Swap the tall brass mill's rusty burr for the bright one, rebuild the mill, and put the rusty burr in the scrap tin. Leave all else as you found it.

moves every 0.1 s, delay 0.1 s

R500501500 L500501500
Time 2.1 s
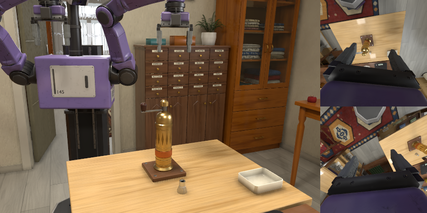C514 R402506493500600500600500505094e329481520 L512510490500600500600500505094e446475539

Le503497504
Le507494510
Le510492515
hold
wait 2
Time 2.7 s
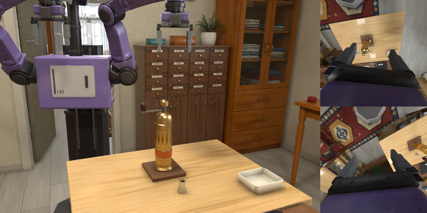C514 R402505493500600500600500505094e329481520 L512510490500600500600500505094e449473543

hold
B500500501
B502500507
B505500519
B508500533
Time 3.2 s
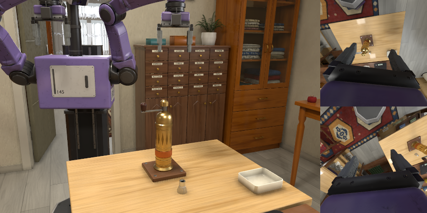C514 R404505493500600500600500507094e330481517 L513510491500600500600500507094e450473543

R502502499 L502502500 B511500545
B514501556
B517501565
L501502501 B518501572
L501502501 B519501576
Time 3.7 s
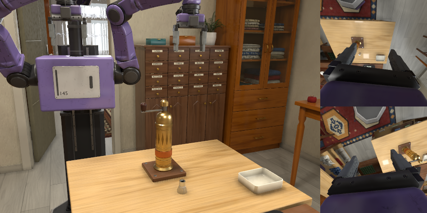C514 R421506488500600500597500524094e342481502 L529510507500600500597500524094e456473546

B520502581
B521502582
R501501501 B520502579
B519501574
B518501569
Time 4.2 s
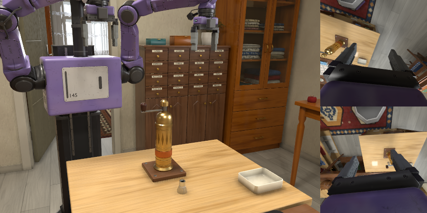C514 R449506489500600500586500551094e368481480 L547510537500600500586500551094e466472554

B516501562
B513501553
R499501500 L499501500 B510501541
R498501500 B507501529
L498500499 B504500516
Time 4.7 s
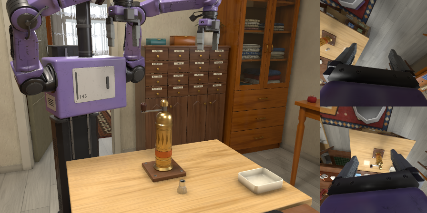C514 R468506494500600500574500567094e394481468 L554510561500600500574500567094e472472562

R497501499 L498500498
hold
hold
hold
hold
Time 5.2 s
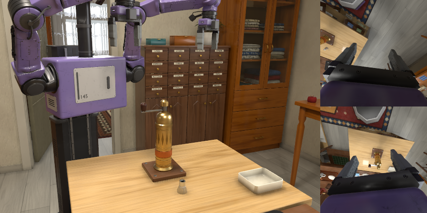C514 R468505494500600500574500568094e395481467 L554510561500600500574500568094e472473562

hold
R498502496500503500500
R495504485500510499500
R491509469499520499500
R485515451499532498500
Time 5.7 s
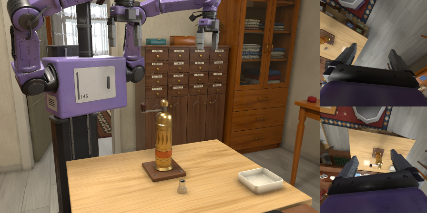C514 R468506492500600500577500564094e394482466 L554510561500600500574500568094e472473562

R478522437499543499500
R471529427499552499500
R464537423500557499500
R459544425500560499500
R456548432501559500500
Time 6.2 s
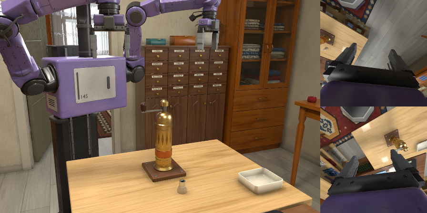C514 R458516465502600498600498504094e380488454 L554510561500600500574500568094e472473562

R456549443501555501500
R460546455501547501500
R467539468501538501500
R477529479501527501500
R487517489501516501500
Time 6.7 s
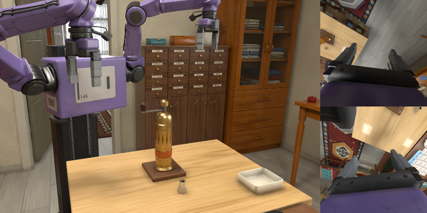C514 R441534445501600500580499439094e361501445 L554510561500600500574500568094e472473562

hold
hold
hold
hold
hold
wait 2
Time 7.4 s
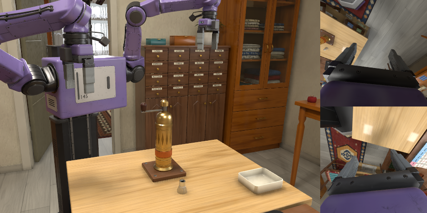C514 R439537443500600500573500432094e358504444 L554510561500600500574500568094e472473562

R500502501
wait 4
L500502499
L501503495499501500500
L503507486497503500500
L505511475495505500500
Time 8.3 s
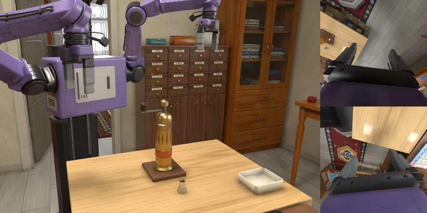C514 R439537443500600500573500432094e358504444 L554510561500600500574500567094e472473562

L506516463492507500500
L506520451490509500500
L505524439487511500500
L503528426484512500500
L499530415481513501500
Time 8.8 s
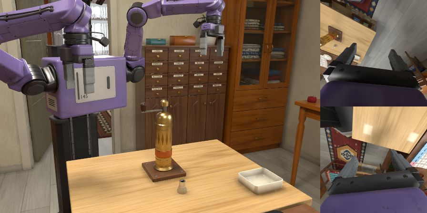C514 R439537443500600500573500432094e358504444 L557518540499599485582509556094e475474560

L493532404478514502500
L484533396475514504500
L475532389473513505500
L465529383470512507500
L455525380468510509500
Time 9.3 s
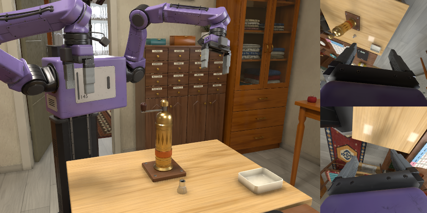C514 R439537443500600500573500432094e358504444 L552530503490590458589527536094e478476556

L445520380467508512500e515509491
L436514383467504515500e516510491
L428506387467501519500e516510491
L422499394469497522500e515511490
L419492403471494525500e515512490
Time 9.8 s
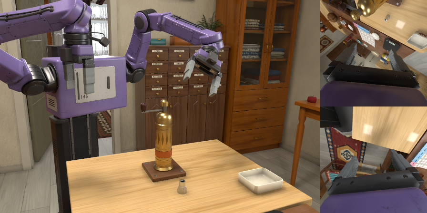C514 R439537443500600500573500432094e358504444 L525536451469556423582557509094e485481550

L417487413475491528500e514513490
L417483424480488531500e514513491
L419481435486485533500e512512491
L430487450493481527500e506508493
L450501468503478513500e496501497
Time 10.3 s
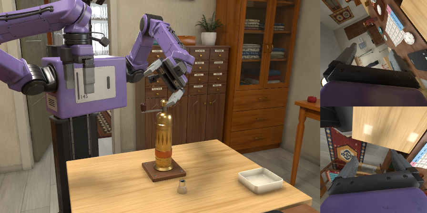C514 R439537443500600500573500432094e358504444 L496531422467522408555584501094e490486547

L472521487513477496500e485494500
L490536503522479483500e480491501
L501540512526483478500e482492501
R500501500 L506534514528487479500e491497499
L509524512527490482500e502503497
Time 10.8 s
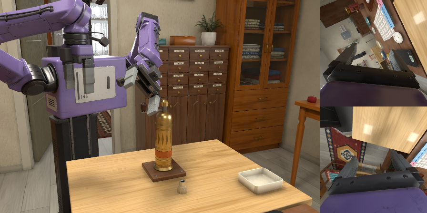C514 R439537443500600500573500432094e358504444 L487539418498542409558574533094e485485545

L512514510525491486500e510508495
L515506511524491489500e514511494
L518501514523491492500e515512494
L519498518522490494500e515512494
L520497522522490496500e514512494
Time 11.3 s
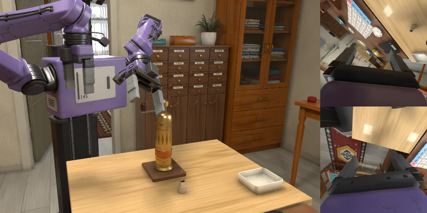C514 R439537443500600500573500432094e358504444 L493543423520571432563544564094e489489543

L520496526522490498500e513512494
L519495529522490501500e512512495
L517495531521490503500e511512495
L515495532520490505500e510511495
L513495533519491507500e509511496
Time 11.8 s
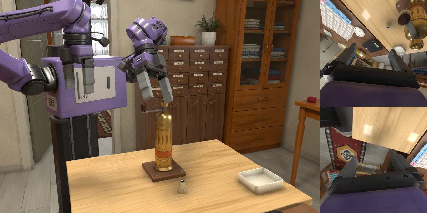C514 R439537443500600500573500432094e358504444 L500541433527586456554524580094e493493541

L510496533518491508500e508510495
L507495532517492509500e508510496
L504496530516492510500e507510496
L502496528514493511500e506509496
L501496525512493511500e505508497
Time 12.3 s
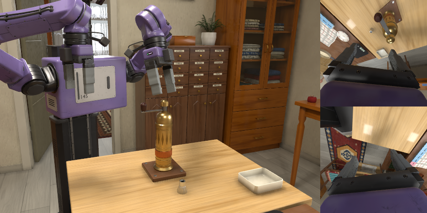C514 R439537443500600500573500432094e358504444 L503538446519596481542510590094e497497540

L500496523511494511500e504507497
L499496520510495510500e503506497
L498497517508495509500e503505497
L498497514507496508500e502504498
L498498511505497507500e502503499
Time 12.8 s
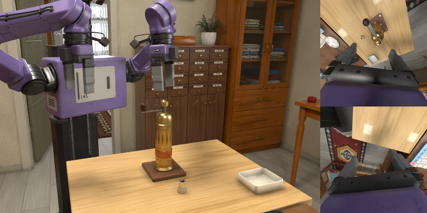C514 R439537443500600500573500432094e358504444 L503536454506600495534502594094e500500539

L498499509504498505500e501502499
L499500506
L499500503501499502500
hold
hold
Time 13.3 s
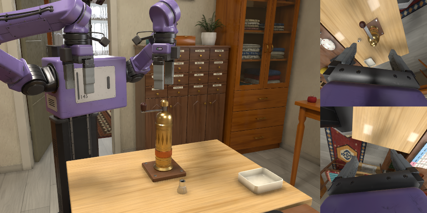C514 R439537443500600500573500432094e358504444 L503535457500600500532500595094e501501539

hold
hold
L500502501
hold
L500502501
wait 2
R499501500500514500500 L500511500501506500483
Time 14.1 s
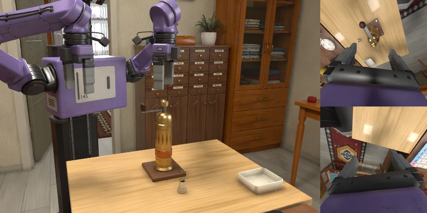C514 R439537443500600500573500432094e358504444 L503536457500600500532500595094e501501539

R499501500500529500500 L500520500501512500460
R500501500500547500500 L500531500501518500500
R500501500500559500500 L501536500500521500483
R500501500500566500500 L501534500500520500500
R500501500499570500500e502505497 L500528500500516500500
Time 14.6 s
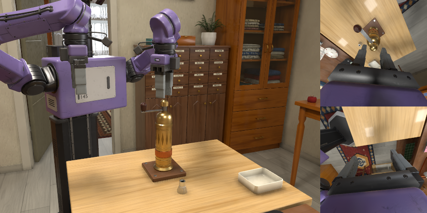C514 R439537443500600500521500402094e358505443 L503546457500600501552499586041e506505539

R500501500499571500500 L500518500500510500500
R500501500500571500500 L499510500500505500473
R500501500500571500500 L500504500
R500501500500571500500
R500502500500571500500
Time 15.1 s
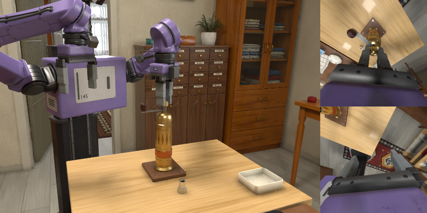C514 R439537443500600500437500422094e359507442 L503550457500600501559499581025e507507540

R500501500500571500500 L500502500500498500500
R500501500500571500500 L500502500500486500500
R500501500500571500500 L500502500500471500500
R500501500500571500500e503507496 L500502500500452500500
R500502500500569500500 L500502500500439500500
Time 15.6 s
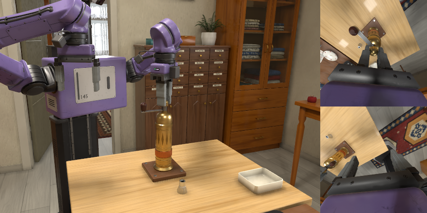C514 R439537443500600500401500511094e359509441 L503550457500600501544499590025e507507540

R500502500500560500500 L500502500500430500500
R500501500500548500485 L500502500500427500500
R500501500500534500500 L500502500500426499500
R501501500500524500478 L500502500500426499500
R501502499500518500500 L500502500500426499500
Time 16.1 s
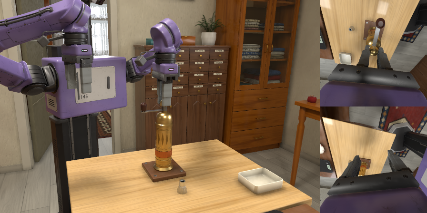C514 R439537443500600500433500574065e360511440 L503550457500600501452499588025e507507539

R501502499500517500484 L500502501500426499500
R500502499500516500500 L500502501500426499500
R500502499500515500500 L500502501500425499500
R500502500500510500500 L500502501500425499500
L499502501500426499500
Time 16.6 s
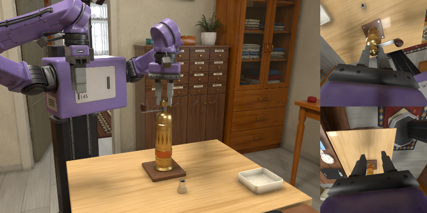C514 R439537442500600500452500588044e360512439 L503550457500600501400500505025e508508539

R500501501500502500500 L499502501500426499500
L499502501500426499500
L499502501500426500500
L499502501500426500500
L499502501500426500500
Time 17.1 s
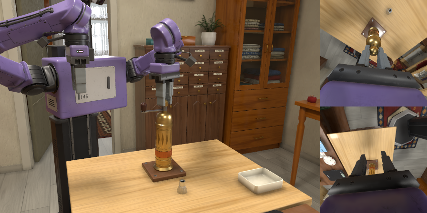C514 R439537442500600500455500589044e361512439 L503550457500600500453500412025e509510539

L499502501500426500500
L499502500500426500500
L499502500500426500500
L499502500500426500500
L499502500500427500500
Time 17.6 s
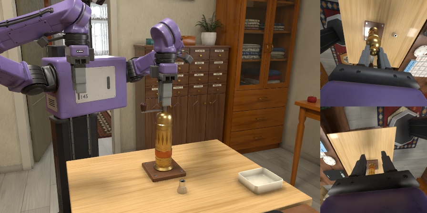C514 R439537442500600500455500589044e361512439 L503550457500600500541500409025e509511539

L499502500500437500500
L499502500500450500500e502506498
L499502500500468500500
L499502500500483500511
hold
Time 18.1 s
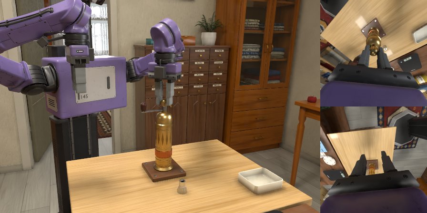C514 R439537442500600500455500589044e361512439 L503550457500600500592500460028e510513539

hold
hold
L500501500500502500500
R500501500 L500501500500514500500
L500501500500528500500
L500501500500546500500
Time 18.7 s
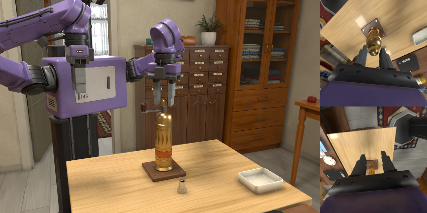C514 R439537442500600500455500589044e361512439 L503550457500600500590500457036e510513538

L500501501500558500500
L500501501500566500500
L500501501500568500500
L500501500500569500500
L500501500500570500500
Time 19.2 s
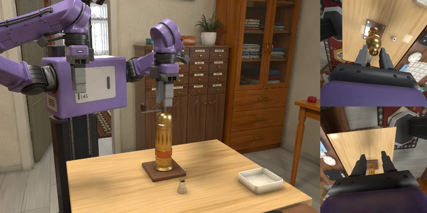C514 R439537442500600500455500589044e361512439 L503550457500600500529500404036e509511539

L500501500500570500500
L500501500500570500500
L500501500500570500500
L500501500500570500500
L500501500500570501500
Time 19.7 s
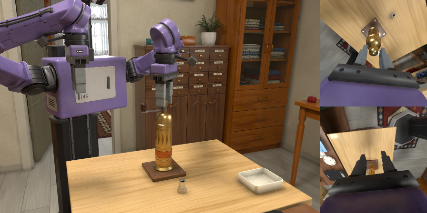C514 R439537442500600500455500589044e361512439 L503550457500600500445500416036e509510539

L500501501500570500500
L500501501500570500500
L500501501500570500500
L500501500500570500500
L500501500500570500500
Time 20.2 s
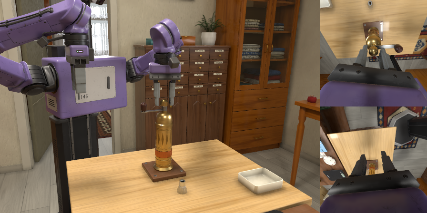C514 R439537442500600500455500589044e361512439 L503550457500600500400500499036e508509540

L500501500500570500500
L500501500501570500500
L500501501501570501500
L500501500501570500500
L500501500500570501500
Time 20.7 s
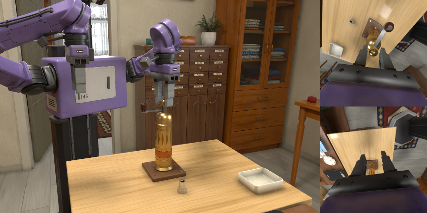C514 R439537442500600500455500589044e361512439 L503551457500600500444500583036e507507540

L500501500500568500500
L500501501500559500500
L500501501500547500500
L500501501500530500500
L500501500
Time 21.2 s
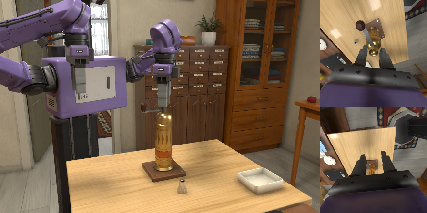C514 R439537442500600500455500589044e361512439 L503550457500600500528500596036e507507540

hold
hold
hold
hold
L500501500500500500478
hold
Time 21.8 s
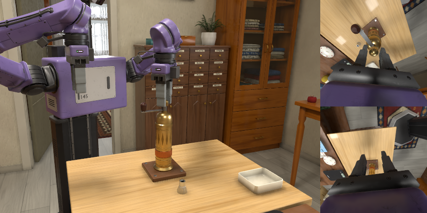C514 R439537442500600500455500589044e361512439 L503550457500600500541500591036e507507540

hold
hold
L500501500500492500500
L500501500500478500500
L500501500500461500500
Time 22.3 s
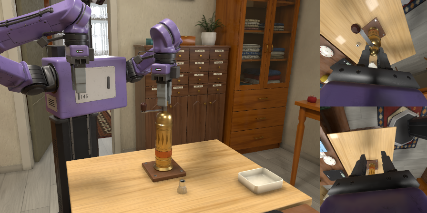C514 R439537442500600500455500589044e361512439 L503550457500600500534500594025e507507540

L500501500500445500500
L500501500500435500500
L500501500500429500500
L500501500500427500500
L500501500500427500500
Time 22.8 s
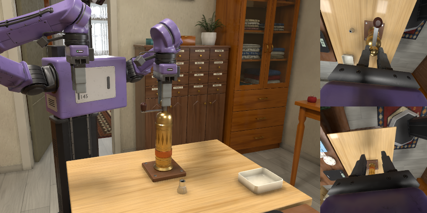C514 R439537442500600500455500589044e361512439 L503550457500600501450500587025e507507539

L499501500500427500500
L499501500500427499500
L499501500500427499500
L499501500500427499500
L499501500500427499500
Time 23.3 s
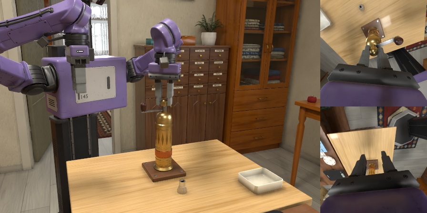C514 R439537442500600500455500589044e361512439 L503550457500600501401500513025e508508539

L499501500500427499500
L499501500500427499500
L499501500500426499500
L499501500500426499500
L499501500500426499500
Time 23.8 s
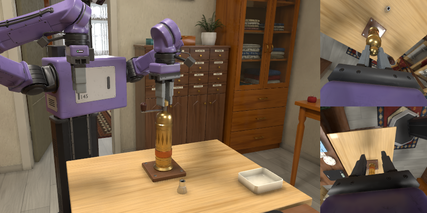C514 R439537442500600500455500589044e361512439 L503550457500600500446500416025e508509539

L499501500500427499500e502505499
L499501500500427500500
L499501500500427500500
L499501500500427500500
L499501500500427500500
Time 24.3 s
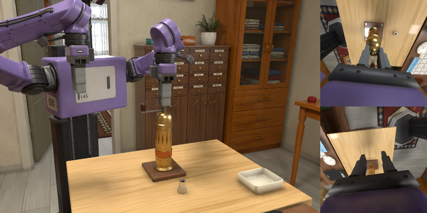C514 R439537442500600500455500589044e361512439 L503550457500600500534500406025e509511539

L499501500500427500500
L499501500500433500500
L499501500500443500500
L499501500500460500500
L499501500500477500500
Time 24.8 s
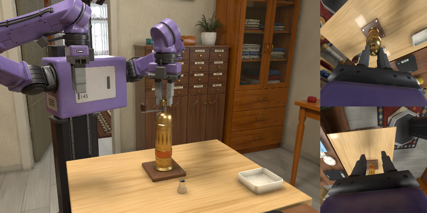C514 R439537442500600500455500589044e361512439 L503550457500600500596500471025e510513538

L499501500500490500511
hold
hold
hold
L501501500500508500500
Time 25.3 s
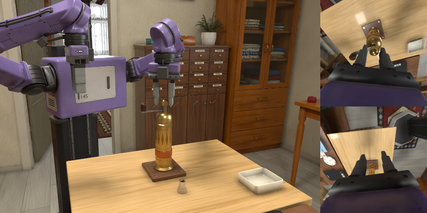C514 R439537442500600500455500589044e360512439 L503550457500600500599500485036e510513538

L501501500500521500500
L500501500500537500500
L500501501500552500500
L499501501500562500500
L500501501500568500500
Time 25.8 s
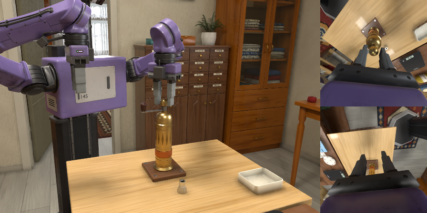C514 R439537442500600500455500589044e360512439 L503550457500600500584500446036e510513538

L500501500500570500500
L500501500500570500500
L500501500500570500500
L500501500500570500500
L500500500500570500500
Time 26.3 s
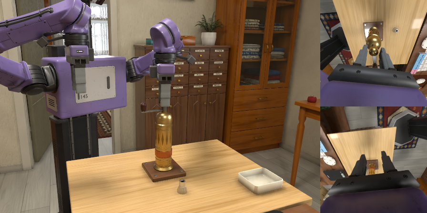C514 R439537442500600500455500589044e361512439 L503550457500600500493500400036e509510539

L500501501500570500500
L500501501500570501500
L500501501500570501500
L500501500500570500500
L500501500500570500500
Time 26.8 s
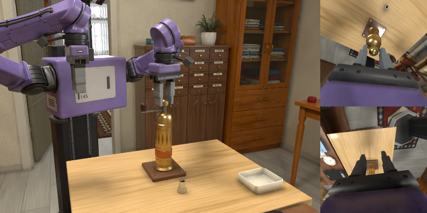C514 R439537442500600500455500589044e361512439 L503550457500600500418500442036e509509539

L500501500500570500500
L500501500500570500500
L500501500500570500500
L500501500500570500500
L500501501500570501500
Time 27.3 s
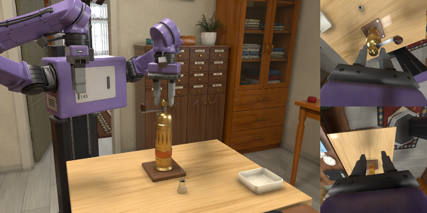C514 R439537442500600500455500589044e361512439 L503550457501600500411500545036e508508540

L500501501500570501500
L500501501500570500500
L500501500500570500500
L500501500500564500500
L500501500500554500500
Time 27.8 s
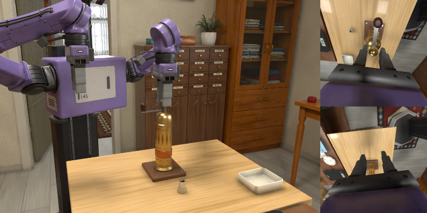C514 R439537442500600500455500589044e361512439 L503550457500600500478500597036e508507540

L500501500500538500500
L500501500500522500500
hold
hold
hold
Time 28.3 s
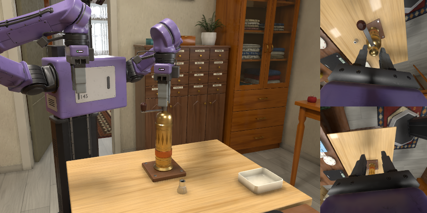C514 R439537442500600500455500589044e361512439 L503550457500600500520500598036e507507540

hold
L500501501500500500478
hold
hold
hold
L500501500500497500500
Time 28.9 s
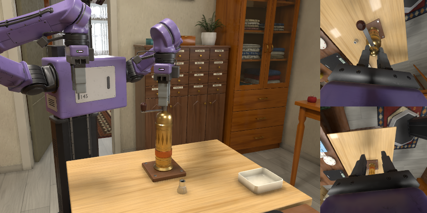C514 R439537442500600500455500589044e361512439 L503550457500600500521500598025e507507540

L500501500500485500500
L500501500500470500500
L500501500500452500500
L500501500500439500500
L500501500500432500500
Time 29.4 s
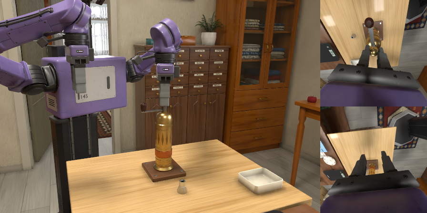C514 R439537442500600500455500589044e361512439 L503550457500600500486500599025e507507540

L500501500500428500500
L500501501500427500500
L500501501500427500500
L500501501500427500500
L500501501500427500500
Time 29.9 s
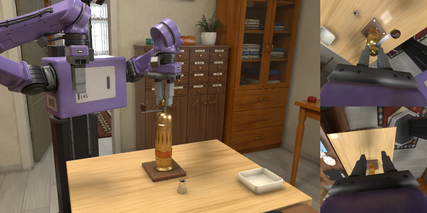C514 R439537442500600500455500589044e361512439 L503550457500600500409500542025e508507540

L499501501500426500500
L499501501500426500500
L499501501500427500500
L499501501500427500500
L499501501500427500500
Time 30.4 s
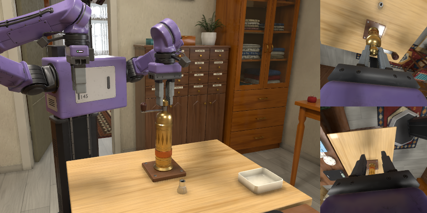C514 R439537442500600500455500589044e361512439 L503550457500600500417500444025e508508540

L499501501500427500500
L499501501500427500500e502505498
L499501501500427500500
L499501500500427500500
L499501500500426500500
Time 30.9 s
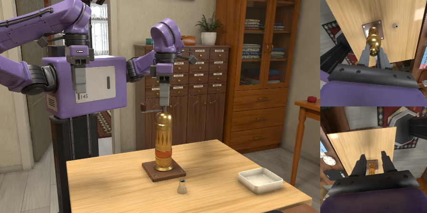C514 R439537442500600500455500589044e361512439 L503550457500600500505500400025e509510539

L499501500500426500500
L499501500500427500500
L499501500500427500500
L499501500500429500500
L499501500500438500500
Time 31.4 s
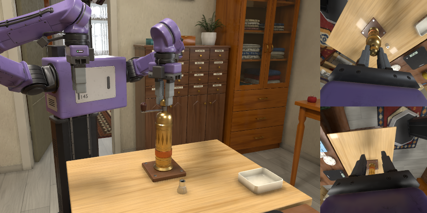C514 R439537442500600500455500589044e361512439 L503550457500600500588500452025e510512539

L499501500500451500500
L499501500500469500500
L499501500500484500511
hold
hold
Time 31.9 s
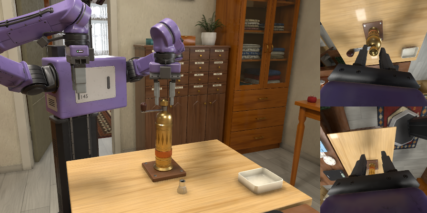C514 R439537442500600500455500589044e361512439 L503550457500600500600500505036e510514538

hold
L501501500500502500500
L500501500500514500500
L500501500500528500500
L500501500500546500500
L500501501500558500500
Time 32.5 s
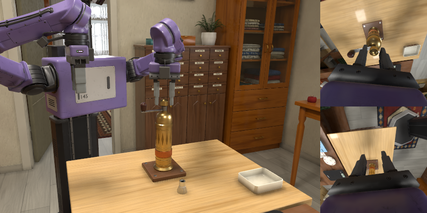C514 R439537442500600500455500589044e361512439 L503550457500600500600500494036e510513538

L500501501500566500500
L500501501500569500500
L500501500500570500500
L500500500500570500500
L500501500500570500500
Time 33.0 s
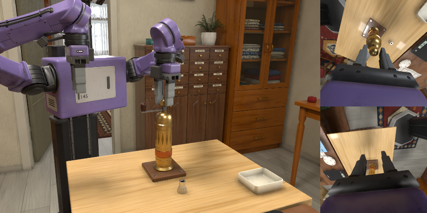C514 R439537442500600500455500589044e361512439 L503550457500600500551500414036e509511539

L500501500500570500500
L500501500500570500500
L500501500500570500500
L500501500500570500500
L500501501500570500500
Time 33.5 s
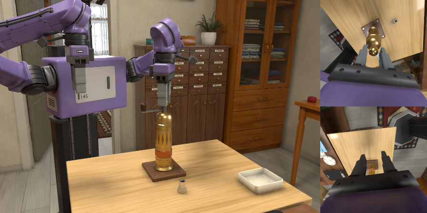C514 R439537442500600500455500589044e361512439 L503550457500600500466500406036e509510539

L500501501500570500500
L500500501500570500500
L500501500500570500500
L500501500500570500500
L500501500500570501500
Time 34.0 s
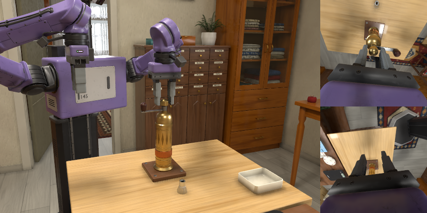C514 R439537442500600500455500589044e361512439 L503550457500600500403500476036e508508540

L500501500500570501500
L500501500500570500500
L500501500500570500500
L500501501500570500500
L500501501500568500500
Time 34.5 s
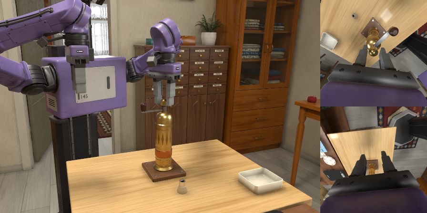C514 R439537442500600500455500589044e361512439 L503550457500600500433500574036e507507540

L500501501500559500500
L500501500500547500500
L500501500500529500500
L500501500500515500500
hold
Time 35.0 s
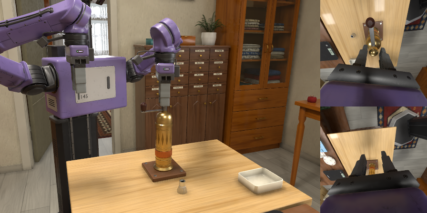C514 R439537442500600500455500589044e361512439 L503550457500600500494500600036e507507540

hold
hold
hold
L500501500500500500478
hold
hold
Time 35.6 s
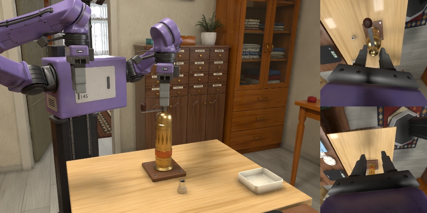C514 R439537442500600500455500589044e361512439 L503550457500600500499500600025e507507540

hold
L500501500500492500500
L500501500500478500500
L500501500500461500500
L500501500500445500500
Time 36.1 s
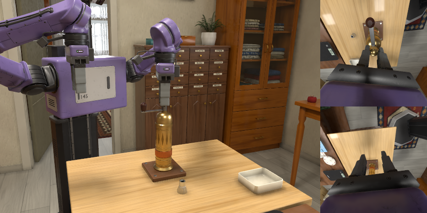C514 R439537442500600500455500589044e361512439 L503550457500600500486500599025e507507540

L500501500500435500500
L500501500500429500500
L500501501500427500500
L500501501500427500500
L500501501500427500500
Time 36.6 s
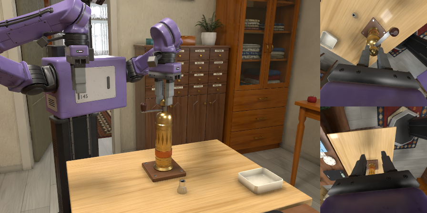C514 R439537442500600500455500589044e361512439 L503550457500600500413500549025e507507540

L499501501500427500500
L499501501500427500500
L499501501500427500500
L499501501500427500500
L499501501500426500500
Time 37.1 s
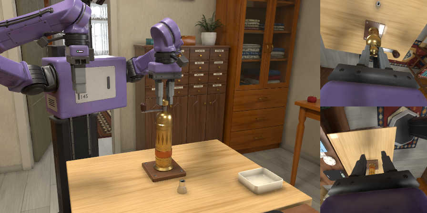C514 R439537442500600500455500589044e361512439 L503550457500600500418500443025e508508539

L499501501500426500500
L499501501500426500500
L499501501500427500500e502505497
L499501500500427500500
L499501500500427500500
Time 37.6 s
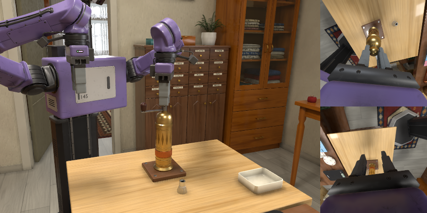C514 R439537442500600500455500589044e361512439 L503550457500600500496500400025e509509539

L499501500500427500500
L499501500500427500500
L499501500500427500500
L499501500500427500500
L499501500500427500500
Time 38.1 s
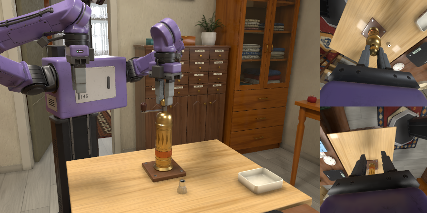C514 R439537442500600500455500589044e361512439 L503550457500600500583500445025e510512539

L499501500500432500500
L499501500500443500500
L500500500500460500500
L500499500500477500500
hold
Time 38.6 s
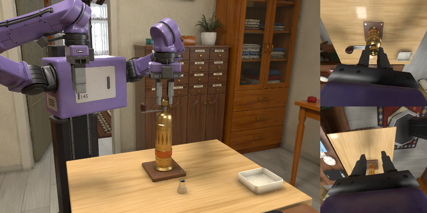C514 R439537442500600500455500589044e361512439 L503550457500600500597500525025e510514538

L499499500500497500500
hold
hold
hold
R509502502 L500493500
R520503505 L502487501500502500500
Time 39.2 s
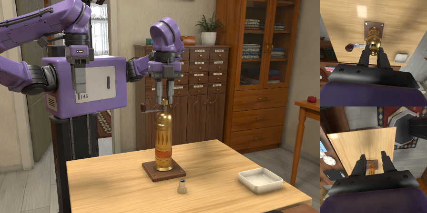C514 R439537442500600500455500589044e361512439 L503549457500600500596500527025e510513538

R536504509500501500500 L509487507500506500500
R549505512 L519495514500511500500
R560505514 L529505521500517500500
R566505516500501500500 L536514526500521500500
R569506516 L538520528500524501500
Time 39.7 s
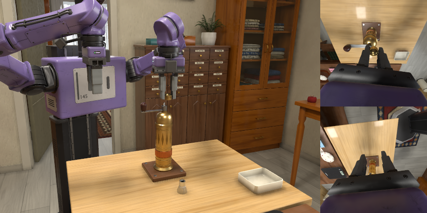C514 R456538446499600500456500590044e379509439 L509546461500600500599500514025e515512544

R569506516500502499500 L538522528500525500500
R569506516 L537524527501525500500
R569506516 L538525526501525500500
R567506515500501499500 L537527525501525500500
R564506514 L537528525500525500500
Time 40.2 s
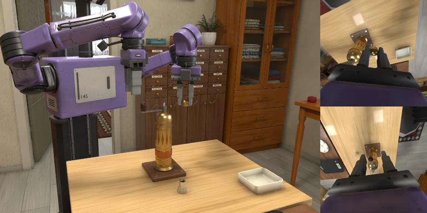C514 R481540452499600500458499591044e401508445 L523554471500600500599500483025e523515553

R554505512499501499500 L536529524500524500500
R542504510499501499500 L536530524500524500500
R526503506 L535531523500524500500
L534532522500525500500
R504501500 L533533521500525500500
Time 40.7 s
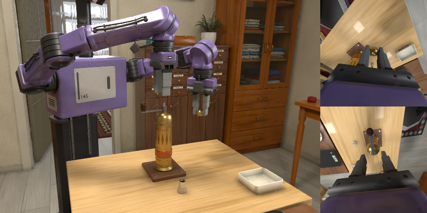C514 R502542457499600500459499591044e422509459 L539567481500600500585500448025e531521565

L532534520500525500500
L532536519500525500500
L532538518500525500500
L531540516500525499500
L529541515500524499500
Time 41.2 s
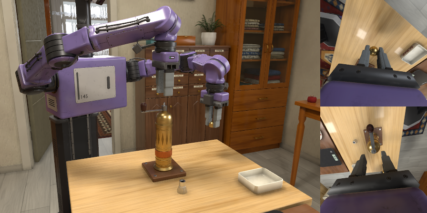C514 R503542457500600500459500591044e422509459 L551580488499600500564501423025e534526570

L525543512500524499500
L523544511500524500500
L517542507500522500500
L512536504500519500500
L506524502
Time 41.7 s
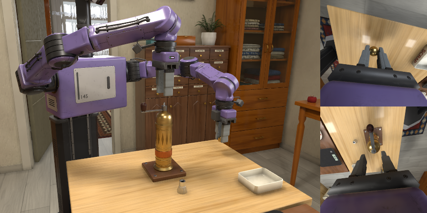C514 R503542457500600500459500591044e422509459 L561597494500600501535501406025e535533572

L502513501
hold
hold
hold
R500508501500500500497 L500508499499501500500
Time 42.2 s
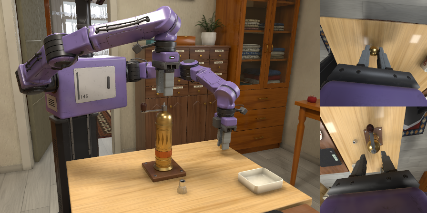C514 R503542457500600500459500591044e422509459 L563603494500600501525501403025e535536572

R500516501 L500515499
R499524500500500500495 L500519499
R499529500500500500493 L500518499
R499527500 L500512499
R499522501 L500507500500500500519
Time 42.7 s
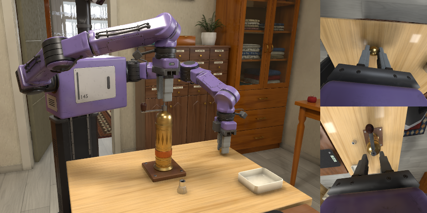C514 R503549457500600500459500591034e421514456 L563608494500600500524500403025e535539571

R499514501
hold
R500503500
hold
R500501500500500500474
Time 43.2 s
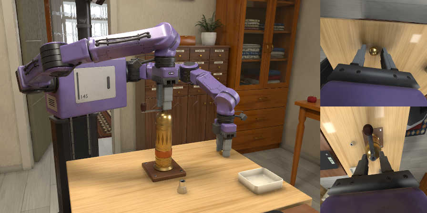C514 R503553457500600500459500591034e420515455 L563609494500600500525500403044e535539571

hold
hold
hold
L499499500
L499491500
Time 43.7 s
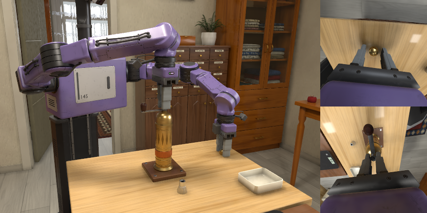C514 R503553457500600500459500591017e420515455 L563609494500600500525500403044e535539571

R499499500 L499482500
R499491500 L496474501500504500500
R499480500 L492470501500508500505
R498471501 L483465501500514500500
R494468501 L475462501500519500503
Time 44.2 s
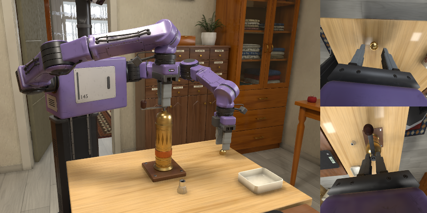C514 R503550457500600500459500591017e420514455 L562601494500600500520500402049e535535573

R482472500 L468459500500523500500
R467480499 L465458499500525500504
R452498498 L463458497500526500500
R442517498 L463459495501526500503
R441535498 L462460494501526500500e495480498
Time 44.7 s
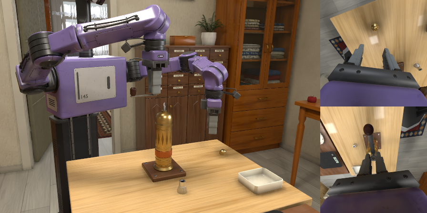C514 R492541457501600499459501591017e413509452 L549584493500600499487499401059e535526576

R444547498 L462461492501525500504
R449556499e453535469 L462462490500525501500
R454561499 L462462488500525501503
R458564499 L462463486500526501500
R461566499 L462464483500526500504
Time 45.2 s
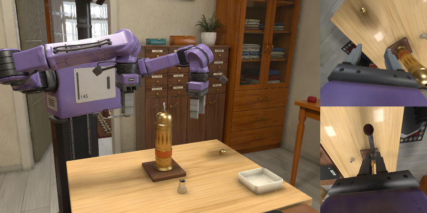C514 R470564456500600500459500591017e389523436 L532566489500600500450500413066e532517573

R464567500 L462466480500526500500
R466568500 L462467477500525500503
R469567500 L462469474500525500500
R472565500 L463471471500525500504
R478556500 L465475467500526500500
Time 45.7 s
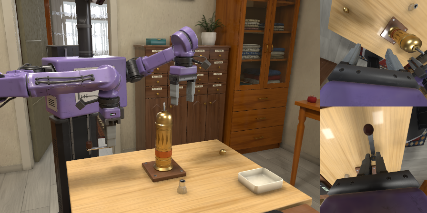C514 R457588455500600500459500591017e378535433 L518554481500600500425500434077e527510565

R483545500 L467478463500526500503
R490528500 L470483459500525500500
R495514500 L473487456500525500500
L478493458500522500500
L484498463499519500500
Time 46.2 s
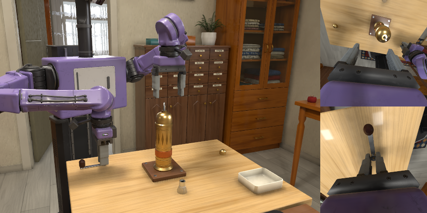C514 R452602455500600500459500591017e371542432 L506545465500600501406500465080e515505549

L491501476499512500500
L496502488499506500503
hold
hold
L500501500
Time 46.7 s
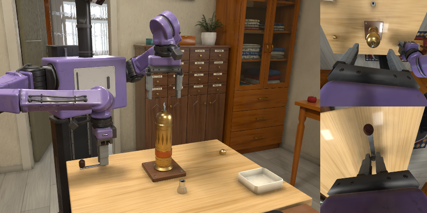C514 R452602455500600500459500591017e371542432 L503545457500600500402500478083e506506540

hold
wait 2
R500508500 L501508500500500500497
R500515500 L501517499
R500520500 L501529499500500500496
R501518500 L501537499500500500492
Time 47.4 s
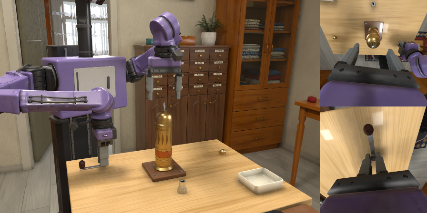C514 R452604455500600500459500591017e371543432 L503547457500600500402500478080e507506540

R501512500 L501540501
R500507500500501500521 L501539501
L500532501
L500524500
L500515500
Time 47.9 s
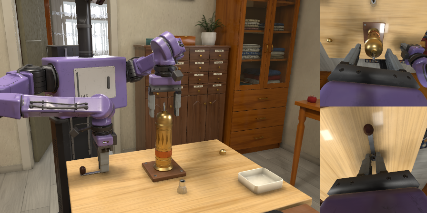C514 R452608455500600500459500591017e372544432 L503562457500600500402500478072e512514540

hold
hold
hold
L500501501500500500471
hold
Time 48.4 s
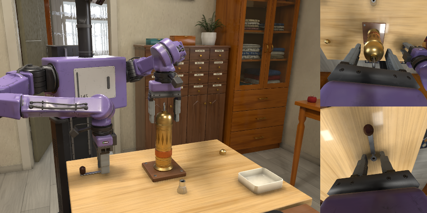C514 R452608455500600500460500591038e372545432 L503565457500600500402500478072e513515540

hold
L500501500
L500499500
L500492500
R500499500 L500481500
R500492500 L499466500
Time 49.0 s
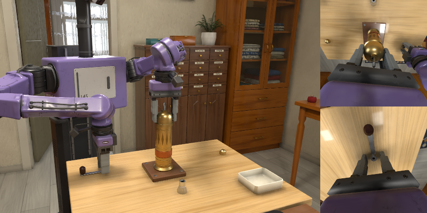C514 R452608455500600500460500591038e372545432 L503563457500600500402500478054e512514540

R501481501 L499455501
R503467502500503500500 L499450501
R506455503500507500503 L501452502
R514446506500512500500 L505459505500503500500
R524443508500516500504 L511468511500506500500
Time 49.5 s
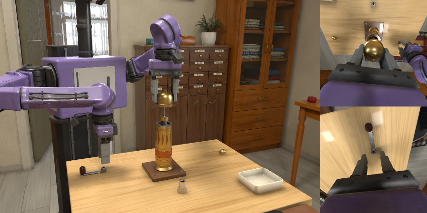C514 R453597456500600500463500593041e372541432 L503546457500600500402500478054e507507540

R533444509500518500500e536477503 L522482522500510500500
R539446509500519500500e541479505 L532496532500512500500
R544449508500519500500 L539514538500515500500
R546451507500519500504 L540529539500517501500
R549453504500519500500 L537542537501518501500
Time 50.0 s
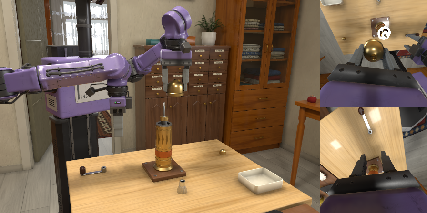C514 R469572459500600500491500600047e389530435 L515543469500600499400500496054e516503552

R550454502500519500500 L534550534501518500500
R552456499500519500500 L530555531500518500500
R552457498500519499504 L528558529500518500500
R552460496499518499500 L526560527500518500500
R550463495499517499500 L524561525500518500500
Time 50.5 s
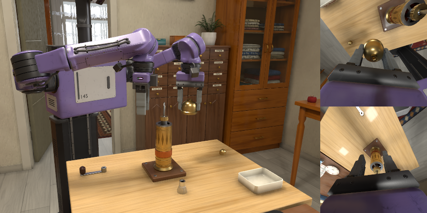C514 R488556459499600501515499599051e405521442 L527562480500600500402500519054e526511563

R542470494499514499500 L522563523500518500500
R533478494500511499500 L521563521500518500500
R520487495500507499500 L519563519500517500500
L517560517500516500500e510528514
L513551514500514500500
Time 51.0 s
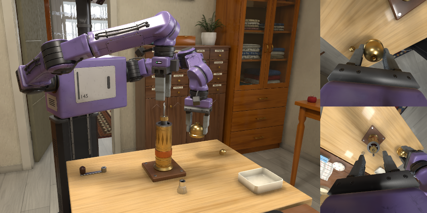C514 R502545457500600501531499595051e421514456 L536588489500600500410500543054e533522572

L510540511500511500500
L505525507500507500500
hold
hold
hold
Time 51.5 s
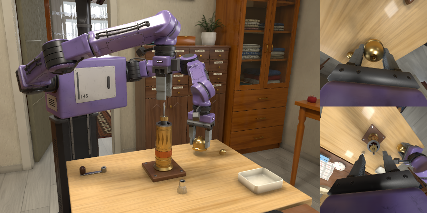C514 R503545457500600500532500595051e422513457 L539601492500600500416500554054e535529575

hold
R500508500 L500507500
R500516500499500500496 L500514500
R500526500 L500518500
R500534500500500500497 L500517500
R500536500 L499512500
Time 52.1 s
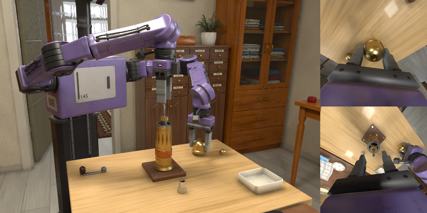C514 R503550457500600500532500595045e421517454 L539605493500600500416500554054e535531574

R500535500 L499507500500500499522
R499529500
R499522500
R499514501
R500507500500500500471 L500500500
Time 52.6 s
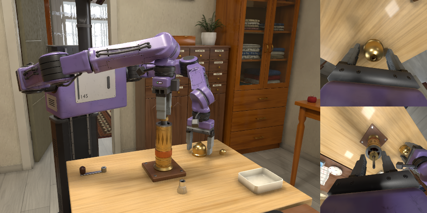C514 R503561457500600500532500595045e420523451 L539607492500600500416500554076e535532574

L500492500
L500481500
L499469500499500501500
R500501500500498500500 L498462500497500503500
R500501500500486500500 L496460499491500506500
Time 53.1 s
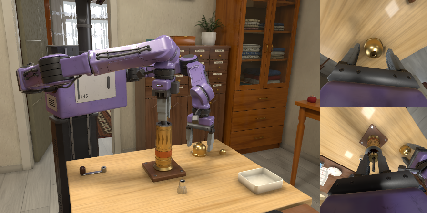C514 R503563457500600500532500595027e420524451 L539600492500600499416500554076e535528575

R500501500500470500500 L492462500486500509503
R500501500500452500500 L489464501481500512500
R500501500500440500500 L487464503480500513500
R500501500499432500500 L486464503479500514500
R500501500499429500500 L485464504479500514500
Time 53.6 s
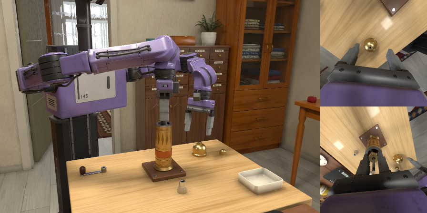C514 R503563457500600500489500599027e420522451 L536586493488597481416500554079e536528587

R500501500499428500500 L484464504479500514500
R500501500500428500500 L483464505479500513503
R500501500500428500500 L484466505481500512500
R500501500500427500500 L486470505483500511500
R500501500500427500500 L491480504488500508500
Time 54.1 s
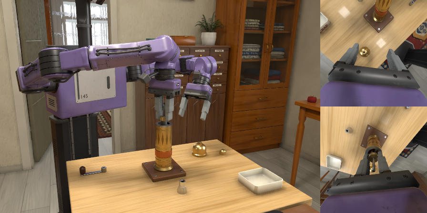C514 R503563457500600500411500545027e420519452 L530571494472584454415501553082e535532603

R500501500500427500500 L495490502
R499501501500428500500
R499501501500428500500
R499501500500428500500
R499501500500428500500
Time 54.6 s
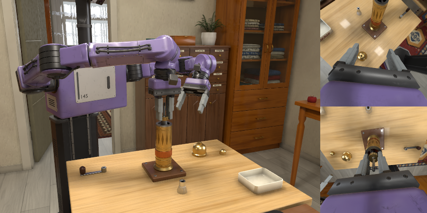C514 R503562457500600500420500440027e419516453 L527565495466577446415500553082e534533608

R499501500500428500500
R499501500500427500500
R499501500500427500500
R499501500500427500500
R499501500500428500500
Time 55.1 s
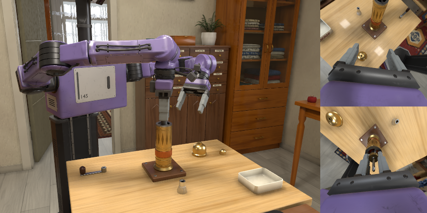C514 R503562457500600500509500400027e419514454 L527566495466577446415500553082e534533608

R499501500500428500500
R499501500500428500500
R499501500500429500500
R499501500500439500500
R499501500500451500500
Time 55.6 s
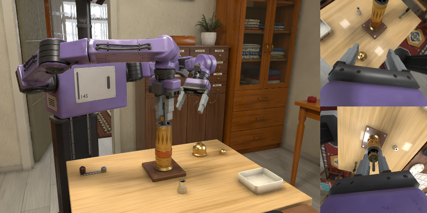C514 R503562457500600500589500454027e419513455 L527566495466577446415500553082e534533608

R499501500500469500500
R499501500500484500512
hold
hold
hold
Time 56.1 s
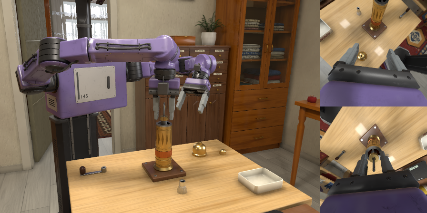C514 R503562457500600500599500488039e419512455 L527565495466577446415500553082e534533608

R500501500500503500500
R500501500500515500500
R500501500500530500500
R500501500500548500500
R500501500500561500500
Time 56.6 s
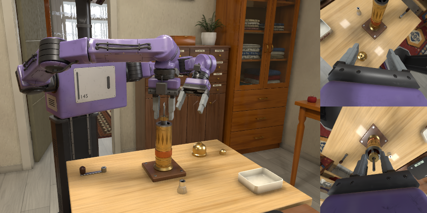C514 R503562457500600500595500469039e419513455 L527565495466577446415500553082e534533608

R500501500500569500500
R500501500500572500500
R500501500500573500500
R499501500500574500500
R499501500500574500500e500504498
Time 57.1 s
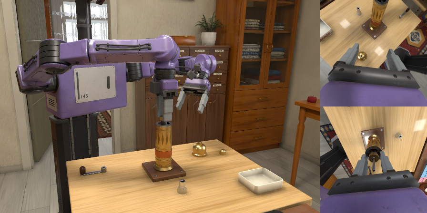C514 R503562457500600500529500404039e419514454 L527565495466577446415500553082e534533608

R499501500500574500500
R500501500500573500500
R500501500500574500500
R500501500500574500500
R500501500500574500500
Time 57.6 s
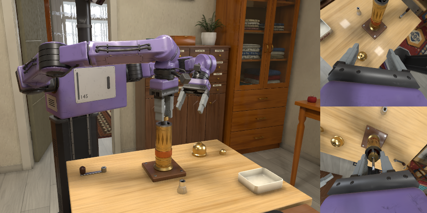C514 R503562457500600500433500426039e419516453 L527565495466577446415500553082e534533608

R500502500500573500500
R500502500500573500500
R500501500500573500500
R499501500500574500500e502507498
R499501500500574500500
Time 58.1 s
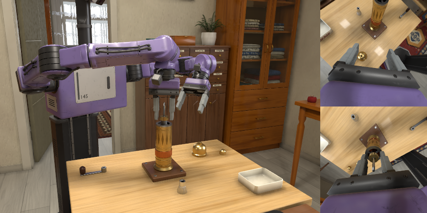C514 R503562457500600500402500519039e419517453 L527565495466577446415500553082e534533608

R499501500500574500500
R500501500500574500500
R500501500500572500500
R500501501500562500500
R500501500500549500500
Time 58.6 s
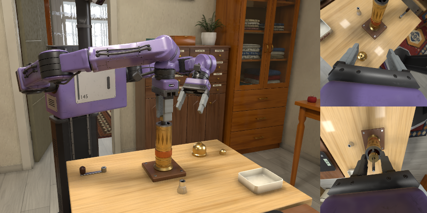C514 R503562457500600499473501596039e420521452 L527565495466577446415500553082e534533608

R500501500500531500500
hold
hold
hold
hold
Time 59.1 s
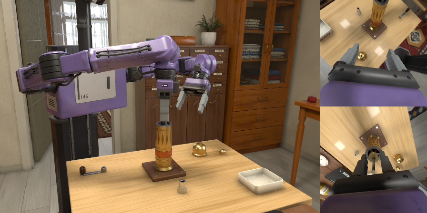C514 R503562457500600499500501600039e420522452 L527565495466577446415500553082e534533608

R499501500500500500478
hold
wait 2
R499501500500498500500
R499501500500486500500
R499501500500471500500
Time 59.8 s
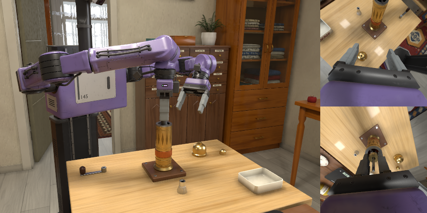C514 R503562457500600500499500600027e420522452 L527566495466577446415500553082e534533608

R499501500500453500500
R499501500500440500500
R499501500500432500500
R499501500500428500500
R499501500500427500500
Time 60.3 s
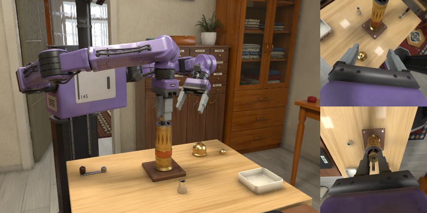C514 R503562457500600500442500582027e420520452 L527566495466577446415500553082e534533608

R499501500500427501500
R499501500500427501500
R499501500500428500500
R499501500500428500500
R499501500500428500500
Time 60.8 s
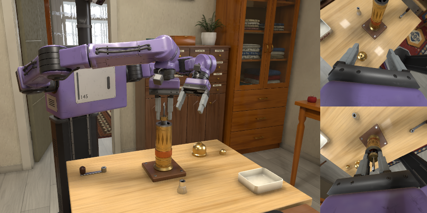C514 R503562457500600500400500494027e419517453 L527565495466577446415500553082e534533608

R499501500499427500500
R499501500499428500500
R499501500499428500500
R499501500499428500500
R499501500499427501500
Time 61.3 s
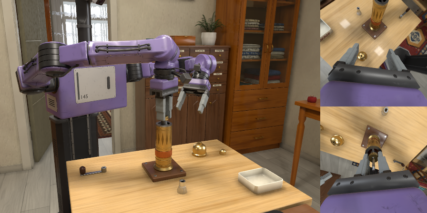C514 R503562457501600500452500412027e419515453 L527566495466577446415500553082e534533608

R499501500499427501500
R499501500499427500500
R499501500500428500500
R499501500500428500500
R499501500499428500500
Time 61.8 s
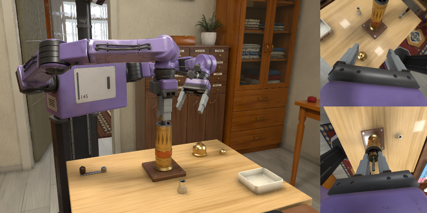C514 R503562457500600500558500418027e419513454 L527566495466577446415500553082e534533608

R499501500499427500500
R499501500499429500500
R499501500500439500500
R499501500500452500500
R499501500500470500500
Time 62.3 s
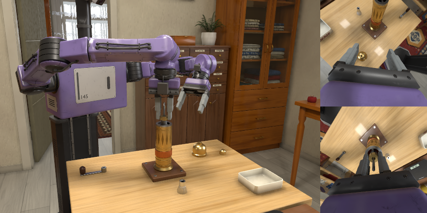C514 R503562457500600500600500500027e419512455 L527566495466577446415500553082e534533608

R499501500500484500511
hold
hold
hold
R500501500500502500500
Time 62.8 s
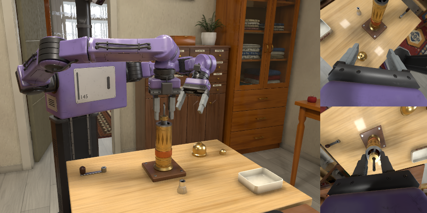C514 R503562457500600500598500520038e419512455 L527565495466577446415500553082e534533608

R500501500500514500500
R500501500500528500500
R500501500500545500500
R500501500500557500500
R500501500500565500500
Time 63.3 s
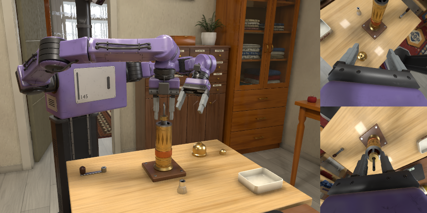C514 R503562457500600500599500487038e419512455 L527565495466577446415500553082e534533608

R500501500500568500500
R500501500500569500500
R500501500500569500500
R500501500500569500500
R499501500500569499500e499504496
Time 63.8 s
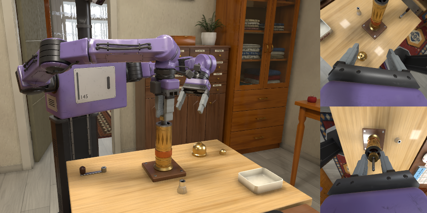C514 R503562457500600500548500412038e419513455 L527565495466577446415500553082e534533608

R499501500500569499500
R499501500500568500500
R500501500500568500500
R500501501500569500500
R500501501500569500500
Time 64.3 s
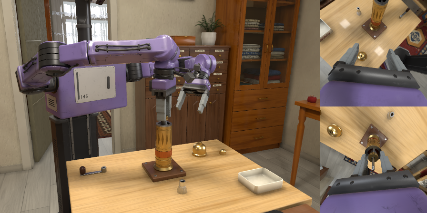C514 R503562457500600500455500410038e419515454 L527565495466577446415500553082e534533608

R500501500500569500500
R500501500500569500500
R500501500500569500500
R500501500500569500500
R499501500500569500500
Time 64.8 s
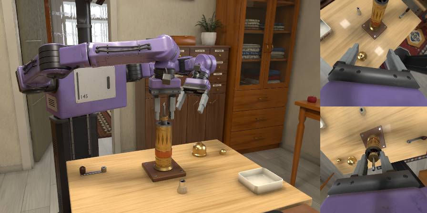C514 R503562457500600500401500486038e419517453 L527565495466577446415500553082e534533608

R499501500500569500500
R499501500500569500500
R500501500500569500500
R500502500500567500500e501509498
R500501500500558500500
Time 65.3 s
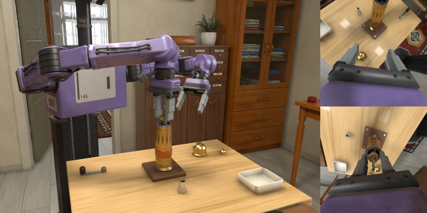C514 R503562457500600500439500579038e420519452 L527565495466577446415500553082e534533608

R500501500500546500500
R500501500500529500500
hold
hold
hold
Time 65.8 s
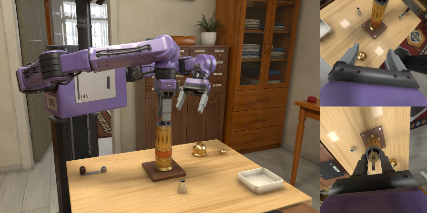C514 R503562457500600500477500597038e420521452 L527565495466577446415500553082e534533608

hold
R499501500500500500478
hold
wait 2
R499501500500497500500
R499501500500486500500
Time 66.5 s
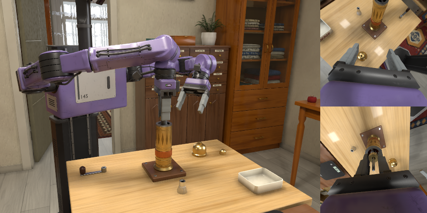C514 R503562457500600499477500597027e420521452 L527566495466577446415500553082e534533608

R499501500500471500500
R499501500500453500500
R499501500500440500500
R499501500500432500500
R499501500500429500500
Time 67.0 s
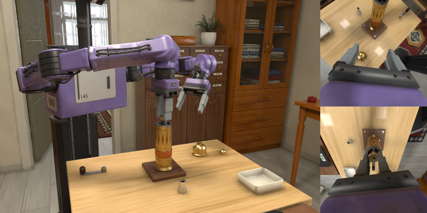C514 R503562457500600500431501573027e420519452 L527566495466577446415500553082e534533608

R499501500500428500500
R499501500500428501500
R499501500500427501500
R499501500500427501500
R499501500500427500500
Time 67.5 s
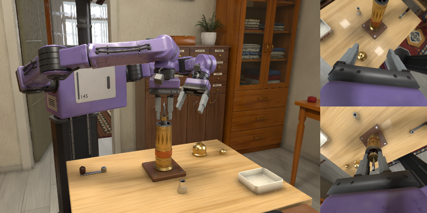C514 R503562457500600500402500481027e419517453 L527565495466577446415500553082e534533608

R499501500499428500500
R499501500499428500500
R499501500499428500500
R499501500499428501500
R499501500499428501500
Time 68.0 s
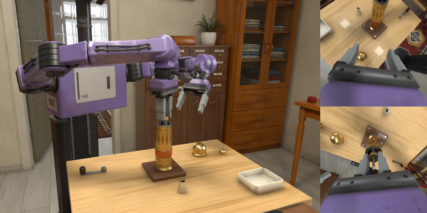C514 R503562457501600500464500407027e419515453 L527566495466577446415500553082e534533608

R499501500499427501500
R499501500500427500500
R499501500500427500500
R499501500500428500500
R499501500500428500500
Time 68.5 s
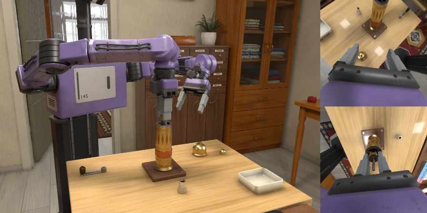C514 R503562457500600500560500420027e419513454 L527566495466577446415500553082e534533608

R499501500500428500500
R499501500500428500500
R499501500500429500500
R499501500500438500500
R499501500500451500500
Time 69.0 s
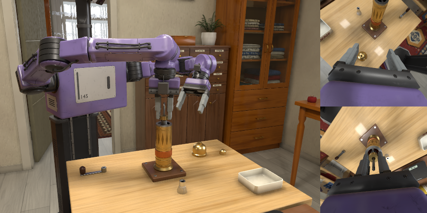C514 R503562457500600500600500508027e419512455 L527566495466577446415500553082e534533608

R499501500500470500500
R499501500500485500511
hold
hold
hold
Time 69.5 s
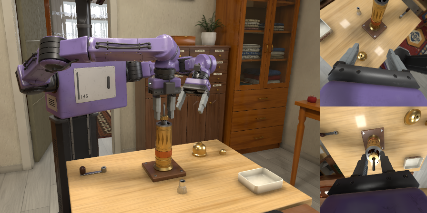C514 R503562457500600500591500542038e419512455 L527565495466577446415500553082e534533608

R500501500500502500500
R500501500500513500500
R500501500500528500500
R500501500500545500500
R500501500500557500500
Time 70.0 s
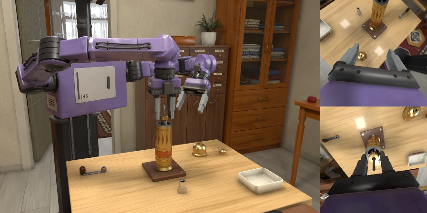C514 R503562457500600500597500525038e419512455 L527565495466577446415500553082e534533608

R500501500500565500500
R500501500500568500500
R500501500500569500500
R500501500500569500500
R500501500500569500500
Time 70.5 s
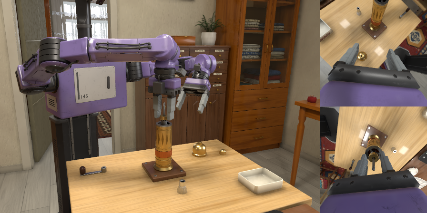C514 R503562457500600500574500432038e419513455 L527565495466577446415500553082e534533608

R499501500500569500500
R499501500500569500500
R499501500500568500500e501504498
R500501500499568500500
R500501500499569500500
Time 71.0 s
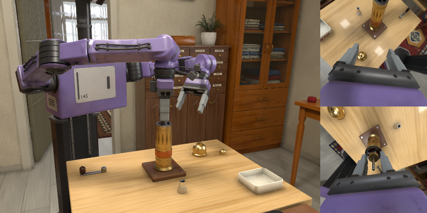C514 R503562457500600500487500401038e419514454 L527565495466577446415500553082e534533608

R500501500500569500500
R500501501500569500500
R500501500500569500500
R500501500500569500500
R500501500500569500500
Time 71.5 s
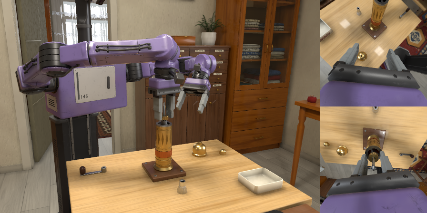C514 R503562457500600500411500455038e419516453 L527565495466577446415500553082e534533608

R499501500500569500500
R499501501500569500500
R499501500500569500500
R500501500500569500500
R500501500500567500500
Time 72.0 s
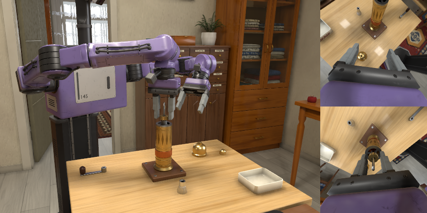C514 R503562457500600500408500539038e419517453 L527565495466577446415500553082e534533608

R500501500500558500500
R500501500500546500500
R500501500500529500500
hold
hold
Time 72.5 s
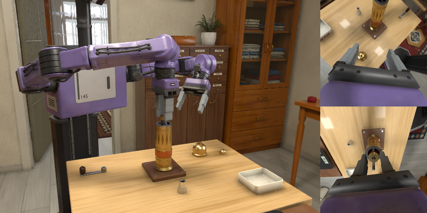C514 R503562457500600500455500589038e420519452 L527565495466577446415500553082e534533608

hold
hold
R499501500500500500478
hold
hold
hold
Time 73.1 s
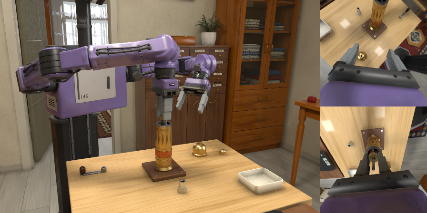C514 R503562457500600500456500590027e420519452 L527566495466577446415500553082e534533608

R500501500500497500500
R500501500500486500500
R500501500500471500500
R500501500500453500500
R499501500500440500500
R499501500500432500500
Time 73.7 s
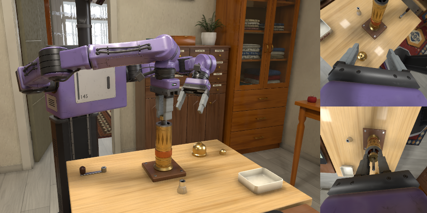C514 R503562457500600500428500570027e420518453 L527565495466577446415500553082e534533608

R499501500500429500500
R499501500500428500500
R499501500500428500500
R499501500500428500500
R499501500500428500500
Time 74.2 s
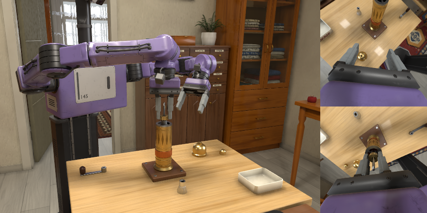C514 R503562457500600500402500478027e419516453 L527566495466577446415500553082e534533608

R499501500500427500500
R499501500500427500500
R499501500500427500500
R499501500500428500500
R499501500500428500500
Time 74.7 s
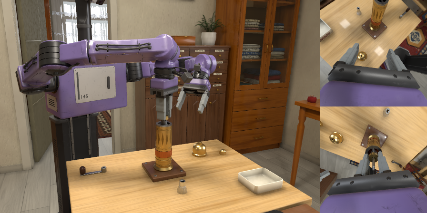C514 R503562457500600500467500406027e419514454 L527566495466577446415500553082e534533608

R499501500500428500500
R499501500500427500500
R499501500500427500500
R499501500500427500500
R499501500500428500500
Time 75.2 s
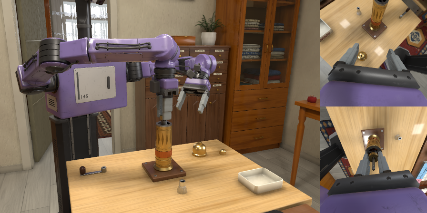C514 R503562457500600500563500422027e419512455 L527566495466577446415500553082e534533608

R499501500500428500500
R499501500500428500500
R499501500500428500500
R499501500500429500500
R499501500500439500500
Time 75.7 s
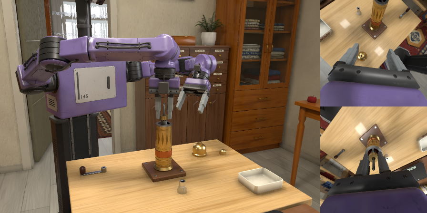C514 R503562457500600500600500501027e419512455 L527566495466577446415500553082e534533608

R500501500500451500500
R500500500500470500500
R500499500500484500500
R500498500
hold
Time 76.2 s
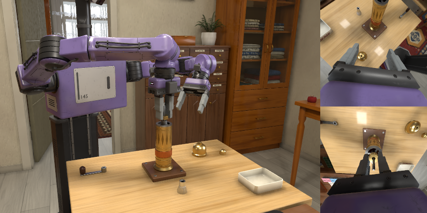C514 R503561457500600500579500561027e419511456 L527565495466577446415500553082e534533608

hold
hold
hold
R499492500 L495500493
R499481500 L491500486500501501500
R499467500 L483500474
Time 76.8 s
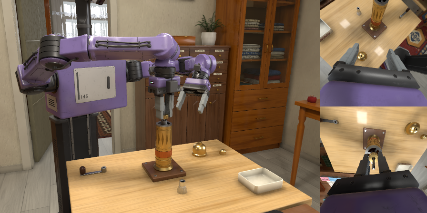C514 R503560457500600500579500562027e419510456 L527565494466577446415500553082e535533606

R499458500 L477500465
R498458498500503500500 L471499456500500500500
R494463495500507500500 L468499451
R484474486500513500500 L468499450
R474485477500518500500 L469499452
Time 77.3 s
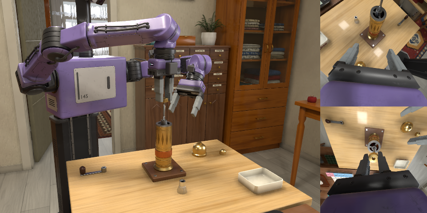C514 R502546456500600500580500560027e419504460 L518565481465577446416500554082e537531594

R466500470500522500500 L474499460
R463513468500523500500 L479499469e497499469
R465525470500524500500 L487500481
R468533472500524501500
R471539475500525501500
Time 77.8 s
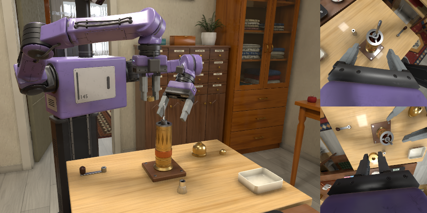C514 R490545445501600500594499534027e407503452 L508564465465577446416500554082e536529578

R473542476500525500500
R474544478500525500500 L500501500
R476545479500525500500e475522480
R478547481500525500500e478524482
R479548482500525500500
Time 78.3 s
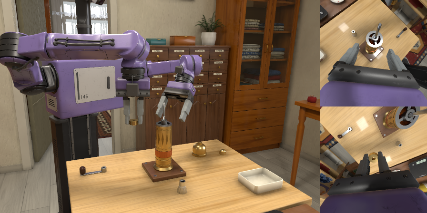C514 R478563435500600500600500496027e394512441 L508564465465577446416500554082e536530578

R480549483500525500500
R481549484500524500500
R482550485500524500500
R483550485500524500500
R484551486500525500500
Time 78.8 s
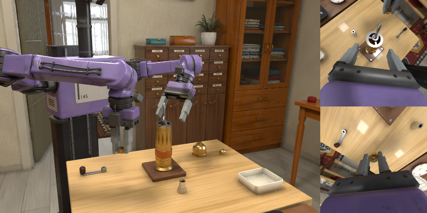C514 R471581429500600500594500466027e388520436 L508564465465577446416500554082e536530578

R485550487500524500500
R487546489500522500500
R489538491500518500500
R493525494
R497512497499506500500
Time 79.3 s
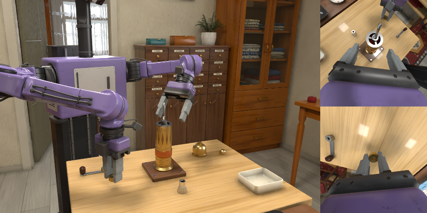C514 R465601423500600500577500436027e384530434 L508564465465577446416500554082e536530578

R499504499
hold
hold
hold
R500508500 L497505494500500500496
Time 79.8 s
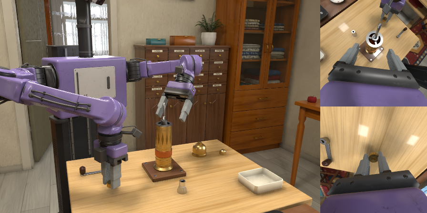C514 R464603423500600499575500434027e383531433 L508564465465577446416500554082e536530578

R500514501 L493509488500500500490
R500519501501499500500 L488514481
R500518500 L485516477
R500513500 L486515478
R500507500500500499519 L489512483
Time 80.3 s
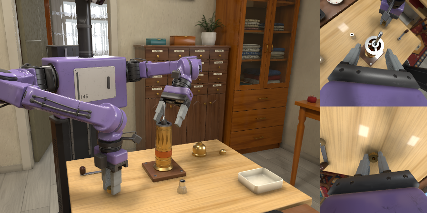C514 R464609423500600500575500434027e384533433 L504569458465577446416500554072e535531571

L493508489
L497504495500500499497
hold
L500501500
hold
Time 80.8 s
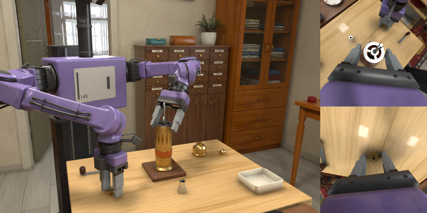C514 R465609423501600500575500434046e384534433 L502571455466577446416500554069e534531568

L499501500500500500474
hold
L500501500
hold
L500499500
L500491500
R500500500 L500479500
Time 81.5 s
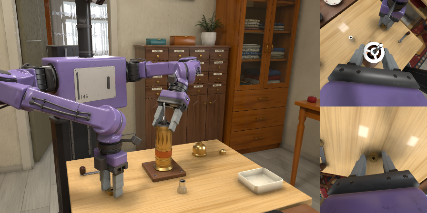C514 R465609423501600500575500434046e384534433 L502571455466577446416500554053e534531568

R500492501 L500462500
R501482502501501499500 L500450500
R506472508505504496500 L499442500
R513466515509506492500 L500438501
R522461524512509488500 L499437501
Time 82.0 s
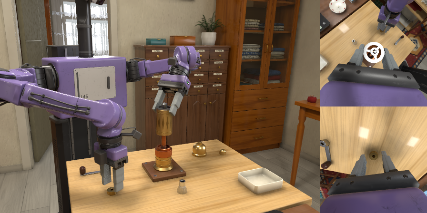C514 R466603424503600503574500432046e383532433 L502554455466577446416500554053e533525567

R528459530514510485497 L499438501
R532458534515512484500 L499442501
R534458535515512483500e493505499 L501448501
R535458535515512482500e494507499 L508456502499499500500
R535458535514511481500e495507499 L517467505499498501500
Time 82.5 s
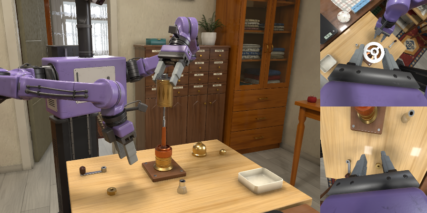C514 R479585437528594521561500421043e380532433 L503529455466577446416500554053e528513564

R535459535514512481500e497508499 L530485508499496500500
R535460535513511481500 L540504511499496500500
R531465531511510483500 L546526512500495500500
R526471525509508486500 L547543512500495500500
R516481516505506491500 L543556511500495500500
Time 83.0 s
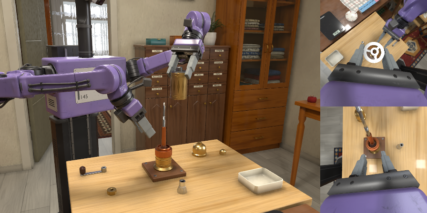C514 R491570450551581529550500413043e379535433 L516529458468577444413500550053e529514568

R508490508503503495500 L538562510500495500500
L533566510500494500500
L530566509500494500500
L528568508500494500500
L526568507500495500500
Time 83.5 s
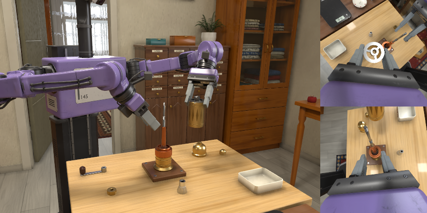C514 R494566452557577530546500411043e380535433 L531555462473577442409500543053e535525576

L523568507500495500500
L520565506500495500500
L516556506500495500500
L512544504
L507526503500498500500
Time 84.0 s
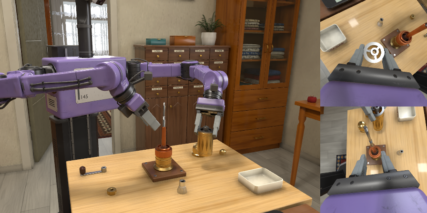C514 R494567452557577530547500411043e380535433 L539581464477577440407500536053e537536580

L503513502
hold
hold
hold
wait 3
L499498500
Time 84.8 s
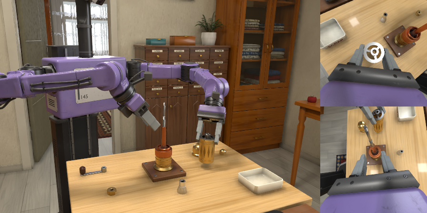C514 R494567452557577530547500411043e380535433 L541586465478577440406500535053e537539580

hold
hold
hold
hold
R506505503500500499496 L500507501
R512509507500500499491 L500514501
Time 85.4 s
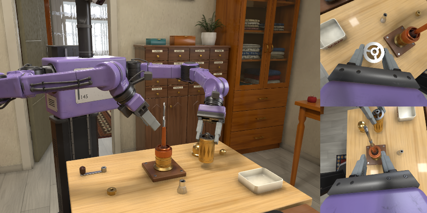C514 R494567452557577530547500411041e380535433 L541585465478577440406500535053e537539580

R520514511 L500519501
R524516514499500500497 L500517501
R523515513 L500512501
R518512510 L499507500500500500523
R511508506 L499502500
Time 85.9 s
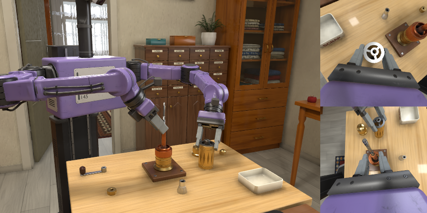C514 R502572457557577530547500412031e387537433 L541592465477577440406500535053e537541580

hold
hold
hold
R500501501500500500476
hold
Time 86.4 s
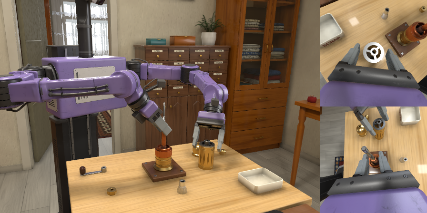C514 R504573458557577530546500411019e389537434 L541592465477577440406500535076e537541580

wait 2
L500500501
L502493505
R500499500 L504484511
R500491500 L505474516499500500500
R500479500 L503468519498501500493
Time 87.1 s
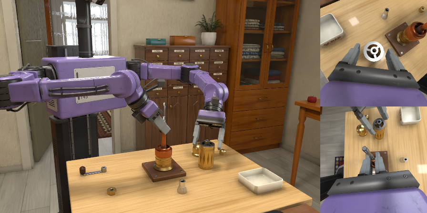C514 R504573458557577530547500411014e389537434 L541590466478577440406500535076e537541581

R499464500 L492467516497504501500
R499452500 L476469510495508502490
R499445500 L455477500493512504500
R500442500 L440486491491515505492
R500441500 L431497484491516506500
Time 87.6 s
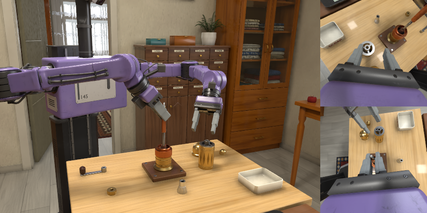C514 R504559458557577530547499411014e390531435 L536577471472573438409501541059e537537588

R499442500 L431503480491515506495
R499448500 L441508481492513505500
R497455499 L455508484494510504500
R488466494 L473506490496507503500
R476475487 L486504495
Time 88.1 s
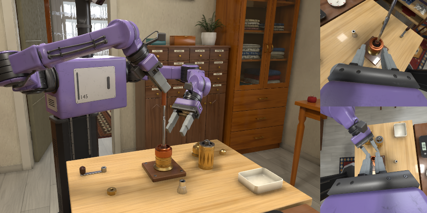C514 R504535457557577530547500412014e392519438 L510578464454563437419500559046e537542582

R460483478
R448487472
R440491468
R437495467
R435499467
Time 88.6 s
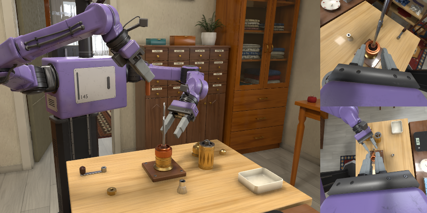C514 R489528449558576529546499411014e380519436 L507578463452562437421500561046e537543581

R435502467
R434505467
R434508468
R435511470
R439513472
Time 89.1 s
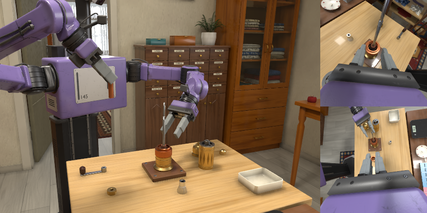C514 R460529434558576529546499411014e353525437 L508578463452562437421500561046e537543581

R448514477
R460513482
R475510489
hold
hold
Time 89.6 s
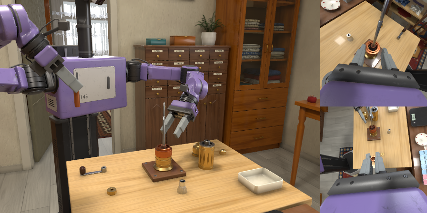C514 R442533426557576530546499411014e342529441 L507578463452562437421500561046e537543581

hold
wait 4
L501502500
hold
hold
hold
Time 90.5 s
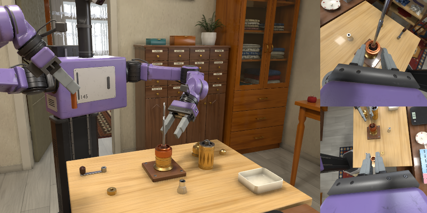C514 R442533426557577530546500411014e342529441 L508578463452562437421500561046e537543581

L496504496500500500496
L492508491500500500491
L487512484
L485514481500499500497
L486513482
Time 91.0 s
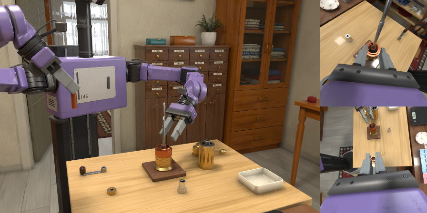C514 R442533426557577530546500411014e342529441 L505581460452562438421500561034e537544579

L489511486
L493507491
hold
hold
hold
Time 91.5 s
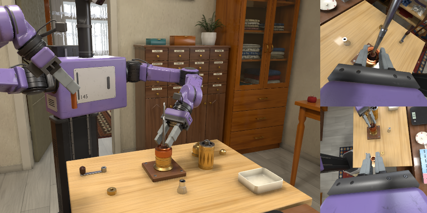C514 R442533426557577530547500411014e342529441 L501584455452562437420500560034e535545573

L500501500500500500475
hold
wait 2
L500500501
L501492501
L501481500
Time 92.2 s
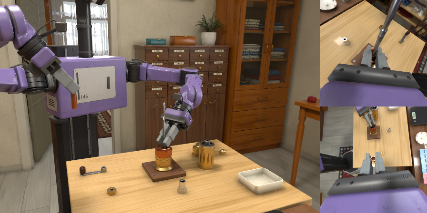C514 R442533426557577530546500411014e342529441 L501584455452562437420500560016e535545573

L500465500
L500452500
L500445500
L500442501
L500441500
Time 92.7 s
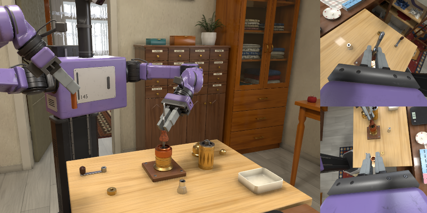C514 R442533426557577530546500411014e342529441 L502565455452562437420500560016e536537573

L500441500
L500441500
L500442500
L500449501
L503458501500498500500
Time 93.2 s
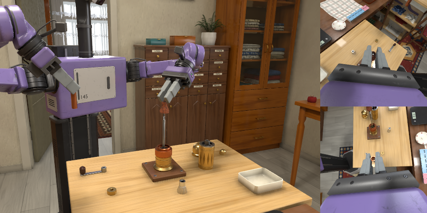C514 R442533426557577530546500411014e342529441 L502542455452562437420500560016e534527571

L515473500500494500500
L529487499500489500500
L545502498500483500500
L556512497499478500500
L562520495499476500500
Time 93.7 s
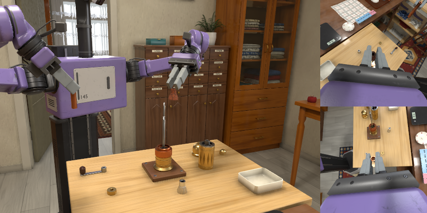C514 R442533426557577530546500411014e342529441 L511535454461562432413500550016e534524572

L562525493500475500500
L561528492500475500500
L559531490500474500500
L558534489500474499500
L556536488500474499500
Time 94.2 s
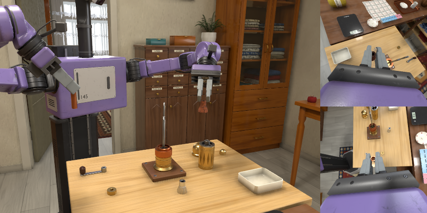C514 R442533426557577530546500411014e342529441 L536546451486562422401499517016e535526576

L554539487500475499500
L552541485500475500500
L550543484500475500500
L548544483499474500500
L546546482499474499500
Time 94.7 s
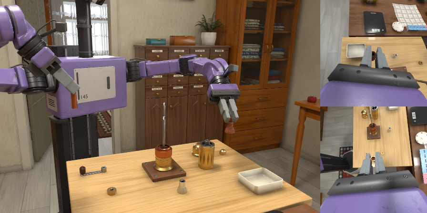C514 R442533426557577530546500411014e342529441 L560563445517562423402499478016e534530569

L543548481499474499500
L541548480500475499500
L537548480500476499500
L530542482500479499500
L522534485500483499500
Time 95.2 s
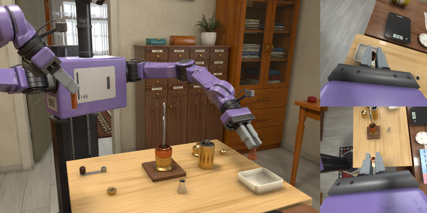C514 R442533426557577530546500411014e342529441 L575580438540562432414500449016e530535557

L513522490500489500500
L506511495500494500500
hold
hold
hold
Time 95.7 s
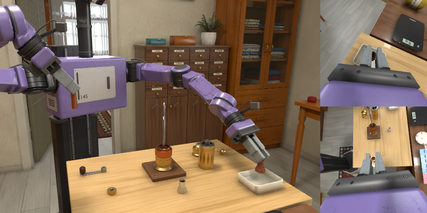C514 R442533426557577530547500411014e342529441 L580587435548562438421500439016e524540546

hold
L500507502
L500514504
L501523504
L501528503
L500527501
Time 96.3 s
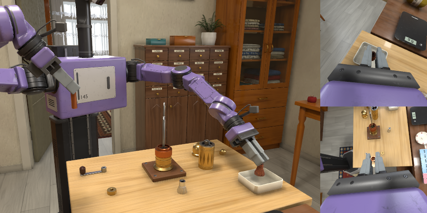C514 R442533426557577530546500411014e342529441 L580592436548562438421500439016e524541547

L499522500
L499513500
L500507500500500500524
hold
hold
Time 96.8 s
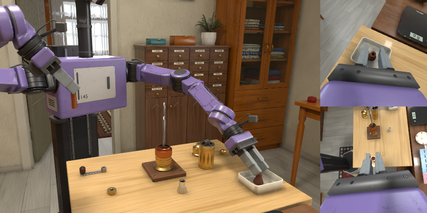C514 R442533426557577530546500411014e342529441 L580598436548562438421500439040e523545546

hold
L499500501
L496495505
L492488511
L486479516500504499500
L479474519500509500500
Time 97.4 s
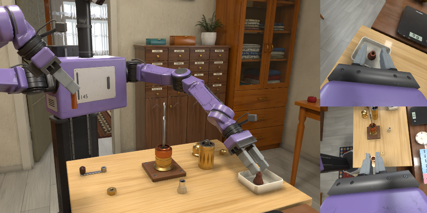C514 R442533426557577530547500411014e342529441 L579597437548562438421500439040e525544548

L472473516500515500500e520481538
L465476510500520500503
L459480502500523500500
L456484497500524500500
L454489493500525500500
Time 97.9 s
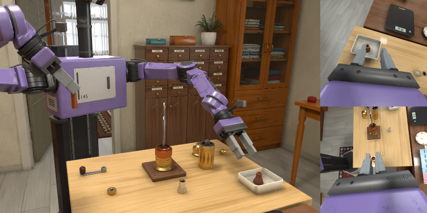C514 R442533426557577530547500411014e342529441 L568587442536561430411500455043e532537561

L453493491500525500500
L453497490500525501500
L454500489500525501500
L454503488500525501500
L453506487500525500500
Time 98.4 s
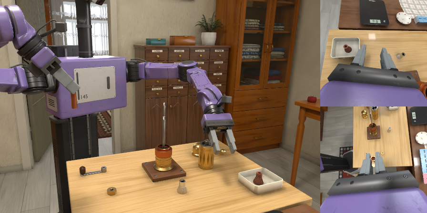C514 R442533426557577530546500411014e342529441 L549584439510562422401500488043e533537564

L454509488499525500500
L455512488499525500503
L457514489499525500500
L458516488500525500500
L461516490500523500500
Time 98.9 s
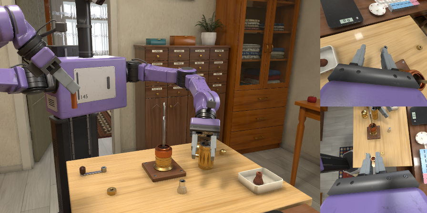C514 R442533426557577530546500411014e342529441 L531587434483562423403500522046e531544559

L467516491500520500500
L478511495499513500500
hold
hold
L499502500
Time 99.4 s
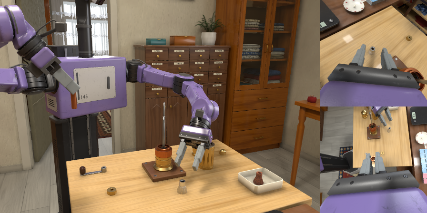C514 R442533426557577530546500411014e342529441 L519592430464561430411500545046e527550552

hold
hold
L499506496501500500496
L497510492501500500491
L494516487
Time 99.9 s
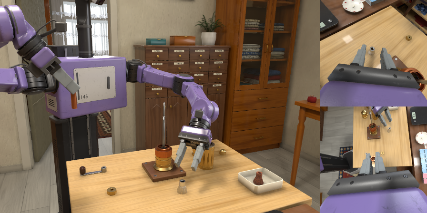C514 R442533426557577530546500411014e342529441 L519592430464561430411500546042e526551551

L493519484500500500497
L493518484
L495515487
hold
L499505497
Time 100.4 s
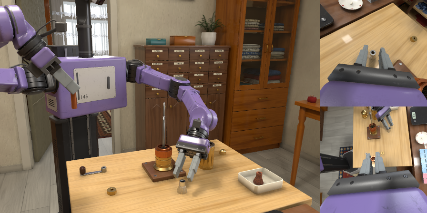C514 R442533426557577530546500411014e342529441 L516599424464562430411500546034e520554544

hold
hold
L500501500500500499475
hold
hold
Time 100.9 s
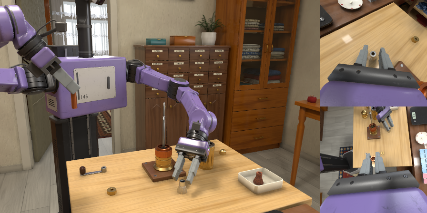C514 R442533426557577530547500411014e342529441 L516600424464562430411500546017e520554544

L500500500500500500500
L500499500
L500491500
L500480500
L499463501500502500500
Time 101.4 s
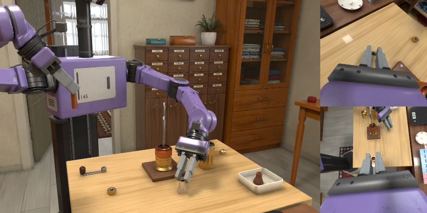C514 R442533426557577530546500411014e342529441 L516598423464562430411500546017e521553544

L499449503500503500500
L497438506500504500500
L496433509500505500500
L494431513500505500500
L492431517500505500500
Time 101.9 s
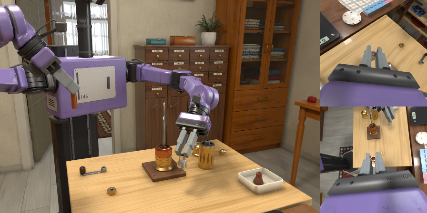C514 R442533426557577530547500411014e342529441 L515577425461562432413500550017e523544546

L489433523500505501500
L486435528500505501500
L484439534500506501500
L482444540500505500500
L480452546500505500500
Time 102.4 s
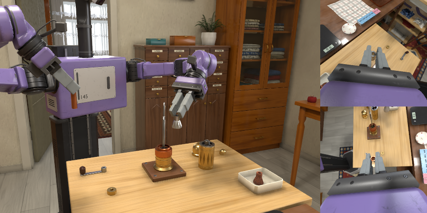C514 R442533426557576530547500411014e342529441 L510550435456562434417500555017e527532553

L478461549500505500500
L479473545500505500500
L483484538
L489494524
L494499512
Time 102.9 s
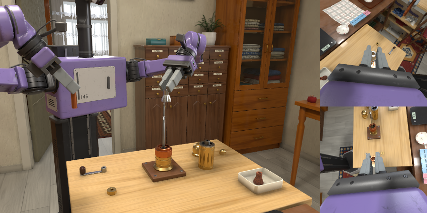C514 R442533426557577530547500411014e342529441 L502536453453562437420501560017e533525567

L498501504501501501500
hold
hold
hold
L500507501
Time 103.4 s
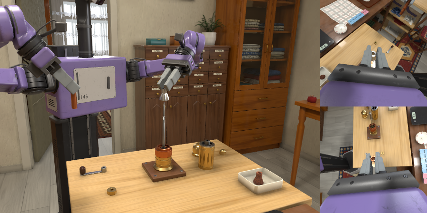C514 R442533426557577530546500411014e342529441 L502536455452562438421500561017e533525570

L500515501499500500500
R500501500501500500500 L500527501
L500536501
L500541500
L500544500
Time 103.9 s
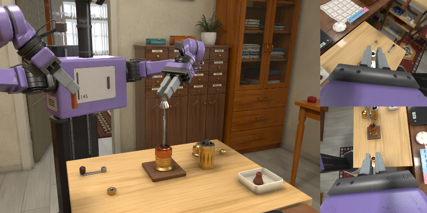C514 R442533426557576530547500411014e342529441 L502546455452561437420500561017e535530571

L500548500
L500553501
L500557501
R501500501 L500560500
R509501505 L500558500
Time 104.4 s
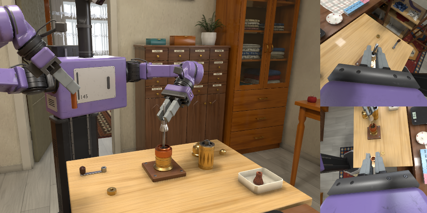C514 R442533426557576530547500411014e342529441 L502565455452561437421500561017e535537573

R519501510 L500553500
R535501518e524496490 L500543500
R548501525 L501532500
R559501530 L500518500
R564501533 L500509500500500500523
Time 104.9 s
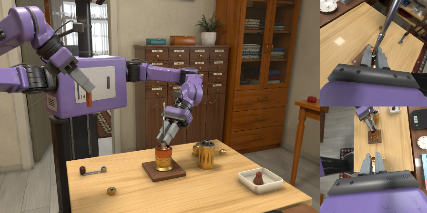C514 R456533433557577530547501412014e351527437 L502583455452561437420500561017e535546573

R566501534 L500503500
R567501534
R567501534
R567502534 L501500502
R565502534 L504497506
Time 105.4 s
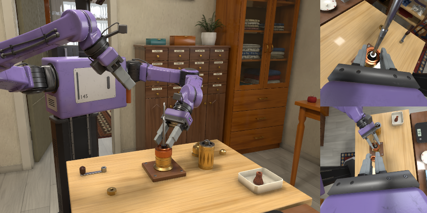C514 R480533445556577531547501412014e369523434 L502584455452561437421500561040e535546573

R562501532 L510493513500500500505
R553500528 L518486522501498499500
R542500522 L526481530502496498511
R526501513 L538481533504493497500
R513501506 L547484532507490496511
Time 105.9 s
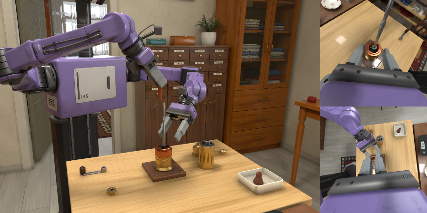C514 R502534457557577531547501412014e390519437 L508579462455563437419500559056e537544579

L556492526508487495500
L561499520509486495510
L563507514509486495500
L560512508508487496505
L550514504507489497500
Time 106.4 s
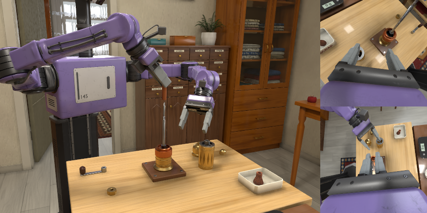C514 R504534458557576530546500411014e393519438 L533578472471573438409500542082e537538589

L538513501506492498500
L523509500504495498500
hold
hold
hold
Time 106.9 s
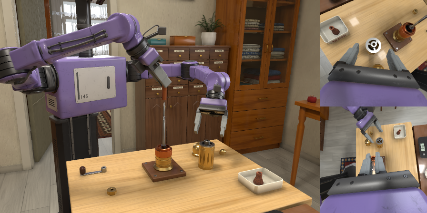C514 R504534458557576530547500411014e393519438 L543581472477577440406500535082e537537587

hold
R500507500 L498507496500500500497
R500516500499500500500 L496514491500500500491
R500528499 L494523485
R500537499 L494528482
R499542499 L494527483
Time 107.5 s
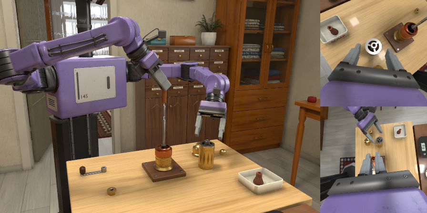C514 R504537458557577530547500411014e393521437 L543584470478577440406500535073e537538585

R500544500 L495522487
R499549500 L497514493
R499554501 L498507497499500500471
R500556501
R500553500
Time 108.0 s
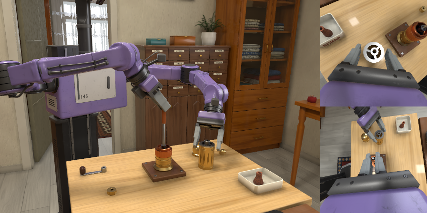C514 R504556457557577530546500411014e390529435 L541592465478577440406500535055e537541580

R500544500
R499532500 L500500500
R499519500 L500493500
R500509500500500500522 L500482500500500500500
L498465500500501500500
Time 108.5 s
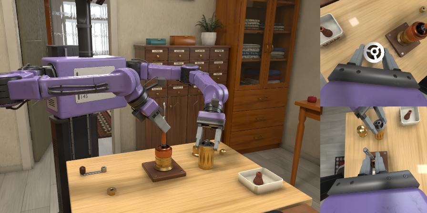C514 R504572457557576530547500411014e389536434 L541592465477576440406500535053e537542580

R499501501 L496451501500503500500
L491440502500504500500
R498500500 L487435503500505500500
R492496496 L481433504499505500500
R484491492 L477434504499505500500
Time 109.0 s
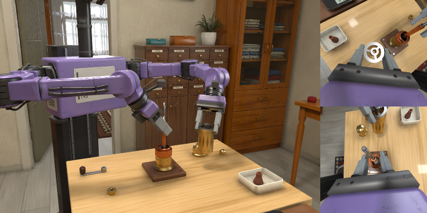C514 R504573457557577530546500411036e389536434 L539574465475577441408500538053e537534580

R476486488499500501500 L472436504499505500500
R471486486499498502503 L468438503500505500500
R467494481497493506500 L463441501500505500500
R465504477494488510505 L460444499500505500500
R465515473492484513500 L456449495500506500500
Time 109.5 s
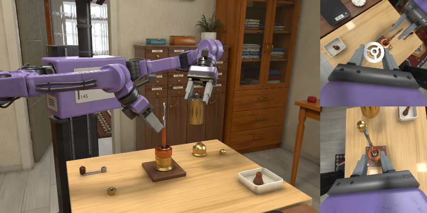C514 R496569453555578530548500412039e382534433 L528548466471577443410500545053e535524580

R465521472490483515500 L453453491499505500500
R466525472489482515500 L451461484499505500500
R467527471488482514505 L452470478499505500500
R468530471487481514500 L460483475500504500500
R470531471487481513500 L471493476500503500500
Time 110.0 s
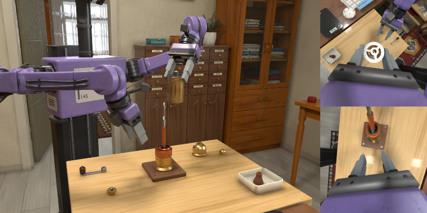C514 R482576442532590528567499426046e380530433 L509530462467577445414500551053e531515572

R472533472486482512500e503496501 L484499483
R473534472485482511504e503500500
R475536473484482511500e504501500
R477536474484482510500e503498501
R481535477485483509500e504499501
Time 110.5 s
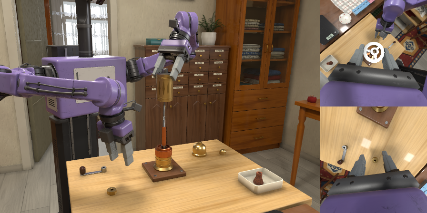C514 R469591429509599513586500448050e382529433 L502528455466577446415500553053e528513565

R485531481487485507500
R491522488491490504500
R495512494495495502503
L499500501
hold
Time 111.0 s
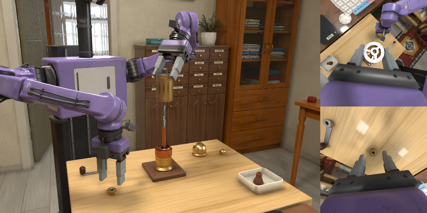C514 R465600423500600500593500463053e383530434 L502528455466577446415500553053e528513565

hold
hold
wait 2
L500509501
R500501501 L500520501
L500535501
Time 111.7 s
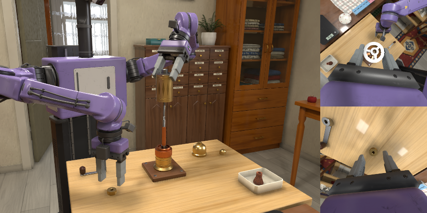C514 R464600423500600500593500463053e383530434 L502531455466577446415500553053e528514565

R500503501500500500494 L500545501500501501500
R500511500 L500549501
R500520500500500500492 L500548501
R499525500 L500541501
R499525500 L500535501
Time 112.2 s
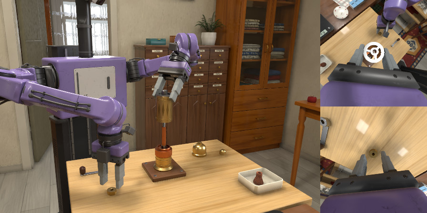C514 R465605423500600500593500463043e383532433 L502549455465576446416500554053e532522567

R499517500 L499534501
R500509501500500500473 L499537501
R500504501 L499540501
L500538501
L500532501
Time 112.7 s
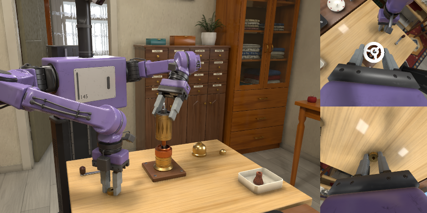C514 R465609423500600500593500463027e384534433 L502564455465577446416500554053e533529568

R500501500 L500525501
R500492500 L499515501
R500481501500498500500 L500508500500500500523
R502463502500493500500
R504450505500487500500 L500502500
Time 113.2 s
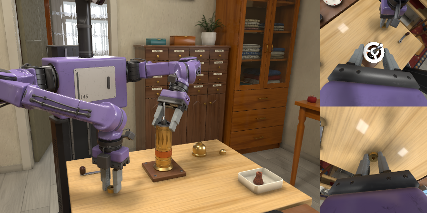C514 R465606423500600500593500464027e384533433 L502570455465576446416500554071e534531568

R510440509500483500500
R514436513500480500500 L500501502
R519435518500479500500 L504497508
R522435521500478500500 L509492515
R526437524500478500500 L514487521500499499500
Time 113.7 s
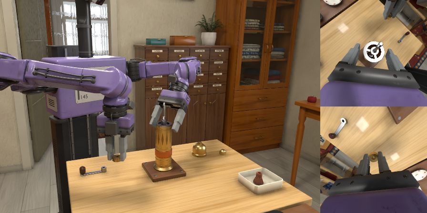C514 R470579428500600500600500491027e387519437 L503569457465576446416500554076e534531570

R529440526500478500500 L517486526501498499500
R532444529500478500500 L522494528505494497500
R535448532500478500500 L526504529510490495503
R539452536500478500500 L529515528514486493500
R542458538500478500500 L531521528516484492500
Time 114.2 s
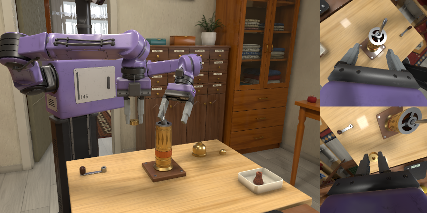C514 R482557438500600500598500519027e397509443 L511567467472581448412500548079e536528578

R545466540500479500500 L531525527517483493500
R545475540500480500500 L531527527518483493500
R540486536500483500500 L530528526518483494500
R532495529500487499500 L530529526518484495500
R519500518500492499500 L529529526518484496500
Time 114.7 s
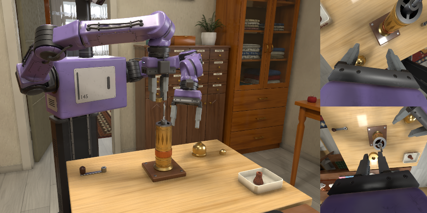C514 R499545454499600500589501545027e415504457 L523577477490593465403500526079e535524580

R509502508 L528528525518484497503
L527528525519483497500
L526528525519483498500
L525526524517485499500
L522523521515487500500
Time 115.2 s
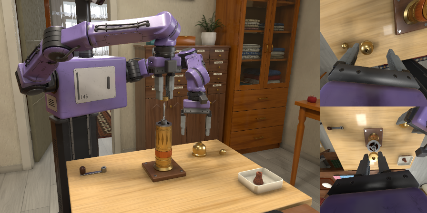C514 R503546457500600500587500550027e420505461 L534588488499599489400500503082e534522578

L514516514510491500500
L507509507
hold
hold
hold
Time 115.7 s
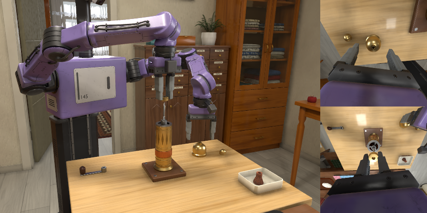C514 R503546457500600500587500550027e420505461 L539593492500600500400500493082e534523575

R500505500500495500500
R500510500500492500500
R500518500500491500500
R500524500500493500500
R500531500500494500500
R500535500500495500500
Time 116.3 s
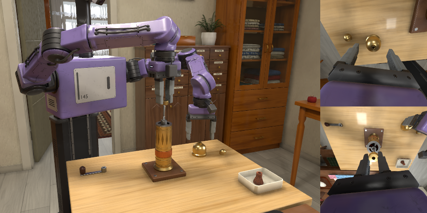C514 R503550457500600500582500557027e419506459 L539593492500600500400500493082e534523575

R499532500500496500500
R499525500500499500500
R499515500500512500500
R499508501500528500500
R499503500500546500500
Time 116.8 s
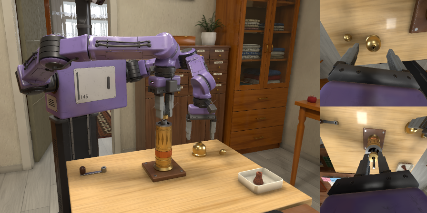C514 R503561457500600500583500556027e419511456 L539593492500600500400500493082e534523575

R499502500500559500500
R499502500500567500500
R499502500500571500500
R498502500500572500500e499505496
R498502500500572500500
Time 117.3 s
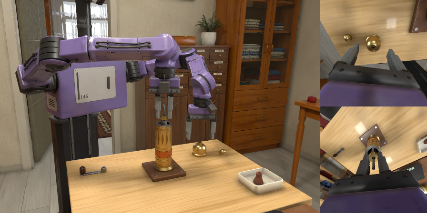C514 R503561457500600500597500475027e419512455 L539593492500600500400500493082e534523575

R498502501500572500500
R498502501500572500500
R498502501500572500500
R499502501500572500500
R499502501500572500500
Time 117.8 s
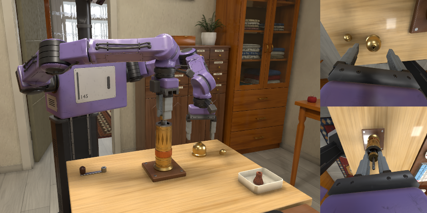C514 R503561457500600500541500409027e419514454 L539593492500600500400500493082e534523575

R499502502500572500500
R499502502500572500500
R499502502500572500500
R499502502500572500500
R499502501500572500500
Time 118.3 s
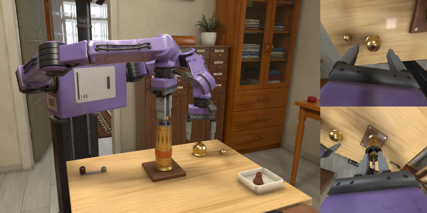C514 R503561457500600500445500417027e419515453 L539593492500600500400500493082e534523574

R499502501501572500500
R500502501501573500500
R500502501501573500500
R500502501500572500500
R500502501500572500500
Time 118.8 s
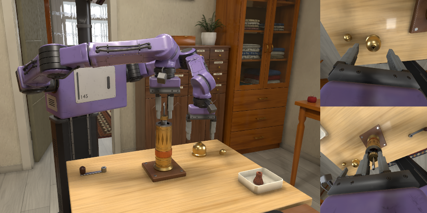C514 R503562457500600500401500512027e420517453 L539593492500600500400500493082e534523575

R500502501500570500500
R500502501500561500500
R500502501500548500500
R500502501500531500500
R500502501500516500512
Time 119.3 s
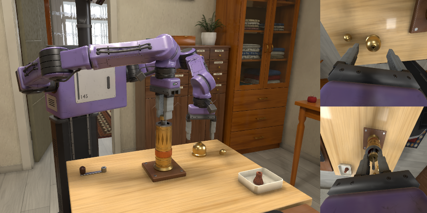C514 R503562457500600499440500580026e420519453 L539593492500600500400500493082e534523575

hold
hold
hold
R499501500500497499500
R499501500500485499500
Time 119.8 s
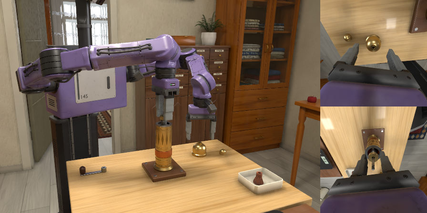C514 R503562457500600500452500588038e420519453 L539593492500600500400500493082e534523575

R499501500500470500500
R500501500500452500500
R500501500500439501500
R500501500500431500500
R500501500500427500500
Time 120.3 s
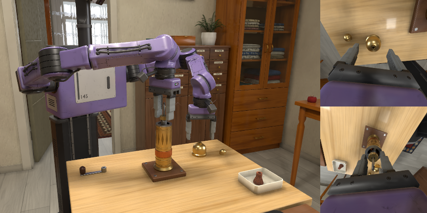C514 R503562457500600500414500550038e420518453 L539593492500600500400500493082e534523575

R500501500500426500500
R499501500500426500500
R500501500500426500500
R500501500500426500500
R500501500500426500500
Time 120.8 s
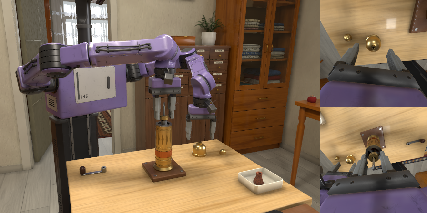C514 R503562457500600500408500461038e419516453 L539593492500600500400500493082e534523575

R499501500500426500500
R499501500500426500500
R499501500500426500500
R500501500500426500500
R500501500500426500500
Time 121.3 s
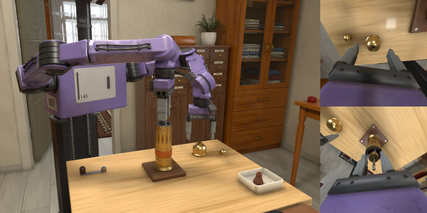C514 R503562457500600500487500401038e419514454 L539593492500600500400500493082e534523575

R500501500500426500500
R499501500500426500500
R499500500500426500500
R500500500500426500500
R500501500500426500500
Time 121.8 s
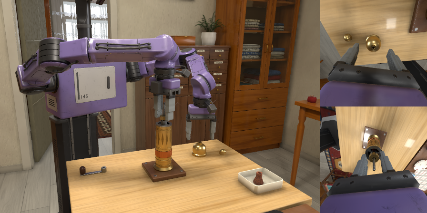C514 R503562457500600500584500446038e419512455 L539593492500600500400500493082e534523575

R500501500500427500500
R500501500500437500500
R499501500500450500500
R499501500500469500500
hold
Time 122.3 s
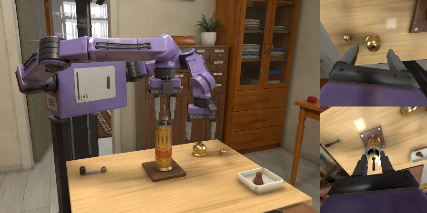C514 R503562457500600500596500527038e419512455 L539593492500600500400500493082e534523575

R500501500
hold
hold
hold
R500501500500500500478
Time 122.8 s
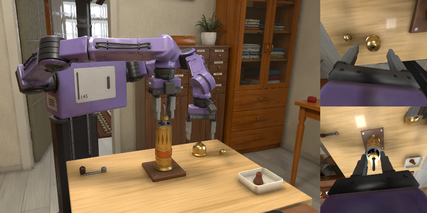C514 R503562457500600500592500540038e419511455 L539593492500600500400500493082e534523575

hold
hold
hold
R499501500500507500500
R499501500500521500500
R499501500500538500500
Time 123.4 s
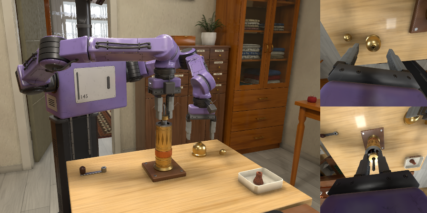C514 R503562457500600500592500539027e419512455 L539593492500600500400500493082e534523575

R499501500500554500500
R499501500500564500500
R499501500500569500500
R499501500500571500500
R499501500500572500500
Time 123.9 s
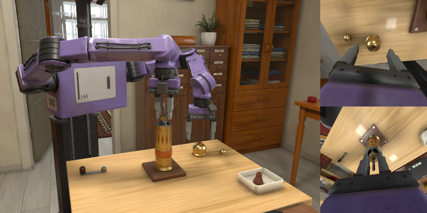C514 R503562457500600500592500461027e419512455 L539593492500600500400500493082e534523575

R499501500500572500500e501505498
R499501500500572500500
R499501500500572500500
R499501500500572500500
R499501501500572500500
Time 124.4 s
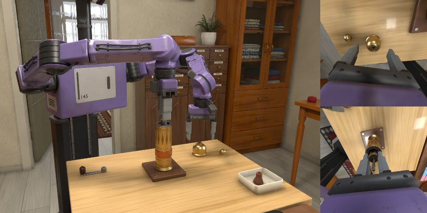C514 R503562457500600500526500403027e419514454 L539593492500600500400500493082e534523575

R498501501500572500500
R498501501500572500500
R498501501500572500500
R499501501500571500500
R499501501500571500500
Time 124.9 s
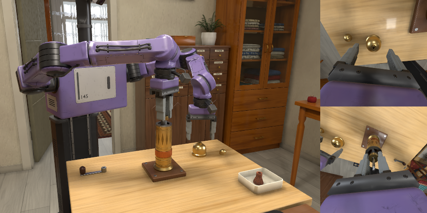C514 R503562457500600500432500427027e419515453 L539593492500600500400500493082e534523575

R499501501500571500500
R499501501500572500500
R499501501500572500500
R499501501500572500500
R499501501500572499500
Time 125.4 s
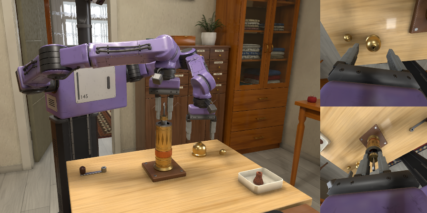C514 R503562457500600500402500517027e419517453 L539593492500600500400500493082e534523575

R499501501500572499500
R499501501500566499500
R500501501500555500500
R500501501500539500500
R500501501500522500500
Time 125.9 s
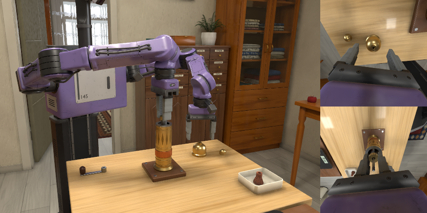C514 R503562457500600500457500590027e420520452 L539593492500600500400500493082e534523575

R500501501500510500512
hold
hold
hold
R499501500500492500500
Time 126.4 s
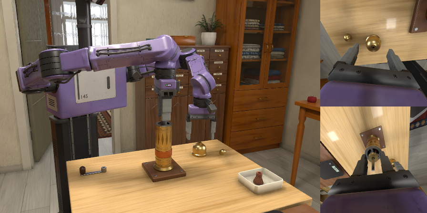C514 R503562457500600500475500597039e420520452 L539593492500600500400500493082e534523575

R499501500500478500500
R500501500500460500500
R500501500500444500500
R500501500500434500500
R500501500500429500500
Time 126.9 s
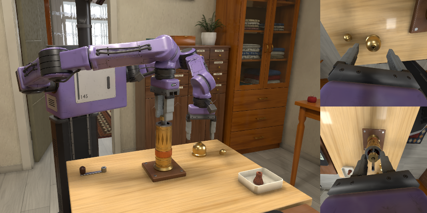C514 R503562457500600500429500570039e420519452 L539593492500600500400500493082e534523575

R500501500500427500500
R500501500500426500500
R499501500500426500500
R500500500500426500500
R500501500500426500500
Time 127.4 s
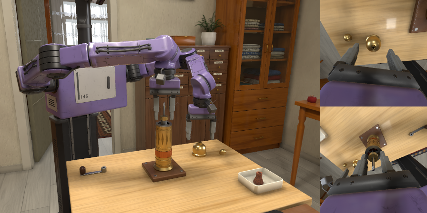C514 R503562457500600500401500485039e419517453 L539593492500600500400500493082e534523575

R500501500500426500500
R500501500500426500500
R500501500500426500500
R499500500500426500500
R499501500500426500500
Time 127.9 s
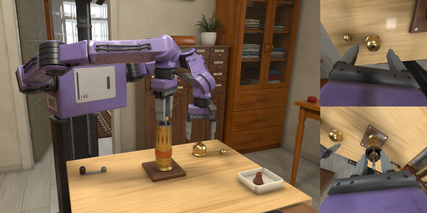C514 R503562457500600500462500407039e419515454 L539593492500600500400500493082e534523575

R500501500500426500500
R500501500500426500500
R500501500500426500500
R500501500500426500500
R499501500500425500500
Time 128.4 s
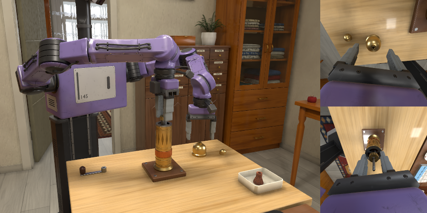C514 R503562457500600500560500420039e419513454 L539593492500600500400500493082e534523575

R499501500500425500500
R499501500500432500500
R500501500500443500500
R500501501500460500500
R500501500500477500500
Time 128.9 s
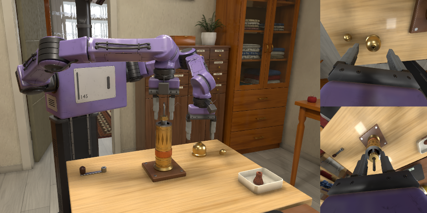C514 R503562457500600500600500502039e419512455 L539593492500600500400500493082e534523575

hold
hold
hold
hold
R500501501500500500478
hold
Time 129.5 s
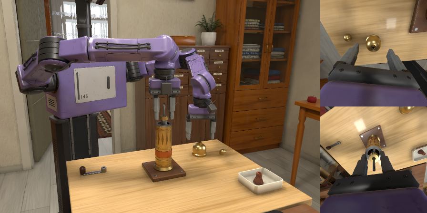C514 R503562457500600500599500516039e419512455 L539593492500600500400500493082e534523575

hold
hold
R499501500500503501500
R499501500500514501500
R499501500500529500500
R499501500500547500500
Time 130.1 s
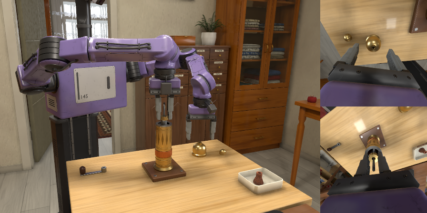C514 R503562457500600500600500504027e419512455 L539593492500600500400500493082e534523575

R499501500500560500500
R499501500500567500500
R499501500500570500500
R499501500500571500500
R499501501500572500500e501505498
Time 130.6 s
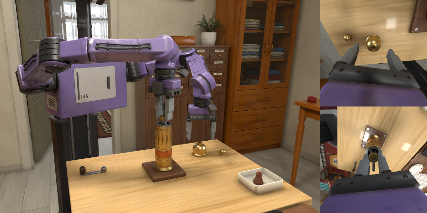C514 R503562457500600500573500431027e419512455 L539593492500600500400500493082e534523575

R499501501500572500500
R499501501500572500500
R499501501500572500500
R499501501500572500500
R499501501500572500500
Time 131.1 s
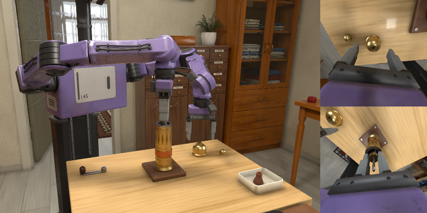C514 R503562457500600500471500404027e419515454 L539593492500600500400500493082e534523575

R499501501500571500500
R499501501500571500500
R499501501500571500500
R499501501500572500500
R499501501500572500500
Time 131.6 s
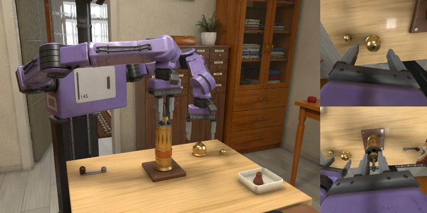C514 R503562457500600500404500473027e419517453 L539593492500600500400500493082e534523575

R499501501500572499500
R499501501500572499500
R499501501500572500500
R499501501500572500500
R499501501500572500500
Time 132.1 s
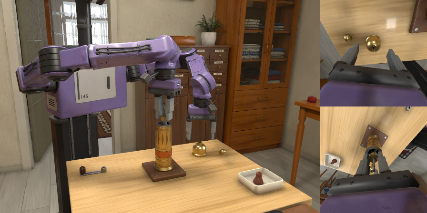C514 R503562457500600500419500559027e419518452 L539593492500600500400500493082e534523575

R499501501500570500500
R499501501500560500500
R499501501500548500500
R500501501500530500500
R500501501500516500511
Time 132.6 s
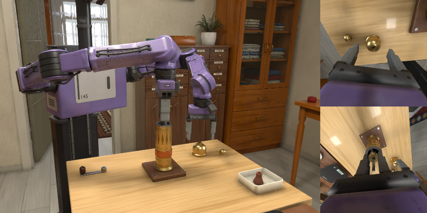C514 R503563457500600500491500600027e420521452 L539593492500600500400500493082e534523575

hold
hold
hold
R499501500500497500500
R499501500500485500500
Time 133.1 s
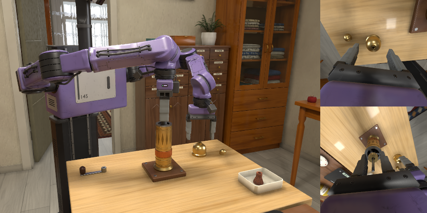C514 R503563457500600500500500600038e420521452 L539593492500600500400500493082e534523575

R499500500500470500500
R500500500500452500500
R500501500500439500500
R500501500500430500500
R500501500500427500500
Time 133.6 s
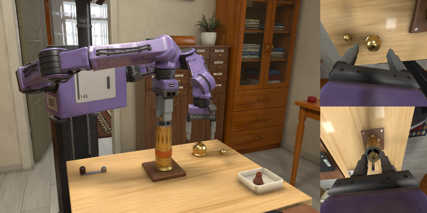C514 R503562457500600500440500580038e420519452 L539593492500600500400500493082e534523575

R500501500500426500500
R500501500500426500500
R500501500500426500500
R500501500500426500500
R500501500500426500500
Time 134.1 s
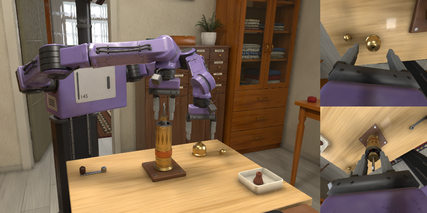C514 R503562457500600500400500500038e419517453 L539593492500600500400500493082e534523575

R499501500500426500500
R499501500500426500500
R499501500500426500500
R500500500500426500500
R500501500500426500500
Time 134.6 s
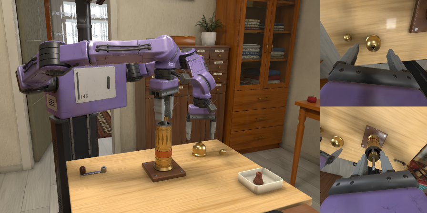C514 R503562457500600500449500414038e419515454 L539593492500600500400500493082e534523575

R500501500500426500500
R500501500500426500500
R500501500500426500500
R500501500500426500500
R500501500500426500500
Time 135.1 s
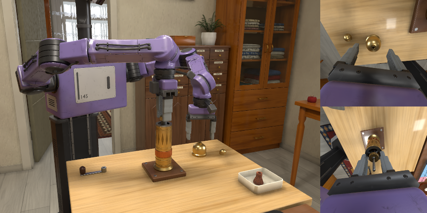C514 R503562457500600499548499412038e419513454 L539593492500600500400500493082e534523575

R500501500500427501500
R499501500500437501500
R499501500500450501500
R500501500500469500500
R500501500
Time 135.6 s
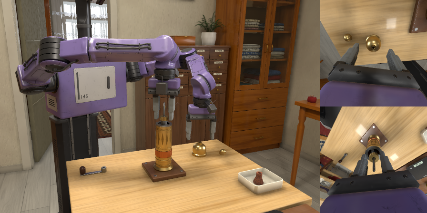C514 R503562457500600499599500486038e419512455 L539593492500600500400500493082e534523575

hold
hold
hold
R499501500500500500478
hold
hold
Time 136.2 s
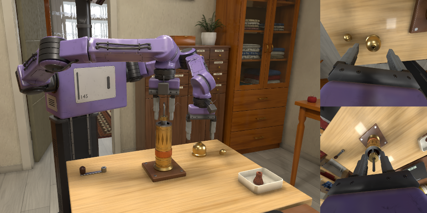C514 R503563457500600499600500491027e419512455 L539593492500600500400500493082e534523575

hold
R499501501500502500500
R499501501500514500500
R499501501500530500500
R499501501501548500500
R499501501501561500500
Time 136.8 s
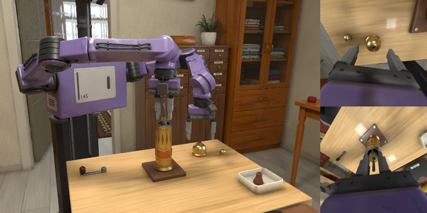C514 R503563457500600499598500479027e419512455 L539593492500600500400500493082e534523575

R499501501500569500500
R499501501500573500500
R499501501500574500500
R499501501500574500500e500505498
R499501501500574500500
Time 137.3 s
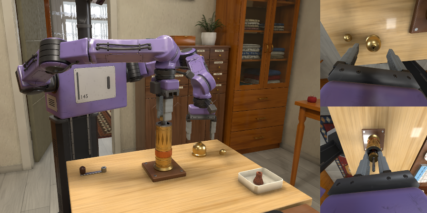C514 R503563457500600500533500406027e419513454 L539593492500600500400500493082e534523575

R499501501500574500500
R499501501500574499500
R499501501500574499500
R499501501500574500500
R499501501500574500500
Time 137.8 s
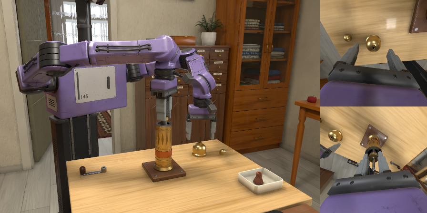C514 R503563457500600500437500422027e419515453 L539593492500600500400500493082e534523575

R499501501500574500500
R499501501500574500500
R499501501500574500500
R499501501500573500500
R499501501500573500500
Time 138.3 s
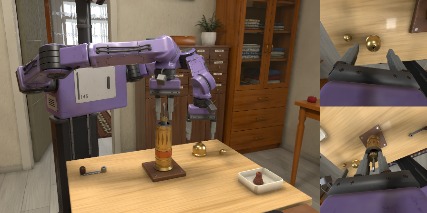C514 R503563457500600500401500515027e419517453 L539593492500600500400500493082e534523575

R499501501500572499500
R499501501500567499500
R499501501500559499500
R499501501500547500500
R499501501500537500500
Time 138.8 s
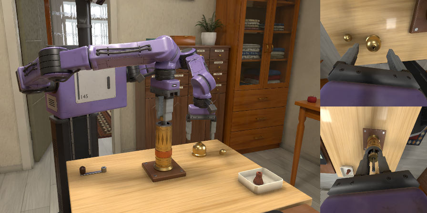C514 R503563457500600500453500588027e420519452 L539593492500600500400500493082e534523575

R499501501500529500500
R499501501500525500500
R499501501500518500500
hold
hold
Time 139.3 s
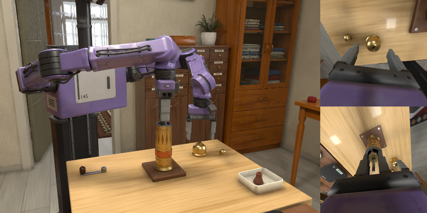C514 R503563457500600500487500599027e420520452 L539593492500600500400500493082e534523575

hold
hold
R500501501500507500500
R500501501500514500500
R500501501500519500500
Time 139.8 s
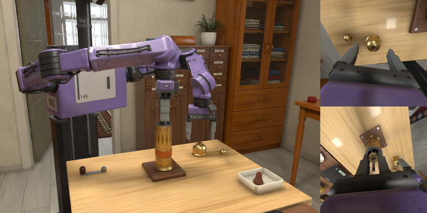C514 R503563457500600500493500600027e420520452 L539593492500600500400500493082e534523575

R500501501500520500500
R500501501500515500500
hold
hold
hold
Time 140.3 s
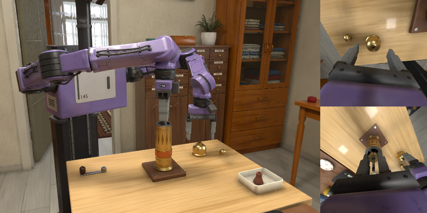C514 R503563457500600500513501599026e420521452 L539593492500600500400500493082e534523575

hold
R499501501500501500520 L500509501500500500497
L500518501
L500529502500500500494
R500499499 L500534501500500500491
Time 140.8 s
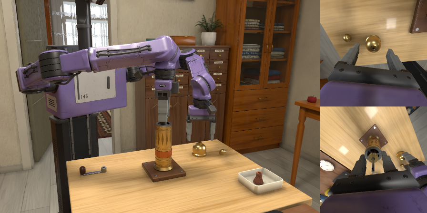C514 R503563457500600499514501599046e420521452 L539595492500600500400500493079e534523574

R500491499500497500500 L500532501
R500481500500492500500 L500526500
R500467501500486500500 L500516500
R499458501500482500500 L499509500500500500473
R497457501500483500500
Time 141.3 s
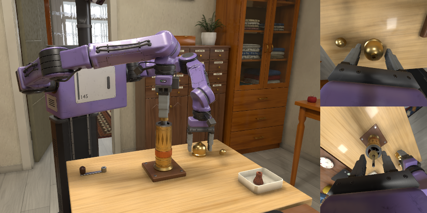C514 R503558457500600500508500600046e420518453 L539606492500600500400500493070e535528573

R493462500500486500500
R481470499500489500500
R467479498500492500500 L500500500
R453495498500493500500 L500492500
R444511498500492500500e448508462 L499481500500498499500
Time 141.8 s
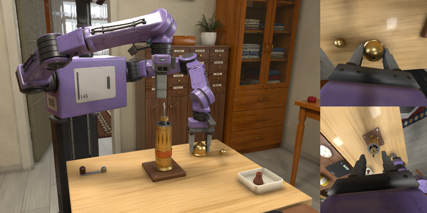C514 R498543457500600499488501599046e416509455 L539607492500600500400500493055e535528573

R442529498501492500500 L498466498500491499500
R443541498501492501500 L495456497500483500500
R448551498501492501500 L493449493500478500500
R453556499500492501500 L491448491500475500500
R458560499500492501500 L488448488500475500500
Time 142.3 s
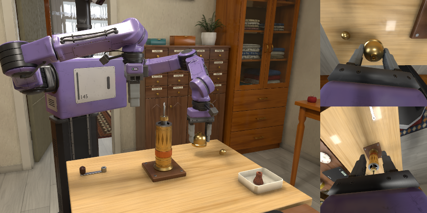C514 R476552456501600500477500597046e396516440 L538594492500600500402500478055e534523574

R461562499500492500497 L486450486500474500500
R464563500500491500497 L483452484500475500500
R466564500500491500500 L481453483500475500500
R470564500500492501500 L480454481500475500500
R473562500501492501500 L479455480500474500500
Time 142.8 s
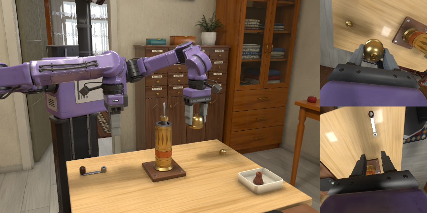C514 R461577455501600499466501594043e380530433 L533573486500600500416500446055e530514570

R478553500500494500500 L477457478500474500500
R483541500500495500500 L475459476500474500500
R490525500500497500500 L473462474500475500500
R495513500 L471464472500475500500
L469468470500475500500
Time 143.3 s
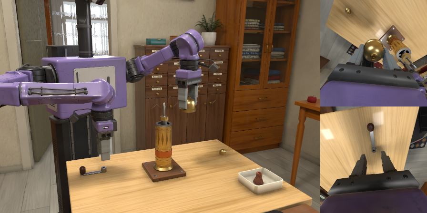C514 R452597455500600500458500591043e371539432 L522554476500600500444500417055e521505558

L468471469500475500500
L466477467499475500500
L464482466499475500500
L467490468499477500500
L472497473500481500500
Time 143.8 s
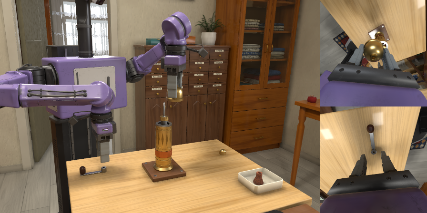C514 R452598455500600500457500590043e371539432 L510544464500600500473500404055e511503547

L481501483500488500500
L490502491500494500500
hold
hold
hold
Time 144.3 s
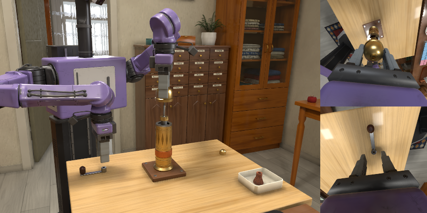C514 R452598455500600500457500590043e371539432 L503543457500600500490500400055e504504539

hold
L500506501
R500502500500500500497 L500512501
R500507500 L501523501
R500514500500500500496 L501530501
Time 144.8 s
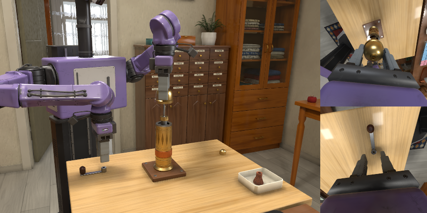C514 R452598455500600500457500590040e371539432 L503546457500600500490500400055e505505540

R500522501 L500533501
R500526501 L499530500
R500524501 L499530500
R499520500 L500529500
R500512500 L500528501
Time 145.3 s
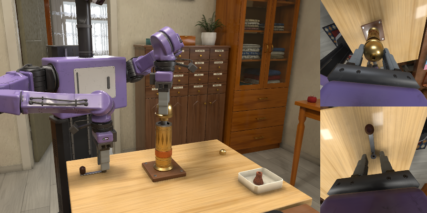C514 R452607455500600500457500590036e372542432 L503559457500600500490500400055e510510540

R500507500500500500497 L500522501
L500515501
hold
hold
R500501500500500500475
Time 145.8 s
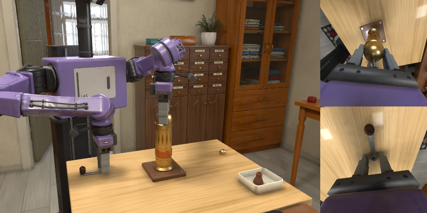C514 R452608455500600500457500590033e372543432 L503564457500600500490500400055e512512540

R500501500
hold
hold
L500502500500500500521
hold
hold
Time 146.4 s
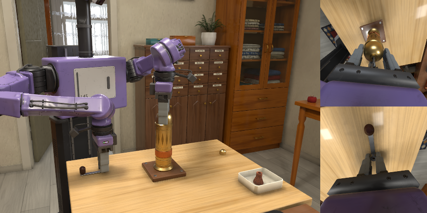C514 R452608455500600500457500590017e372543432 L503564457500600500490500400072e512512540

hold
R500499500
R500492500
R501481500 L500499500
R505466501 L500491500
R510453501 L500480501
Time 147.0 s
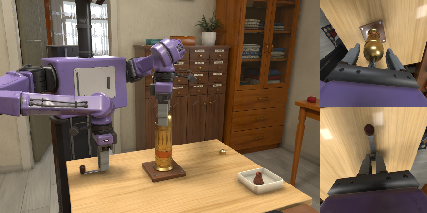C514 R452606455500600500457500590017e372542432 L503565457500600500490500400076e512513540

R517443501 L500466501
R523439501 L500455501
R529439502500500500500 L501455501500499500500
R533440502 L503462503500498500497
R537442502 L513477510500494500497
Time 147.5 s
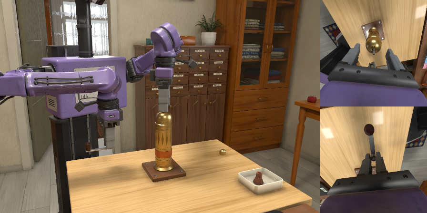C514 R459584455500600500457500590017e378532433 L503551457500600500490500400076e508507540

R540443502 L525491518500490500500
R543446503 L539505527500484500500
R547448503 L548516533500480500495
R550452503 L553524535500478500500
R552456502 L554530536500477500496
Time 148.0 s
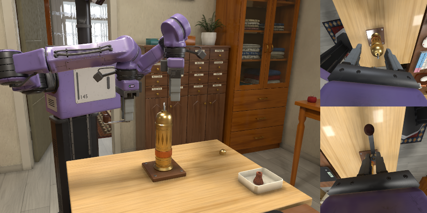C514 R477559456499600500457500590017e398517440 L515548465500600500509500400068e516505550

R555463502500501499500 L553535535500477500500
R555470502 L551538534500476500497
R549480502 L549542532500476500500
R539489501 L548545530500476500497
R524496500 L546548528500477500500
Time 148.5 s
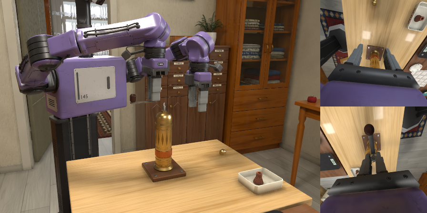C514 R496546457499600501458499591017e415510453 L535561478500600500538500408061e525511561

R512500499 L543551526500477500497
L541554524500477500500
L538556522500477500497
L536557519500477500500
L532556517500478500500
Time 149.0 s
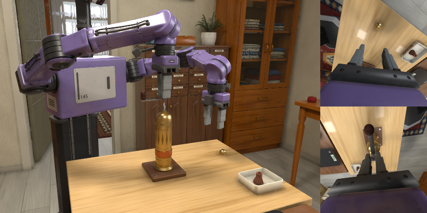C514 R503544457500600500458500591017e421510458 L552581488500600500566500425052e532521570

L526549513500481500500
L518540509500486499500
L511525505500491499500
hold
hold
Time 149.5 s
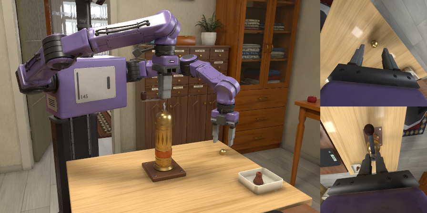C514 R503544457500600500458500591017e421510458 L563600494500600500583500444052e535531571

hold
hold
R499505500 L499507500500500500496
R499511499 L499512500500500500492
R499517499 L499519500
R500521499 L500522500
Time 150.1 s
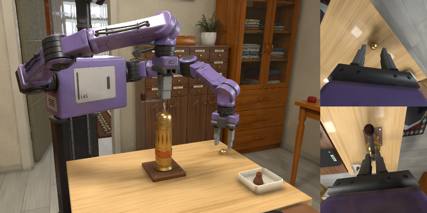C514 R503545457500600500458500591017e421511458 L563602494500600500583500445044e535531571

R500521500 L500521500
R499519500 L500518500
R499512501
R499507500 L499506500500500500497
hold
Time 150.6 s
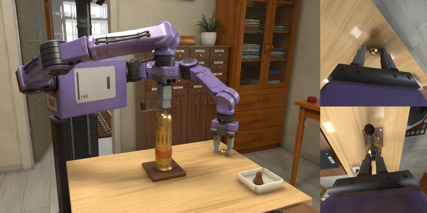C514 R503553457500600500458500591017e420514455 L563609494500600500583500445044e535535570

hold
R499501500499500500521 L500501500500500500474
hold
hold
hold
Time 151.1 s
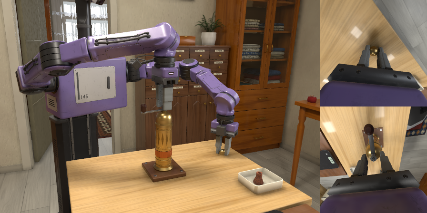C514 R503553457500600500458501591038e420515454 L563609494500600500583500445024e535535570

R500499501 L500499500
R500491501 L500491500
R500481500 L499480499500499500500
R498474499500500500503 L494464496500495500500
R493471498500500500510 L487452493500491500500
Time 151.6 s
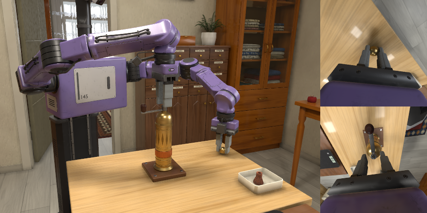C514 R503550456500600499458501591038e420513455 L563606493500600500584500445024e535534571

R481470493 L479444488500487500500
R467471487500499500511 L472441483500485500500
R453472481 L466441480501484500500
R443473478501499500510 L462443477501484500500
R436476477501499501500 L459446476500484500500
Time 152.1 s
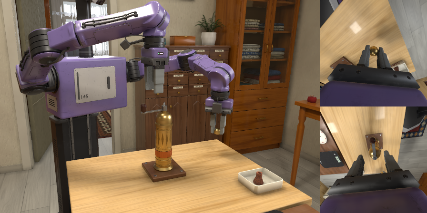C514 R492538452501600499457501590069e413506453 L554583488500600500592500462024e533524570

R433479477500499501511 L458448475500484500500
R431482477500498501500 L456451474500484501500
R431485478500498501509 L454453472500484501500
R431488479 L451457471500484500500
R434492481500499501505 L449460469500484500500
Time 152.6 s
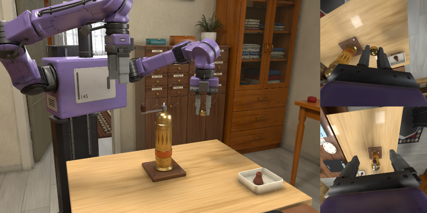C514 R465529443501600499455501590089e388502444 L536562477500600500599500483024e527514561

R443496485500499501500 L447464469500484500500
R455499490 L446467468500484500500
R472501494 L446474467500484500500
L447479468500485500500
R495501499 L454488472499487500500
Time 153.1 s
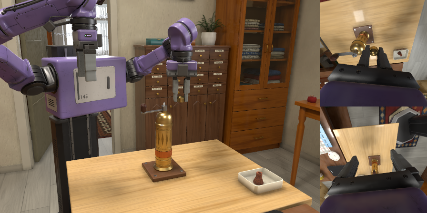C514 R446527438500600499455501589094e368503443 L512547463500600501600500508024e512506545

L463494478499491500500
L477498487499494501500
hold
hold
L500501500500500500500
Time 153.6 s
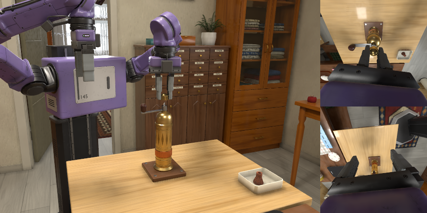C514 R445527438500600499455500589094e367503443 L503545457500600500599500517024e507506540

L500501500
hold
hold
L500505500
L500510501500499500500
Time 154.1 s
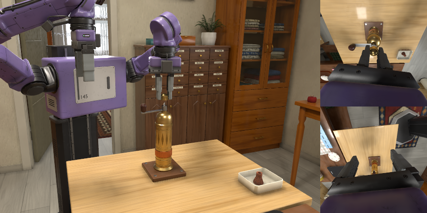C514 R445527438500600499455500589094e367503443 L503546457500600500599500517024e506506539

L500513501
L500513500500500500500
L500509500500513500500
L499506500500529500500
L499502501500547500500
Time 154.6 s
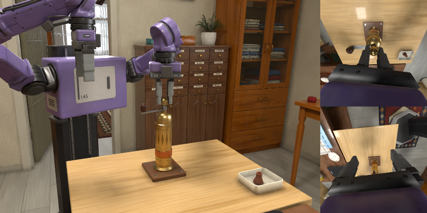C514 R445527438500600499455500589094e367503443 L503550457500600500599500511024e508508540

L499501501500560500500
L499501501500568500500
L499501500500572500500
L499501500500573500500
L499501500500573500500
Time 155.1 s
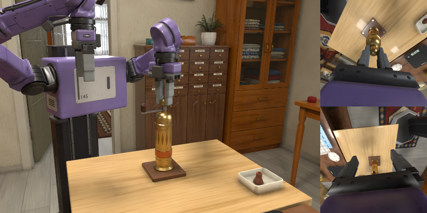C514 R445527438500600499455500589094e367503443 L503550457500600500574500432024e508507540

L499501500500573500500
L499501500500573500500
L499501500500573500500
L499501500500573500500
L499501500500573500500
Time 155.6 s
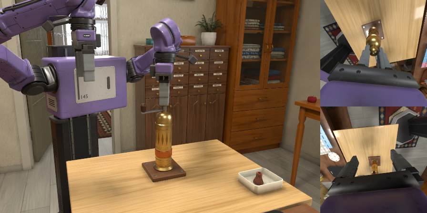C514 R445527438500600499455500589094e367503443 L503550457500600500481500402024e507507540

L499501500500573500500
L499501500500574500500
L499501500500574500500
L498501500500573500500
L498501500500573500500
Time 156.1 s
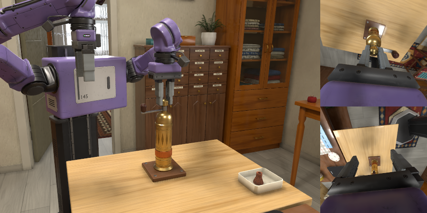C514 R445527438500600499455500589094e367503443 L503550457500600500403500475024e507506540

L498501500500573500500
L498501500500573500500
L498501500500573500500
L498501501500573500500
L498501501500573500500
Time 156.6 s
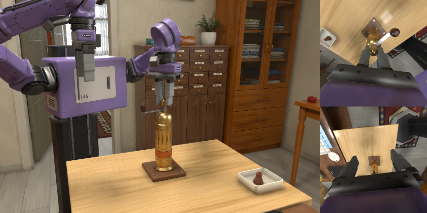C514 R446527438500600499455500589094e367503443 L503550457500600500428500569024e507506540

L498501501500571500500
L498501501500562500500
L498501501500549500500
L498501501500531500500
L498501501500516500512
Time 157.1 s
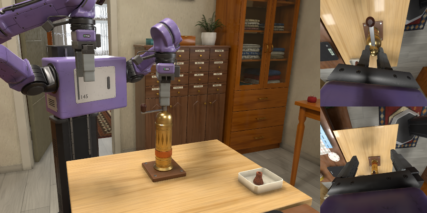C514 R446527438500600499455500589094e367503443 L503550457500600500500500600024e506505540

hold
hold
L501501500
L501501500500498500500
L501501500500486500500
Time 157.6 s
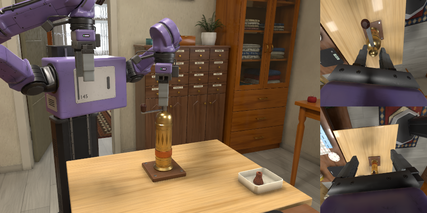C514 R445527438500600499455500589094e367503443 L502550457500600500506500600036e506505540

L500501500500472500500
L500501500500454500500
L500501500500442500500
L500501500500434500500
L500501500500431500500
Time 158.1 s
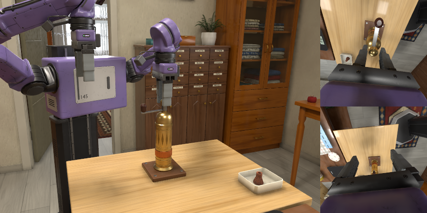C514 R445527438500600499455500589094e367503443 L503550457500600500456500590036e506505540

L500501501500430500500
L500501501500430500500
L500501501500430500500
L500501500500430500500
L500501500500430500500
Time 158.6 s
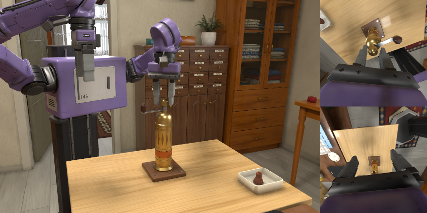C514 R445527438500600499455500589094e367503443 L503550457500600500401500514036e507506540

L500501500500430500500
L500501500500430500500
L500501500500430500500
L500501500500430500500
L500501501500430500500
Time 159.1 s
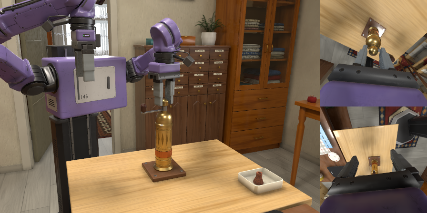C514 R445527438500600499455500589094e367503443 L503550457500600500433500426036e507507540

L500502501500430500500
L500501501500430500500
L500501500500430500500
L500501500501430500500
L500501500501430500500
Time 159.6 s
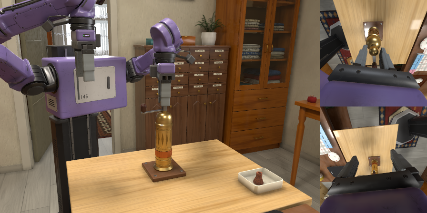C514 R445527438500600499455500589094e367503443 L503550457500600499525500403036e508507540

L500501500500430500500
L500501500500430500500
L500501501500431500500
L500501501500440500500
L500501501500453500500
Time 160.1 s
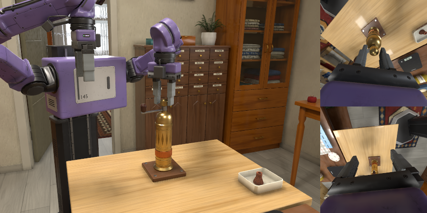C514 R445527438500600499455500589094e367503443 L503550457500600500596500474036e508508540

L500502500500471500500
L499501500500485500500
hold
hold
L500501501
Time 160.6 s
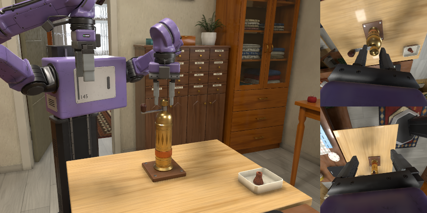C514 R445527438500600499455500589094e367503443 L503550457500600500600500500036e508509539

hold
hold
hold
L500501500500500500478
hold
hold
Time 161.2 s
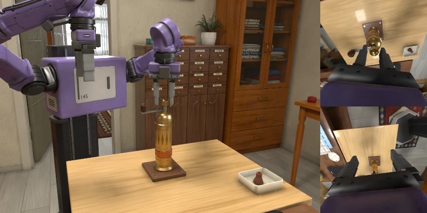C514 R445527438500600499455500589094e367503443 L503550457500600500600500500024e508509540

hold
L499501500500508500500
L499501500500522500500
L499501500500539500500
L499501500500555500500
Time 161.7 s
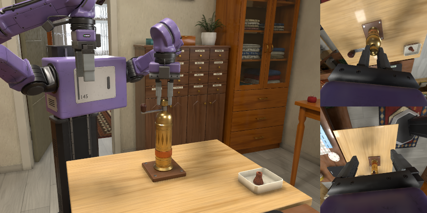C514 R445527438500600499455500589094e367503443 L503550457500600500600500492024e508509540

L499501500500565500500
L499501500500570500500
L499501500500572500500
L499501500500573500500
L499501500500573500500
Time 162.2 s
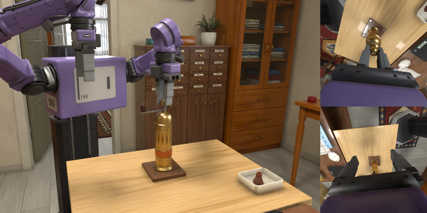C514 R445527438500600499455500589094e367503443 L503550457500600500559500419024e508508540

L498501500500573500500
L498501500500573500500
L498501500500573500500
L498501500500573500500
L498501501500573500500
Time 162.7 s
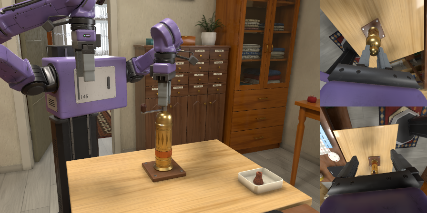C514 R446527438500600499455500589094e367503443 L503550457500600500462500407024e508507540

L499501501500574500500
L499501501500574500500
L499501501500573500500
L499501501500573500500
L499501501500573500500
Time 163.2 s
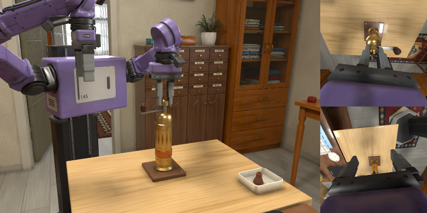C514 R445527438500600499455500589094e367503443 L503550457500600500400500494024e507506540

L499501501500573500500
L499501501500573500500
L499501501500573500500
L499501500500573500500
L499501500500573500500
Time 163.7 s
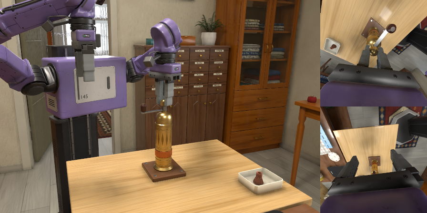C514 R445527438500600499455500589094e367503443 L503550457500600500443500582024e507506540

L499501500500567500500
L499501500500556500500
L499501500500540500500
L499501500500523500500
L499501500500510500512
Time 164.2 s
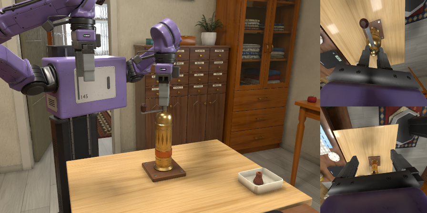C514 R445527438500600499455500589094e367503443 L503550457500600500520500598024e506505540

hold
hold
hold
L500501501500493500500
L500501501500479500500
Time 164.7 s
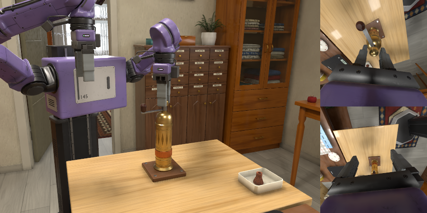C514 R445527438500600499455500589094e367503443 L503550457500600500525500597036e506505540

L500501501500463500500
L500501500499447500500
L500501500499438500500
L500501500500432500500
L500501501500431500500
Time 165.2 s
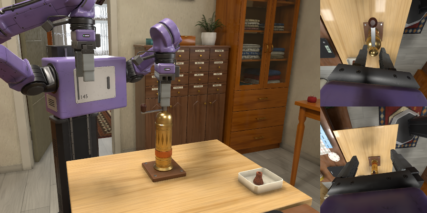C514 R445527438500600499455500589094e367503443 L502550457500600500474500597036e507506540

L500501501500430500500
L500501500500430500500
L500501500500430500500
L500501500500430500500
L500502500500430500500
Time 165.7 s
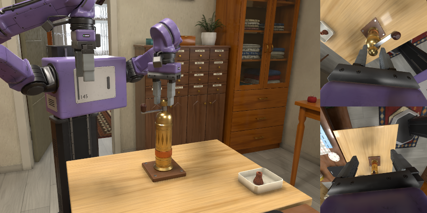C514 R445527438500600499455500589094e367503443 L503550457500600500406500533036e507506540

L500502501500430500500
L500501501500430500500
L500501501500430500500
L500501500500430500500
L500501500500430500500
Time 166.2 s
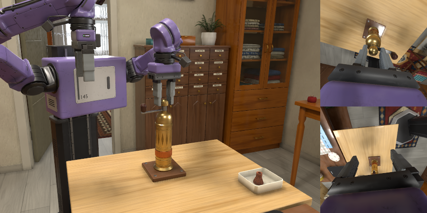C514 R445527438500600499455500589094e367503443 L503550457500600500420500440036e507507540

L500501500500430500500
L500501500500430500500
L500501501500430500500
L500501501500429500500
L500501501500429500500
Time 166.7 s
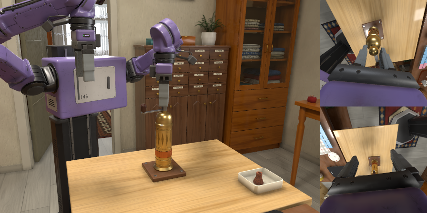C514 R445527438500600499455500589094e367503443 L503550457500600500515500401036e508508540

L500501500500430500500
L500501500500430500500e498498499
L500501500500436500500
L500501500500446500500
L499501500500462500500
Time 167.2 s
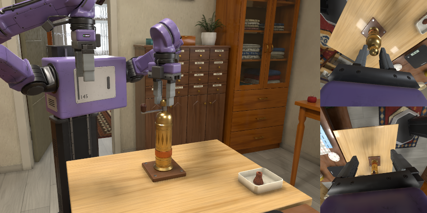C514 R445527438500600499455500589094e367503443 L503550457500600500586500448036e508508540

L500501500500478500500
hold
L500501501
hold
hold
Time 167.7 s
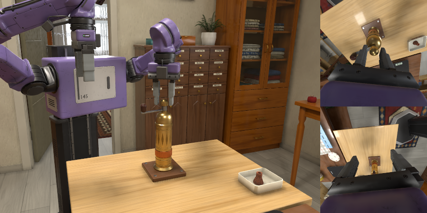C514 R445527438500600499455500589094e367503443 L503550457500600500598500480036e508508540

L500501500500501500478
hold
hold
hold
L499501500500502501500
L499501500500514501500
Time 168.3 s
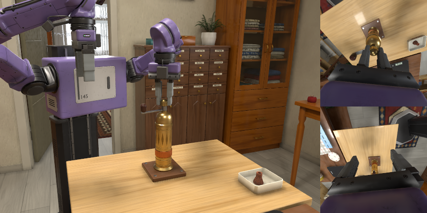C514 R445527438500600499455500589094e367503443 L503550457501600500598499480024e508508540

L499501500500529501500
L499501500500548500500
L499501500500561500500
L499501500500568500500
L499501500501571500500
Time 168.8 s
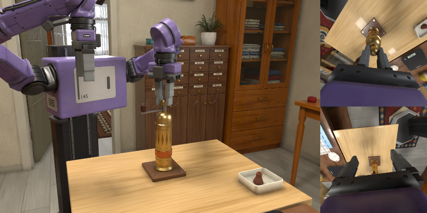C514 R445527438500600499455500589094e367503443 L503550457500600500574500433024e508508540

L499501500501572500500
L499501500501573500500
L499501500500573500500
L499501500500573500500
L499501500500573500500
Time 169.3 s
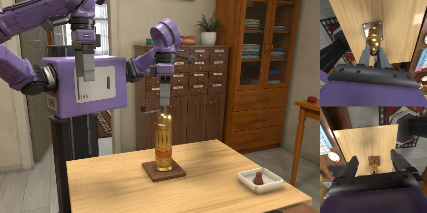C514 R445527438500600499455500589094e367503443 L503550457500600500493500400024e507507540

L499501501500573500500
L499501501500573500500
L499501501500573500500
L499501501501573500500
L499501501501573500500
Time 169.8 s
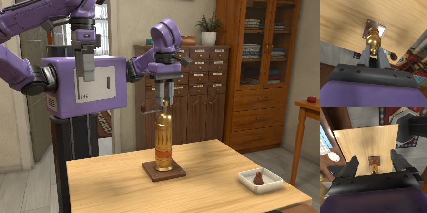C514 R445527438500600499455500589094e367503443 L503550457500600500411500454024e507506540

L499501501500573500500
L499502500500573500500
L499501500500573500500
L499501500500574500500
L499501500500573500500
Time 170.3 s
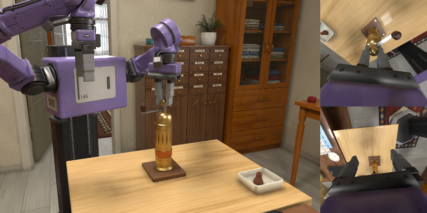C514 R445527438500600499455500589094e367503443 L503550457500600500420500560024e507506540

L499501501500573500500
L499501501500573500500
L499502501500572500500
L499501500500562500500
L499501500500549500500
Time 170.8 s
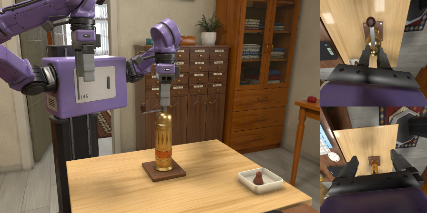C514 R445527438500600499455500589094e367503443 L503550457500600500499500600024e507505540

L499501500500531500500
L499501500500516500512
hold
hold
hold
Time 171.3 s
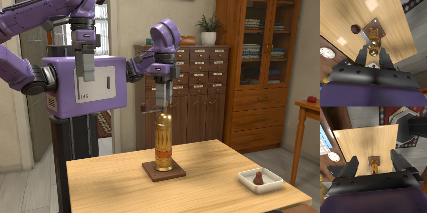C514 R445527438500600499455500589094e367503443 L503550457500600500543500590036e506505540

L500501501500497500500
L500501501500486500500
L500501501500472500500
L500501500500455500500
L500501500500442500500
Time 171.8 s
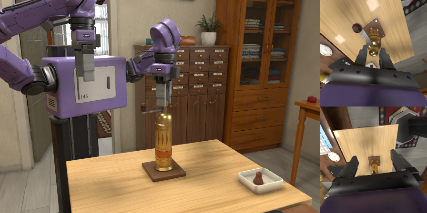C514 R445527438500600499455500589094e367503443 L503550457500600500527500596036e506505540

L500501500500434500500
L500501500500431500500
L500501500500430500500
L500501501500430500500
L500502501500430500500
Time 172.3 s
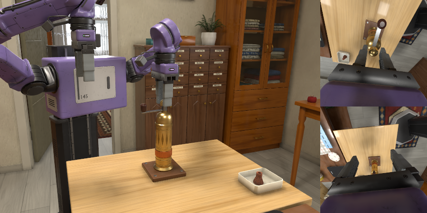C514 R445527438500600499455500589094e367503443 L503550457500600500448500585036e507506540

L500502501500430500500
L500501500500430500500
L500501500500430500500
L500501500500430500500
L500501500500430500500
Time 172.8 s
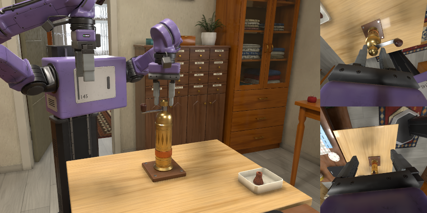C514 R445527438500600499455500589094e367503443 L503550457500600500400500504036e507506540

L500501501500430500500
L500501501500430500500
L500501501500430500500
L500501500500430500500
L500501500500430500500
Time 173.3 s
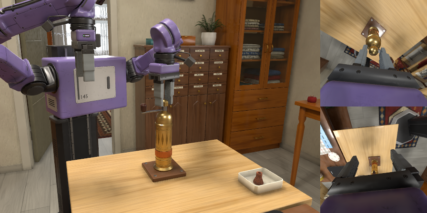C514 R445527438500600499455500589094e367503443 L503550457500600500449500414036e508507540

L500501500501430500500
L500501500501429500500
L500501500500429500500
L500501500500430500500
L500501501500432500500
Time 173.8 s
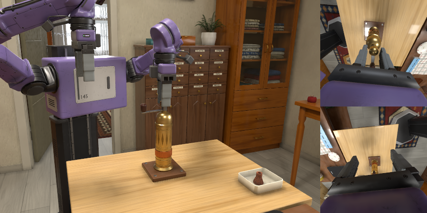C514 R445527438500600499455500589094e367503443 L503550457500600500544500410036e508508540

L500501501500441500500
L500501501500453500500
L500502500500470500500
hold
hold
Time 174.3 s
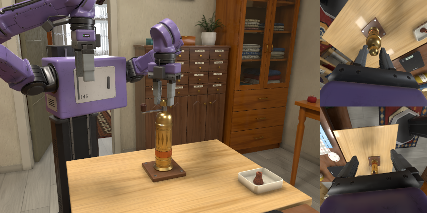C514 R445527438500600499455500589094e367503443 L503550457500600500591500459036e509509540

hold
hold
L499500501500500500478
hold
hold
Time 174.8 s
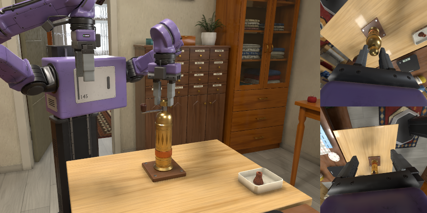C514 R445527438500600499455500589094e367503443 L503551457500600500592500462024e509509540

L499501501
L499501501500503500500
L499501501500514500500
L499501501500528500500
L499501501500545500500
L499501501500557500500
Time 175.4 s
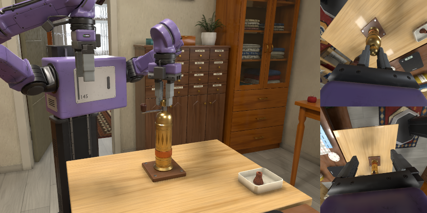C514 R445527438500600499455500589094e367503443 L503551457500600500584500446024e509508540

L499501501500564500500
L499501501500567500500
L499501501500568500500
L499501501500569500500
L499501501500569500500
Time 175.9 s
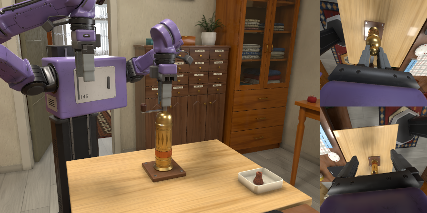C514 R445527438500600499455500589094e367503443 L503551457500600500511500401024e508508540

L499501500500568500500
L499501500500568500500
L499501500500568500500
L499501500500568500500
L499501500500568500500
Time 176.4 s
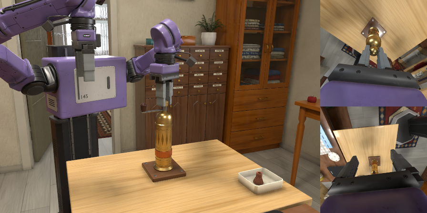C514 R446527438500600499455500589094e367503443 L503551457500600500432500427024e508507540

L499501500500568500500
L499501500500569500500
L499501500500569500500
L499501500500568500500
L499501500500568500500
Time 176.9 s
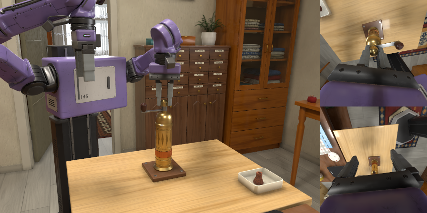C514 R446527438500600499455500589094e367503443 L503551457500600500401500513024e507506540

L499501500500568500500
L499501500500568500500
L498501500500567500500
L498501500500562500500
L498501500500555500500
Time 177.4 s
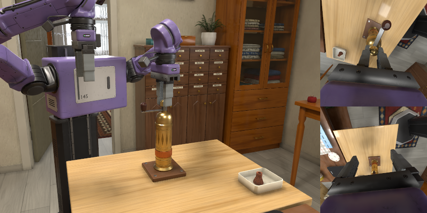C514 R445527438500600499455500589094e367503443 L503551457500600500461500592024e507506540

L498501500500545500500
L498501500500536500500
L498501500500529500500
L499501500500525500500
L499501500500518500500
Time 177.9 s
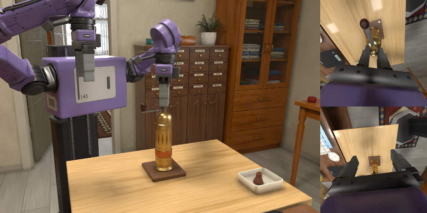C514 R445527438500600499455500589094e367503443 L503551457500600500517500599024e507506540

hold
hold
hold
hold
L499501500500501500520
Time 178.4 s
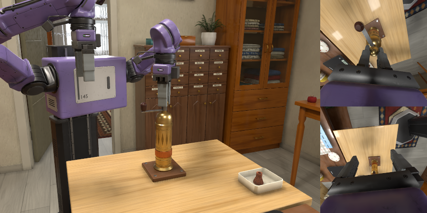C514 R445527438500600499455500589094e367503443 L503551457500600500528500596024e507506540

hold
hold
hold
L500500501500499500500
L500494501500494500500
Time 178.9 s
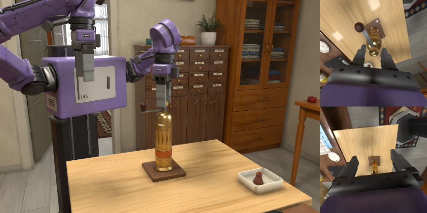C514 R445527438500600499455500589094e367503443 L503551457500600500529500596044e507506540

L500488501500488500500
L500482500500482500500
L501479501500480500504
L504478507500484500500
L508477516500489500509
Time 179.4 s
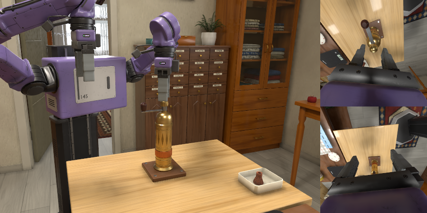C514 R445527438500600499455500589094e367503443 L503545457500600500510500600048e505504540

L515477529500494500500
L520476541500496500508
L525477551500496500500
L526478556500496501509
L527481559500496501500
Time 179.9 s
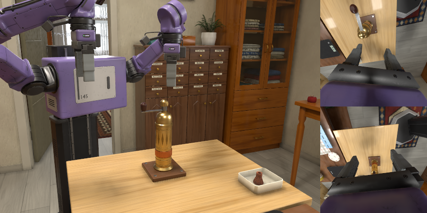C514 R445527438500600499455500589094e367503443 L511534473500600500500500600074e512496555

L527484561500496500508
L526487562501496500500
L525489563501496500508
L523492561501496500500
L521495559501496500504
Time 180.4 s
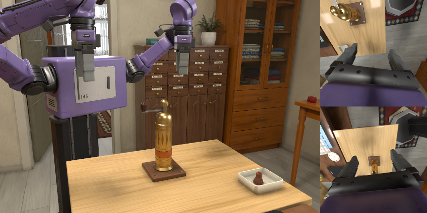C514 R445527438500600499455500589094e367503443 L520528495500600499495501600090e519494574

L517498550501497500500
L513501539
L508502524
L504502512501499500500
hold
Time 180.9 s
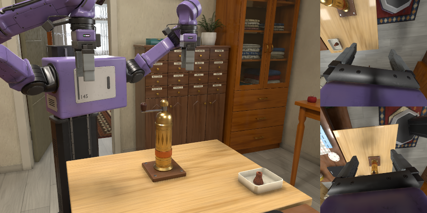C514 R445527438500600499455500589094e367503443 L526527512500600499492501600094e522496592

hold
hold
hold
hold
hold
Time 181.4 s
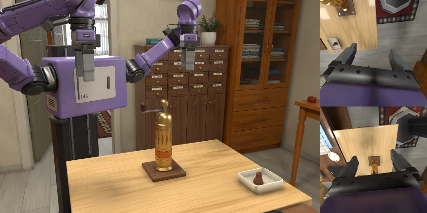C514 R445527438500600499455500589094e367503443 L526527512500600500491500600094e522496593

hold
hold
hold
hold
hold
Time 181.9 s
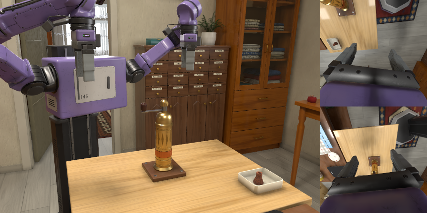C514 R445527438500600499455500589094e367503443 L526527512500600500491500600094e522496593

done
